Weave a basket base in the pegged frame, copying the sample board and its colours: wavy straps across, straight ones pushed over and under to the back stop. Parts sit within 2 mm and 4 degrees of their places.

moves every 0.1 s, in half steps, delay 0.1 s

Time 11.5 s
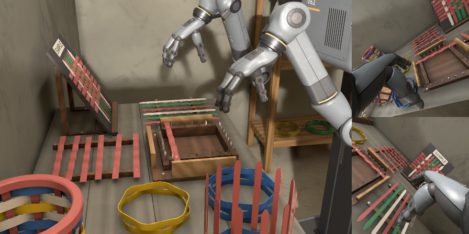C523 R508585561500600500406500467096t517487622i529606624m506607625r482607621e573608602 L539588477500600499594500533096t517513622i529394623m506393625r482393621e615610485

hold
Rm500498500
Rm500481499r501490501
Rm500456486r504458495
Ri500499500m500445464r505437468
Rm500458457r504448448
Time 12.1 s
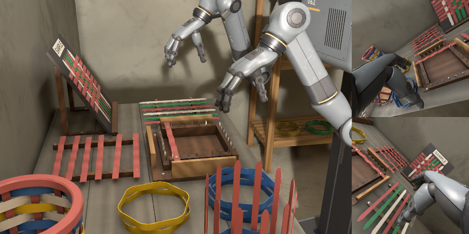C523 R508585561500600500406500467086t517487622i529606624m506574618r485578620e573608602 L539588477500600499594500533096t517513622i529394623m506393625r482393621e615610485

Rm500481469r501476454
hold
Rm500498494r500500492
Ri500499501m500500495
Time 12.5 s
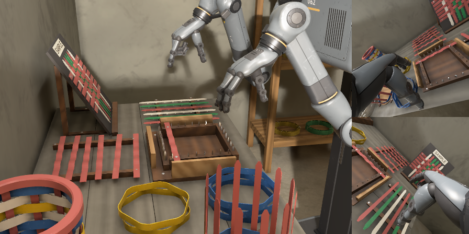C523 R508585561500600500406500467070t517487622i529605624m506544579r487540569e573608602 L539588477500600499594500533096t517513622i529394623m506393625r482393621e615610485

R500498500t500506502i499489502 L501494480e495498478
R500496500t500511502i498484500 L503482449e492492445
Rt500512501 L503472419e495480405
Rt500511499i499490492 L503466402e501472387
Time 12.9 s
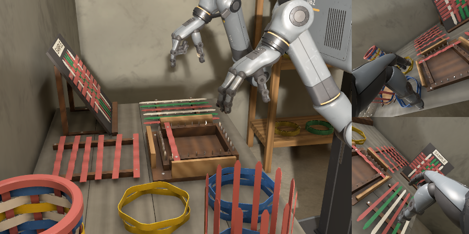C523 R508584561500600500406500467056t517495624i528591625m506544575r487540567e572608602 L539586469500600500594500533096t517513622i529394623m506393625r482393621e614610479

Rt500510494i499489486 L502464395e501468402
Rt500512487i499489486 L503464397e500468422
Rt500512485i499490491 L503462397e496468437
Rt500510489i499490497 L502464395498500501500e502464436
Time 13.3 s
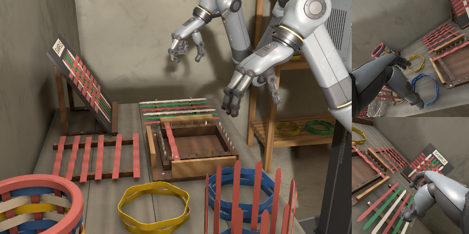C523 R508584561500600500406500467033t517510615i527577610m506544575r487540567e572608602 L540578447500600500594500533096t517513622i529394623m506393625r482393621e614603458

Rt500510495i499495500 L504464394e518454423
Rt500510499i499495500 L504464394e533442413
Rt500504500i500496500 L503468408500500500500e540442419
Rt500501500 L503476429e539448438
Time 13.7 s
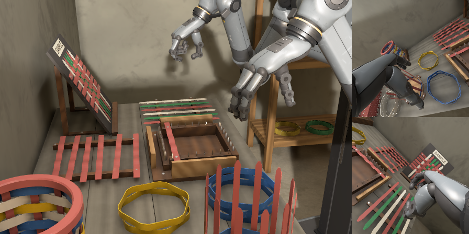C523 R508584561500600500406500467017t517523608i526569609m506544575r487540567e572608602 L541570424500600500594500533096t517513622i529394623m506393625r482393621e617593442

Rt500501500 L501484456e530464462
Rt500502500 L499494483
Rt500501500
Rt501502499i500496499m500500499r500501499
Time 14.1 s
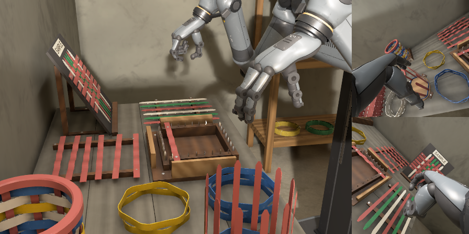C523 R508584561500600500406500467014t517524608i526566609m506544575r487540567e572608602 L541567416500600500594500533096t517513622i529394623m506393625r482393621e623585433

Rt500502500i500499500m500499500r500501500
R500498500t500503499i500498499m500500499r500500499
R497496499502498504500t499501500i500502500m500500501r500500501
R492492497503494507500
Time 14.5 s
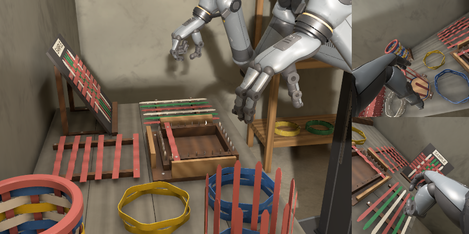C523 R508584561500600500406500467011t517527607i526564608m506544574r487540566e572608602 L541567416500600500594500533096t517513622i529394623m506393625r482393621e623585433

R488484492503488514500i500502501
R483478490506484519500
R479472485508480525500e487494510
R475464482510476530500e485492511
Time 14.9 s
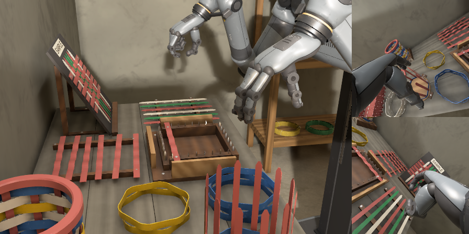C523 R504580559488599503410490458012t517527607i526566609m506544575r487540567e571606604 L541567416500600500594500533096t517513622i529394623m506393625r482393621e623585433

R474456478514472535500e481488517
R472448475517470541500e478484520
R473440470519466546500e479484522
R476432467523464551500e476480525
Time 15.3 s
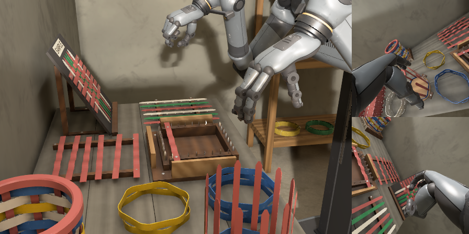C523 R497570554460591509426473438012t517526607i526566609m506544575r487540567e566604607 L541567416500600500594500533096t517513622i529394623m506393625r482393621e623585433

R480424461526462558500e475478528
R484416455531460565500e474474530
R491410452535458570500e472470533
R502406452539460575500e474468537
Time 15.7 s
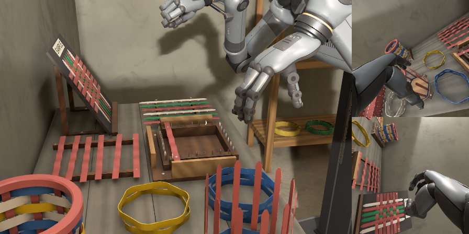C523 R492551545421561508463465414012t517526607i526566609m506544575r487540567e560599613 L541567416500600500594500533096t517513622i529394623m506393625r482393621e623585433

R507408460544468581500e480468541
R508416484555482586500e489472548
R500436526564504586500e509478555
R486456566565528579500e525484557
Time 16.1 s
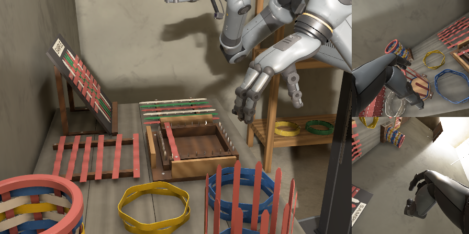C523 R492530539400503504496490401012t517526607i526566609m506544575r487540567e555591621 L541567416500600500594500533096t517513622i529394623m506393625r482393621e623585433

R480470588562546567500e533490554
R485472590557552559500e532492547
R497470581559554558500e531490544
R510470567561554559500e529486544
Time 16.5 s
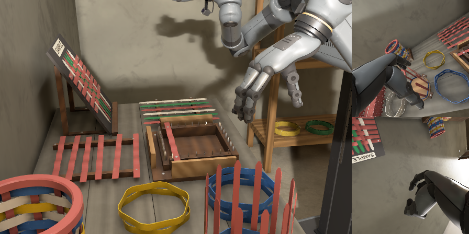C523 R490521558417449523460525412012t517526607i526566609m506544575r487540567e561588633 L541567416500600500594500533096t517513622i529394623m506393625r482393621e623585433

R523472551566552560500e528482542
R533478532571550557500e528480542
R540486514576550558500e528476541
R544498492578546559500e527474539
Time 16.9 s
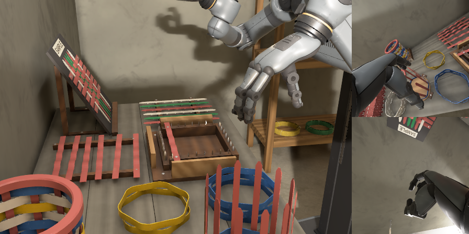C523 R496514567457410510419534452012t517526607i526566609m506544575r487540567e567584643 L541567416500600500594500533096t517513622i529394623m506393625r482393621e623585433

R548514463588542561500e522468538
R549528419604532563500e510458535
R538536383611512554500e488452524
R524540373605498539500e471450514
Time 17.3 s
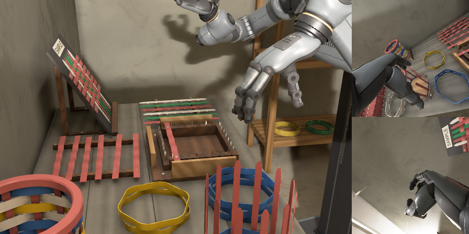C523 R508518553495413451401509493012t517526607i526566609m506544575r487540567e571577650 L541567416500600500594500533096t517513622i529394623m506393625r482393621e623585433

R517538385594490528500e464450506
R516542403588488524500e464450502
R514550423583490522500e466448501
R511556443583492522500e468446502
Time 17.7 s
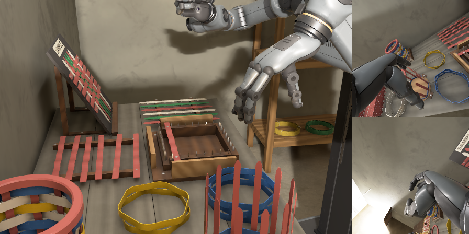C523 R512529527514465407401492488012t517526607i526566609m506544575r487540567e565568652 L541567416500600500594500533096t517513622i529394623m506393625r482393621e623585433

R508560462581492523500e473448502
R499560483576494523500e477448501
R497558499574494522500e480448499
R493554516571496520500e485452500
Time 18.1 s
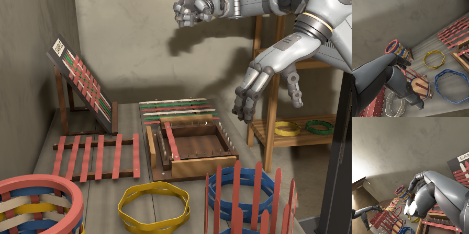C523 R513545520519525405404485477012t517526607i526566609m506544575r487540567e559557652 L541567416500600500594500533096t517513622i529394623m506393625r482393621e623585433

R490546528569498519500e487456499
R488540539565500516500e488460498
R485532547561500516500e493460499
R483526554557500513500e493464499
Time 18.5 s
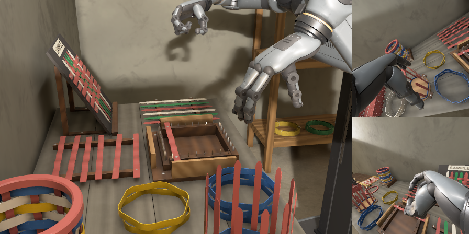C523 R511557528513569429406485468012t517526607i526566609m506544575r487540567e556548652 L541567416500600500594500533096t517513622i529394623m506393625r482393621e623586433

R485518558554502510500e496466500 Le501500497
R488512561549504510500e498470501
R491502558544504508500e500468500
R493502557541504505500e500474500 L503502501
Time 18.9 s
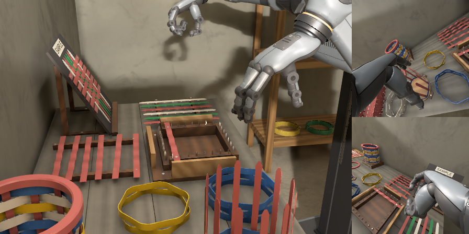C523 R507561541505592460407490465012t517526607i526566609m506544575r487540567e556540652 L541567416500600500594500533096t517513622i529394623m506393625r482393621e623585433

R494496554536504504500e498478496
R496492549532502504500e502480499
R496492543527502502500e500486500
R498494538524504501500
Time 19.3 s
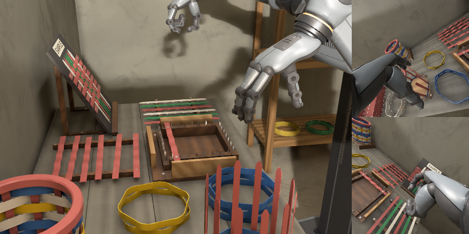C523 R506561554501599485406496465012t517526607i526566609m506544575r487540567e556535652 L541567416500600500594500533096t517513622i529394623m506393625r482393621e623585433

R500492530520504501500
R501494523513502501500
R501494517509502501500
R500498511506502500500
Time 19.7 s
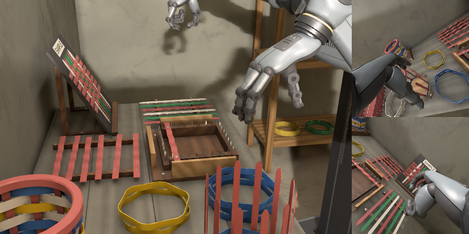C523 R505560560500600498405499467012t517526607i526566609m506544575r487540567e557532652 L541567416500600500594500533096t517513622i529394623m506393625r482393621e623585433

hold
hold
hold
B503500501
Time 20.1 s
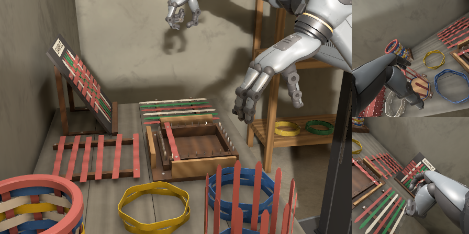C523 R505560561500600500405500468012t517526607i526566609m506544575r487540567e556532652 L541567416500600500594500533096t517513622i529394623m506393625r482393621e623585433

B513500505
B528500511
B543501517
R487506495 B552501521
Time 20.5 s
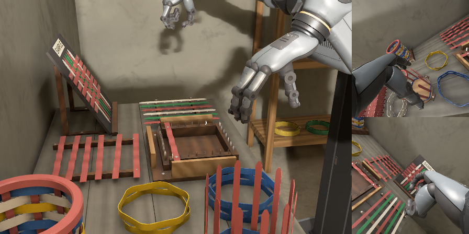C523 R499559557499600500406499466012t517526607i526566609m506544575r487540567e550532649 L537566412499600499594501535096t517513622i529394623m506393625r482393621e619585431

B556501521
B555501519
B548501518
B538501514
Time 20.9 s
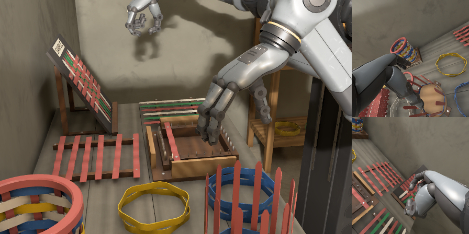C523 R474560539500600500408500460012t517526607i526566609m506544575r487540567e522531635 L522567397500600500591500541096t517513622i529394623m506393625r482393621e605585422

B525500508
hold
hold
hold
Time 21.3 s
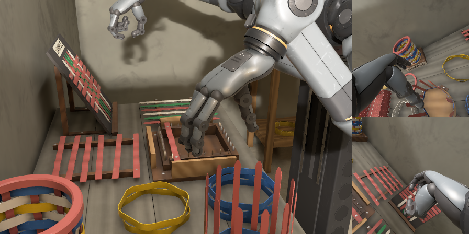C523 R466560532501600500409501458012t517526607i526566609m506544575r487540567e508532628 L517568391500600500590500543096t517513622i529394623m506393625r482393621e597585417

hold
hold
hold
hold
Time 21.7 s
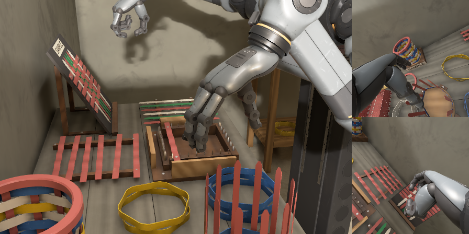C523 R467560533500600500409500458012t517526607i526566609m506544575r487540567e509531628 L518567392500600500591500543096t517513622i529394623m506393625r482393621e598585417

hold
hold
hold
R488522481500506500500
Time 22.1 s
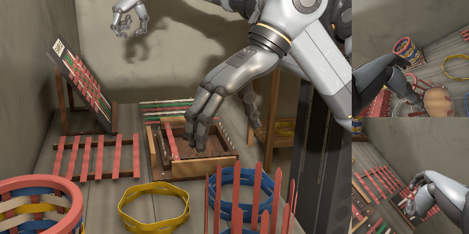C523 R467559533500600500409500458012t517526607i526566609m506544575r487540567e509531628 L518567392500600500590500543096t517513622i529394623m506393625r482393621e598585417

R477546464500514500500
R468564453500520500500
R465572445500522500500
R463576442498524501500
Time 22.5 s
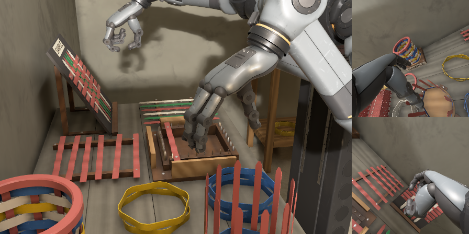C523 R462570525501600500405501468012t517526607i526566609m506544575r487540567e501538621 L518567392500600500590500543096t517513622i529394623m506393625r482393621e598585417

R463576442499524503500
R464576444501524502500
R466576443501524502500
R464576444499524503500
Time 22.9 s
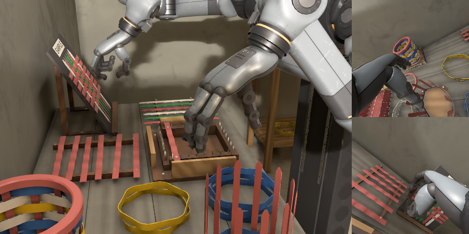C523 R454586512501600500401501486012t517526607i526566609m506544575r487540567e492549606 L518567392500600500590500543096t517513622i529394623m506393625r482393621e598585417

R463576442498524501500e484546429
R464576444498524501500e488542423
R464576444499524503500e493540421
R464576444499524503500e497532419
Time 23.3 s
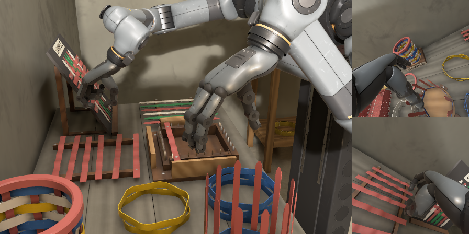C523 R446602499500600499400500504012t517526607i526566609m506544575r487540567e488558590 L518567392500600500590500543096t517513622i529394623m506393625r482393621e598585417

R465572445498524501500e495512420
R472558458499518503500e497500434
R479542470499514503500e499498451
R488520486e500498474
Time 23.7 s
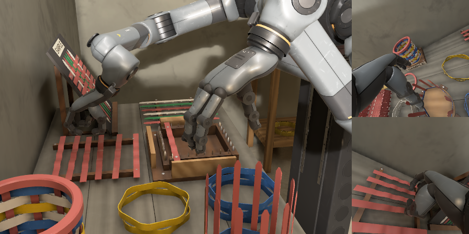C523 R439616488500600499402500519012t517526607i526566609m506544575r487540567e487561573 L518567392500600500590500543096t517513622i529394623m506393625r482393621e598585417

R497506497
hold
hold
R495524504498500505500e497494503
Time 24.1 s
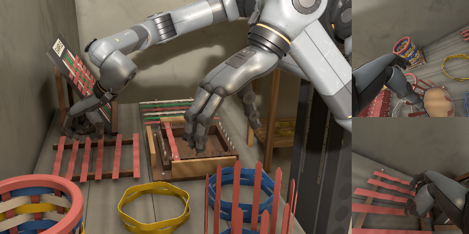C523 R438618487499600498402499521012t517526607i526566609m506544575r487540567e487561570 L518567392500600500590500543096t517513622i529394623m506393625r482393621e598585417

R491548510497500510500e498498505
R494548511499500509500e502506504
R497538508500500504500e502504499
R499530503499500503500e500498494
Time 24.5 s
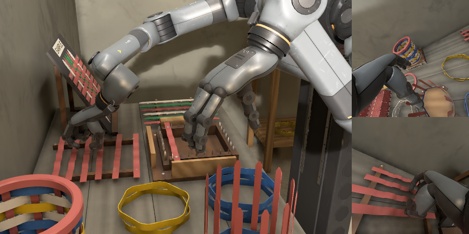C523 R437627489494600497402495521012t517526607i526566609m506544575r487540567e487561571 L518567392500600500590500543096t517513622i529394623m506393625r482393621e598585417

R500526500e500498494
hold
R500506500
hold
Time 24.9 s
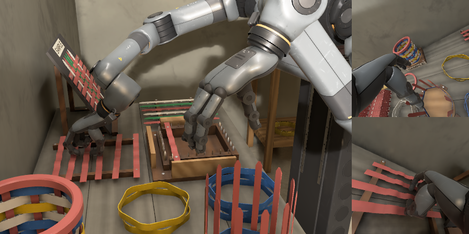C523 R437631489493600497402494521012t517526607i526566609m506544575r487540567e487561570 L518567392500600500590500543096t517513622i529394623m506393625r482393621e598585417

R501500502t501505500i500495500
hold
Ri499495500
Rt500502500i500495500
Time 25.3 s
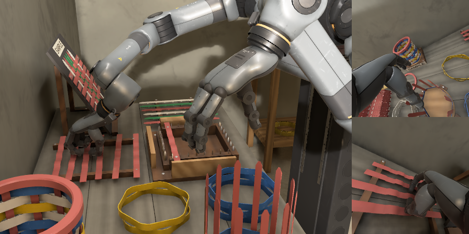C523 R437631489493600497402494521006t517530607i525562609m506544575r487540567e487561570 L518567392500600500590500543096t517513622i529394623m506393625r482393621e598585417

Ri500495500
Rt500501500i500495500
Rt500502500
Rt500500499i500499499m500500499r500500499
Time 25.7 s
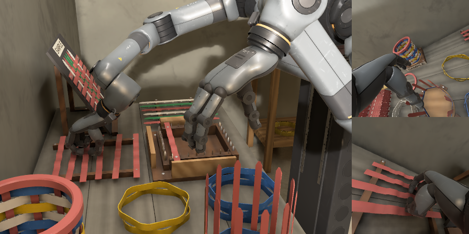C523 R437631489493600497402494521002t517532608i525557609m506544575r487540567e487561570 L518567392500600500590500543096t517513622i529394623m506393625r482393621e598585417

Rt500502499i500498498m500500497r500500497
hold
Rt501504499i500496498m500500497r500500497
Rm500500497r500500497
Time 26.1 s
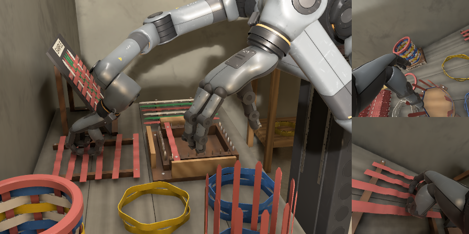C523 R437631489493600497402494521001t517532607i525557609m506544573r487540565e487561570 L518567392500600500590500543096t517513622i529394623m506393625r482393621e598585417

Rm500500497r500500497
Rm500500497r500500497
hold
R500494500m500500497r500501497
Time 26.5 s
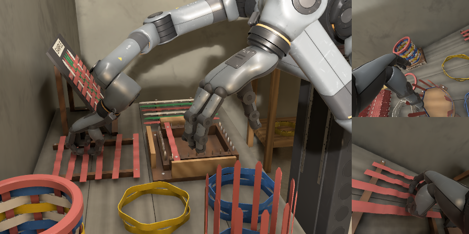C523 R437631489493600497402494521001t517533607i525556609m506544569r487541561e487561570 L518567392500600500590500543096t517513622i529394623m506393625r482393621e598585417

R500480500
R499456498
R499436498m500501498r500501499
R512424502
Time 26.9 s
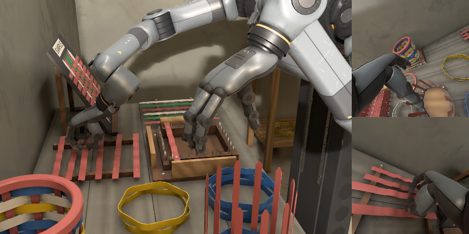C523 R437625489493600497402494521001t517533607i525556608m506544566r487542558e486559571 L518567392500600500590500543096t517513622i529394623m506393625r482393621e598585417

R532420504500500496500
R557438507501502491500
R583472511499502487500
R599494514498500486500
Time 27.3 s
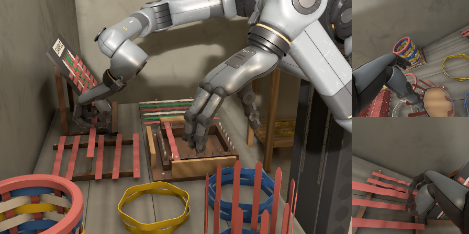C523 R446611490497600497402498521001t517533607i525556608m506545565r487542558e484552574 L518567392500600500590500543096t517513622i529394623m506393625r482393621e598585417

R604502516500500485500e505516522
R604504516500500485500
R601504515500500485500
R601504515500500485500
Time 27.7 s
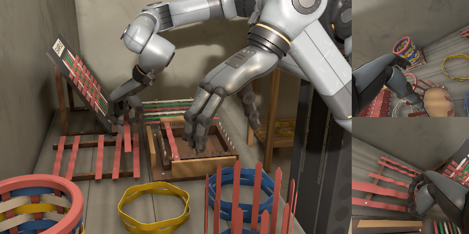C523 R468611494507600496403508521001t517533607i525556608m506545565r487542558e485554580 L518567392500600500590500543096t517513622i529394623m506393625r482393621e598585417

R603504514500500485500e501502502
R603504514500500485500e498490494
R602502512500502485500e495480487
R602502512500500485500e494478485
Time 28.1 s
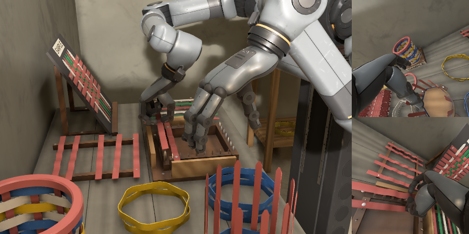C523 R491611497518598496404518521001t517533607i525556608m506545565r487542558e485554581 L518567392500600500590500543096t517513622i529394623m506393625r482393621e598585417

R605504513500500485500e494480481
R603504514500500485500e495480476
R601502515500500485500e498490473
R591502512500500485500e499490470
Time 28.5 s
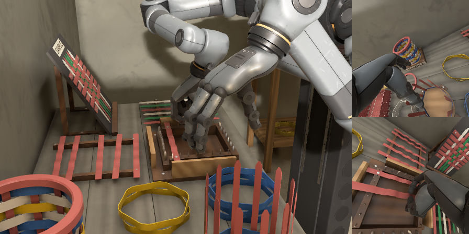C523 R513612501528596496406528521001t517533607i525556608m506545565r487542558e484550577 L518567392500600500590500543096t517513622i529394623m506393625r482393621e598585417

R571502510499500487500e500490474
R544502506e499494483
R519502503500500496500e503502490
hold
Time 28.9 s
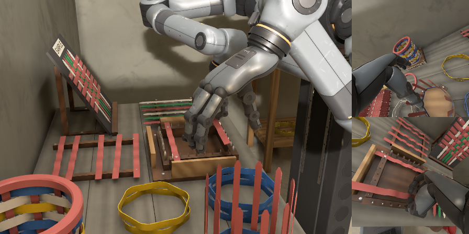C523 R527612503534594496409534522001t517533607i525556608m506545565r487542558e484548571 L518567392500600500590500543096t517513622i529394623m506393625r482393621e598585417

hold
hold
R501522502498500496500
R502544504499500492500
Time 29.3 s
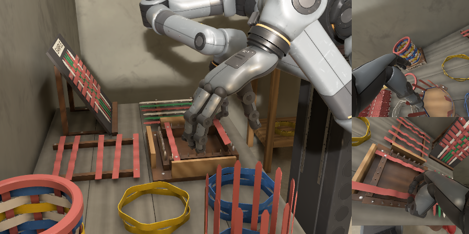C523 R527613502535593496409535521001t517533607i525556608m506545565r487542558e484548571 L518567392500600500590500543096t517513622i529394623m506393625r482393621e598585417

R500548504499500492500
R499538503
R500526500
R500518500
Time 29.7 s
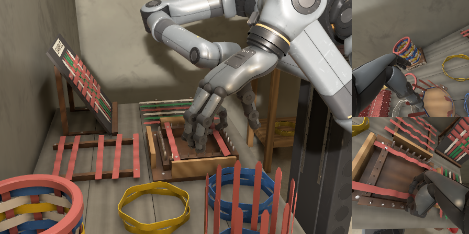C523 R527622503540592495411540521001t517533607i525556608m506545565r487542558e484553574 L518567392500600500590500543096t517513622i529394623m506393625r482393621e598585417

R500510500
Ri500496499
Rt500502499i500499499m500499502r500499502
R503498501t500498500i500505500m500499507r500499505
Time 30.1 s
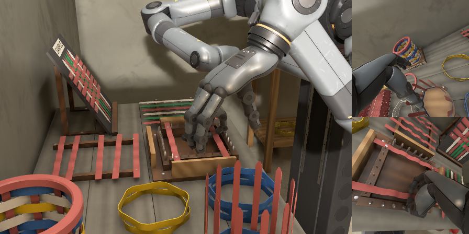C523 R527624503539592495411539521001t517533607i525555609m506545565r487542558e485554574 L518567392500600500590500543096t517513622i529394623m506393625r482393621e598585417

Rt500495501i501509500m500499508r500500506
Ri501509500m500500507r500500506
Rt500497500i500505500m500500504r500499504
hold
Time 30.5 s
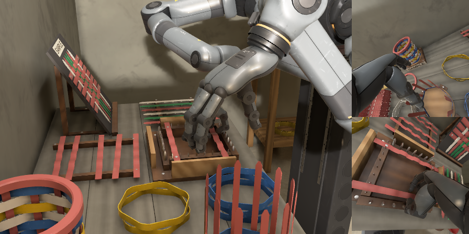C523 R527624503539592495411539521009t517528608i526564608m506544574r487541565e485554574 L518567392500600500590500543096t517513622i529394623m506393625r482393621e598585417

R500496500r500499501
R500478500
R497458499
R477446497500500504500
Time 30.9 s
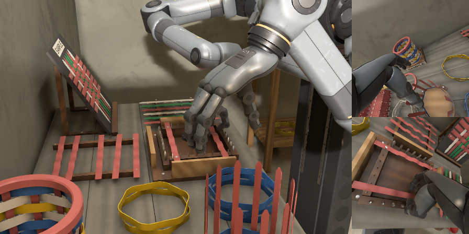C523 R527620503539592495411539521009t517528607i526565608m506544575r487540566e484553574 L518567392500600500590500543096t517513622i529394623m506393625r482393621e598585417

R450448495501500508500t500498500i500502500
R423472491502500510500
R406498487501500513500t500499500
R398508488502500514500
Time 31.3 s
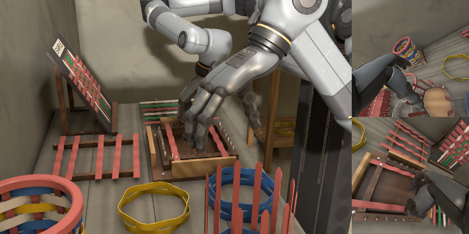C523 R514613501533594496408534522012t517527607i526566608m506544575r487540566e483546576 L518567392500600500590500543096t517513622i529394623m506393625r482393621e598585417

R395510487502500516500
R398510488501500517500
R398510488501500517500
R398510488500500515500
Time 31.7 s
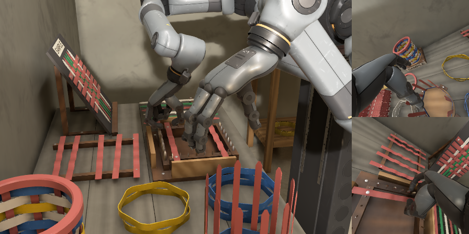C523 R491615498522597497405522522011t517527607i526567608m506544575r487540566e483542579 L518567392500600500590500543096t517513622i529394623m506393625r482393621e598585417

R400510487500500515500
R400510487502500516500
R400510487502500516500
R399510485500500515500
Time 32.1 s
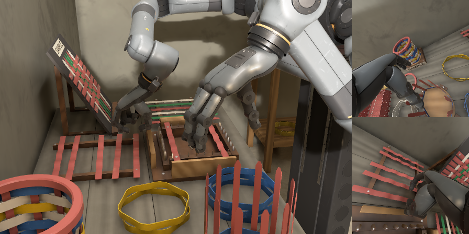C523 R468617495511599498403511522011t517527607i526567608m506544575r487540566e483541577 L518567392500600500590500543096t517513622i529394623m506393625r482393621e598585417

R401510486500500515500
R418508490501500513500
R443506493500500511500
R472502494
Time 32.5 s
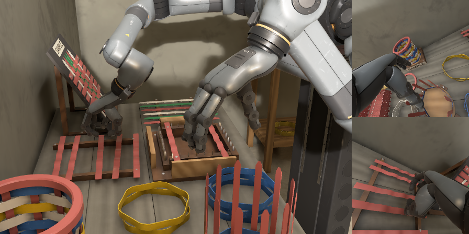C523 R449619493502600499402502522011t517527607i526567608m506544575r487540566e483542573 L518567392500600500590500543096t517513622i529394623m506393625r482393621e598585417

R492500497
R500500500
hold
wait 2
R500524500
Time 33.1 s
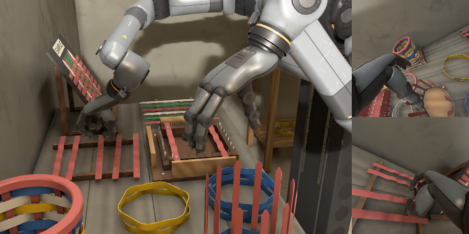C523 R446619492500600498402500522012t517527607i526567608m506544575r487540566e483542572 L518567392500600500590500543096t517513622i529394623m506393625r482393621e598585417

R498544501500498500500
R498546501
R498534501
R500530500
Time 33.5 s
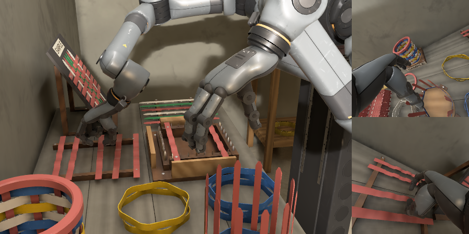C523 R446626492500600499402500521012t517527607i526567608m506544575r487540566e483546571 L518567392500600500590500543096t517513622i529394623m506393625r482393621e598585417

R500524500
R502514499
hold
hold
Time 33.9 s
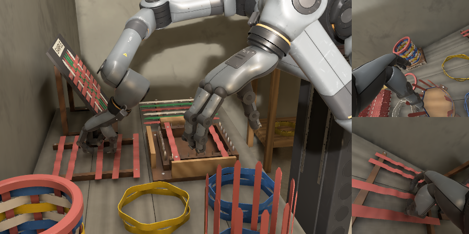C523 R446631492500600498402500521012t517527607i526567608m506544575r487540566e484548569 L518567392500600500590500543096t517513622i529394623m506393625r482393621e598585417

Rt500503500i500498500
Rt500505500i500496500
Ri500496500
Ri500496500
Ri500496500
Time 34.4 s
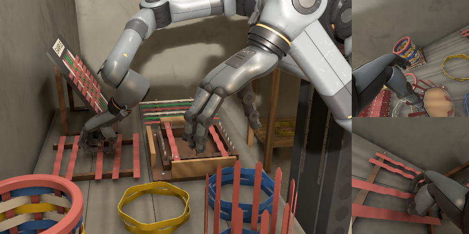C523 R446632492500600498402500521006t517531607i525563608m506544575r487540566e484548569 L518567392500600500590500543096t517513622i529394623m506393625r482393621e598585417

Rt500501500i500496500
Rt500501500i500496500
Rt500503500i500496500
Rt500499500i500500501
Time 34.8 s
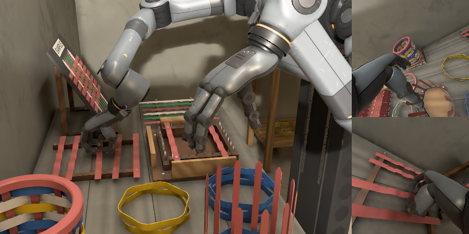C523 R446631492500600498402500521002t517532608i525559609m506544575r487540566e484548569 L518567392500600500590500543096t517513622i529394623m506393625r482393621e598585417

Rt500501499i500499499m500500499
Rt501502498i500498498m500500497r500500497
Rt501504499i500496498
Rm500500497r500500497
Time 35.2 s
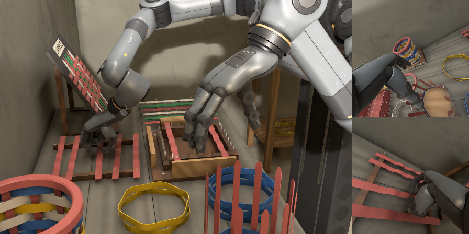C523 R446631492500600498402500521001t517533607i525557608m506544574r487540566e484548569 L518567392500600500590500543096t517513622i529394623m506393625r482393621e598585417

Rm500500497r500500497
Rm500500497r500500497
R500498500m500500497r500500497
R500486500e500500504
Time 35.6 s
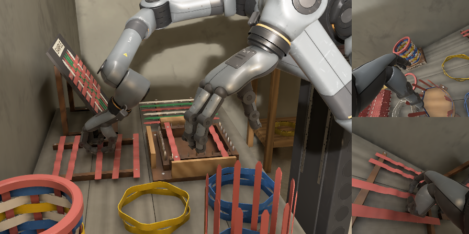C523 R446631492500600498402500521001t517533607i525557609m506544570r487540562e484548569 L518567392500600500590500543096t517513622i529394623m506393625r482393621e598585417

R500468500m500500497r500501498
R501444502
R503426501500504500500
R521424498500524500500t501504499i500496499m500501499r500501499
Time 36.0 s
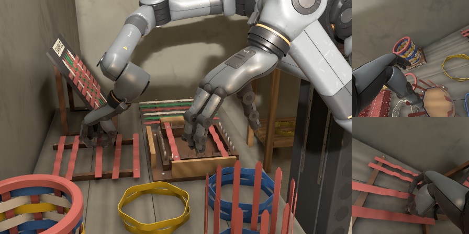C523 R446625492500600498402500521000t517533608i525557608m506544566r487541559e483546571 L518567392500600500590500543096t517513622i529394623m506393625r482393621e598585417

R540434498501546502500
R558462498501566502500
R567488500499578503500
R572502501501582502500e509504433
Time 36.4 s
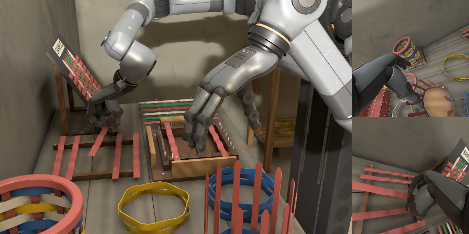C523 R453611492499600498413500549000t517533608i525556609m506545565r487542558e483541567 L518567392500600500590500543096t517513622i529394623m506393625r482393621e598585417

R570504502501582502500e511484433
R569502500501582502500e514476434
R569502500501582502500e515474442
R567502500501582502500e513478453
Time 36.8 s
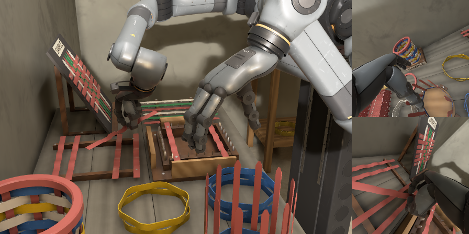C523 R468612493496600499457499590000t517533608i525556609m506545565r487542558e485540554 L518567392500600500590500543096t517513622i529394623m506393625r482393621e598585417

R565502501501584502500e513480462 Le499500498
R563502500501584502500e511480474 Le499500498
R560502499500582500500e507480484 Le502498499
R563504500502582499500e498498505
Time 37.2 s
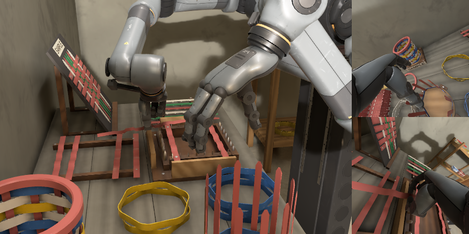C523 R482612493495600502517499598000t517533608i525556609m506545565r487542558e488534546 L518567392500600500590500543096t517513622i529394623m506393625r482393621e598585417

R561502501502584499500e490512523
R561504501500584500500
R559504502500584500500
R557504502502582499500
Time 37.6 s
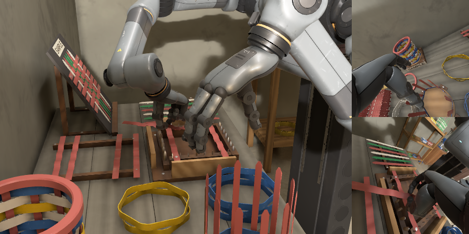C523 R496613493497600505571499570000t517533608i525556609m506545565r487542558e487535550 L518567392500600500590500543096t517513622i529394623m506393625r482393621e598585417

R559504502502584499500e485524569
R557504502502584499500
R555502501502580499500
R546502501502566499500
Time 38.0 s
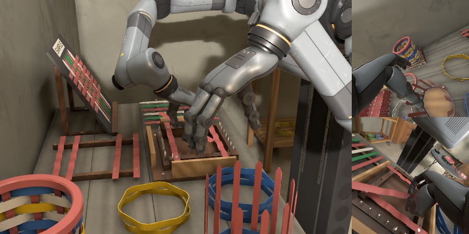C523 R508613494501600508599498516000t517533608i525556609m506545565r487542558e483539563 L518567392500600500590500543096t517513622i529394623m506393625r482393621e598585417

R535502501499550498500
R518502501499528498500
hold
R500502500
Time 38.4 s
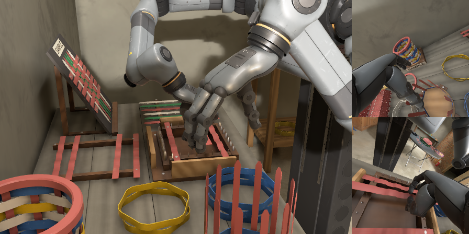C523 R516613494504600508598498479000t517533608i525556609m506545565r487542558e483539573 L518567392500600500591500543096t517513622i529394623m506393625r482393621e598585417

hold
R504502500
R521516504500500506500
R539532506502500510500
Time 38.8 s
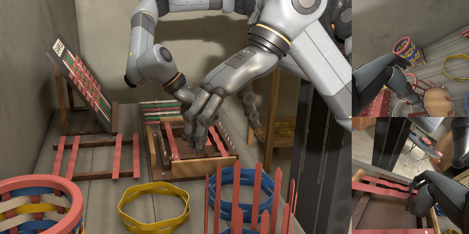C523 R516613494505600508598497479000t517533608i525556609m506545565r487542558e483540573 L518567392500600500590500543096t517513622i529394623m506393625r482393621e598585417

R536536504501500508500
R523536503500500506500
R510530503
R503522501
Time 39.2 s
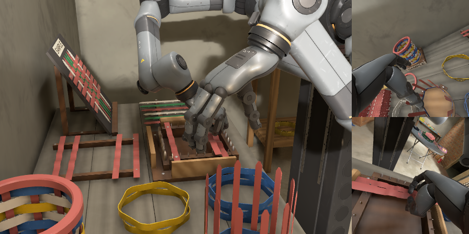C523 R523621495498600509598504479000t517533608i525556609m506545565r487542558e483541571 L518567392500600500590500543096t517513622i529394623m506393625r482393621e598585417

hold
R500504500
R497502499t500502499i500500499m500499502r500499502
Rt500498500i501505500m500500505r500499505
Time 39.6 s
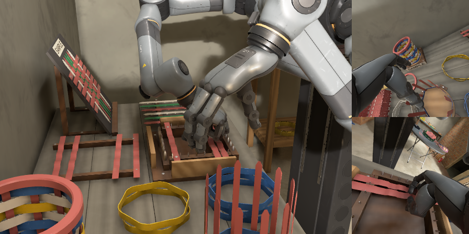C523 R523624495498600509598504479000t517533608i525556609m506545565r487542558e483542571 L518567392500600500590500543096t517513622i529394623m506393625r482393621e598585417

Rt500495501i501508500m500500506r500498507
Rt500493501i501508500m500500506r500500506
Rt500496499m500500505r500500504
Ri500502500r500500502
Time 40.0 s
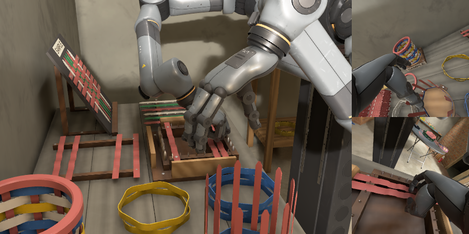C523 R523624495498600509598504479007t517530609i525563609m506544572r487540565e483543571 L518567392500600500590500543096t517513622i529394623m506393625r482393621e598585417

R500496500t500500499m500500502
R500478500
R496456502500498500500
R485444500500482500500
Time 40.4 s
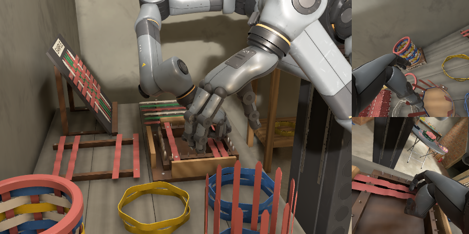C523 R523622495498600509598504479010t517528607i526565609m506544575r487540567e483541571 L518567392500600500590500543096t517513622i529394623m506393625r482393621e598585417

R470444500499462498500t500498500i500501500
R454466499499440498500
R444494499499426498500
R439506499499420498500
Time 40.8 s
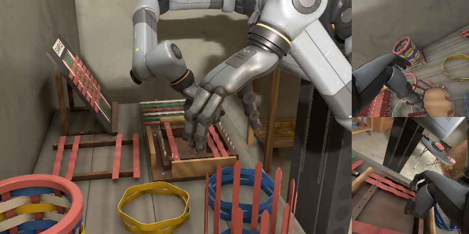C523 R516612495496600507600503505011t517527607i526565609m506544575r487540567e483537568 L518567392500600500590500543096t517513622i529394623m506393625r482393621e598585417

R437508500499418498500
R438508502500420500500
R440508501500418500500
R440508501502418499500
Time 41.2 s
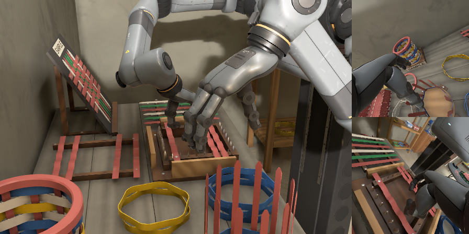C523 R503613495495600503580502561012t517526607i526566609m506544575r487540567e485537556 L518567392500600500590500543096t517513622i529394623m506393625r482393621e598585417

R439508499502418499500
R440508501500418500500e510474472
R440508501500418500500e509470479
R442508500502418499500
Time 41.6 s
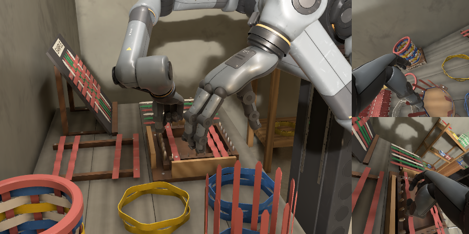C523 R490615495496600500530502595012t517526607i526566609m506544575r487540567e487533548 L518567392500600500590500543096t517513622i529394623m506393625r482393621e598585417

R442508500502418499500
R442508500502418499500
R442506500500418500500
R444506501500420500500
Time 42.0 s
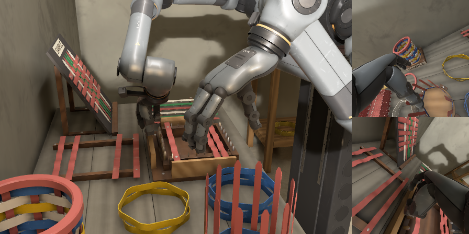C523 R477616495498600499469501595012t517526607i526566609m506544575r487540567e488528547 L518567392500600500590500543096t517513622i529394623m506393625r482393621e598585417

R446506501502418499500
R446506501502418499500
R448506500502422499500
R457506500503436501500
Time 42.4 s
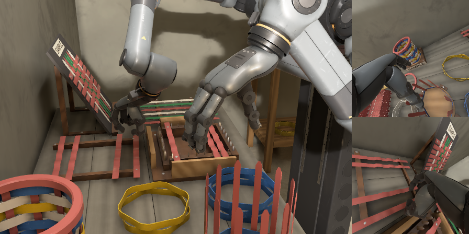C523 R466618494499600499420500560012t517526607i526566609m506544575r487540567e487522554 L518567392500600500590500543096t517513622i529394623m506393625r482393621e598585417

R470504500500454500500
R485502500500476500500
hold
hold
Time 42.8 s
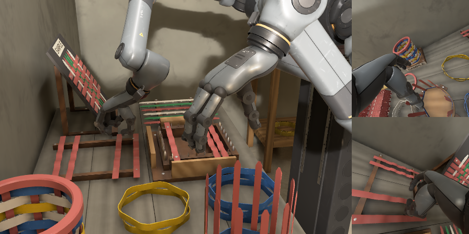C523 R459619495500600500404500528012t517526607i526566609m506544575r487540567e486520560 L518567392500600500590500543096t517513622i529394623m506393625r482393621e598585417

hold
R499524498498498501500
R497548497
R497552497
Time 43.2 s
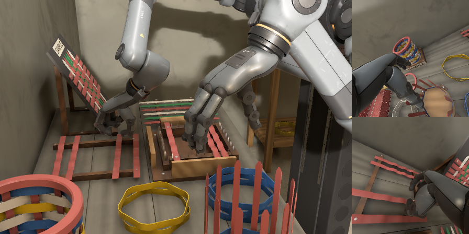C523 R459620494499600499404500528012t517526607i526566609m506544575r487540567e486521560 L518567392500600500590500543096t517513622i529394623m506393625r482393621e598585417

R499540498499500498500
R500530500
R500524500
R500516500
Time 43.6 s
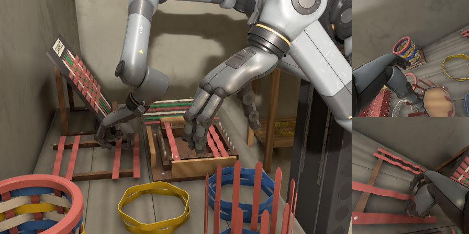C523 R458630494500600499404501527012t517526607i526566609m506544575r487540567e485527557 L518567392500600500590500543096t517513622i529394623m506393625r482393621e598585417

hold
hold
Rt500502500i500497500
Rt500505500i500495500
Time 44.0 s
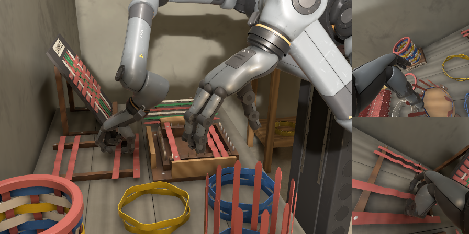C523 R458632493500600499404501527012t517526607i526566609m506544575r487540567e485528556 L518567392500600500590500543096t517513622i529394623m506393625r482393621e598585417

hold
Ri500495500
Rt500502500i500495500
Ri500495500
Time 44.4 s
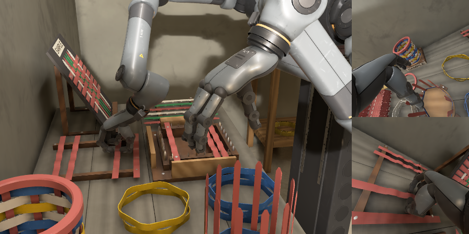C523 R458632494500600499404501527004t517531607i525560609m506544575r487540567e485528556 L518567392500600500590500543096t517513622i529394623m506393625r482393621e598585417

Rt500502500i500495500
Rt500499499i500499499m500500499
Rt501502498i500498498m500500497r500500497
hold
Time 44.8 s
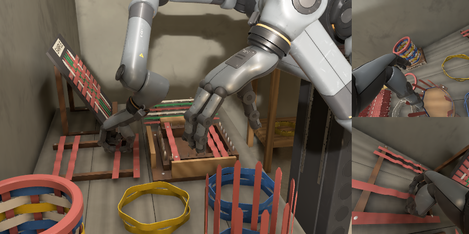C523 R458632494500600499404501527002t517531607i525556609m506544575r487540567e485528556 L518567392500600500590500543096t517513622i529394623m506393625r482393621e598585417

Rt501504499i500497499m500500497r500500497
Rm500500497r500500497
Rm500500497r500500497
Ri500496499m500500497r500500497
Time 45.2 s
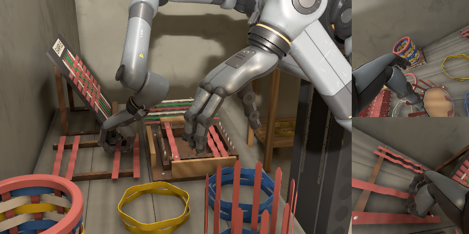C523 R458632494500600498404501527001t518532607i525556609m506544571r487540562e485528556 L518567392500600500590500543096t517513622i529394623m506393625r482393621e598585417

hold
R501498502t500504499m500500497r500501498
R501486502
R500468500
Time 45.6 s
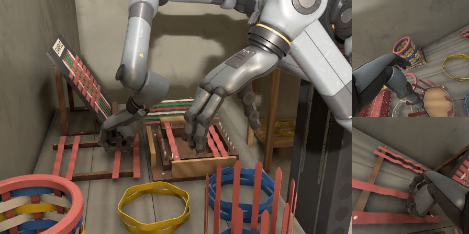C523 R458631494500600499404501527001t517532607i525556609m506544567r487541560e485528557 L518567392500600500590500543096t517513622i529394623m506393625r482393621e598585417

R499440498t501504499i500496498m500500498r500501498
R504420500
R530420505498498501500
R560434508e511446517
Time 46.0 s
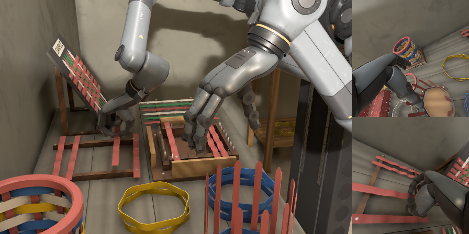C523 R459618494500600498404500527000t517533607i525555609m506544565r487542558e486520560 L518567392500600500590500543096t517513622i529394623m506393625r482393621e598585417

R585462513498498501500
R603490514496498502500
R611504513496498502500
R609506513496498502500
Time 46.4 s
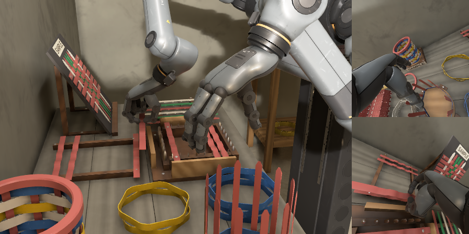C523 R479611497499600495403500525000t517533608i525555609m506544565r487542557e488512563 L518567392500600500590500543096t517513622i529394623m506393625r482393621e598585417

R610506515496498502500
R612504514496498502500
R612504514496498502500
R607504514496498502500
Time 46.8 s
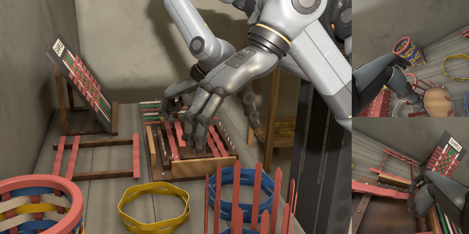C523 R503612500497600492403499524000t517533608i525555609m506544565r487542557e489511556 L518567392500600500590500543096t517513622i529394623m506393625r482393621e598585417

R590504513498498501500
R565504510
R535502505499498498500
hold
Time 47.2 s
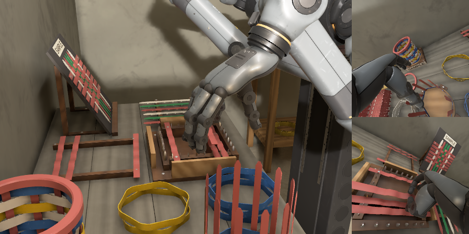C523 R520613503496600491403499523000t517533608i525555609m506544565r487542557e492514545 L518567392500600500590500543096t517513622i529394623m506393625r482393621e598585417

R500500500
hold
R498504501
R487522499
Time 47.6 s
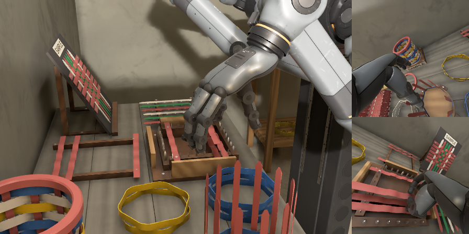C523 R520613503497600491402499522000t517533608i525555609m506544565r487542557e492514545 L518567392500600500590500543096t517513622i529394623m506393625r482393621e598585417

R475540497502498499500
R480544498
R488538498499498498500
R497530499
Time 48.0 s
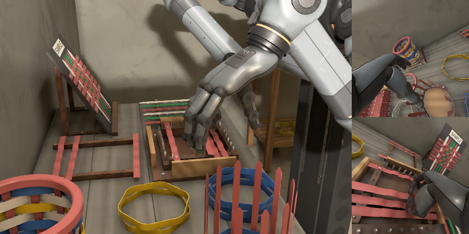C523 R516621502498600492402500521000t517533608i525555609m506544565r487542557e491518544 L518567392500600500590500543096t517513622i529394623m506393625r482393621e598585417

R500520500
R501510502
Ri500496498
Rt501502499i500499499m500500502r500499502
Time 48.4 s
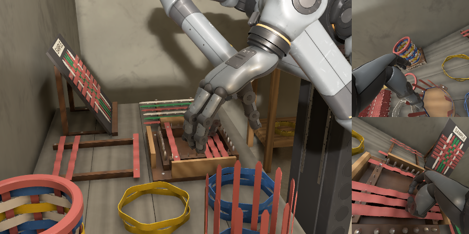C523 R516625502498600491402500521000t517533608i525555609m506544565r487542557e491521543 L518567392500600500590500543096t517513622i529394623m506393625r482393621e598585417

R503500501t501498500i501505500m500500506r500499505
Rt501496500i501509500m500500509r500499505
Rt500495500i501509500m500499507r500499506
Rm500500505r500499505
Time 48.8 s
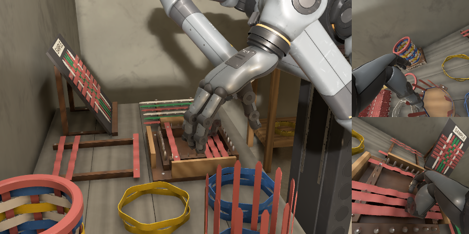C523 R517625502498600491402500521005t518530607i525561609m506544572r487541562e491521543 L518567392500600500590500543096t517513622i529394623m506393625r482393621e598585417

Rm500500502
R500496500
R500480500
R497460499
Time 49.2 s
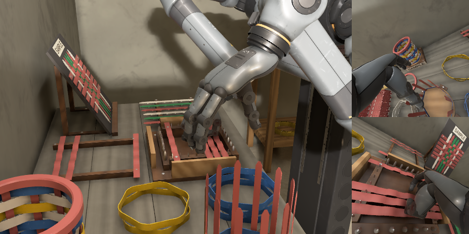C523 R517624502498600491402500521010t517528607i526565609m506544575r487540566e491521543 L518567392500600500590500543096t517513622i529394623m506393625r482393621e598585417

R480444498501500502500
R460442497t500499500i500501500
R430466494503500501500
R407494491504502498500t500499500
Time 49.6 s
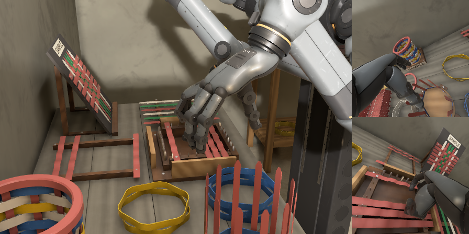C523 R511613501498600491402499521010t517527607i526565609m506544575r487540566e490513550 L518567392500600500590500543096t517513622i529394623m506393625r482393621e598585417

R396508489
R394512490503500501500
R399510490503500503500e496502521
R399510490e497502514
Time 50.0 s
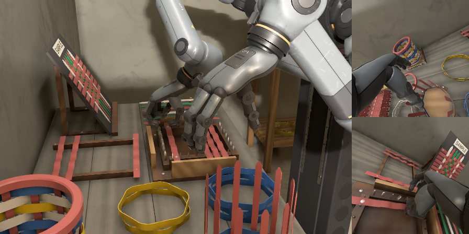C523 R488615499498600494402499521011t517527607i526566609m506544575r487540566e488512559 L518567392500600500590500543096t517513622i529394623m506393625r482393621e598585417

R399510490503502501500e494514511
R399510492e492518512
R399510490503500501500
R399510490503500501500
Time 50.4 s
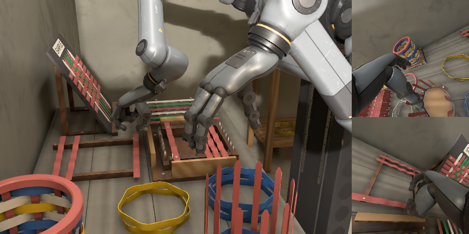C523 R466617496497600496402498522011t517527607i526566609m506544575r487540566e487514562 L518567392500600500590500543096t517513622i529394623m506393625r482393621e598585417

R400510489503502501500
R400510489
R400510487501500502500
R407510489503500501500
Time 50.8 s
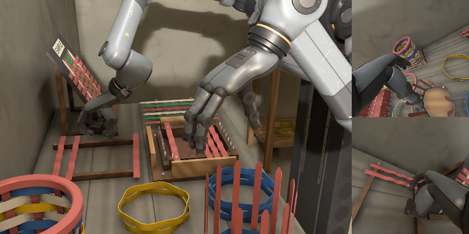C523 R444619494497600498403498523011t517527607i526566609m506544575r487540566e486520561 L518567392500600500590500543096t517513622i529394623m506393625r482393621e598585417

R421508492
R446506494
R472502496
hold
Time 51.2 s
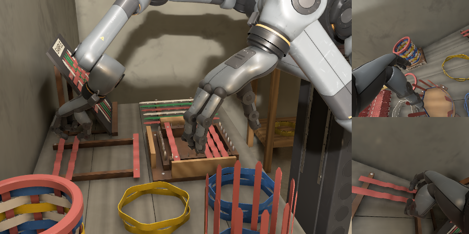C523 R428621492497600499403497523011t517527607i526566609m506544575r487540566e485527558 L518567392500600500590500543096t517513622i529394623m506393625r482393621e598585417

hold
hold
R499520498
R498540496499500503500
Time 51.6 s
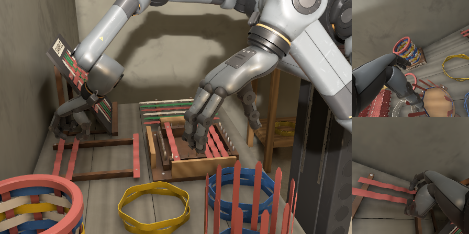C523 R428621492496600499403497523011t517527607i526566609m506544575r487540566e485528557 L518567392500600500590500543096t517513622i529394623m506393625r482393621e598585417

R499544498
R499532498
R502528499
R501524502
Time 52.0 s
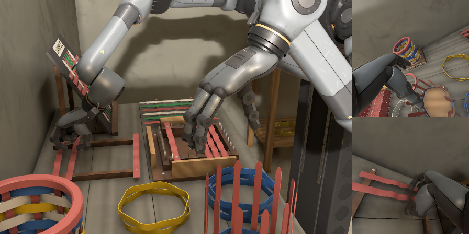C523 R428629491495600498403496523011t517527607i526566609m506544575r487540566e485533555 L518567392500600500590500543096t517513622i529394623m506393625r482393621e598585417

hold
R500504500
hold
Rt500505500i499495500
hold
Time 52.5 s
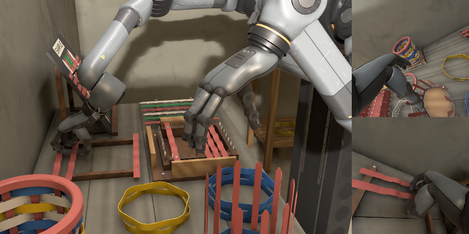C523 R428632491495600498403496523011t517527607i526566609m506544575r487540566e485535554 L518567392500600500590500543096t517513622i529394623m506393625r482393621e598585417

Ri499495500
Ri499495500
Ri499495500
Rt500501500i499495500
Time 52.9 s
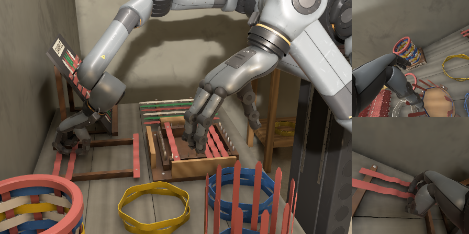C523 R428632491495600498403496523003t517532607i525560609m506544575r487540566e485535554 L518567392500600500590500543096t517513622i529394623m506393625r482393621e598585417

Rt500499500i500499499
Rt501501499i500498498m500500498r500500499
Rt501502499m500500497r500500497
Rt501504499i500496499
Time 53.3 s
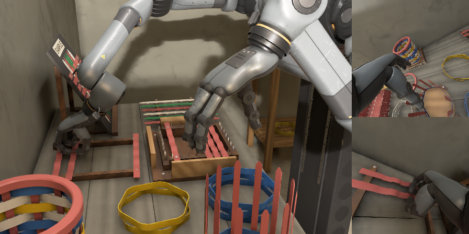C523 R428631491495600498403496523002t517532607i525557608m506544575r487540566e485535554 L518567392500600500590500543096t517513622i529394623m506393625r482393621e598585417

Rm500500497r500500497
Rm500500497r500500497
Rm500500497r500500497
Rm500500497r500500497
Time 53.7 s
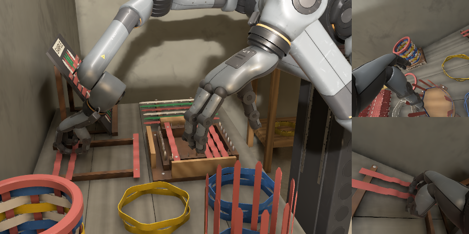C523 R428631491495600498403496523001t517532607i525556609m506544571r487540562e485535554 L518567392500600500590500543096t517513622i529394623m506393625r482393621e598585417

hold
R500494500m500500497r500501498
R500480500
R498456501t501504499i500495498m500501498r500501499
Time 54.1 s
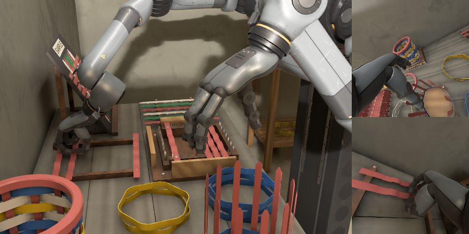C523 R428631491495600498403496523001t517532607i525556609m506544567r487540559e485535554 L518567392500600500590500543096t517513622i529394623m506393625r482393621e598585417

R500432500
R513424499500514500500
R537432500498538501500
R558454498498558501500
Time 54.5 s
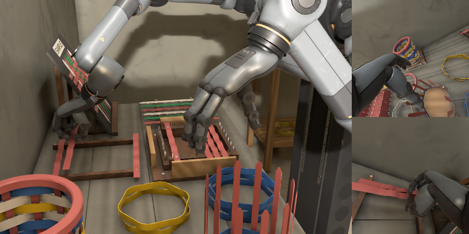C523 R429619492495600498404496527001t517532608i525555609m506545565r487541559e485527557 L518567392500600500590500543096t517513622i529394623m506393625r482393621e598585417

R571478499500574500500
R575498499500580500500
R577502498501582502500
R576504501501582502500
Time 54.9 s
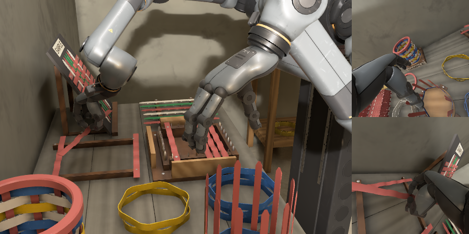C523 R443612492494600500429496570001t517532608i525555609m506545565r487541559e487525549 L518567392500600500590500543096t517513622i529394623m506393625r482393621e598585417

R576504501500582500500
R574502502500582500500
R572502501500582500500
R572504501501582502500e504528490
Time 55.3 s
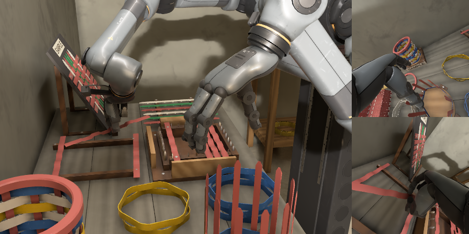C523 R459613492494600503482496598001t517532608i525555609m506545565r487541559e490532542 L518567392500600500590500543096t517513622i529394623m506393625r482393621e598585417

R572504501501582502500e502516495
R568502502501582502500e496514506 Le502498499
R568504502500582500500e488522522
R568504502500582500500e484522539
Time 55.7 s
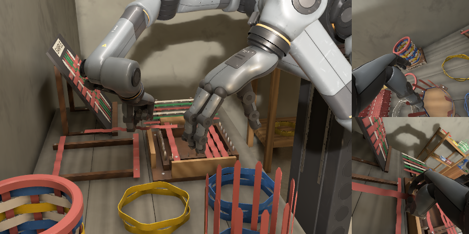C523 R474613492495600506541496591001t517532608i525555609m506545565r487541559e490536541 L518567392500600500590500543096t517513622i529394623m506393625r482393621e598585417

R565504501500582500500e481518549
R564502502502582499500
R564504502502584499500
R564504502502584499500
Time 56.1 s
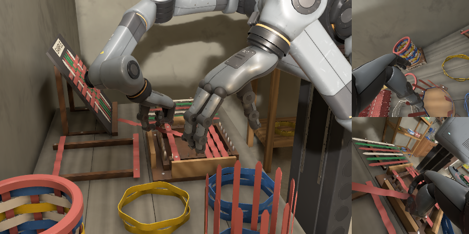C523 R488613493499600509586497552001t517532608i525555609m506545565r487541559e486540551 L518567392500600500590500543096t517513622i529394623m506393625r482393621e598585417

R564502502500584500500
R555502501500572500500
R544502501500558500500
R529502501500538500500
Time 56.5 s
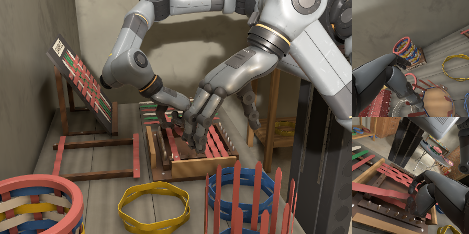C523 R501614493503600509600497495001t517532608i525555609m506545565r487541559e483541567 L518567392500600500591500543096t517513622i529394623m506393625r482393621e598585417

R513500499499518498500
hold
hold
hold
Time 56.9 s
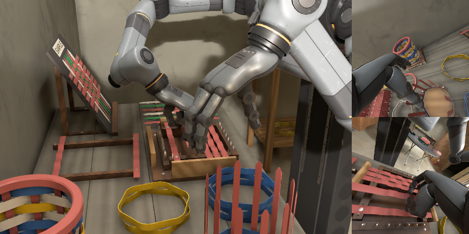C523 R505614493505600508597497478001t517532608i525555609m506545565r487541559e483541573 L518567392500600500590500543096t517513622i529394623m506393625r482393621e598585417

R517512504501500502500
R533524506502500504500
R536528504502500506500
R531528502
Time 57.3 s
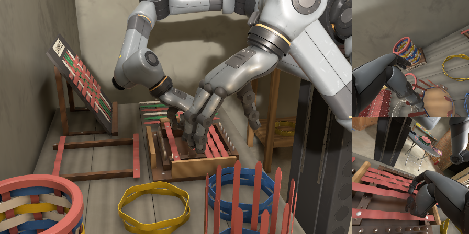C523 R508616494504600509597498478001t517532608i525555609m506545565r487541559e483542573 L518567392500600500590500543096t517513622i529394623m506393625r482393621e598585417

R520528502501500502500
R508526503
R500518500
R498514501
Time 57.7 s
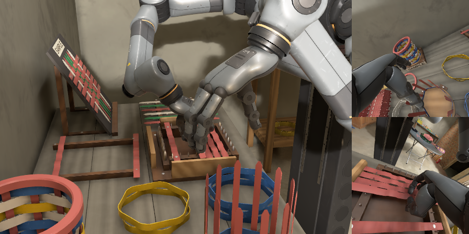C523 R513622494502600510597500478001t517532608i525555609m506545565r487541559e483544572 L518567392500600500590500543096t517513622i529394623m506393625r482393621e598585417

R500508500
Rt501505498r500501499
R500500500t500503499i500499499m500499502r500500501
R498500501t500499500i500505500m500500505r500499505
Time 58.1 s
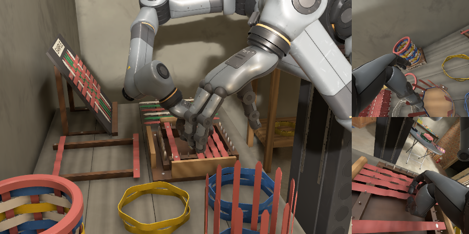C523 R513624494502600509597500478001t517532608i525555609m506545565r487542558e483545571 L518567392500600500590500543096t517513622i529394623m506393625r482393621e598585417

Rt500496500i501509500m500500506r500498508
R498500501t500495500i501510500m500500506
Ri500506500m500500505r500500504
hold
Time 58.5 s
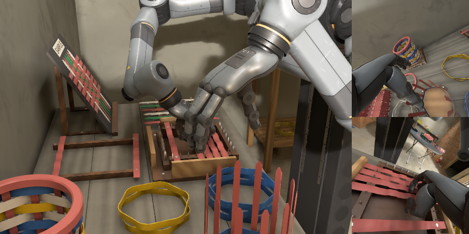C523 R512624494502600509597500478008t517529608i526564609m506544572r487540566e483545571 L518567392500600500590500543096t517513622i529394623m506393625r482393621e598585417

R500496500m500500502
R500478500
R497458499500498500500
R488442498498484501500
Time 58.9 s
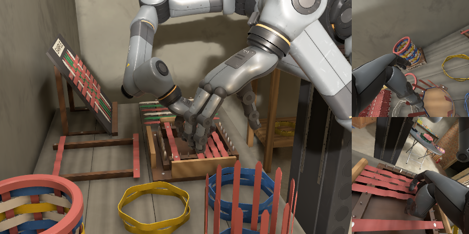C523 R512621494502600509598500478010t517528608i526565609m506544575r487540567e483544572 L518567392500600500590500543096t517513622i529394623m506393625r482393621e598585417

R474440500497466499500t500497500i500503500
R458464502499444498500t500492501i501508500
R446490501498428496500t500489501i501513501
R442502500498422496500t500485507i501516508
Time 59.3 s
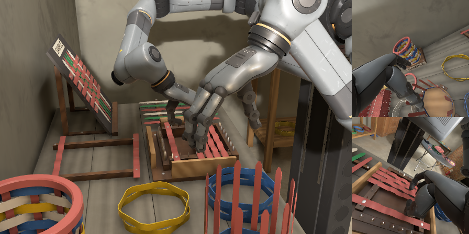C523 R505611494500600508600499509017t517523608i526570609m506544575r487540567e483539568 L518567392500600500590500543096t517513622i529394623m506393625r482393621e598585417

R442506500497422497500t500484513i501517515
R442506502497420497500t500481514i501514513
R441506503497420497500t500481508i501516506
R441506503497422499500t500483501i501515500
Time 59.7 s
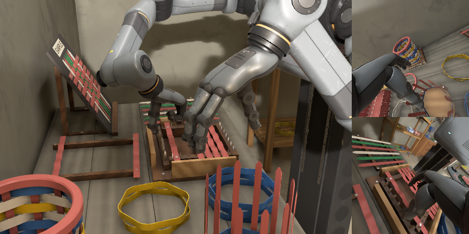C523 R492613494499600505577498563049t517502623i528592624m506544575r487540567e485539555 L518567392500600500590500543096t517513622i529394623m506393625r482393621e598585417

R441506503497422499500i501511499
R441506503497420499500t500494498
R442504502497422497500t500497499
R453504502497438499500
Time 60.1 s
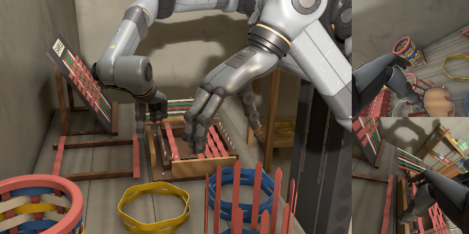C523 R480614495499600501529499596069t517488622i529605624m506544575r487540567e487536548 L518567392500600500590500543096t517513622i529394623m506393625r482393621e598585417

R466504501498454501500
R481502501498474501500
R494500500500492500500
hold
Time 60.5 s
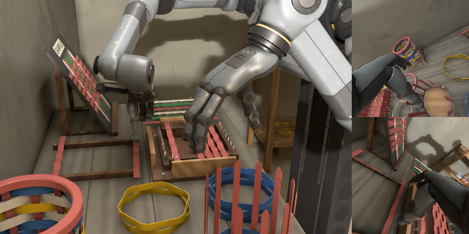C523 R473614495500600500501500600071t517487622i529605624m506544575r487540567e488533547 L518567392500600500590500543096t517513622i529394623m506393625r482393621e598585417

hold
hold
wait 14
R498504501501500491500
R496506500501500482500
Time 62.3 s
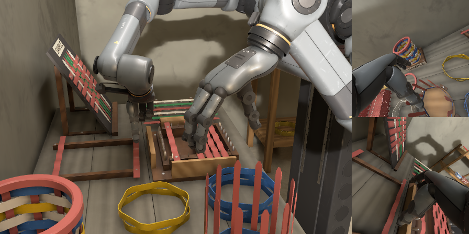C523 R473614495500600500501500600071t517487622i529605624m506544575r487540567e488533547 L518567392500600500590500543096t517513622i529394623m506393625r482393621e598585417

R493508499503500475500
R493508499502498473500
R494510500502498473500
R494512500503500475500e510518477
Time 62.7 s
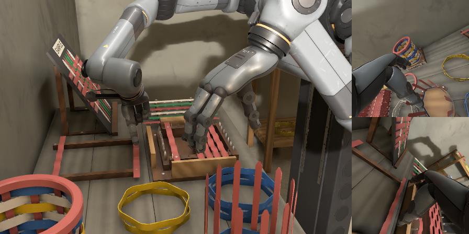C523 R472615494516599502500498600071t517487622i529605624m506544575r487540567e488537545 L518567392500600500590500543096t517513622i529394623m506393625r482393621e598585417

R494522500502500478500e513518473
R495530498502498484500
R497538499501498491500
R500540500
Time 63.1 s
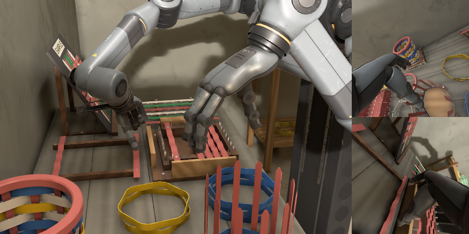C523 R472620494532595504499496600071t517487622i529605624m506544575r487540567e491542540 L518567392500600500590500543096t517513622i529394623m506393625r482393621e598585417

R501530502
R501522502
hold
R500504500
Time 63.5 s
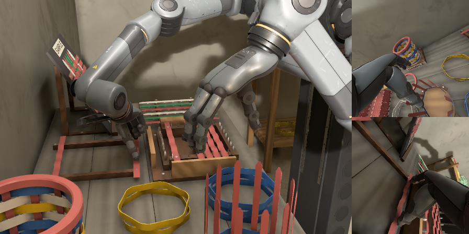C523 R472627494534594504499496600071t517487622i529605624m506544575r487540567e493547538 L518567392500600500590500543096t517513622i529394623m506393625r482393621e598585417

hold
hold
Rt501500500
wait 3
R500502500
R496502500
R487502499t501501500
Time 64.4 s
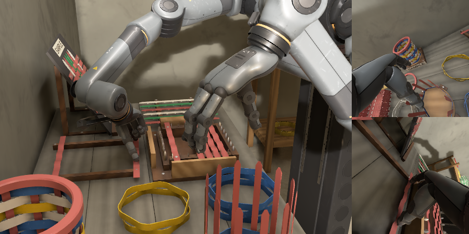C523 R472627494533594504498496600071t517487621i529605624m506544575r487540567e493547538 L518567392500600500590500543096t517513622i529394623m506393625r482393621e598585417

R480502499
R478502498t501501499
R482502499t501502500
R491502499t502504501
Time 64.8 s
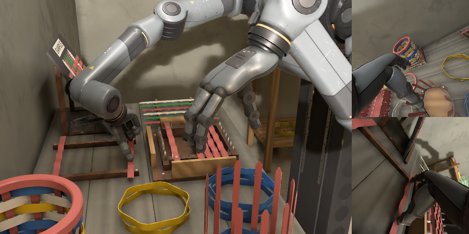C523 R467627494533594504499496600071t517488621i529606623m506544575r487540567e494549535 L518567392500600500590500543096t517513622i529394623m506393625r482393621e598585417

Rt502505502i500499500
hold
Ri500498500
Ri500497501
R500498500i499496501
R500482500t501503501i499494502
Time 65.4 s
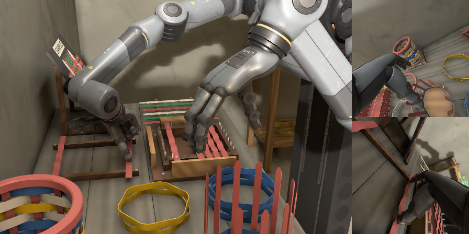C523 R467627494533594504498497600068t517490622i529605623m506544575r487540567e495550535 L518567392500600500590500543096t517513622i529394623m506393625r482393621e598585417

R501466502i499494502
R500456500498494501500t499498500i500501500
R500456496497484503500t499505501i500498500
R502470488492464508500t499512500i499492500
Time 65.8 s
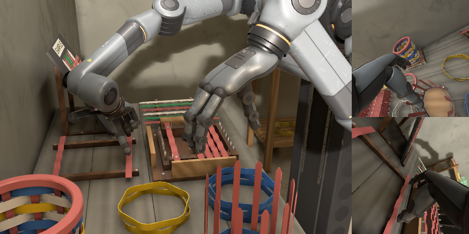C523 R467621494533594504497497600063t518492623i528600625m506544575r487540567e493545537 L518567392500600500590500543096t517513622i529394623m506393625r482393621e598585417

R501488482489444509500t499515495i499487497
R502500480486432512500t500513491i499489494
R502502478484428513500t500512485i499489487
R502500480484428513500t500511489i499489487
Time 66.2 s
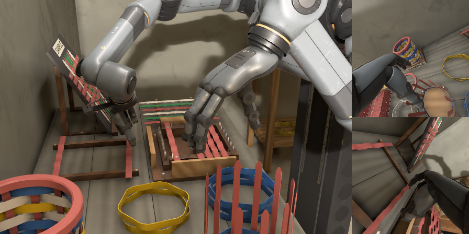C523 R467618491524597507460503591042t517507619i527587622m506544575r487540567e491534540 L518567392500600500590500543096t517513622i529394623m506393625r482393621e598585417

R502500480484428513500t500511493i499489491
R502500480484430513500t500510498i499490496
R501500480486432512500t500506499i499491499
R502500484487444510500
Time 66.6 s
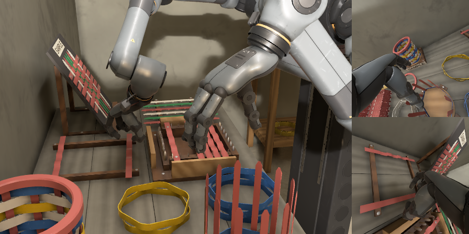C523 R467618486511599505418506556021t517520608i526573609m506544575r487540567e489524546 L518567392500600500590500543096t517513622i529394623m506393625r482393621e598585417

R502500488490458508500i500496500
R500502496495478504500
Rt500502500
R500500500t500499500i500499500
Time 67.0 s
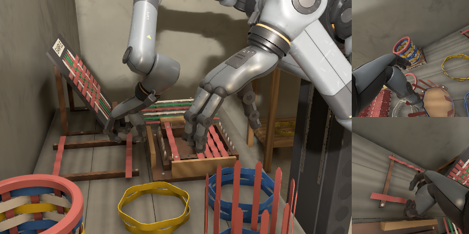C523 R467618483504600500404504527015t517524608i526567609m506544575r487540567e488520550 L518567392500600500590500543096t517513622i529394623m506393625r482393621e598585417

R502500499500500500500t500503499i499495498m500500498r500500499
R501500502t500501500i500499500m500499500r500499500
R499512518499500503500t500504499i500498499m500500499r500500499
R496526536498500505500t500501501i500503501m500500501r500500501
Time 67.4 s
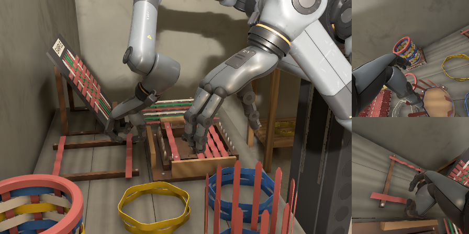C523 R467619484504600500404503526011t517526607i526564608m506544574r487540566e488520550 L518567392500600500590500543096t517513622i529394623m506393625r482393621e598585417

R496536547498498505500
R496540547500498504500
R498536533500500504500
R499530518
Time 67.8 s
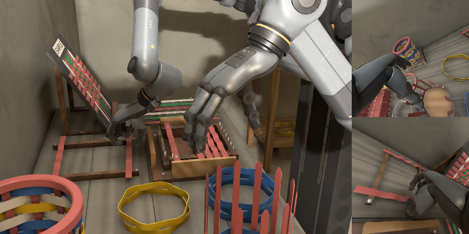C523 R466627493500600499403500525011t517527608i526566609m506544575r487540567e487521554 L518567392500600500590500543096t517513622i529394623m506393625r482393621e598585417

R500524506
R499522503
R500514500
R500506500
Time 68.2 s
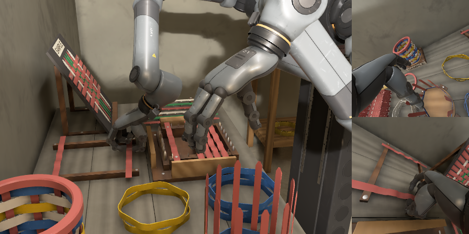C523 R466632494499600499403500526012t517527608i526566609m506544575r487540567e486524554 L518567392500600500590500543096t517513622i529394623m506393625r482393621e598585417

hold
Rt500503500i500498500
Rt500505500i500495500
hold
Ri500495500
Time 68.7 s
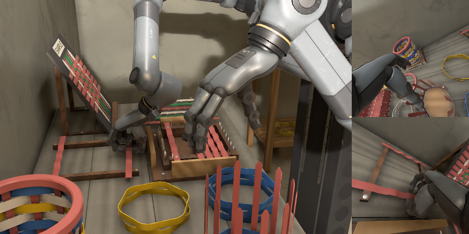C523 R466632494499600499403500526008t517529608i526564609m506544575r487540567e486525553 L518567392500600500590500543096t517513622i529394623m506393625r482393621e598585417

Ri500495500
Ri500495500
Rt500497499i500499499
Rt500500498i500498498m500500499r500500498
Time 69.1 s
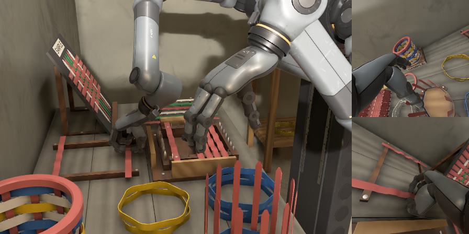C523 R466632494499600499403500526003t517531608i525558609m506544575r487540567e486524553 L518567392500600500590500543096t517513622i529394623m506393625r482393621e598585417

Rt501502498i500498498m500500497r500500497
Rt501504499i500496499
Rm500500497r500500497
Rt500503500m500500497r500500497
Ri500497499m500500497r500500497
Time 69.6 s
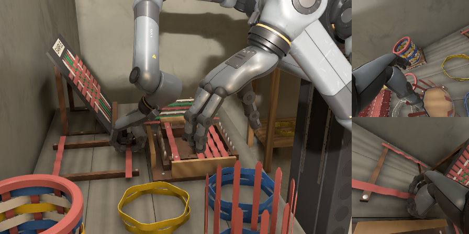C523 R466632494499600499403500526002t518532607i525557608m506544572r487540564e486524554 L518567392500600500590500543096t517513622i529394623m506393625r482393621e598585417

R500500500i500496499m500500497r500500497
R500488500t500503499m500500497r500500497
R500474500
R500450500t501504499i500496498m500500497r500501498
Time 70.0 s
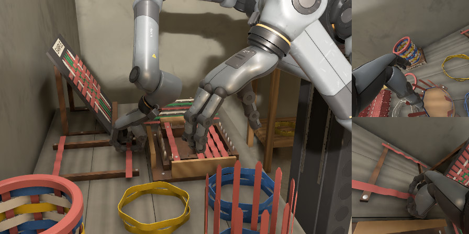C523 R466631494499600499403500526001t517532607i525556609m506544568r487540560e486524554 L518567392500600500590500543096t517513622i529394623m506393625r482393621e598585417

R503432501
R516420502
R535420505498498501500e514440523
R565448510496498502500
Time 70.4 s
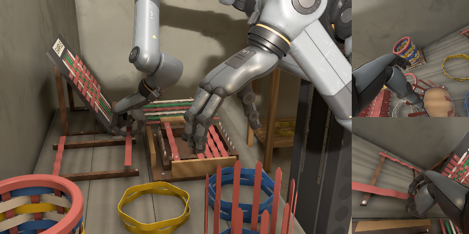C523 R467618495499600499403500526001t517532608i525555609m506544565r487541558e487515558 L518567392500600500590500543096t517513622i529394623m506393625r482393621e598585417

R590484513496498502500
R603504514496498502500
R603506514494498502500
R601508515494498502500
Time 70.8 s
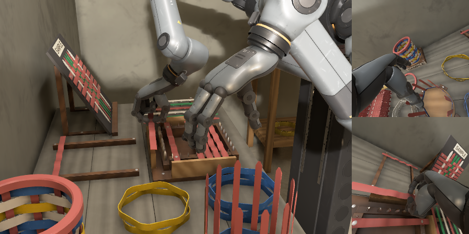C523 R485611497498600495403499524001t517532608i525555609m506544565r487541558e490508558 L518567392500600500590500543096t517513622i529394623m506393625r482393621e598585417

R599508514496498502500
R584506511496498502500
R560504508
R535502505497500499500
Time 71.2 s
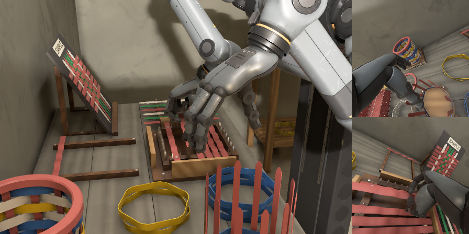C523 R505613500496600492403498523001t517532608i525555609m506544565r487541558e492509551 L518567392500600500590500543096t517513622i529394623m506393625r482393621e598585417

hold
hold
hold
R486522497500498494500
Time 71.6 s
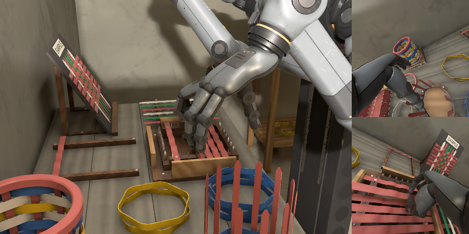C523 R510613501496599491403498523001t517532608i525555609m506544565r487541558e492509549 L518567392500600500590500543096t517513622i529394623m506393625r482393621e598585417

R474542495500496489500
R476546499500496489500
R487538501
R497528499
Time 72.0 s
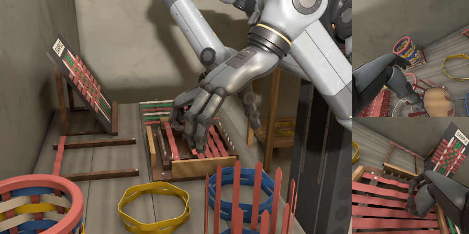C523 R506620500502600491402504521001t517532608i525555609m506544565r487541558e490513551 L518567392500600500590500543096t517513622i529394623m506393625r482393621e598585417

R502520499
R500510500
Rt501504498r500501500
R501500502t501502499i500500499m500500502r500500502
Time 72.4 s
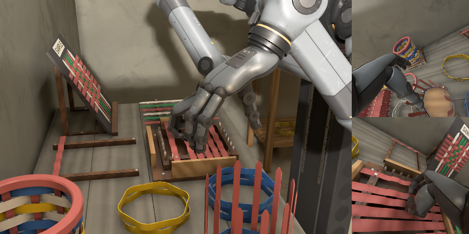C523 R506625500503600491402505520001t517532608i525555609m506544565r487541558e489516550 L518567392500600500590500543096t517513622i529394623m506393625r482393621e598585417

R503500501t500498500i500505500m500500506r500499505
Rt500496500i501509500m500500506r500499508
R502500499t500495500i501509501m500500506
Rm500500505r500500504
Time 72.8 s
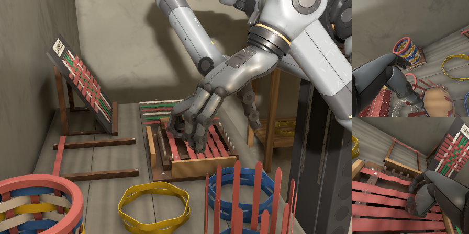C523 R506625500503600490402505520004t517531607i525559608m506544570r487540563e489517549 L518567392500600500590500543096t517513622i529394623m506393625r482393621e598585417

hold
R500496500
R500476500
R496454500
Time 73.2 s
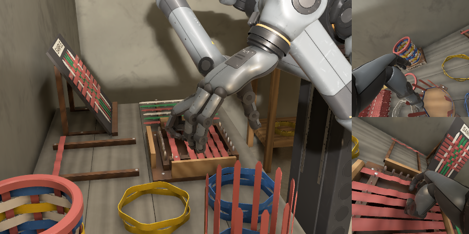C523 R506624500503600490402505521010t517528607i526565609m506544575r487540567e489516549 L518567392500600500590500543096t517513622i529394623m506393625r482393621e598585417

R474444500
R449446497502500499500t500499500i500501500
R417470493503500501500
R397498491503500501500
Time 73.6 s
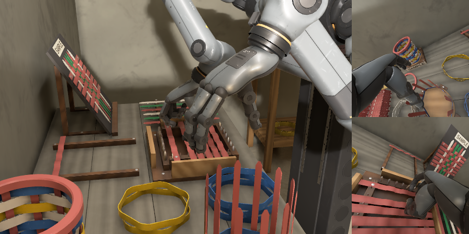C523 R501614500503600491402505520010t517528607i526565609m506544575r487540567e490509557 L518567392500600500590500543096t517513622i529394623m506393625r482393621e598585417

R388510492504500500500e493506525
R388512492
R390512491503498501500
R391512493503498503500
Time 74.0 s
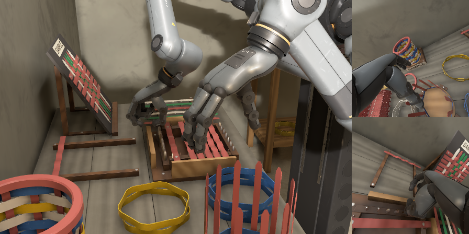C523 R478614497503600493402504520011t517527607i526566609m506544575r487540567e488510563 L518567392500600500590500543096t517513622i529394623m506393625r482393621e598585417

R390510491503500503500
R390510491503500501500
R392512490503500501500
R392512490503500501500
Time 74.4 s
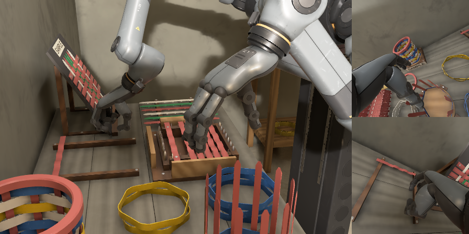C523 R453617496502600496402503520011t517527607i526566609m506544575r487540567e486516564 L518567392500600500590500543096t517513622i529394623m506393625r482393621e598585417

R392510490503500501500
R397510491503500501500
R416510491
R439508493501498502500
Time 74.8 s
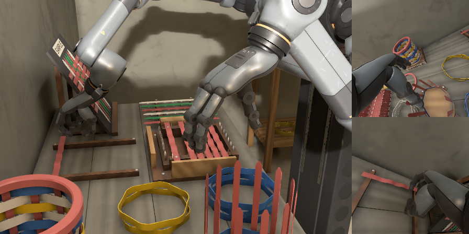C523 R429619493502600499402502520011t517527607i526566609m506544575r487540567e485525559 L518567392500600500590500543096t517513622i529394623m506393625r482393621e598585417

R468504496
hold
hold
hold
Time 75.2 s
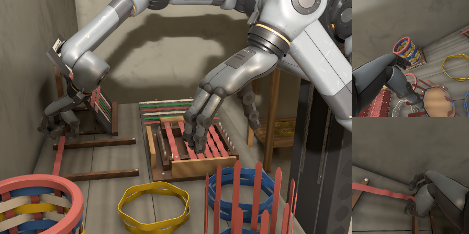C523 R421620493501600500402501519011t517527607i526566609m506544575r487540567e485530557 L518567392500600500590500543096t517513622i529394623m506393625r482393621e598585417

R491520495498500505500
R483540490497500508500
R485546491499500507500
R491536495
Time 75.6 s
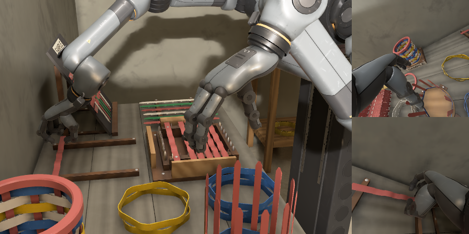C523 R419624491498600498402498519011t517527607i526566609m506544575r487540567e485534555 L518567392500600500590500543096t517513622i529394623m506393625r482393621e598585417

R497528499499500503500
R500522500
R501514502
hold
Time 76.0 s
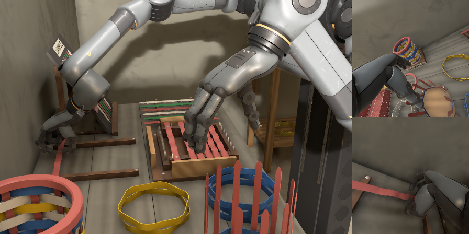C523 R418631491496600498402496519011t517527607i526566609m506544575r487540567e486539552 L518567392500600500590500543096t517513622i529394623m506393625r482393621e598585417

R500500500
Rt500502500i500497500
Rt500505500i499495500
hold
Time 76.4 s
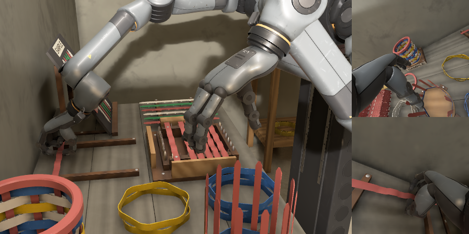C523 R418632491496600498402496519009t517528607i526564609m506544575r487540567e486539552 L518567392500600500590500543096t517513622i529394623m506393625r482393621e598585417

Ri499495500
Ri499495500
Rt500501500i499495500
Rt500497500i500499499
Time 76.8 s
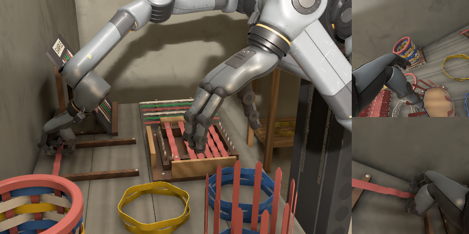C523 R418632491496600498402496519003t517532607i525558609m506544575r487540567e486539552 L518567392500600500590500543096t517513622i529394623m506393625r482393621e598585417

Rt501500499i500498498m500500499r500500499
Rt501503499i500496498m500500497r500500497
hold
Rm500500497r500500497
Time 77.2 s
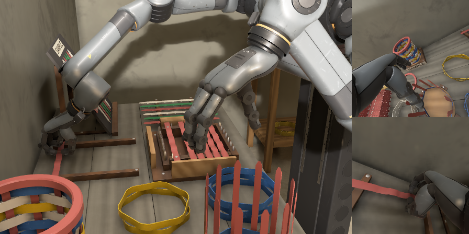C523 R418631491496600498402496519002t517531607i525556608m506544573r487540565e486539552 L518567392500600500590500543096t517513622i529394623m506393625r482393621e598585417

Rt500503499i499496498m500500497r500500497
Rt500504499m500500497r500500497
R500498500m500500497r500500497
R500486500
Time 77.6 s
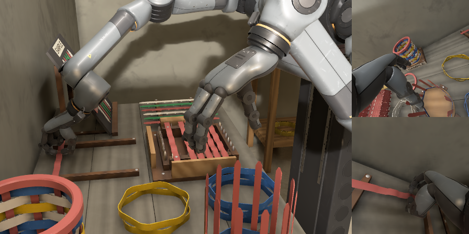C523 R418631491496600498402496519001t517532607i525556609m506544569r487540561e486539552 L518567392500600500590500543096t517513622i529394623m506393625r482393621e598585417

R500468500m500500497r500501498
R500444500
R504426500500504500500
R524424501500526500500
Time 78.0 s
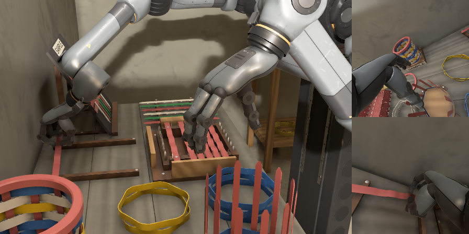C523 R418623491495600498402496519001t517532607i525555608m506544566r487541559e485534554 L518567392500600500590500543096t517513622i529394623m506393625r482393621e598585417

R548440500499550498500m500501499r500501499
R566468497497568497500
R575490497497578499500e515500453
R577500498499582498500e517512447
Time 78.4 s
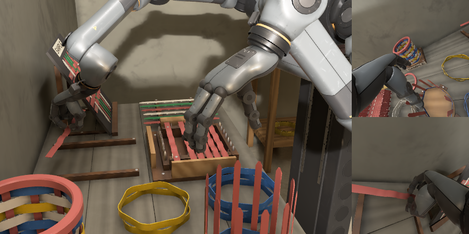C523 R429612491496600497417498556001t517532607i525555608m506545565r487542558e487526552 L518567392500600500590500543096t517513622i529394623m506393625r482393621e598585417

R576504501499584498500e517522452
R578504500498584496500
R578504500497584499500
R575502499497584499500
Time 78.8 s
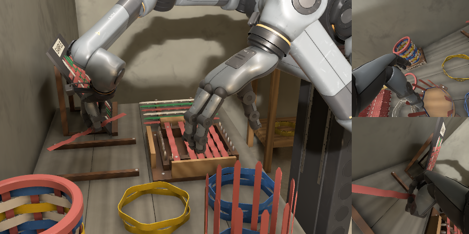C523 R445612491496600498465500594001t517532607i525555608m506545565r487542558e490529542 L518567392500600500590500543096t517513622i529394623m506393625r482393621e598585417

R574504500497582499500
R574504502497584499500
R572504501498584501500
R570504502498584501500
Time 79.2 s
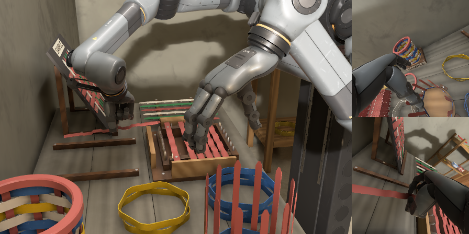C523 R461613491494600499526503597001t517532607i525555608m506545565r487542558e490535541 L518567392500600500590500543096t517513622i529394623m506393625r482393621e598585417

R570504502498582501500
R569504500498584501500
R567504500498584501500
R565504501499584503500
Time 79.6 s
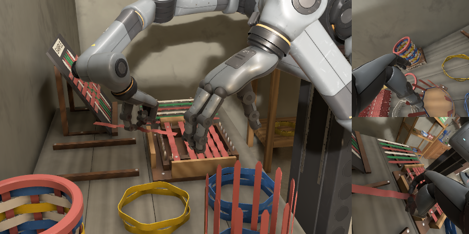C523 R475613491493600501576505564001t517532607i525555608m506545565r487542558e487539548 L518567392500600500590500543096t517513622i529394623m506393625r482393621e598585417

R565502501499584503500
R566502499499584503500e487496573
R565504499498582501500
R552502500498568501500
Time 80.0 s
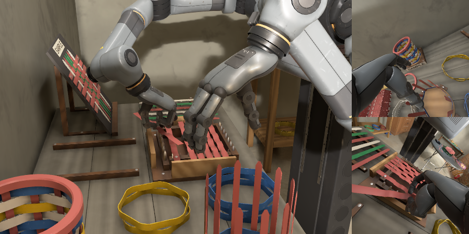C523 R489613491492600505599508508001t517532607i525555608m506545565r487542558e484540562 L518567392500600500590500543096t517513622i529394623m506393625r482393621e598585417

R537502500498550501500
R519502499499526498500
R506502500499508498500
hold
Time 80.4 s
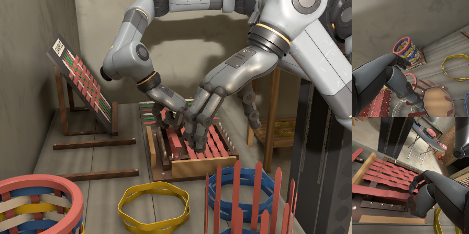C523 R496613492494600507597508478001t517532607i525555608m506545565r487542558e483539571 L518567392500600500591500543096t517513622i529394623m506393625r482393621e598585417

hold
R521518504500504506500
R537536506501508513500
R533540506500508511500
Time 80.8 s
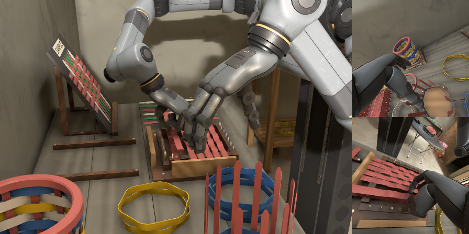C523 R499616492491599507597511476001t517532607i525555608m506545565r487542558e483539572 L518567392500600500590500543096t517513622i529394623m506393625r482393621e598585417

R516536502500504506500
R507530501
R503520501
R500510500
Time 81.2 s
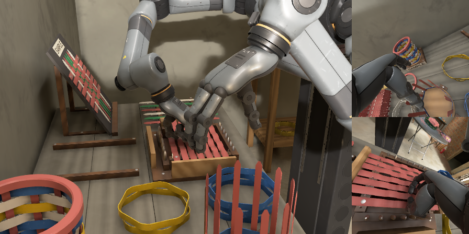C523 R502623493487599508595515474001t517532607i525555608m506545565r487542558e483541572 L518567392500600500590500543096t517513622i529394623m506393625r482393621e598585417

Ri500497499
R498500501t501501499i500500499m500499502r500499502
Rt501498500i501505500m500500505r500499505
Rt501496501i501509501m500500506r500499505
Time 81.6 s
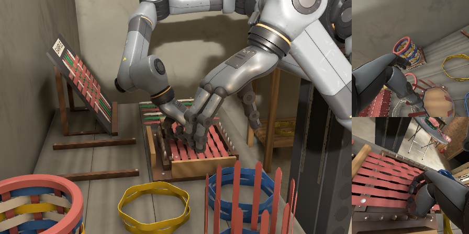C523 R502624493487599508595515474001t517533607i525555608m506544566r487542559e483542572 L518567392500600500590500543096t517513622i529394623m506393625r482393621e598585417

Rt500495501i501509501m500500506r500500506
Rt500497500i501509501m500500505r500499505
Ri501509502m500499503r500499503
hold
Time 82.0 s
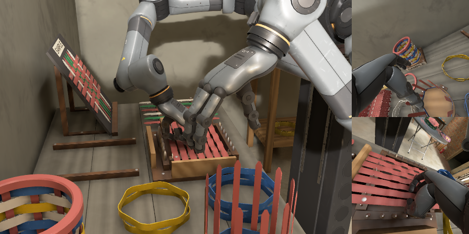C523 R501624493487599508595515473008t517528608i525561607m506544574r487541566e483542572 L517567392500600500590500543096t517513622i529394623m506393625r482393621e598585417

Ri501508503m500500501
R503496501
R502484499
R500468500
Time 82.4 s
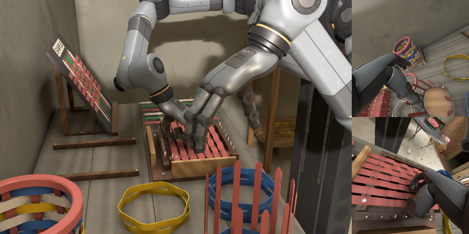C523 R502623493487599508595514474011t517528607i526568610m506544575r487540567e483541572 L518567392500600500590500543096t517513622i529394623m506393625r482393621e598585417

R500452500i500497499
R500450500i500495499
R500460500
R500474500
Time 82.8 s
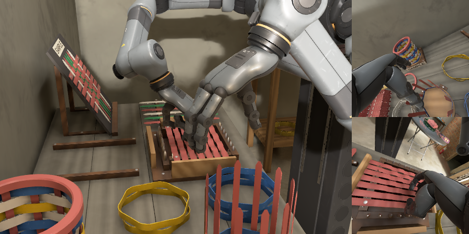C523 R502614493487599508595515474010t517528607i526566609m506544575r487540567e483537573 L518567392500600500590500543096t517513622i529394623m506393625r482393621e599585417

hold
hold
hold
B496500498
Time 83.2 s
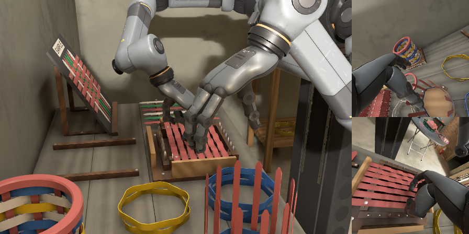C523 R502611493487599508595515474010t517528607i526565609m506544575r487540567e483535574 L518567392500600500590500543096t517513622i529394623m506393625r482393621e598585417

B484500494
B472500488
R509494505499500503500 B468501483
R509494505 B475501483
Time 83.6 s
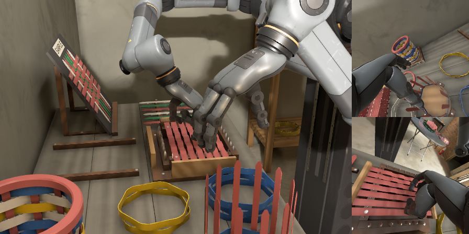C523 R508612497487599508595515473010t517528607i526565609m506544575r487540567e489535577 L523567396500600500591500542096t517513622i529394623m506393625r482393621e604585420

hold
hold
hold
hold
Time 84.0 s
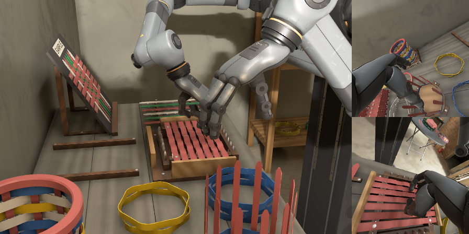C523 R511612502486599508594515470010t517528607i526565609m506544575r487540567e496535584 L523567400500600500592500539096t517513622i529394623m506393625r482393621e606585422

hold
hold
hold
hold
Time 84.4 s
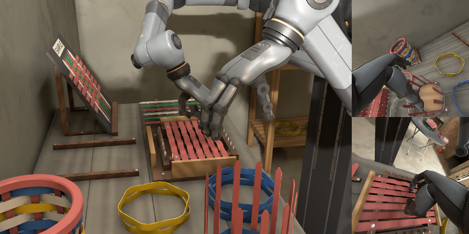C523 R512611501486599508594516470010t517528607i526565609m506544575r487540567e496535583 L525566400500600500592500539096t517513622i529394623m506393625r482393621e606585422

hold
hold
R505498533499482498500t500499500i500501500
R506500567500462496500
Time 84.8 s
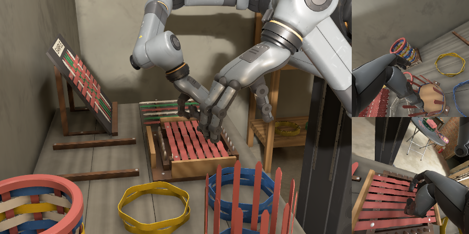C523 R512611502486599508595515472010t517528607i526565609m506544575r487540567e496535583 L524567400500600500592500539096t517513622i529394623m506393625r482393621e606585422

R505502591502450495500
R505502602502442495500t500499500i500501500
R507502605504440494500
R509502607503440492500
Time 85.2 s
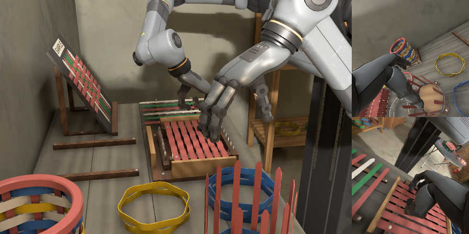C523 R513612521487599503599512510011t517527607i526566609m506544575r487540567e497534593 L524567400500600500592500539096t517513622i529394623m506393625r482393621e606585422

R508502609503438492500
R507502607504438494500
R507502607504440494500
R507502607503438492500
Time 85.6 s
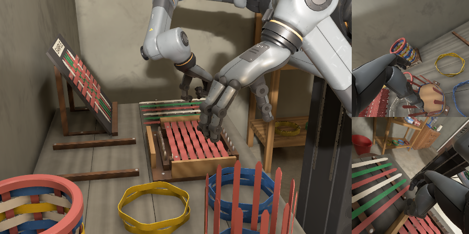C523 R515612544491600500585508552012t517527607i526566609m506544575r487540567e500531605 L524567400500600500592500539096t517513622i529394623m506393625r482393621e606585422

R507502607503438492500e532474556
R507502607504440494500
R506500608504438494500
R506500604504440494500
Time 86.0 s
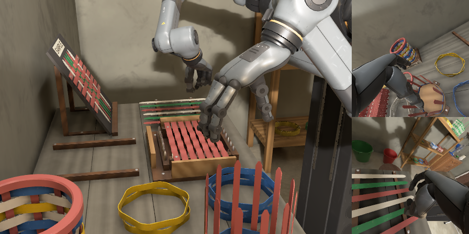C523 R516613567496600498553504585012t517527607i526566609m506544575r487540567e508526618 L524567400500600500592500539096t517513622i529394623m506393625r482393621e606584422

R507500586505452496500
R506500562505466496500
R502500532503480497500
hold
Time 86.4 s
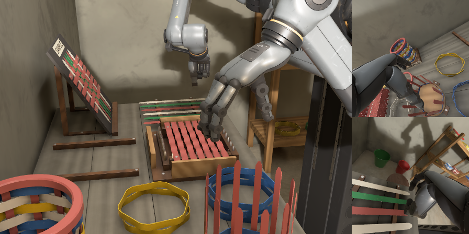C523 R518613583500600499524501597012t517527607i526566609m506544575r487540567e519522631 L524567400500600500592500539096t517513622i529394623m506393625r482393621e606585422

hold
R500500500
R497504503
R485524515499500503500
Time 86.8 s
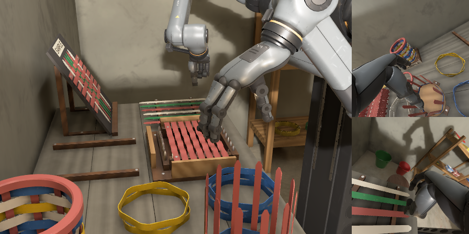C523 R517613584500600499522501598012t517527607i526566609m506544575r487540567e520522632 L524567400500600500592500539096t517513622i529394623m506393625r482393621e606585422

R469544526497500503500
R459556532495498504500
R457560533495498504500
R469552526497498503500
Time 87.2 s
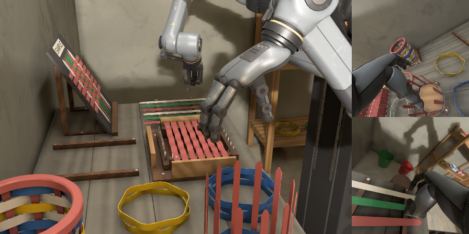C523 R510623589498600497521504598012t517527607i526566609m506544575r487540567e520524633 L524567400500600500592500539096t517513622i529394623m506393625r482393621e606584422

R484540513
R493532505
R498526501e487508488
R500516500498500501500e492502490
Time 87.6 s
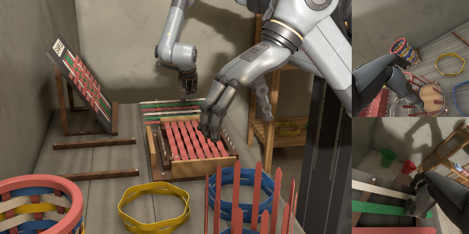C523 R507632592497600496521505598012t517527607i526566609m506544575r487540567e519527632 L524567400500600500592500539096t517513622i529394623m506393625r482393621e606584422

hold
hold
Rt500502501i500497500
Rt500504501i500495500
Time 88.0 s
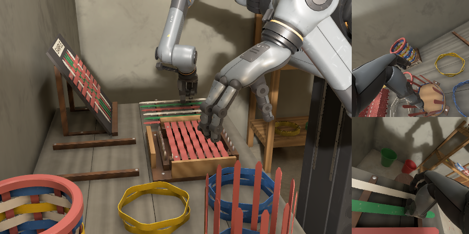C523 R507633591497600495521506598011t517527607i526566609m506544575r487540567e518527631 L524567400500600500592500539096t517513622i529394623m506393625r482393621e606585422

Ri500495500
Rt500503500i500495500
Rt500502500i500495500
Ri500495500
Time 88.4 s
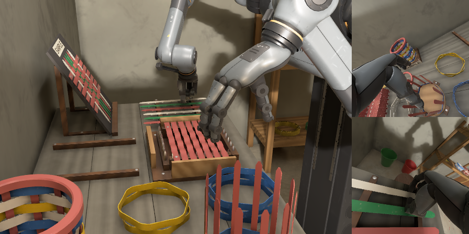C523 R507633591497600495521506598004t517531608i525560609m506544575r487540567e518527631 L524567400500600500592500539096t517513622i529394623m506393625r482393621e606585422

Rt500498500i500499499
Rt500501498i500498497m500500497r500500498
Ri500498498r500500497
Rt501505499i500496499m500500497
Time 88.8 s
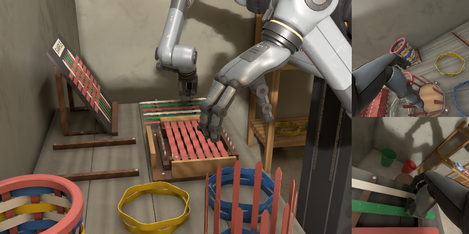C523 R507633591497600495521505598004t517530607i525558608m506544574r487540566e518527631 L524567400500600500592500539096t517513622i529394623m506393625r482393621e606585422

Rm500500497r500500497
Rm500500497r500500497
Rm500500497
Rt501502499
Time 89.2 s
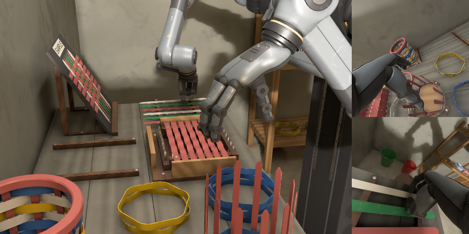C523 R507633591497600495521505598003t517531607i525558609m506544570r487540562e518527631 L524567400500600500592500539096t517513622i529394623m506393625r482393621e606585422

Rt500501500i500499500m500500501r500500501
Rt500499500i500501500
Rt500499500i500502500
Rt500498500i500502500
Rt500497500i500503500
Rt500496500
hold
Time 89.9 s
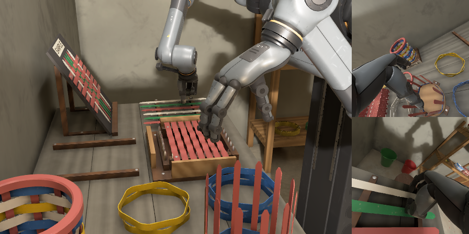C523 R507633591497600495521505598007t517528607i525561609m506544570r487540562e518527631 L524567400500600500592500539096t517513622i529394623m506393625r482393621e606585422

hold
hold
R500498500
R500496500t501502501i500497500m500500505r500500504
Rt500504500i499495500
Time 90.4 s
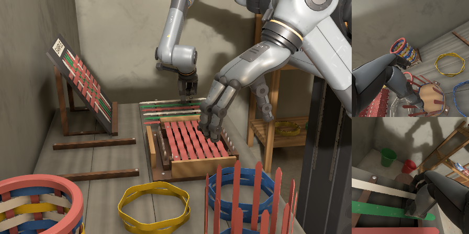C523 R507633591497600495521505598010t517526607i525562609m506544570r487540562e518527631 L524567400500600500592500539096t517513622i529394623m506393625r482393621e606585422

Rt500505500
Rt500505500i500495500m500500501
Ri499495500
Rt501500499i500498499
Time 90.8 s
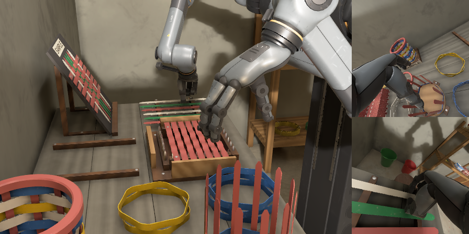C523 R507633591497600495521505598004t517530608i525557609m506544575r487540566e518527631 L524567400500600500592500539096t517513622i529394623m506393625r482393621e606585422

R500502500t501502498i500497497m500500497r500500498
Rr500500497
Rt501505499i500496499m500500497
Rt500504499m500500497r500500497
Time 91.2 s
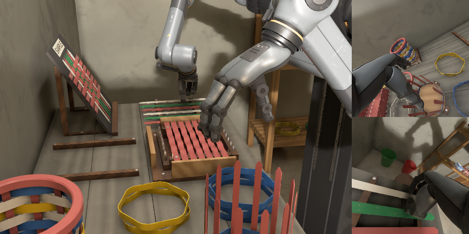C523 R507632591497600495521505598003t517530607i525555608m506544573r487540565e518527631 L524567400500600500592500539096t517513622i529394623m506393625r482393621e606585422

Rm500500497r500500497
Rm500500497
Rm500500497r500500497
R500500500
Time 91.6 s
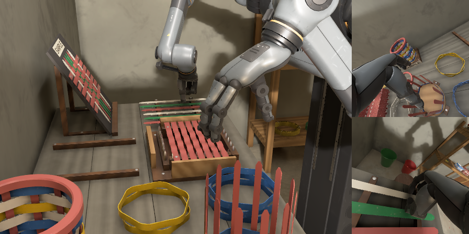C523 R507632591497600495521505598002t517530607i525555609m506544569r487540561e518526631 L524567400500600500592500539096t517513622i529394623m506393625r482393621e606585422

R500488500m500500497r500501498
R500470500
R500442500
R503422497
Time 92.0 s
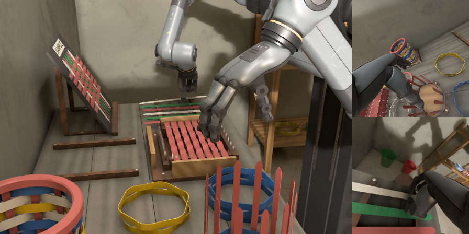C523 R507629591497600495521506598002t517530607i525554609m506544566r487541559e520525632 L524567400500600500592500539096t517513622i529394623m506393625r482393621e606585422

R514420477
R529432454
R542458429
R552488411501500502500
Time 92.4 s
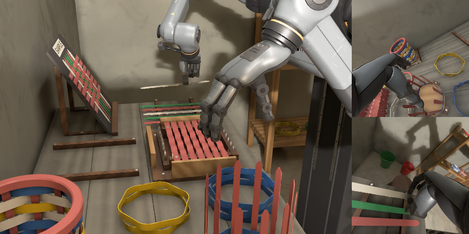C523 R510613587497600495521506598002t517530607i525554609m506544565r487541559e524520635 L524567400500600500592500539096t517513622i529394623m506393625r482393621e606585422

R558502405e416520416
R561504406e419522403
R559502407498502501500e430528399
R560502404e439534389
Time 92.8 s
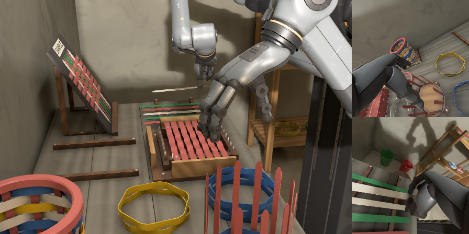C523 R522612567496600496521505598002t517530607i525554609m506544565r487541559e508524618 L524567400500600500592500539096t517513622i529394623m506393625r482393621e606585422

R560502404e451534380
R560504404
R558504405
R561502406496500502500
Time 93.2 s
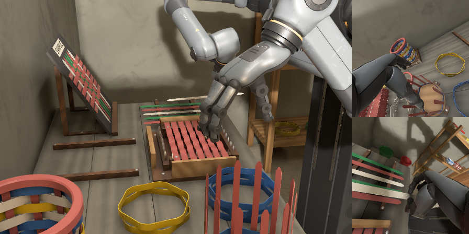C523 R535612547495600496522505598002t517530607i525554609m506544565r487541559e497532592 L524567400500600500592500539096t517513622i529394623m506393625r482393621e606585422

R561502406
R561502406
R560502404
R558502405497502499500
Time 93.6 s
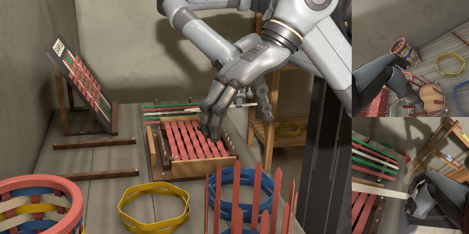C523 R548613527494600496521505598002t517530607i525554609m506544565r487541559e497539566 L524567400500600500592500539096t517513622i529394623m506393625r482393621e606585422

R559502407
R559502407
R559502407498500501500
R556502410
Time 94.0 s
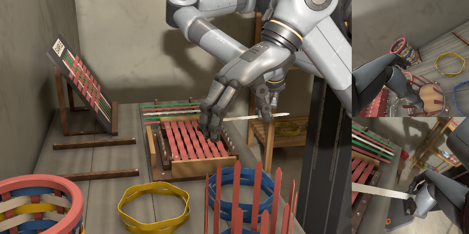C523 R561613507495600496522505597002t517530607i525554609m506544565r487541559e505544544 L524567400500600500592500539096t517513622i529394623m506393625r482393621e606585422

R547502425
R533502443
R516500470
hold
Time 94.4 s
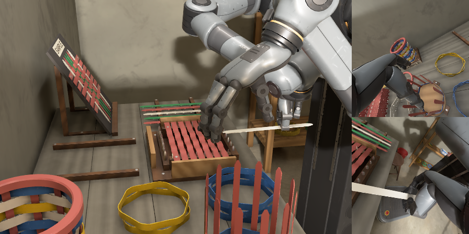C523 R572613491494600496522506597002t517530607i525554609m506544565r487541559e517546529 L524567400500600500592500539096t517513622i529394623m506393625r482393621e606585422

R500500500
hold
R503504501498500501500
R512520504497502499500
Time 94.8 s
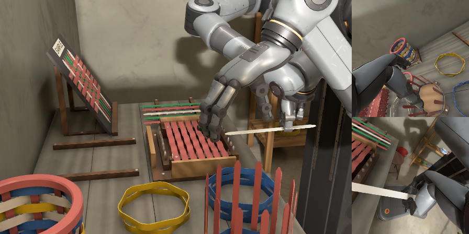C523 R572613490494600495522506597002t517530607i525554609m506544565r487541559e518546528 L524567400500600500592500539096t517513622i529394623m506393625r482393621e606585422

R520538507497504497500
R518542508
R509538505
R498532501
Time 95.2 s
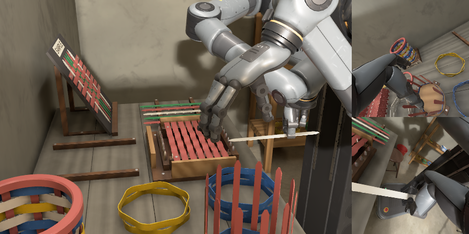C523 R576620491495600493524508597002t517530607i525554609m506544565r487541559e518549528 L524567400500600500592500539096t517513622i529394623m506393625r482393621e606585422

R486526497
R468514496
R453504496
R448500495
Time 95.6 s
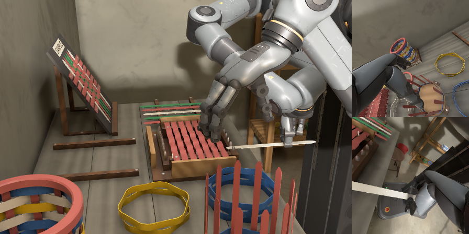C523 R573625490495600493524508597002t517530607i525554609m506544565r487541559e518551529 L524567400500600500592500539096t517513622i529394623m506393625r482393621e606585422

R448500495
R450500495498500501500
R450500495
R452500494
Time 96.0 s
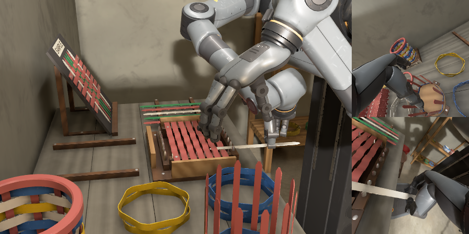C523 R561625489495600492524508597002t517530607i525554609m506544565r487541559e514549533 L524567400500600500592500539096t517513622i529394623m506393625r482393621e606585422

R459500495501500502500t501503499i500498498r500501499
R475500497t500501500i500499500r500501500
R492500497t500499500i500501500r500499500
R499498498t500498500i500502500r500499501
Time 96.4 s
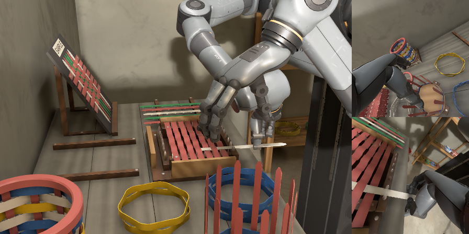C523 R553625488494600492524509597002t517530608i525555609m506544565r487542558e512548535 L524567400500600500592500539096t517513622i529394623m506393625r482393621e606585422

R502494499t500498500i500503500
R506482500497500499500t500497500i500503500
R519474499495500498500t500495500i501508500m500500502r500500501
R548480500488500496500i501509500m500499505r500499504
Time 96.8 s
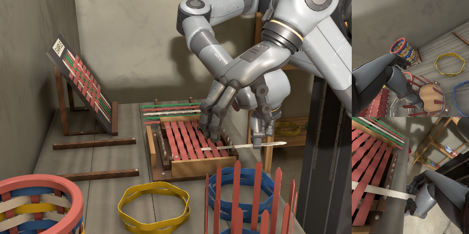C523 R553624488494599492524509597006t517528608i525557609m506544565r487541559e512547535 L524567400500600500592500539096t517513622i529394623m506393625r482393621e606585422

R574492500480498493500t501499500m500500506r500499506
R588496498477496492500t500502500m500500506
R589498496477498492500t500502500m500500504r500500504
R574506496481498491500m500500503
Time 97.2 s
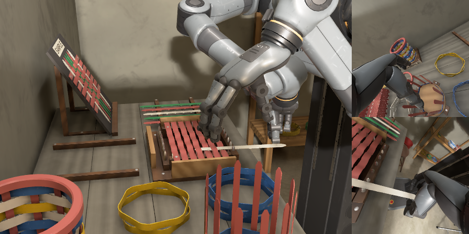C523 R567621487499598479523521595013t517525608i526566609m506544572r487540564e512547535 L524567400500600500592500539096t517513622i529394623m506393625r482393621e606585422

R552518496484498493500
R527528498
R506530498
R497520499499500498500
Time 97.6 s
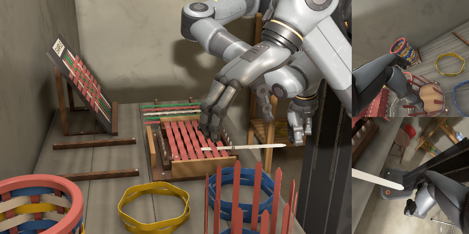C523 R580624486503595469523530593012t517526608i526566609m506544574r487540566e515550532 L524567400500600500592500539096t517513622i529394623m506393625r482393621e606585422

hold
hold
hold
R492500497
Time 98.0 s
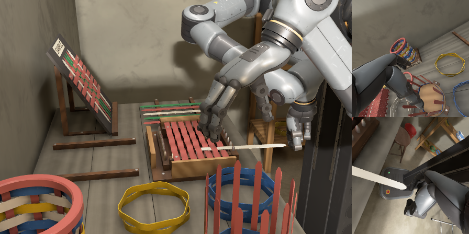C523 R579627486504595468523530592012t517526608i526566609m506544574r487540566e515551533 L524567400500600500592500539096t517513622i529394623m506393625r482393621e606585422

R482500494502498499500
R481496495
R482494499
R471494499
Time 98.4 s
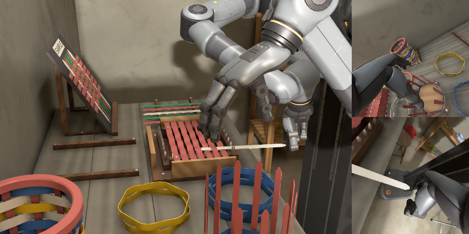C523 R576626485504595469523529593012t517526608i526566609m506544574r487540566e514551533 L524567400500600500592500539096t517513622i529394623m506393625r482393621e606585422

R460496497
R448498495
R441498494
R439498495
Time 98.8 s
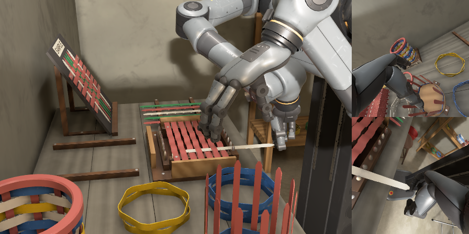C523 R567626484504595469523529593012t517526608i526566609m506544574r487540566e511549537 L524567400500600500592500539096t517513622i529394623m506393625r482393621e606585422

R441500494
R453500496
R462500496
R471500497
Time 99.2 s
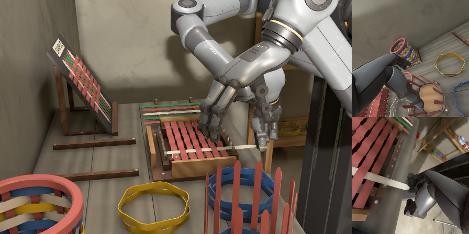C523 R555625482504595469523529593012t517526608i526566609m506544574r487540566e507548542 L524567400500600500592500539096t517513622i529394623m506393625r482393621e606585422

R482500499
R491500499
hold
hold
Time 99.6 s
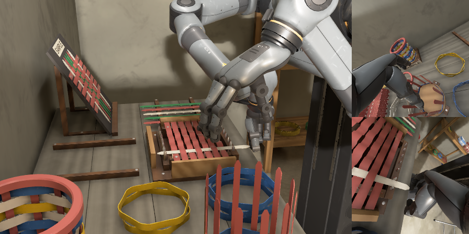C523 R552625482504595469523529593012t517526608i526566609m506544574r487540566e506547543 L524567400500600500592500539096t517513622i529394623m506393625r482393621e606585422

hold
R509478501
R514454507
R501444530503500501500
R482446557507500501500
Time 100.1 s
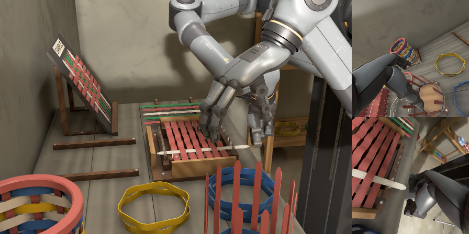C523 R553621483504595469523530593012t517526608i526566609m506544574r487540566e506545543 L524567400500600500592500539096t517513622i529394623m506393625r482393621e606585422

R467466583509500501500
R460490598509500501500
R461500605511500500500
R461502605512500502500
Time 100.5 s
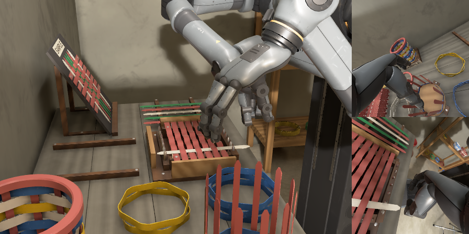C523 R547613499503596474522525594012t517526608i526566609m506544574r487540566e499539557 L524567400500600500592500539096t517513622i529394623m506393625r482393621e606585422

R461502605512500502500
R460502603512500502500
R459502606512500502500
R459502606512500502500
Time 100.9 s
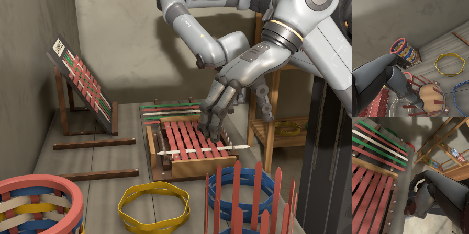C523 R538613522502598481522518596012t517526608i526566609m506544574r487540566e496536576 L524567400500600500592500539096t517513622i529394623m506393625r482393621e606585422

R459502606513500501500
R461500605513500501500
R461502605512500502500
R461502605512500502500
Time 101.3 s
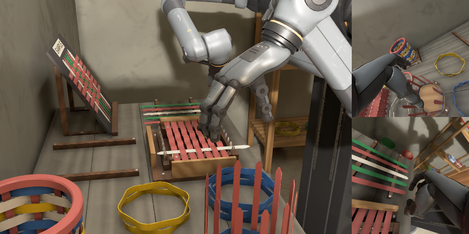C523 R530614545501599488522511597012t517526608i526566609m506544574r487540566e498531598 L524567400500600500592500539096t517513622i529394623m506393625r482393621e606585422

R459502606512500502500
R460500603512500502500
R468500585512500502500
R478500561
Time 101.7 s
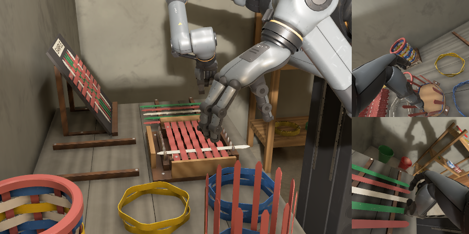C523 R521614567500600495522504597012t517526608i526566609m506544574r487540566e508526618 L524567400500600500592500539096t517513622i529394623m506393625r482393621e606585422

R487500531504500500500
R496500510
hold
hold
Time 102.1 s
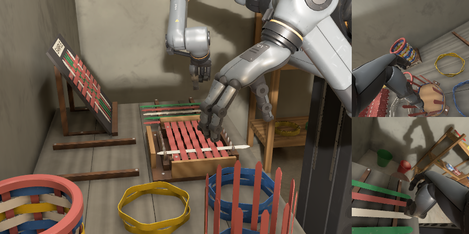C523 R518614575500600499522501598012t517526608i526566609m506544575r487540566e513524625 L524567400500600500592500539096t517513622i529394623m506393625r482393621e606585422

R482522509498502501500
R467544520497504499500
R459556526495502498500
R459556526495502498500
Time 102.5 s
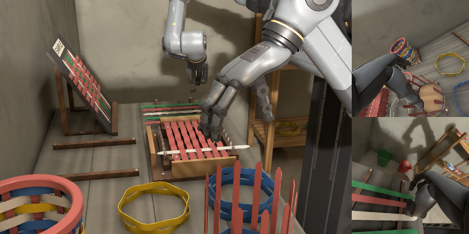C523 R514619577500600498523502597012t517526608i526566609m506544575r487540566e513526625 L524567400500600500592500539096t517513622i529394623m506393625r482393621e606585422

R471546518
R484536509498500501500
R494530502498500501500e492510492
R498526501e491508489
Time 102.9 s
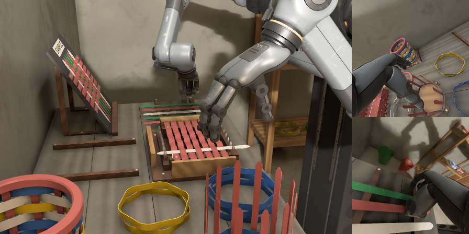C523 R508629581501600495524504597012t517526608i526566609m506544575r487540566e513529626 L524567400500600500592500539096t517513622i529394623m506393625r482393621e606585422

R500514500e494506492
Re497498499
Rt501500501
R500502500t501502501i500497500
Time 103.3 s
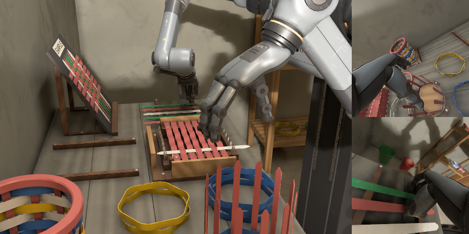C523 R508632581501600495525505597012t517526607i526566609m506544575r487540566e511530624 L524567400500600500592500539096t517513622i529394623m506393625r482393621e606585422

Rt500504500i499495500
Rt500504500
Ri500495500
Rt500502500i499495500
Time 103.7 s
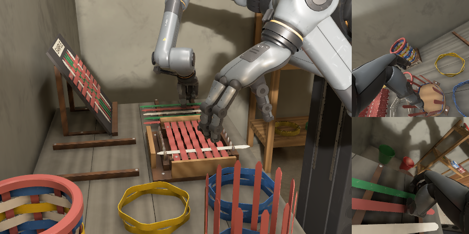C523 R508632581501600495525505597006t517530607i525562609m506544575r487540566e511530624 L524567400500600500592500539096t517513622i529394623m506393625r482393621e606584422

Ri500495500
Rt500499500
Rt500500499i500498498
Rt501502499i500498498m500500497r500500497
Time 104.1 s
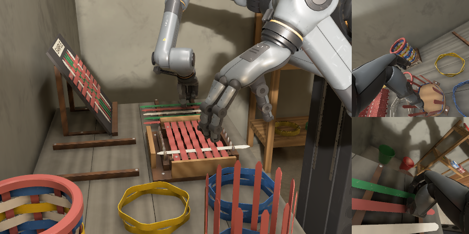C523 R508632581501600495525505597003t517531608i525558610m506544575r487540566e511530624 L524567400500600500592500539096t517513622i529394623m506393625r482393621e606584422

hold
Rt501504499i500497499m500500497r500500497
Rm500500497r500500497
Rm500500497r500500497
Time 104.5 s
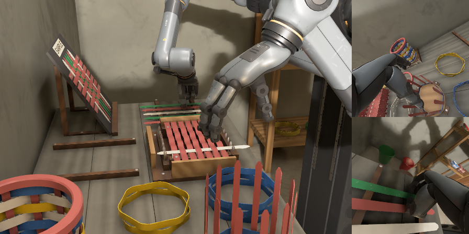C523 R508632581501600495524505597002t517531607i525557608m506544572r487540564e511530624 L524567400500600500592500539096t517513622i529394623m506393625r482393621e606584422

R500498500m500500497r500500497
R500486500m500500497r500501497
R500468500t501504499i500497499m500500497
R500440500
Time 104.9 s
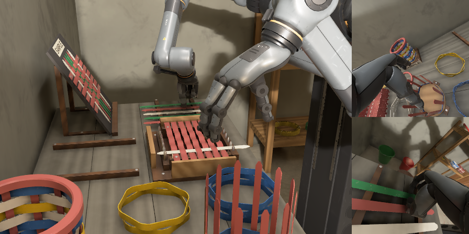C523 R508631581501600495525505597002t517531607i525556608m506544568r487540560e512529624 L524567400500600500592500539096t517513622i529394623m506393625r482393621e606584422

R505422496
R522424474
R540438449
R555466428501500502500
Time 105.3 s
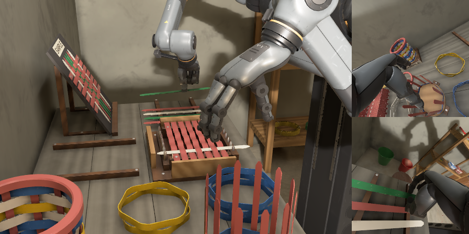C523 R509617579500600494524505597001t517532607i525556609m506544566r487541559e516523628 L524567400500600500592500539096t517513622i529394623m506393625r482393621e606584422

R565490415t500504499m500501499r500501499e443518424
R569502411499500503500e439524409
R571504410e443532398
R571504410498498501500e450534389
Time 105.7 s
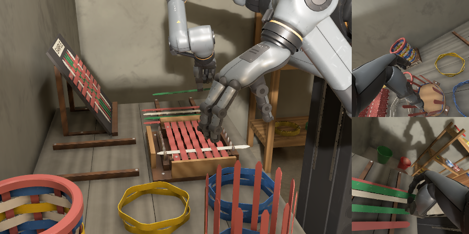C523 R523612562498600495524505597002t517532608i525556609m506545565r487542558e505526614 L524567400500600500592500539096t517513622i529394623m506393625r482393621e606585422

R573504409498498501500e459534380
R571502410
R571502410498500501500
R571502410
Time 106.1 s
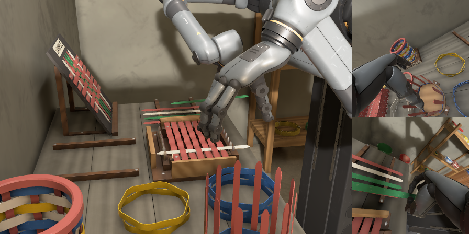C523 R538613543497600495523505597002t517532608i525556609m506545565r487542558e496534588 L524567400500600500592500539096t517513622i529394623m506393625r482393621e606585422

R571504410496500502500
R569504411
R569502411499498503500
R570502413
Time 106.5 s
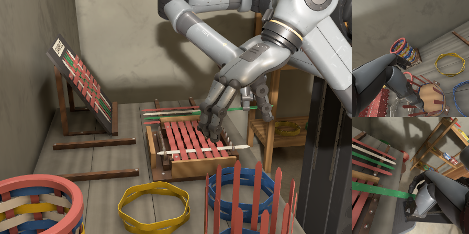C523 R553614524496600495523506597002t517532608i525556609m506545565r487542558e498541561 L524567400500600500592500539096t517513622i529394623m506393625r482393621e606585422

R569502415496500502500
R556502427
R541502446498500501500
R521500472
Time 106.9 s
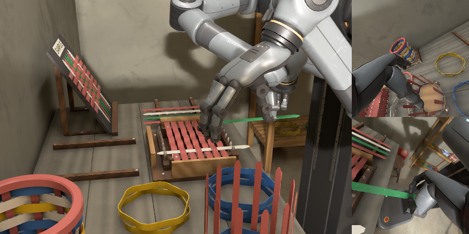C523 R568614507494600495522507597002t517532608i525556609m506545565r487542558e508545540 L524567400500600500592500539096t517513622i529394623m506393625r482393621e606585422

R505500491
hold
hold
R510520503497502497500
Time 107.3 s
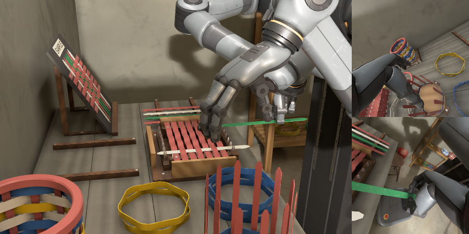C523 R570614503494600494522507597002t517532608i525556609m506545565r487542558e510546536 L524567400500600500592500539096t517513622i529394623m506393625r482393621e606585422

R519540503
R517542504498502496500
R507536501
R493528499
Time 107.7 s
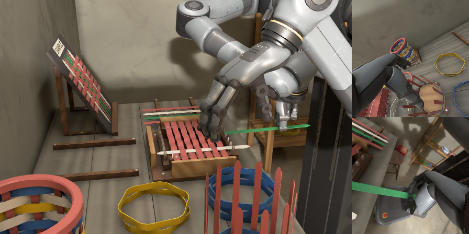C523 R573621503496600493524508597002t517532608i525556609m506545565r487542558e511549536 L524567400500600500592500539096t517513622i529394623m506393625r482393621e606585422

R480522499
R466512497
R455504495
R450500495
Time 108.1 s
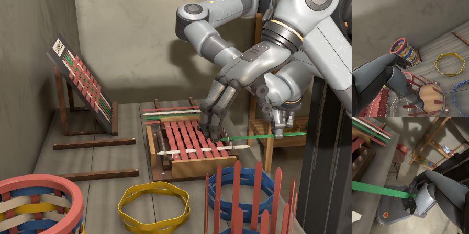C523 R569625503496600493524508597002t517532608i525556609m506545565r487542558e511551538 L524567400500600500592500539096t517513622i529394623m506393625r482393621e606585422

R450500495
R450500495
R452500494501500502500
R454500493
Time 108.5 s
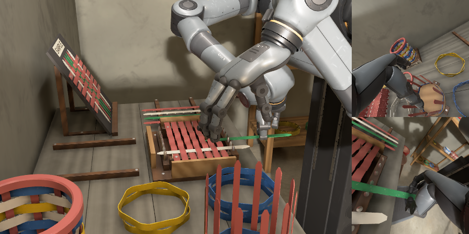C523 R559625501497600493524508597002t517532608i525556609m506545565r487542558e507549542 L524567400500600500592500539096t517513622i529394623m506393625r482393621e606585422

R461500494t501503498i500498499
R475500497t500501500i500499500
R491500499t500499500i500501500
R497500499t500498500i500502500
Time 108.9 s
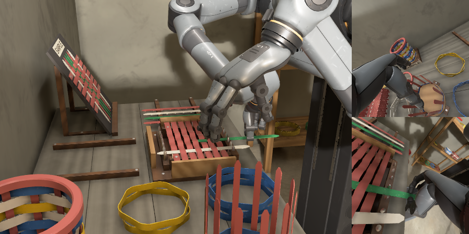C523 R550625500496600493524508597002t517532608i525556609m506545565r487542558e505547545 L524567400500600500592500539096t517513622i529394623m506393625r482393621e606585422

R502496499t500497500i500503500
R509484501497500499500t500497500i500503500
R520474501495500498500t500494500i501507500m500500502r500500501
R548478500488500496500t500493501i501507500m500499505r500499505
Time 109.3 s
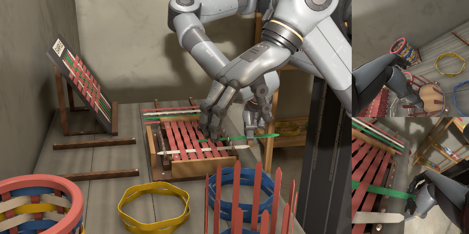C523 R551624500496600492524509597006t517530608i525559609m506545565r487542558e505546545 L524567400500600500592500539096t517513622i529394623m506393625r482393621e606585422

R575488499481498495500t500497500m500499507
R591496499475496493500t500501500m500499506r500499505
R592498499475496491500m500500505r500499504
R577506498480498493500r500499504
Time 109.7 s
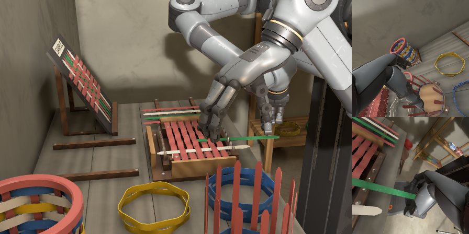C523 R565621500500598479523520595013t517525608i526566609m506544572r487541563e506547544 L524567400500600500592500539096t517513622i529394623m506393625r482393621e606585422

R555514497485498495500
R529526497491498495500
R507532497497500497500
R497522499
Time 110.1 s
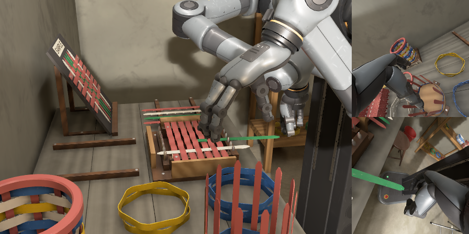C523 R578624499504595468522530593012t517526608i526566609m506544574r487540567e509550540 L524567400500600500592500539096t517513622i529394623m506393625r482393621e606585422

hold
hold
hold
R492496497
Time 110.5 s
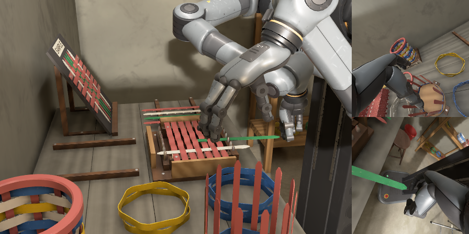C523 R578627498504595468523530592012t517526608i526566609m506544574r487540567e509551540 L524567400500600500592500539096t517513622i529394623m506393625r482393621e606585422

R484494493503500501500
R482494494
R481494497
R471494497
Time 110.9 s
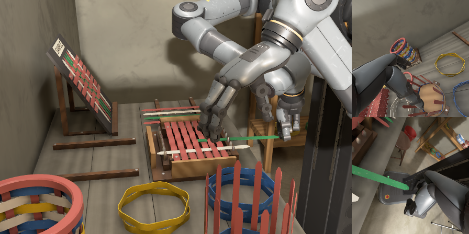C523 R575625497504595469523529593012t517526608i526566609m506544574r487540567e508550541 L524567400500600500592500539096t517513622i529394623m506393625r482393621e606585422

R459494495
R448498493
R439500495
R438500495
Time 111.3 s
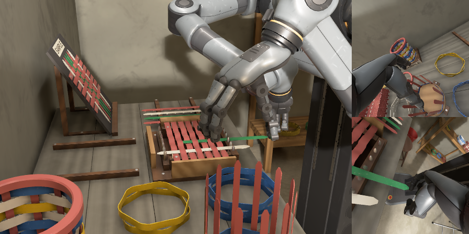C523 R565625496504595469523530593012t517526608i526566609m506544574r487540567e505548545 L524567400500600500592500539096t517513622i529394623m506393625r482393621e606585422

R439500495
R450500495
R462500496500500500500
R475500497
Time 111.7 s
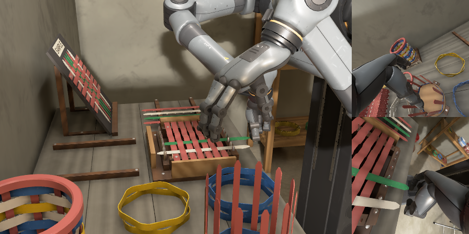C523 R553625495504595469523530593012t517526608i526566609m506544574r487540567e502546552 L524567400500600500592500539096t517513622i529394623m506393625r482393621e606585422

R484500498
R491500499
hold
hold
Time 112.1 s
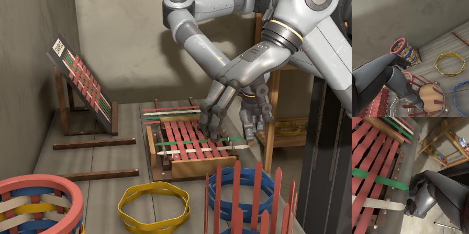C523 R550625495504595469523530593012t517526608i526566609m506544574r487540567e501546553 L524567400500600500592500539096t517513622i529394623m506393625r482393621e606585422

hold
R509480501
R513460505
R501448523503500501500
R484446545506500500500
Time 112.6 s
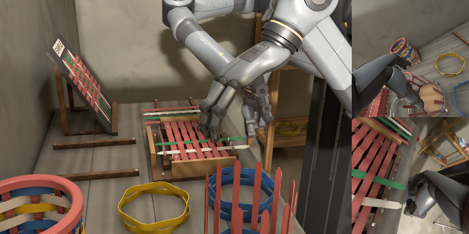C523 R551621495504595469523530593012t517526608i526566609m506544575r487540567e501544553 L524567400500600500592500539096t517513622i529394623m506393625r482393621e606585422

R468466569509500501500
R460490586512500502500
R458500593512500502500
R460500592513500501500
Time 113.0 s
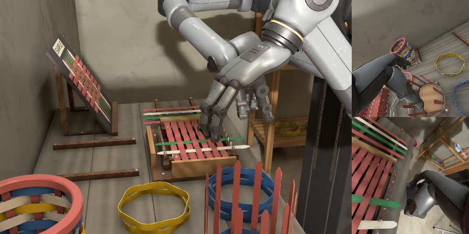C523 R545613509503597474522525594012t517526608i526566609m506544575r487540567e497538566 L524567400500600500592500539096t517513622i529394623m506393625r482393621e606585422

R461500594513500501500
R459502595513500501500
R458502593513500501500
R458502593513500501500
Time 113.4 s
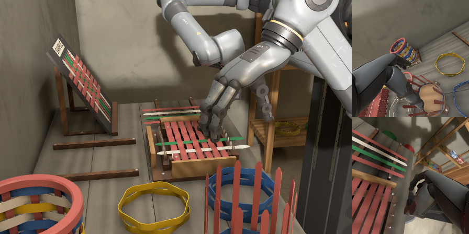C523 R537613529502598482522517596012t517526608i526566609m506544575r487540567e496535584 L524567400500600500592500539096t517513622i529394623m506393625r482393621e606585422

R460500592514500503500
R460500592514500503500
R460500592513500501500
R461502590512500502500
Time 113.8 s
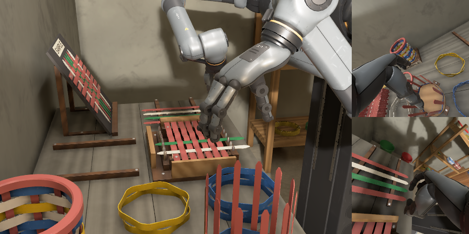C523 R528613550501600491522508597012t517526608i526566609m506544575r487540567e500530602 L524567400500600500592500539096t517513622i529394623m506393625r482393621e606585422

R467502572510500503500
R477500550507500501500
R489500526
R497500508503500501500
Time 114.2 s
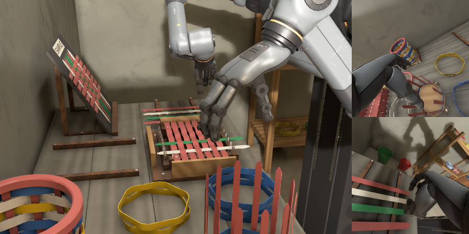C523 R521614566501600498522502597012t517526608i526566609m506544575r487540567e506527616 L524567400500600500592500539096t517513622i529394623m506393625r482393621e606585422

hold
hold
R482520509
R468542522497500499500
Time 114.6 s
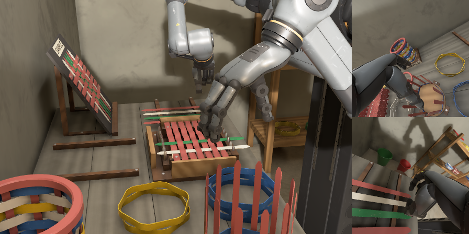C523 R520614567500600499522501598012t517526608i526566609m506544575r487540567e507527617 L524567400500600500592500539096t517513622i529394623m506393625r482393621e606585422

R460556529495500498500
R460556529e505508513
R470548521496502502500e501508502
R484536509
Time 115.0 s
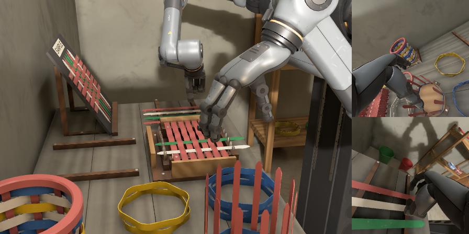C523 R512625572501600496522503597012t517526608i526566609m506544575r487540567e508529619 L524567400500600500592500539096t517513622i529394623m506393625r482393621e606585422

R494530502500500500500
R501526502
R500516500
hold
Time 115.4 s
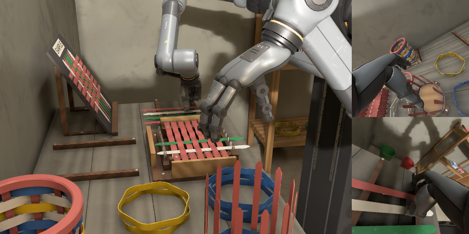C523 R510632573501600496523504597012t517526608i526566609m506544575r487540567e507532618 L524567400500600500592500539096t517513622i529394623m506393625r482393621e606585422

R500500500
Rt501502500i500497500
Rt500504500i499495500
Rt500504500
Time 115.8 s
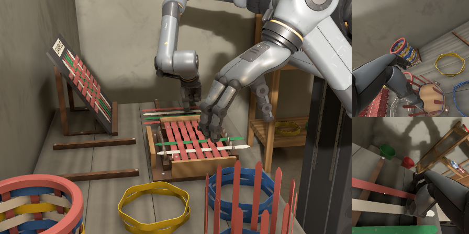C523 R510632573501600496523504597010t517527608i526565609m506544575r487540567e507532618 L524567400500600500592500539096t517513622i529394623m506393625r482393621e606585422

Rt500503500i500495500
Rt500502500i499495500
Rt500502500i499495500
Rt500502500i500498500
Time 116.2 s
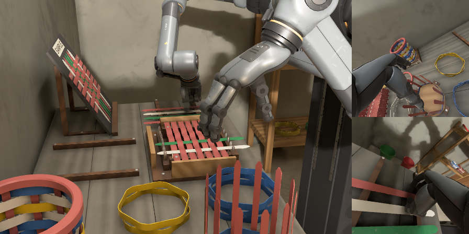C523 R510632573501600496523504597003t517531608i525559609m506544575r487540567e507532618 L524567400500600500592500539096t517513622i529394623m506393625r482393621e606585422

Rt500500499i500499499
Rt501502498i500497498m500500497r500500497
hold
Rt501503499i500496499m500500497r500500497
Rm500500497r500500497
Rm500500497r500500497
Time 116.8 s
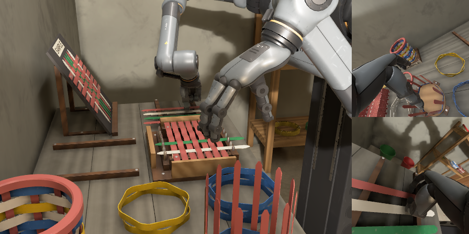C523 R510632573501600496523504597002t517531607i525557608m506544572r487540564e507532618 L524567400500600500592500539096t517513622i529394623m506393625r482393621e606585422

Rt501504499m500500497r500500497
Rm500500497r500500497
R500498500
R500486500m500500497r500501498
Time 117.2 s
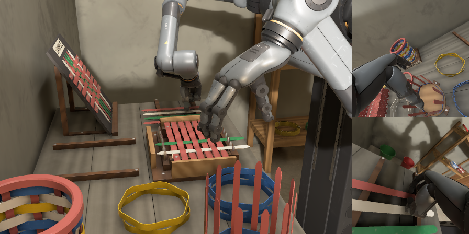C523 R510632573501600496523504597002t517531607i525556609m506544568r487540560e507532618 L524567400500600500592500539096t517513622i529394623m506393625r482393621e606585422

R500468500
R500442500i500496498m500501499r500502499
R503424497
R518424475
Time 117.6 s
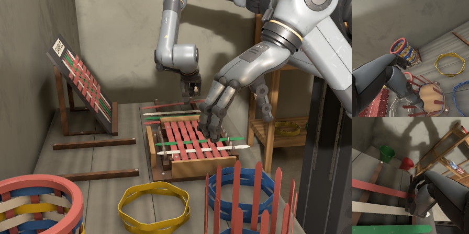C523 R510625573501600495523504597002t517532607i525556609m506544565r487541558e509528621 L524567400500600500592500539096t517513622i529394623m506393625r482393621e606585422

R537434452500500500500
R554462430499500503500
R563490416e451516417
R567502412e447524398
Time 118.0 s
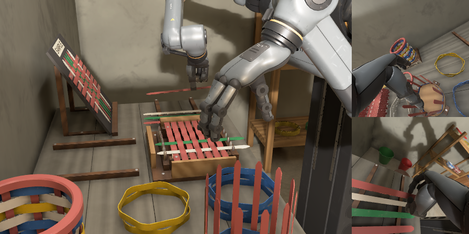C523 R517612564500600495523505597002t517532608i525556609m506545565r487542558e507525617 L524567400500600500592500539096t517513622i529394623m506393625r482393621e606585422

R569504411499500503500e455532391
R570504413e466534386
R572504412
R571502410498500501500
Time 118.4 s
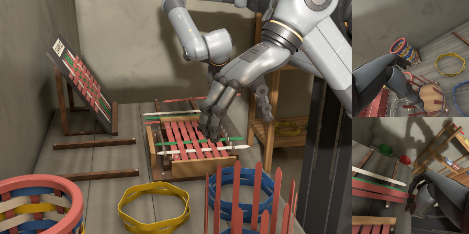C523 R532612546498600496523505597002t517532608i525556609m506545565r487542558e497531593 L524567400500600500592500539096t517513622i529394623m506393625r482393621e606585422

R569504411
R569502411496498502500
R570502413
R570502413498500501500
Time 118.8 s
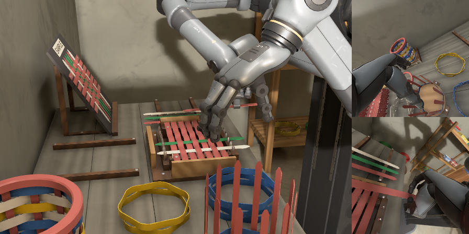C523 R547613527497600495522505597002t517532608i525556609m506545565r487542558e497539567 L524567400500600500592500539096t517513622i529394623m506393625r482393621e606584422

R568504414
R568502414496500502500
R566502414497500503500
R554502430
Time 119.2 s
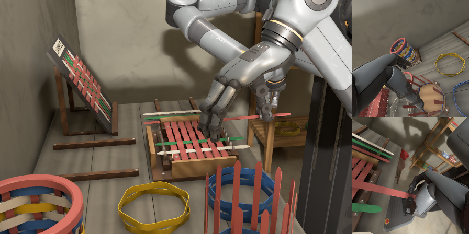C523 R562613508496600495522506597002t517532608i525556609m506545565r487542558e505544544 L524567400500600500592500539096t517513622i529394623m506393625r482393621e606584422

R540502449
R519500473
hold
hold
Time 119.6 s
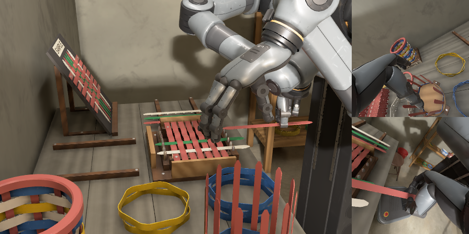C523 R571614496494600495522506597002t517532608i525556609m506545565r487542558e514545532 L524567400500600500592500539096t517513622i529394623m506393625r482393621e606584422

hold
R510522504497498499500
R520542507495496498500
R516544507
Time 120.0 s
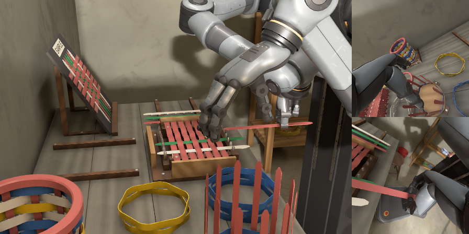C523 R572615497495600494521507597002t517532608i525556609m506545565r487542558e514546532 L524567400500600500592500539096t517513622i529394623m506393625r482393621e606584422

R505536502
R493530499
R482524499
R468514496
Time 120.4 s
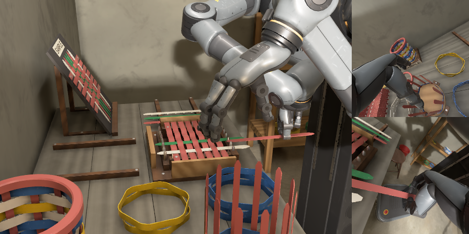C523 R574624497496600492520509598002t517532608i525556609m506545565r487542558e515550532 L524567400500600500592500539096t517513622i529394623m506393625r482393621e606585422

R456504494
R448500495
R448500495
R450500495
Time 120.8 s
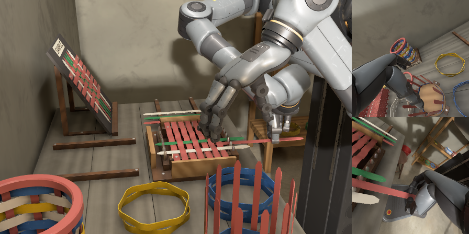C523 R565625496496600492520509598002t517532608i525556609m506545565r487542558e512549535 L524567400500600500592500539096t517513622i529394623m506393625r482393621e606585422

R452500494
R455500495
R459500495t500503499i500497499
R475500497t500501500i500499500
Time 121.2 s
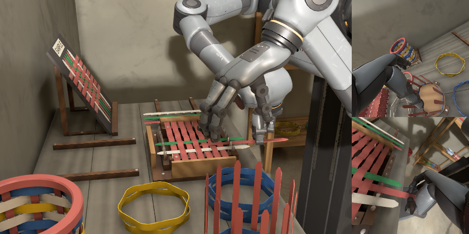C523 R554625495496600492520509598002t517532608i525556609m506545565r487542558e509547539 L524567400500600500592500539096t517513622i529394623m506393625r482393621e606585422

R488500498t500499500i500501500
Rt500498500i500502500
R502496499t500497500i500503500
R509484501498500501500t500497500i500503500
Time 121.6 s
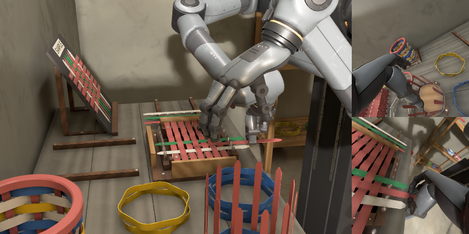C523 R551625494496600492520509598003t517531608i525557609m506545565r487542558e508547540 L524567400500600500592500539096t517513622i529394623m506393625r482393621e606585422

R522472500495500498500t500494500i501507500m500500501r500499501
R549478499488500496500t500493501i501507500m500499505r500499505
R575490499480500493500t500497500m500500506r500499505
R591496499477502492500t500501500i500503500m500500506r500499506
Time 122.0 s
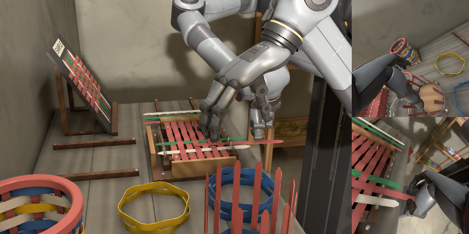C523 R556621494497599487520513597012t517525608i525563609m506544567r487541559e508545540 L524567400500600500592500539096t517513622i529394623m506393625r482393621e606585422

R590498498477502490500t500503499m500500505r500499504
R575506497481500491500r500499503
R556514499486500493500r500500502
R530526499492500497500
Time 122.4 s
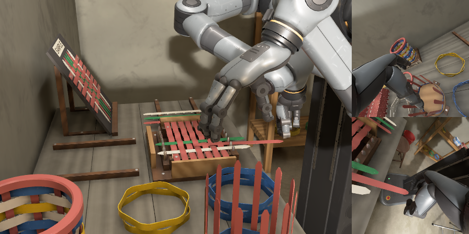C523 R575621493503596472522527594012t517526608i526566609m506544574r487540566e510548537 L524567400500600500592500539096t517513622i529394623m506393625r482393621e606585422

R507532497
R497522499
hold
hold
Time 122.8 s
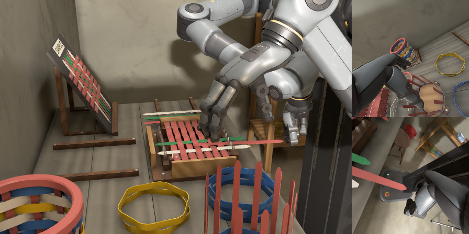C523 R579627492504595468523530593012t517526607i526566609m506544574r487540567e512551536 L524567400500600500592500539096t517513622i529394623m506393625r482393621e606585422

hold
R493498494
R485496489
R483494490
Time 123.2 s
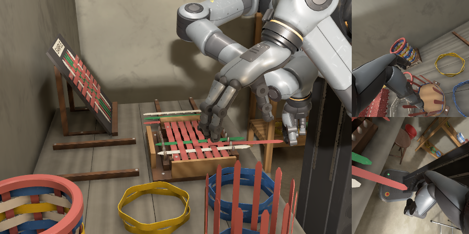C523 R577626492504595468523530593012t517526607i526566609m506544574r487540567e512551536 L524567400500600500592500539096t517513622i529394623m506393625r482393621e606585422

R482492494
R471492499
R458494498
R446498496
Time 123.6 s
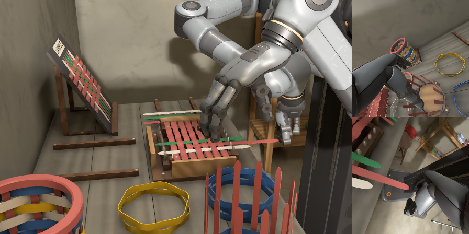C523 R572625490504595468523530593012t517526607i526566609m506544574r487540567e510549538 L524567400500600500592500539096t517513622i529394623m506393625r482393621e606585422

R439500495
R437500494
R439500495
R451500496
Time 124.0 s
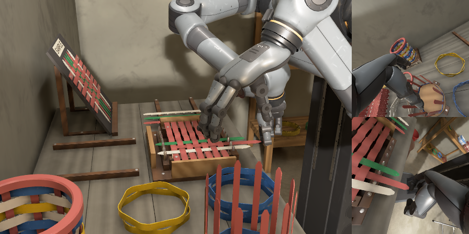C523 R559625489504595468523530593012t517526607i526566609m506544574r487540567e506547544 L524567400500600500592500539096t517513622i529394623m506393625r482393621e606585422

R464500497
R475500497
R482500499500502500500
hold
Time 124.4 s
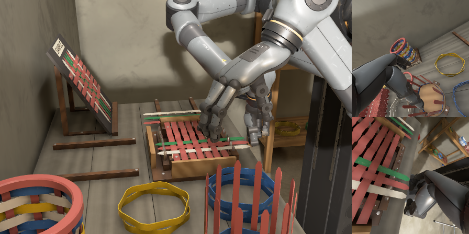C523 R551625488504595468523530593012t517526607i526566609m506544574r487540567e504546548 L524567400500600500592500539096t517513622i529394623m506393625r482393621e606585422

hold
hold
hold
R507478501
R511456506
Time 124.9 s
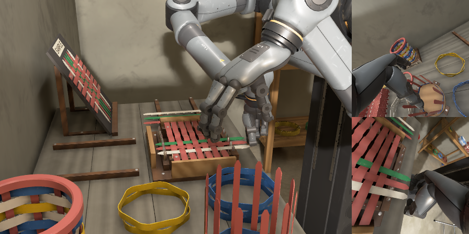C523 R551624488504595468523530592012t517526607i526566609m506544574r487540567e503546548 L524567400500600500592500539096t517513622i529394623m506393625r482393621e606585422

R497446529504500500500
R479450559509500501500
R464470582511500500500
R455490596513498501500
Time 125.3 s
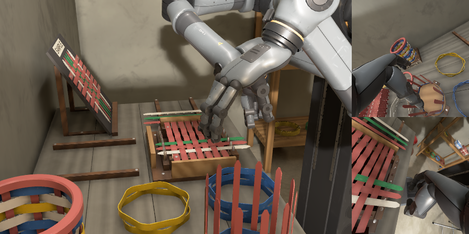C523 R549614497504596472523527594012t517526607i526566609m506544574r487540567e501541553 L524567400500600500592500539096t517513622i529394623m506393625r482393621e606585422

R454500603514498503500
R456502603514500503500
R456502603516500502500
R456502603516500502500
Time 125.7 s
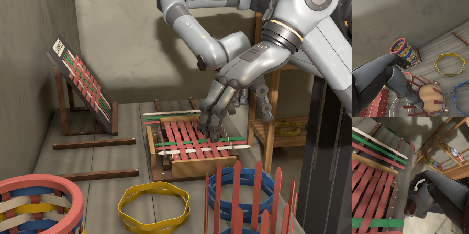C523 R539613519502598481522518596012t517526607i526566609m506544574r487540567e496536571 L524567400500600500592500539096t517513622i529394623m506393625r482393621e606585422

R454502603515500500500
R454502603515500500500
R455500601514500503500
R458500597514500503500
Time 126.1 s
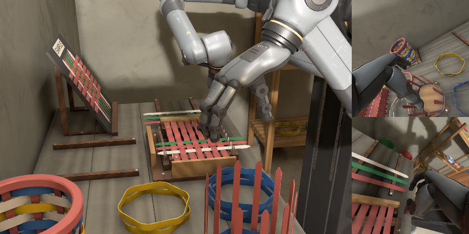C523 R529614542502600491522509597012t517526607i526566609m506544574r487540567e497532591 L524567400500600500592500539096t517513622i529394623m506393625r482393621e606585422

R464502582513500501500
R473502561512500502500
R485500532
hold
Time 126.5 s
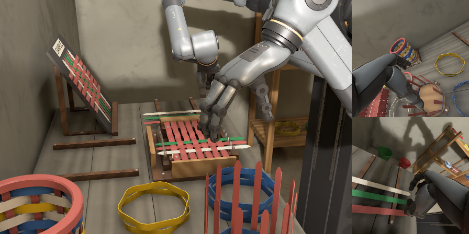C523 R522614558501600498522501598012t517526607i526566609m506544574r487540567e501528606 L524567400500600500592500539096t517513622i529394623m506393625r482393621e606585422

hold
hold
R483522511498500501500
R467544524496500500500
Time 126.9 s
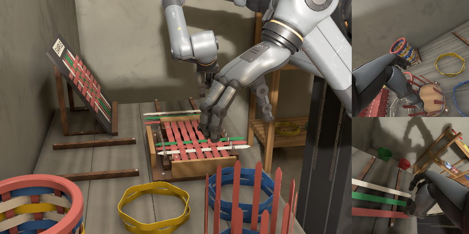C523 R522614558500600499522501598012t517526607i526566609m506544574r487540567e501528607 L524567400500600500592500539096t517513622i529394623m506393625r482393621e606585422

R461554531496500500500
R461554531496500500500
R472548522
R485538511
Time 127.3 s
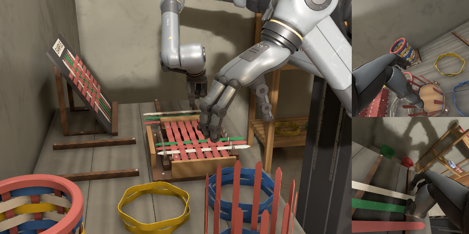C523 R514626564501600496522504597012t517526607i526566609m506544574r487540567e503531612 L524567400500600500592500539096t517513622i529394623m506393625r482393621e606585422

R493530503498500501500
R498526501
R500516500
hold
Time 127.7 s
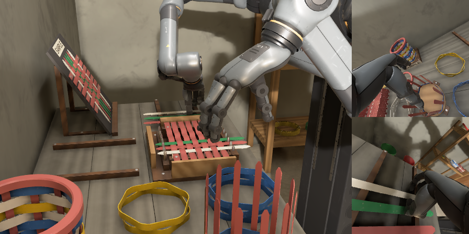C523 R512632565501600495522505597012t517526607i526566609m506544574r487540567e503534612 L524567400500600500592500539096t517513622i529394623m506393625r482393621e606585422

hold
Rt500504500i499495500
hold
Ri499495500
Rt500502500i499495500
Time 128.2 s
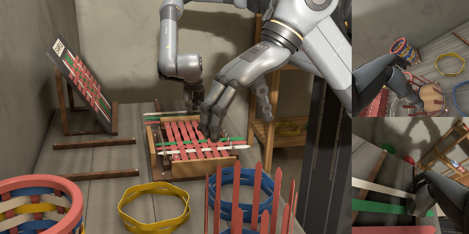C523 R512633565501600495522505597007t517530607i525562609m506544574r487540567e503535611 L524567400500600500592500539096t517513622i529394623m506393625r482393621e606585422

Rt500502500i499495500
Ri499495500
Rt500498500i500499499
Rt501501499i500498498m500500499r500500499
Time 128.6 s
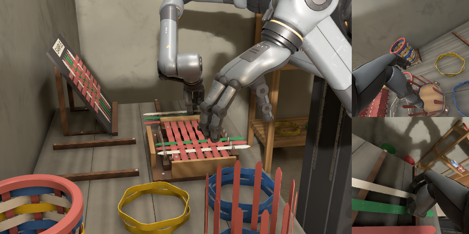C523 R512632565501600495522505597003t517531608i525557610m506544574r487540567e503535611 L524567400500600500592500539096t517513622i529394623m506393625r482393621e606585422

Rt501502499i500498498m500500497r500500497
Rt501504499i500497499
Rm500500497r500500497
Rt500504499m500500497r500500497
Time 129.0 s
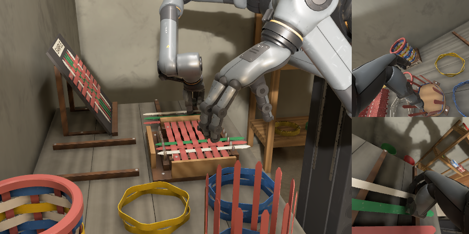C523 R512632565501600495522505597002t517531607i525557608m506544572r487540564e503535611 L524567400500600500592500539096t517513622i529394623m506393625r482393621e606585422

Ri500497499m500500497r500500497
Rm500500497r500500497
Rm500500497r500500497
R501494502
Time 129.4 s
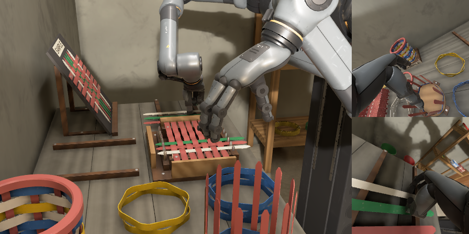C523 R512632565501600495522505597002t517531607i525556608m506544568r487540560e503535611 L524567400500600500592500539096t517513622i529394623m506393625r482393621e606585422

R501480502m500500498r500501499
R500458500
R499434498e511458517
R511424491
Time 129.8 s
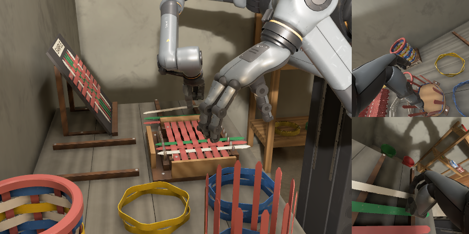C523 R512626565501600495522505597002t517532607i525556608m506544566r487541559e504532613 L524567400500600500592500539096t517513622i529394623m506393625r482393621e606585422

R531424476
R552444459501500502500
R570478443
R581498434499500503500
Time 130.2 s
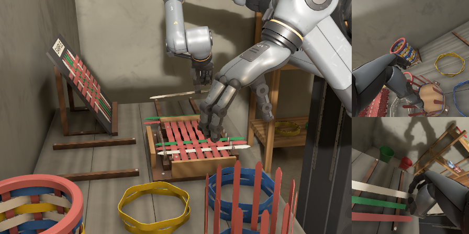C523 R520612559499600495522505597002t517532607i525556608m506544566r487541559e504526612 L524567400500600500592500539096t517513622i529394623m506393625r482393621e606584422

R584504431499500503500e464528402
R585504433499500503500e470528396
R586504435e479534392
R585504433498500501500e490538387
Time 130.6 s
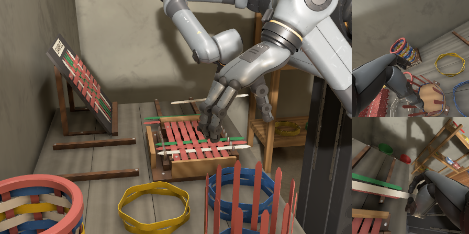C523 R538613544497600495522506597002t517532607i525556608m506544566r487541559e497532592 L524567400500600500592500539096t517513622i529394623m506393625r482393621e606585422

R585506433e503538382
R585504433499500503500
R585504433497500503500
R575504441
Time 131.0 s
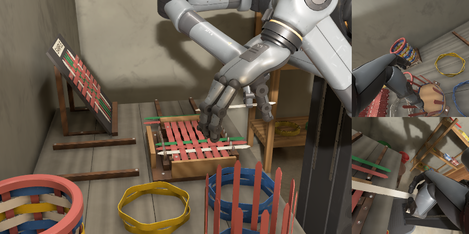C523 R557614530495600495522506597002t517532607i525556608m506544566r487541559e497539566 L524567400500600500592500539096t517513622i529394623m506393625r482393621e606584422

R558502457
R536500472
R515500489498500501500
R502502499
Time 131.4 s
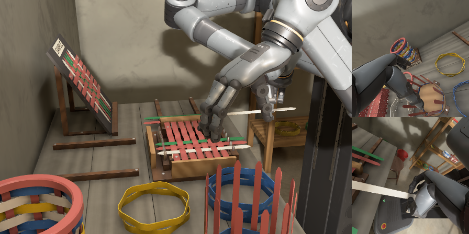C523 R568614522494600494522507597002t517532607i525556608m506544566r487541559e503544549 L524567400500600500592500539096t517513622i529394623m506393625r482393621e606584422

hold
R500500500499500498500
R507510501
R517530504497500499500
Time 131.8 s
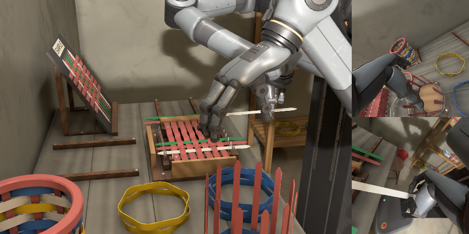C523 R568614522495600494522507597002t517532607i525556608m506544566r487541559e503544549 L524567400500600500592500539096t517513622i529394623m506393625r482393621e606584422

R519540503497500499500
R512538502
R501532502
R487524501499500498500
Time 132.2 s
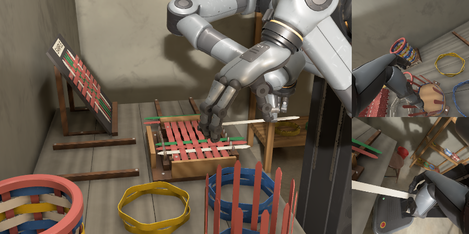C523 R571622522495600493522508597002t517532607i525556608m506544566r487541559e504548547 L524567400500600500592500539096t517513622i529394623m506393625r482393621e606584422

R473516498
R459506495
R452502494
R450500495
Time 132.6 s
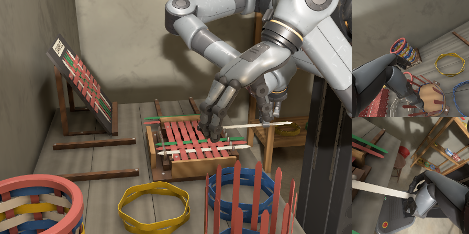C523 R564625521496600492522508597002t517532607i525556608m506544566r487541559e503549550 L524567400500600500592500539096t517513622i529394623m506393625r482393621e606584422

R450500495
R450500495501500502500
R454500493
R456500494t502504498i500497500m500500499r500501499
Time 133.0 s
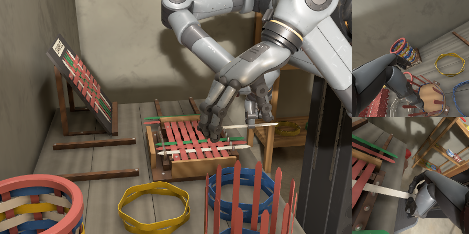C523 R553625520495600492522508597002t517532607i525556608m506544566r487541559e500545556 L524567400500600500592500539096t517513622i529394623m506393625r482393621e606584422

R468500496t501502499i500499500
R484500498t499500500i500500499m500500501r500499500
Rt500499500i500501499m500500501r500499501
R499498498t500498500i500502500
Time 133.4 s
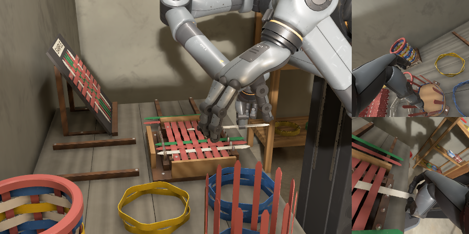C523 R548625519495600493522508597002t517532607i525556608m506544566r487541558e499544559 L524567400500600500592500539096t517513622i529394623m506393625r482393621e606584422

R504490498498500501500t500497500i500503500
R513476499496500500500t500496500i500504500
R533474502490500497500t500495500i501508500m500499504r500499504
R563484500484500493500t501497500m500500506r500499505
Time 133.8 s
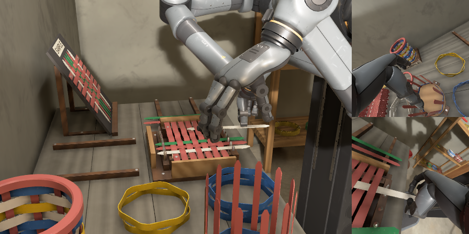C523 R550622519495599490522511597007t517528607i525560608m506544566r487541559e499543559 L524567400500600500592500539096t517513622i529394623m506393625r482393621e606584422

R584494498479500491500m500500506r500499506
R592496499477498490500m500500505r500500504
R584502498479498491500m500500503
R566510499482500492500m500500502
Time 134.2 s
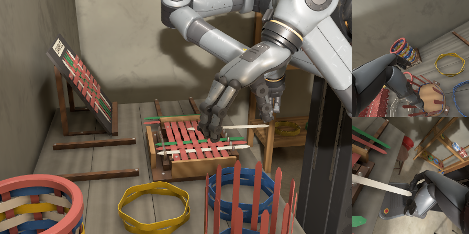C523 R568620518501597475522524595012t518526607i526566609m506544573r487540566e500545557 L524567400500600500592500539096t517513622i529394623m506393625r482393621e606584422

R540520498489500494500r500500501
R514530498
R501528497
R499514498498500501500
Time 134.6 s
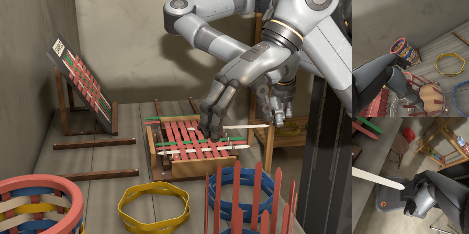C523 R575625518505595469523529593012t518526607i526566609m506544575r487540567e502549553 L524567400500600500592500539096t517513622i529394623m506393625r482393621e606584422

hold
R498500501500500500500
R498500501
hold
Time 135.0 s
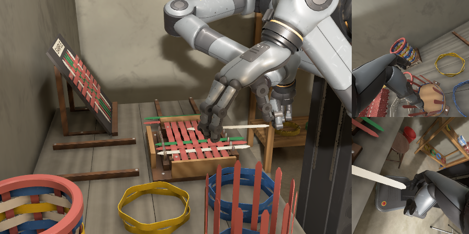C523 R575626517504595468523530593012t518526607i526566609m506544575r487540567e502550553 L524567400500600500592500539096t517513622i529394623m506393625r482393621e606584422

R495500498
R485498495
R479496496
R481494497
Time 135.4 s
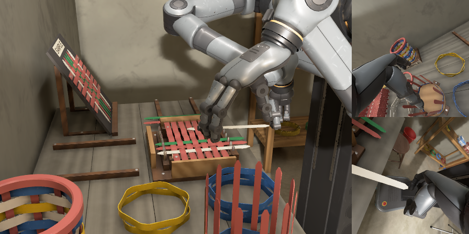C523 R573626517504595468523530593012t518526607i526566609m506544575r487540567e502550554 L524567400500600500592500539096t517513622i529394623m506393625r482393621e606584422

R477494497
R466494497
R453496496
R444498495
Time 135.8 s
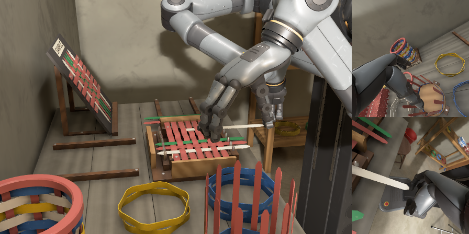C523 R567625516504595468523530593012t518526607i526566609m506544575r487540567e500547558 L524567400500600500592500539096t517513622i529394623m506393625r482393621e606584422

R439500495
R439500493
R448500493
R459500495
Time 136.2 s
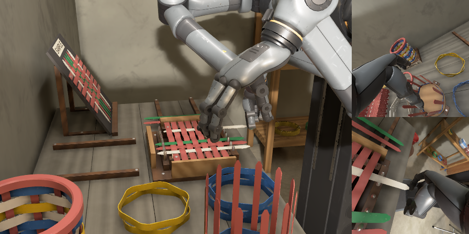C523 R554625514504595468523530592012t518526607i526566609m506544575r487540567e497544566 L524567400500600500592500539096t517513622i529394623m506393625r482393621e606584422

R471500497
R482500499
R488500498
hold
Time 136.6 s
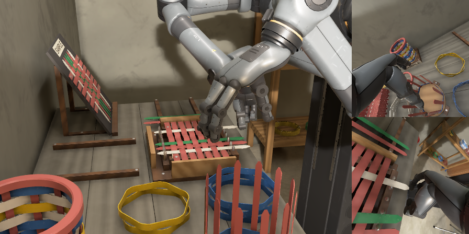C523 R548625514504595468523530592012t518526607i526566609m506544575r487540567e497543570 L524567400500600500592500539096t517513622i529394623m506393625r482393621e606584422

R498500501502500499500
hold
hold
hold
R509482501
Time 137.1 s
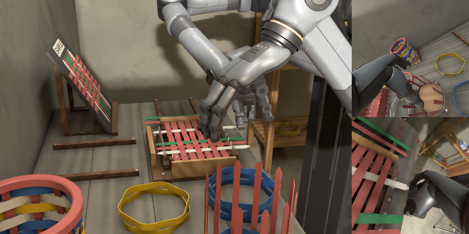C523 R547625513505595469523529593012t518526607i526566609m506544575r487540567e497543570 L524567400500600500592500539096t517513622i529394623m506393625r482393621e606584422

R512462504
R499448518505500502500
R478444535510500503500
R457462559514500503500
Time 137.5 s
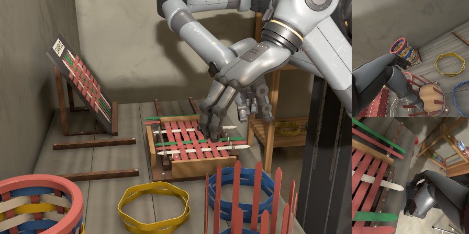C523 R548618515504595470523528593012t518526607i526566609m506544575r487540567e496539571 L524567400500600500592500539096t517513622i529394623m506393625r482393621e606584422

R445486572518500501500
R441500578520500502500
R442502580523500503500
R441500578523500503500
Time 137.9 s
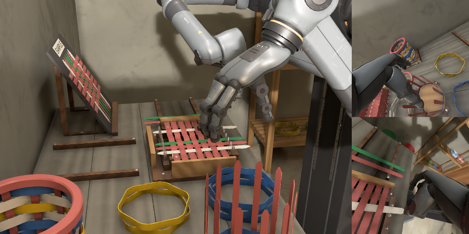C523 R538613530503598482522517596012t518526607i526566609m506544575r487540567e496533584 L524567400500600500592500539096t517513622i529394623m506393625r482393621e606585422

R444502575520500502500
R456502561516500502500
R466500544512500504500
R483500522
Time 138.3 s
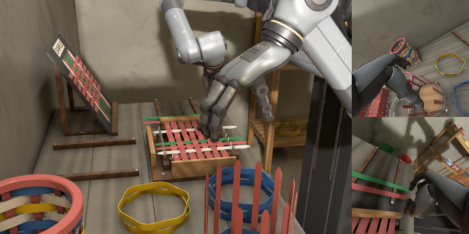C523 R526613546501600496522504597012t518526607i526566609m506544575r487540567e498530596 L524567400500600500592500539096t517513622i529394623m506393625r482393621e606584422

R496500506503500501500
hold
hold
R484522513
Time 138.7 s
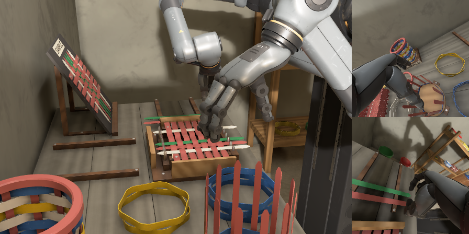C523 R524613549500600499522501598012t518526607i526566609m506544575r487540567e498529598 L524567400500600500592500539096t517513622i529394623m506393625r482393621e606584422

R467544524497500499500
R459556532496500500500
R459556532494500500500
R471548523
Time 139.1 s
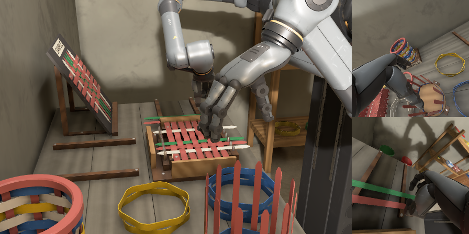C523 R518621553500600497522503597012t518526607i526566609m506544575r487540567e499532602 L524567400500600500592500539096t517513622i529394623m506393625r482393621e606584422

R486538512
R493532505
R499528503
R500516500
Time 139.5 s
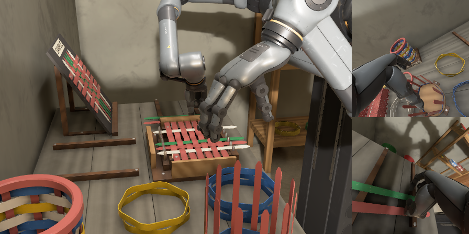C523 R514630556500600495522505597012t518526607i526566609m506544575r487540567e500535604 L524567400500600500592500539096t517513622i529394623m506393625r482393621e606584422

hold
hold
Rt500502501i500498501
Rt500504501i500496501
Rt500504500i500495500
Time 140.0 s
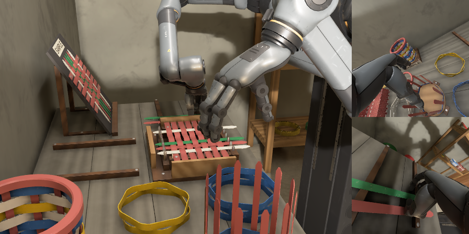C523 R513633556500600495522505597012t518526607i526566609m506544575r487540567e500536603 L524567400500600500592500539096t517513622i529394623m506393625r482393621e606584422

Rt500504500i500494500
Ri500494500
Ri500495500
Rt500497499i500499499
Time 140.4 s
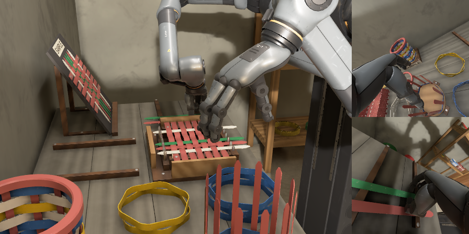C523 R513633556500600495522505597004t518531608i525559609m506544575r487540567e500536603 L524567400500600500592500539096t517513622i529394623m506393625r482393621e606584422

Rt500500499i500498498m500500499r500500499
Rt500502498i500497498m500500497r500500497
Rt500503499i500497499
Rt501503499i500497499m500500497r500500497
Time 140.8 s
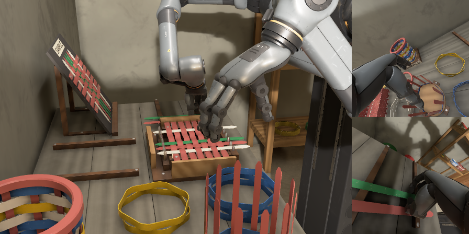C523 R513632556500600495522505597003t517530607i525557608m506544573r487540565e500536603 L524567400500600500592500539096t517513622i529394623m506393625r482393621e606584422

Rt501503500i500497499m500500497r500500497
Rm500500497r500500497
R500498500t501504499i500497499m500500497r500500497
R500486500i500496499m500500497r500500497e501486502
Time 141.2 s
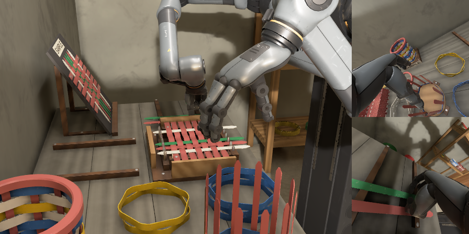C523 R514632556500600495522505597002t517531607i525556608m506544569r487540561e500536603 L524567400500600500592500539096t517513622i529394623m506393625r482393621e606584422

R500468500e503478507
R500442500m500501498r500501499e508466518
R505424496e509458518
R521422483
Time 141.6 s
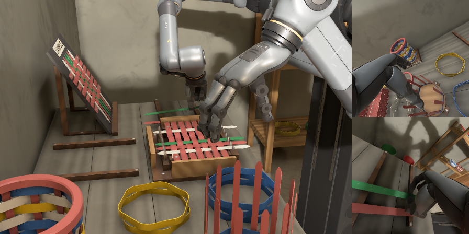C523 R514623556500600495522505597002t517531607i525555609m506544566r487541559e500532605 L524567400500600500592500539096t517513622i529394623m506393625r482393621e606585422

R541434464500500500500m500500499r500501499
R563462444499500503500
R578490431
R582502427
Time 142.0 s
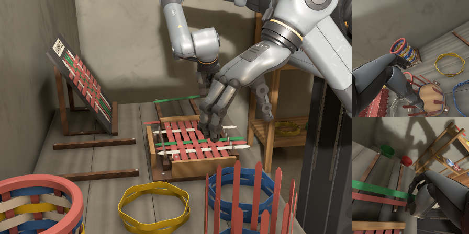C523 R524612547499600495522506597002t517531607i525555609m506545565r487542558e499527601 L524567400500600500592500539096t517513622i529394623m506393625r482393621e606585422

R584504426499500503500
R585504428e493526388
R585504428e503524386
R583504429498500501500
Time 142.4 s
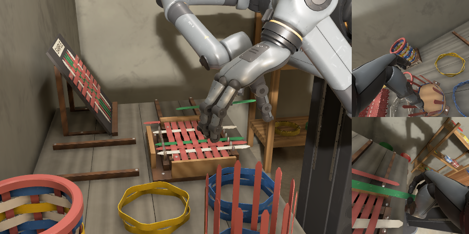C523 R542612532497600495522506597002t517531607i525555609m506545565r487542558e496534577 L524567400500600500592500539096t517513622i529394623m506393625r482393621e606585422

R585504428
R583504429498500501500
R582502432499502503500
R568502444
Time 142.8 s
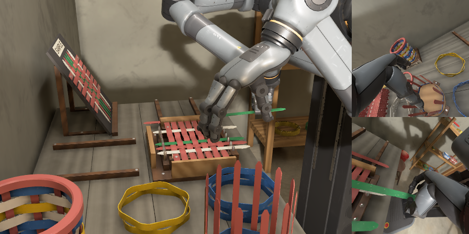C523 R561613517496600495522506597002t517531607i525555609m506545565r487542558e501540553 L524567400500600500592500539096t517513622i529394623m506393625r482393621e606584422

R550502460498500501500
R524500479
R506500493
hold
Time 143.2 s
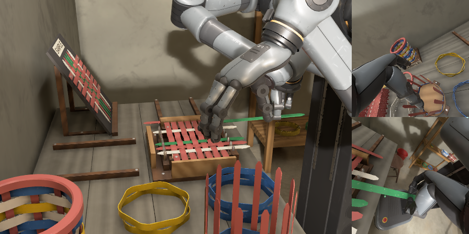C523 R570613509494600495522506597002t517531607i525555609m506545565r487542558e508542540 L524567400500600500592500539096t517513622i529394623m506393625r482393621e606584422

hold
R510520503497498499500
R520540507496496500500
R518544506496496502500
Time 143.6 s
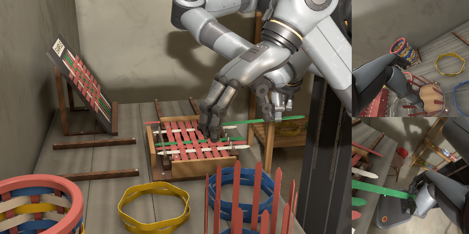C523 R571617509495600493521508597002t517531607i525555609m506545565r487542558e508543540 L524567400500600500592500539096t517513622i529394623m506393625r482393621e606584422

R506536504
R494528500
R481522497
R466514497
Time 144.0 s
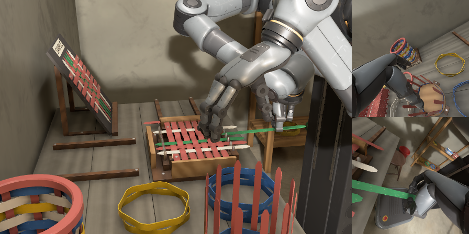C523 R572624510495600492520509598002t517531607i525555609m506545565r487542558e510547538 L524567400500600500592500539096t517513622i529394623m506393625r482393621e606584422

R455504497
R450500495
R449500493
R450500495
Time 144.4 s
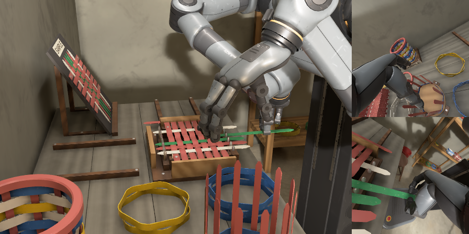C523 R562625509495600492520509598002t517531607i525555609m506545565r487542558e507546542 L524567400500600500592500539096t517513622i529394623m506393625r482393621e606584422

R450500495
R455500495501500502500
R461500494i500497499
R475500497t500501500i500499500
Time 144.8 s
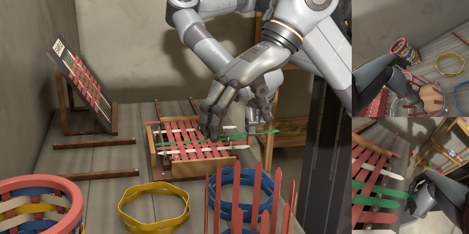C523 R552625507494600492520509598002t517531607i525555609m506545565r487542558e504544547 L524567400500600500592500539096t517513622i529394623m506393625r482393621e606584422

R490500497t500499500i500501500
Rt500498500i500502500
R502496499t500498500i500503500
R509482501497500499500t500497500i500503500
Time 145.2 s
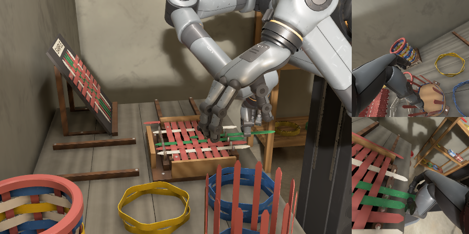C523 R549625507494600492520509598004t517530608i525557609m506545565r487542558e503543548 L524567400500600500592500539096t517513622i529394623m506393625r482393621e606584422

R520472501495500498500t500495500i501508500m500500502r500499502
R548478500487500495500t500495500i501508500m500499505r500499505
R575490497481500491500t500498500m500499507r500499505
R590496498477502490500t500501500m500500506r500499506
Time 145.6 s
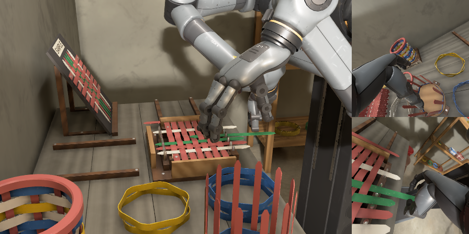C523 R557621506497599485520515597013t517525608i526565609m506544568r487541561e503541548 L524567400500600500592500539096t517513622i529394623m506393625r482393621e606584422

R591498499477502490500m500500505
R575504499481500491500r500500503
R555514497484500492500
R529526497
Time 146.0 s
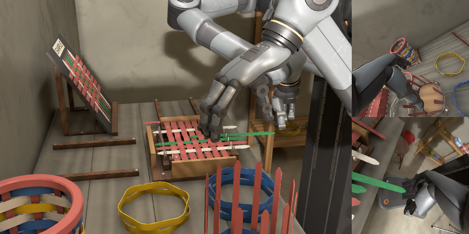C523 R575621506503595470522528593012t517526608i526566609m506544574r487540566e505545545 L524567400500600500592500539096t517513622i529394623m506393625r482393621e606584422

R507532497
R497522499
hold
hold
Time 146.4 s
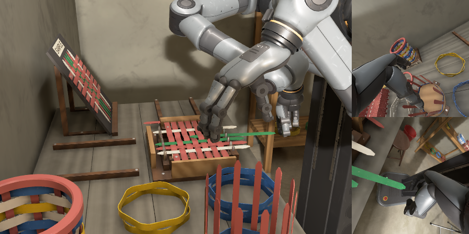C523 R577626505504595468523530592012t517526608i526566609m506544575r487540566e506548544 L524567400500600500592500539096t517513622i529394623m506393625r482393621e606584422

hold
R490498496
R479496491
R477494492
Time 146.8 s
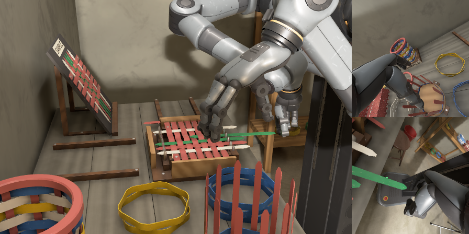C523 R575626504504595468523530592012t517526607i526566609m506544575r487540566e506548544 L524567400500600500592500539096t517513622i529394623m506393625r482393621e606584422

R481494497
R472494496
R459496495
R448498493
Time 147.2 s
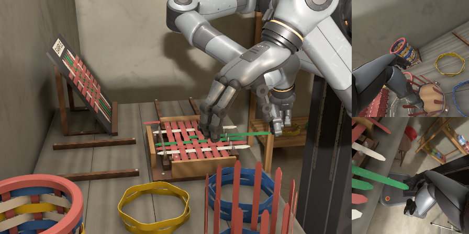C523 R570625503505595468523530592012t517526607i526566609m506544575r487540566e504546547 L524567400500600500592500539096t517513622i529394623m506393625r482393621e606584422

R441500494
R439500495
R441500494
R455500495503500501500
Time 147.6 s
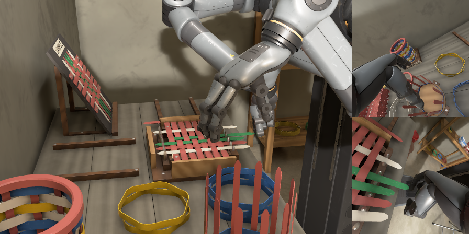C523 R557625502505594468523531592012t517526607i526566609m506544575r487540566e501544554 L524567400500600500592500539096t517513622i529394623m506393625r482393621e606584422

R468500496
R477500497500500500500
R484500498
R491500499
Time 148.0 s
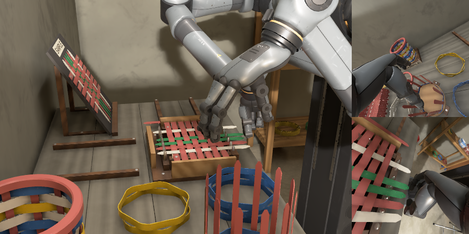C523 R550625501505595468523530593012t517526607i526566609m506544575r487540566e500543557 L524567400500600500592500539096t517513622i529394623m506393625r482393621e606584422

hold
hold
hold
R507480501
R511458506
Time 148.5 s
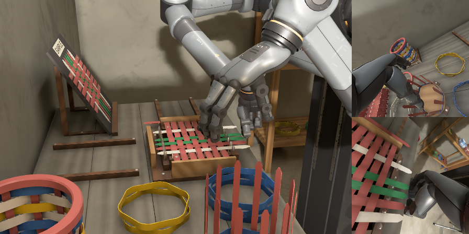C523 R549625500505595468523530593012t517526607i526566609m506544575r487540566e499543558 L524567400500600500592500539096t517513622i529394623m506393625r482393621e606584422

R495446526505500502500
R473448546512500502500
R453466565516500502500
R442490580519500503500
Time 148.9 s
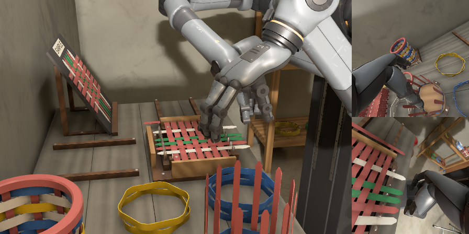C523 R548614506504596472523527594012t517526607i526566609m506544575r487540566e498537562 L524567400500600500592500539096t517513622i529394623m506393625r482393621e606584422

R438500586520500502500
R440502585522500502500
R440502585522500502500
R441502583520500502500
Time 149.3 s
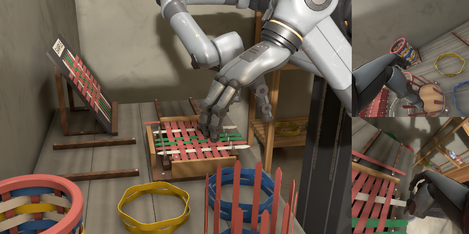C523 R535613524502599486522514597012t517526607i526566609m506544575r487540566e496533577 L524567400500600500592500539096t517513622i529394623m506393625r482393621e606584422

R452500567517500504500
R466500549514500503500
R483500527
hold
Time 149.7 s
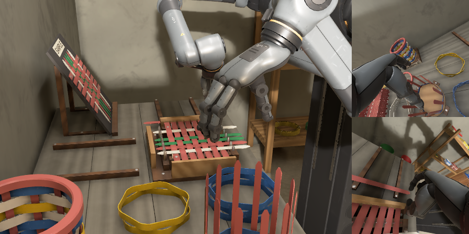C523 R524613539500600498522502598012t517526607i526566609m506544575r487540566e496530587 L524567400500600500592500539096t517513622i529394623m506393625r482393621e606584422

R500500500
hold
R497504503
R484522513
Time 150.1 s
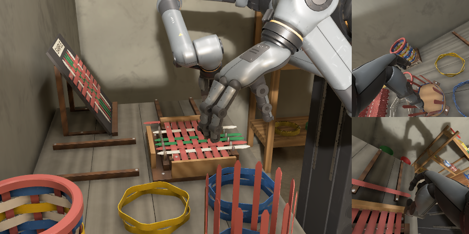C523 R524613540500600499522501598012t517526607i526566609m506544575r487540566e496530588 L524567400500600500592500539096t517513622i529394623m506393625r482393621e606584422

R471542523
R460556529499500503500
R458558530
R472548522
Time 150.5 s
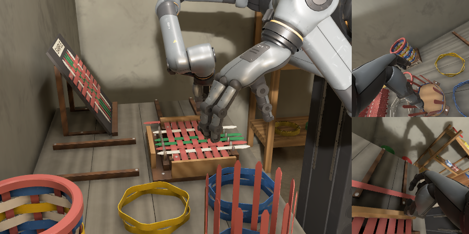C523 R518621544500600499522501598012t517526607i526566609m506544575r487540566e497532591 L524567400500600500592500539096t517513622i529394623m506393625r482393621e606584422

R486538512
R493532505
R499526503
R500514500
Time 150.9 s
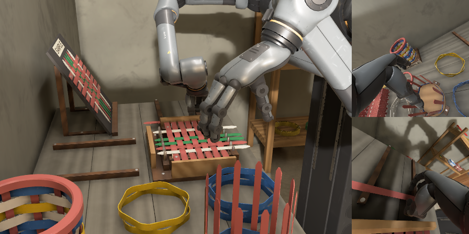C523 R514631547499600498522502598012t517526607i526566609m506544575r487540566e497536592 L524567400500600500592500539096t517513622i529394623m506393625r482393621e606584422

R500504500
hold
Rt500502500i500497500
Rt500505500i500495500
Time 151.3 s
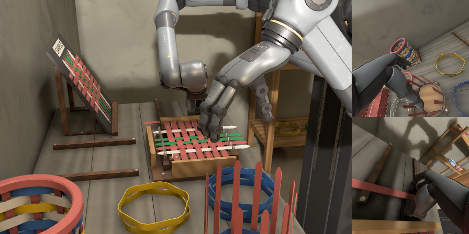C523 R514633547499600498522502598012t517526607i526566609m506544575r487540566e497537592 L524567400500600500592500539096t517513622i529394623m506393625r482393621e606584422

hold
Ri500495500
Rt500502500i500495500
Ri500495500
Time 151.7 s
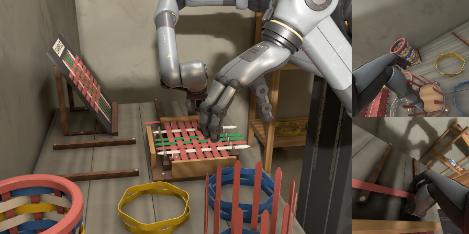C523 R514632547499600498522502598004t517531608i525560609m506544575r487540566e497537592 L524567400500600500592500539096t517513622i529394623m506393625r482393621e606584422

Rt500497500i500499500
Rt500500499i500499499m500500499
Rt501502498i500498498m500500497r500500497
Rt501504499i500496498
Rm500500497r500500497
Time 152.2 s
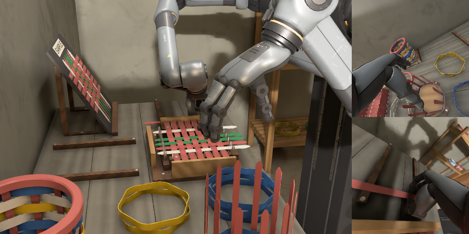C523 R514632547499600498522502598003t517530607i525557608m506544573r487540566e497537592 L524567400500600500592500539096t517513622i529394623m506393625r482393621e606584422

Rt500503500m500500497r500500497
Ri500497499m500500497r500500497
R500500500i500496499m500500497r500500497
R500486500m500500497r500500497
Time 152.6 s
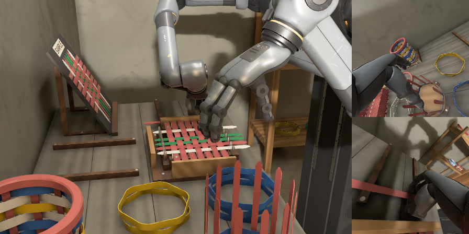C523 R514632547499600498522502598002t517531607i525557608m506544569r487541562e497537592 L524567400500600500592500539096t517513622i529394623m506393625r482393621e606584422

R500468500
R500440500t501505498i500496498m500501498r500501498
R506422498
R528422484
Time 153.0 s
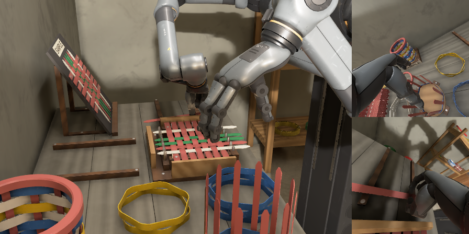C523 R514625547499600498522502598002t517531608i525556609m506544566r487541559e497533594 L524567400500600500592500539096t517513622i529394623m506393625r482393621e606584422

R554436467500500500500e498474473
R576464454501500502500e492494438
R592492445501500502500
R597504441499500503500
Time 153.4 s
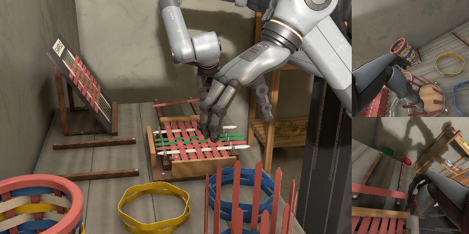C523 R524612541498600498522502598002t517531608i525556609m506545566r487541558e497528589 L524567400500600500592500539096t517513622i529394623m506393625r482393621e606585422

R599506442
R598504444498500501500
R596504443499500503500
R597504443
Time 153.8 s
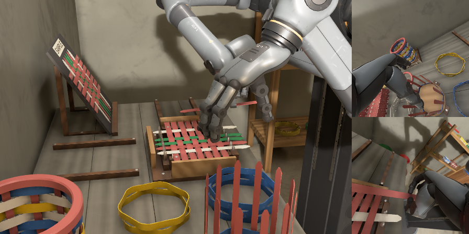C523 R545613529496600498522503598002t517531608i525556609m506545566r487541558e497535568 L524567400500600500592500539096t517513622i529394623m506393625r482393621e606585422

R594504444498502501500
R578502453496502502500
R556502468
R530502483
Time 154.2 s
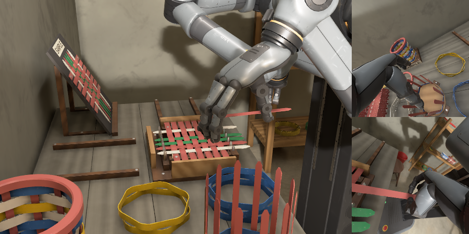C523 R565613518494600498522503597002t517531608i525556609m506545566r487541558e504541546 L524567400500600500592500539096t517513622i529394623m506393625r482393621e606585422

hold
hold
hold
R512520504500502500500
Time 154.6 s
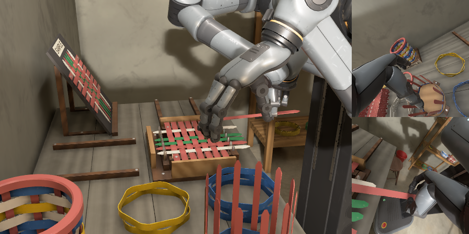C523 R569614516494600497523504597002t517531608i525556609m506545566r487541558e506542543 L524567400500600500592500539096t517513622i529394623m506393625r482393621e606585422

R522540506498504501500
R517542504
R507536501498502501500
R494530500
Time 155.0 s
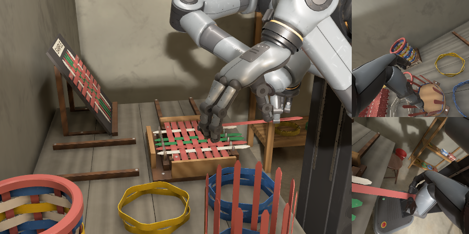C523 R572620516494600497524505597002t517531608i525556609m506545566r487541558e507545541 L524567400500600500592500539096t517513622i529394623m506393625r482393621e606585422

R482522499
R466512497
R455504495
R450500495
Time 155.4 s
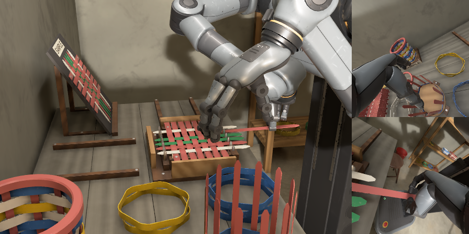C523 R568625516493600496525505597002t517531608i525556609m506545566r487541558e507547543 L524567400500600500592500539096t517513622i529394623m506393625r482393621e606585422

R450500495
R450500495
R450500495501500502500
R453500496
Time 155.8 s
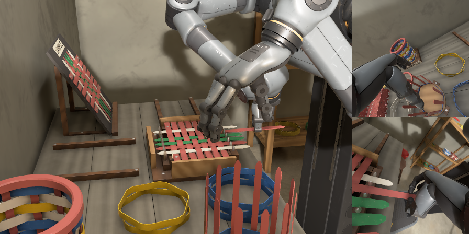C523 R557625514494600496525505597002t517531608i525556609m506545566r487541558e503544548 L524567400500600500592500539096t517513622i529394623m506393625r482393621e606585422

R459500495t501504499i500498499r500501500
R477500497t500501500i500499500r500501500
R490500497t500499500i500501500r500499500
Rt500498500r500499500
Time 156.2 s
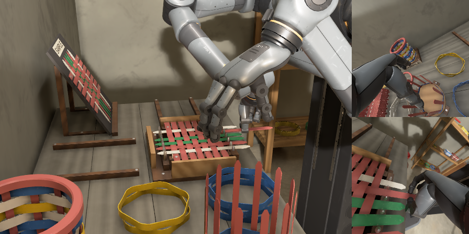C523 R549625513493600497525505597002t517531608i525556609m506545566r487542558e502542551 L524567400500600500592500539096t517513622i529394623m506393625r482393621e606585422

R502496499t500497500i500503500
R509482501497500499500t500497500i500503500
R520472501495500498500t500494500i501508500m500500501r500500501
R548478500485498495500t501496500i501508500m500499505r500499505
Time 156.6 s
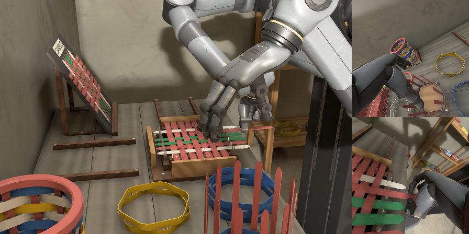C523 R549624513493600496525506597006t517529608i525558609m506545566r487541558e502542551 L524567400500600500592500539096t517513622i529394623m506393625r482393621e606585422

R575490499477496492500t501499500m500500506r500499506
R588496498474496489500t500501500m500500506r500499506
R590498498473496487500t500501500m500500504r500500504
R575506497477496490500
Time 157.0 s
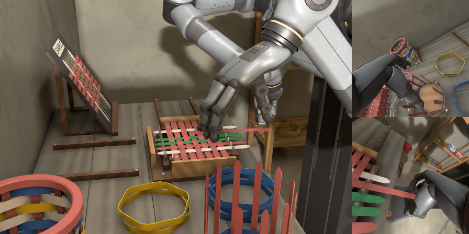C523 R564621513499598481523519595012t517526608i526566609m506544572r487540564e502542550 L524567400500600500592500539096t517513622i529394623m506393625r482393621e606585422

R558514498482498492500m500500502r500500502
R530526499490498496500r500500501
R506532498m500500501
R497520499
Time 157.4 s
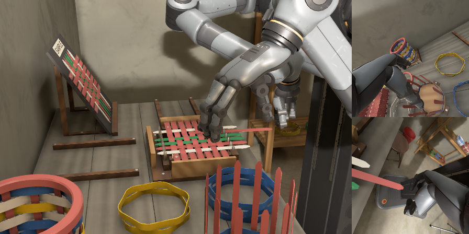C523 R576623512504595468523530593012t517526608i526566609m506544575r487540567e504546547 L524567400500600500592500539096t517513622i529394623m506393625r482393621e606585422

R497506499
R500500500
hold
R498500501
R490500497
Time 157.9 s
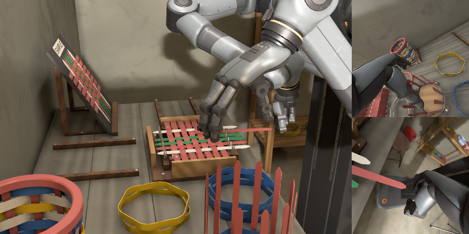C523 R576626511505595468522530593012t517526608i526566609m506544575r487540567e504547547 L524567400500600500592500539096t517513622i529394623m506393625r482393621e606585422

R481500497502502499500
R480496498
R481494497
R472494496
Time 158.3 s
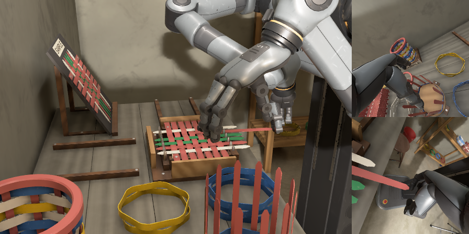C523 R573626511505595469523529593012t517526608i526566609m506544575r487540567e503546549 L524567400500600500592500539096t517513622i529394623m506393625r482393621e606585422

R459496495
R448498493
R441500494
R439500493
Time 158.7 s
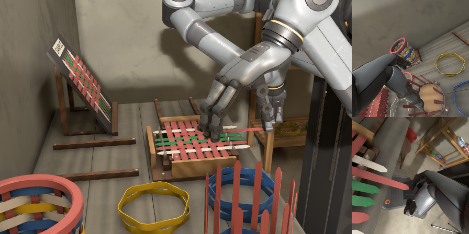C523 R565625509505595469523529593012t517526608i526566609m506544575r487540567e500544555 L524567400500600500592500539096t517513622i529394623m506393625r482393621e606585422

R440500492
R451500492
R465500495
R475500497
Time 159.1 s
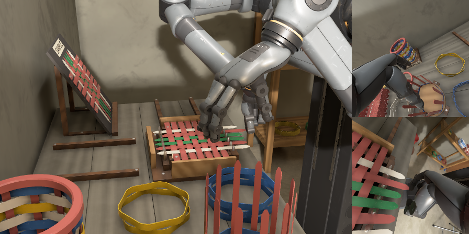C523 R552625508505595469523529593012t517526608i526566609m506544575r487540567e498542561 L524567400500600500592500539096t517513622i529394623m506393625r482393621e606585422

R482498499
hold
R498500501
hold
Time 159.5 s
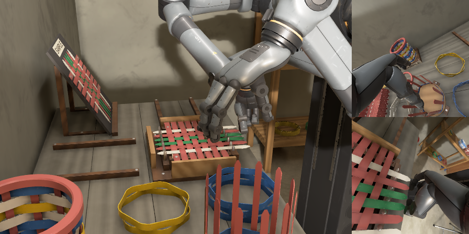C523 R548625507505595469523530593012t517526608i526566609m506544575r487540567e498541563 L524567400500600500592500539096t517513622i529394623m506393625r482393621e606585422

R500500500
R502496499
R507480501
R514462503
R516440502503492501500
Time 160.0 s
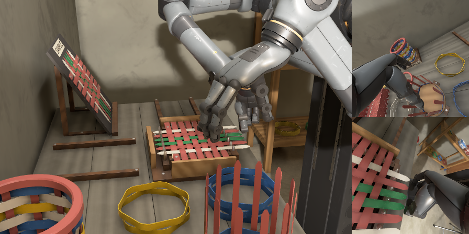C523 R549623507505595469523530593012t517526608i526566609m506544575r487540567e498541563 L524567400500600500592500539096t517513622i529394623m506393625r482393621e606585422

R513424501506484504500t500497500i500503500
R513432501509476505500t500492500i501508500
R516450502511472506500t500490502i501512502
R519458503514470507500t500491501
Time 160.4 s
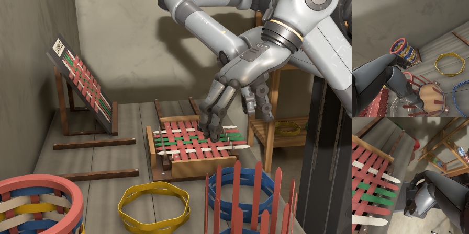C523 R552609508505596473512527596016t517523608i526569609m506544575r487540567e498533560 L524567400500600500592500539096t517513622i529394623m506393625r482393621e606585422

R521458504514468507500t500494501
R521458504511468506500i500502500
R519458503511468506500
R519458503514468507500
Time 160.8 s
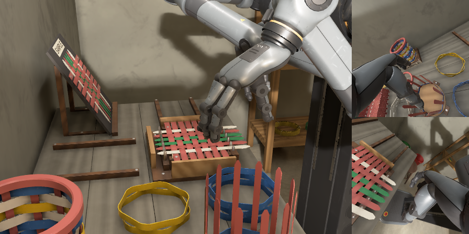C523 R556600509505598483488518598030t517514609i527579611m506544575r487540567e502527551 L524567400500600500592500539096t517513622i529394623m506393625r482393621e606585422

R519458503514468507500e529454460
R520460502511468506500e535436464
R521462504511470506500e540434466
R517468504509476505500e533448476
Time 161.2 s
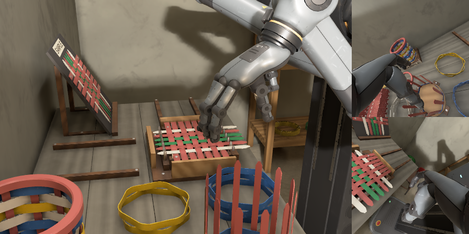C523 R560591510503600493464507593031t517514609i527579611m506544575r487540567e508517543 L524567400500600500592500539096t517513622i529394623m506393625r482393621e606585422

R510476504506482504500e524464486
R505488502e514482492
hold
R499500498500500500500
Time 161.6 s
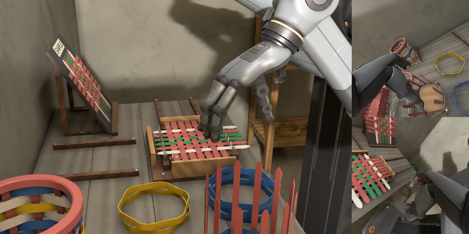C523 R563586511500600499451501587031t517514609i527579611m506544575r487540567e514509539 L524567400500600500592500539096t517513622i529394623m506393625r482393621e606585422

R500500500
hold
hold
hold
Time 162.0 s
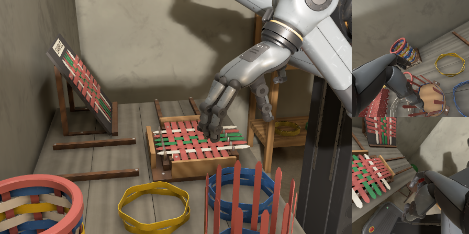C523 R563586511500600499451501587031t517514609i527579611m506544575r487540567e514509539 L524567400500600500592500539096t517513622i529394623m506393625r482393621e606585422

hold
hold
hold
hold
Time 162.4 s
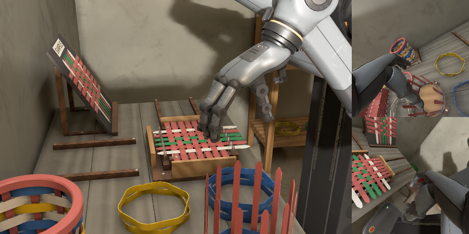C523 R563586511500600499451501587031t517514609i527579611m506544575r487540567e514509539 L524567400500600500592500539096t517513622i529394623m506393625r482393621e606585422

done
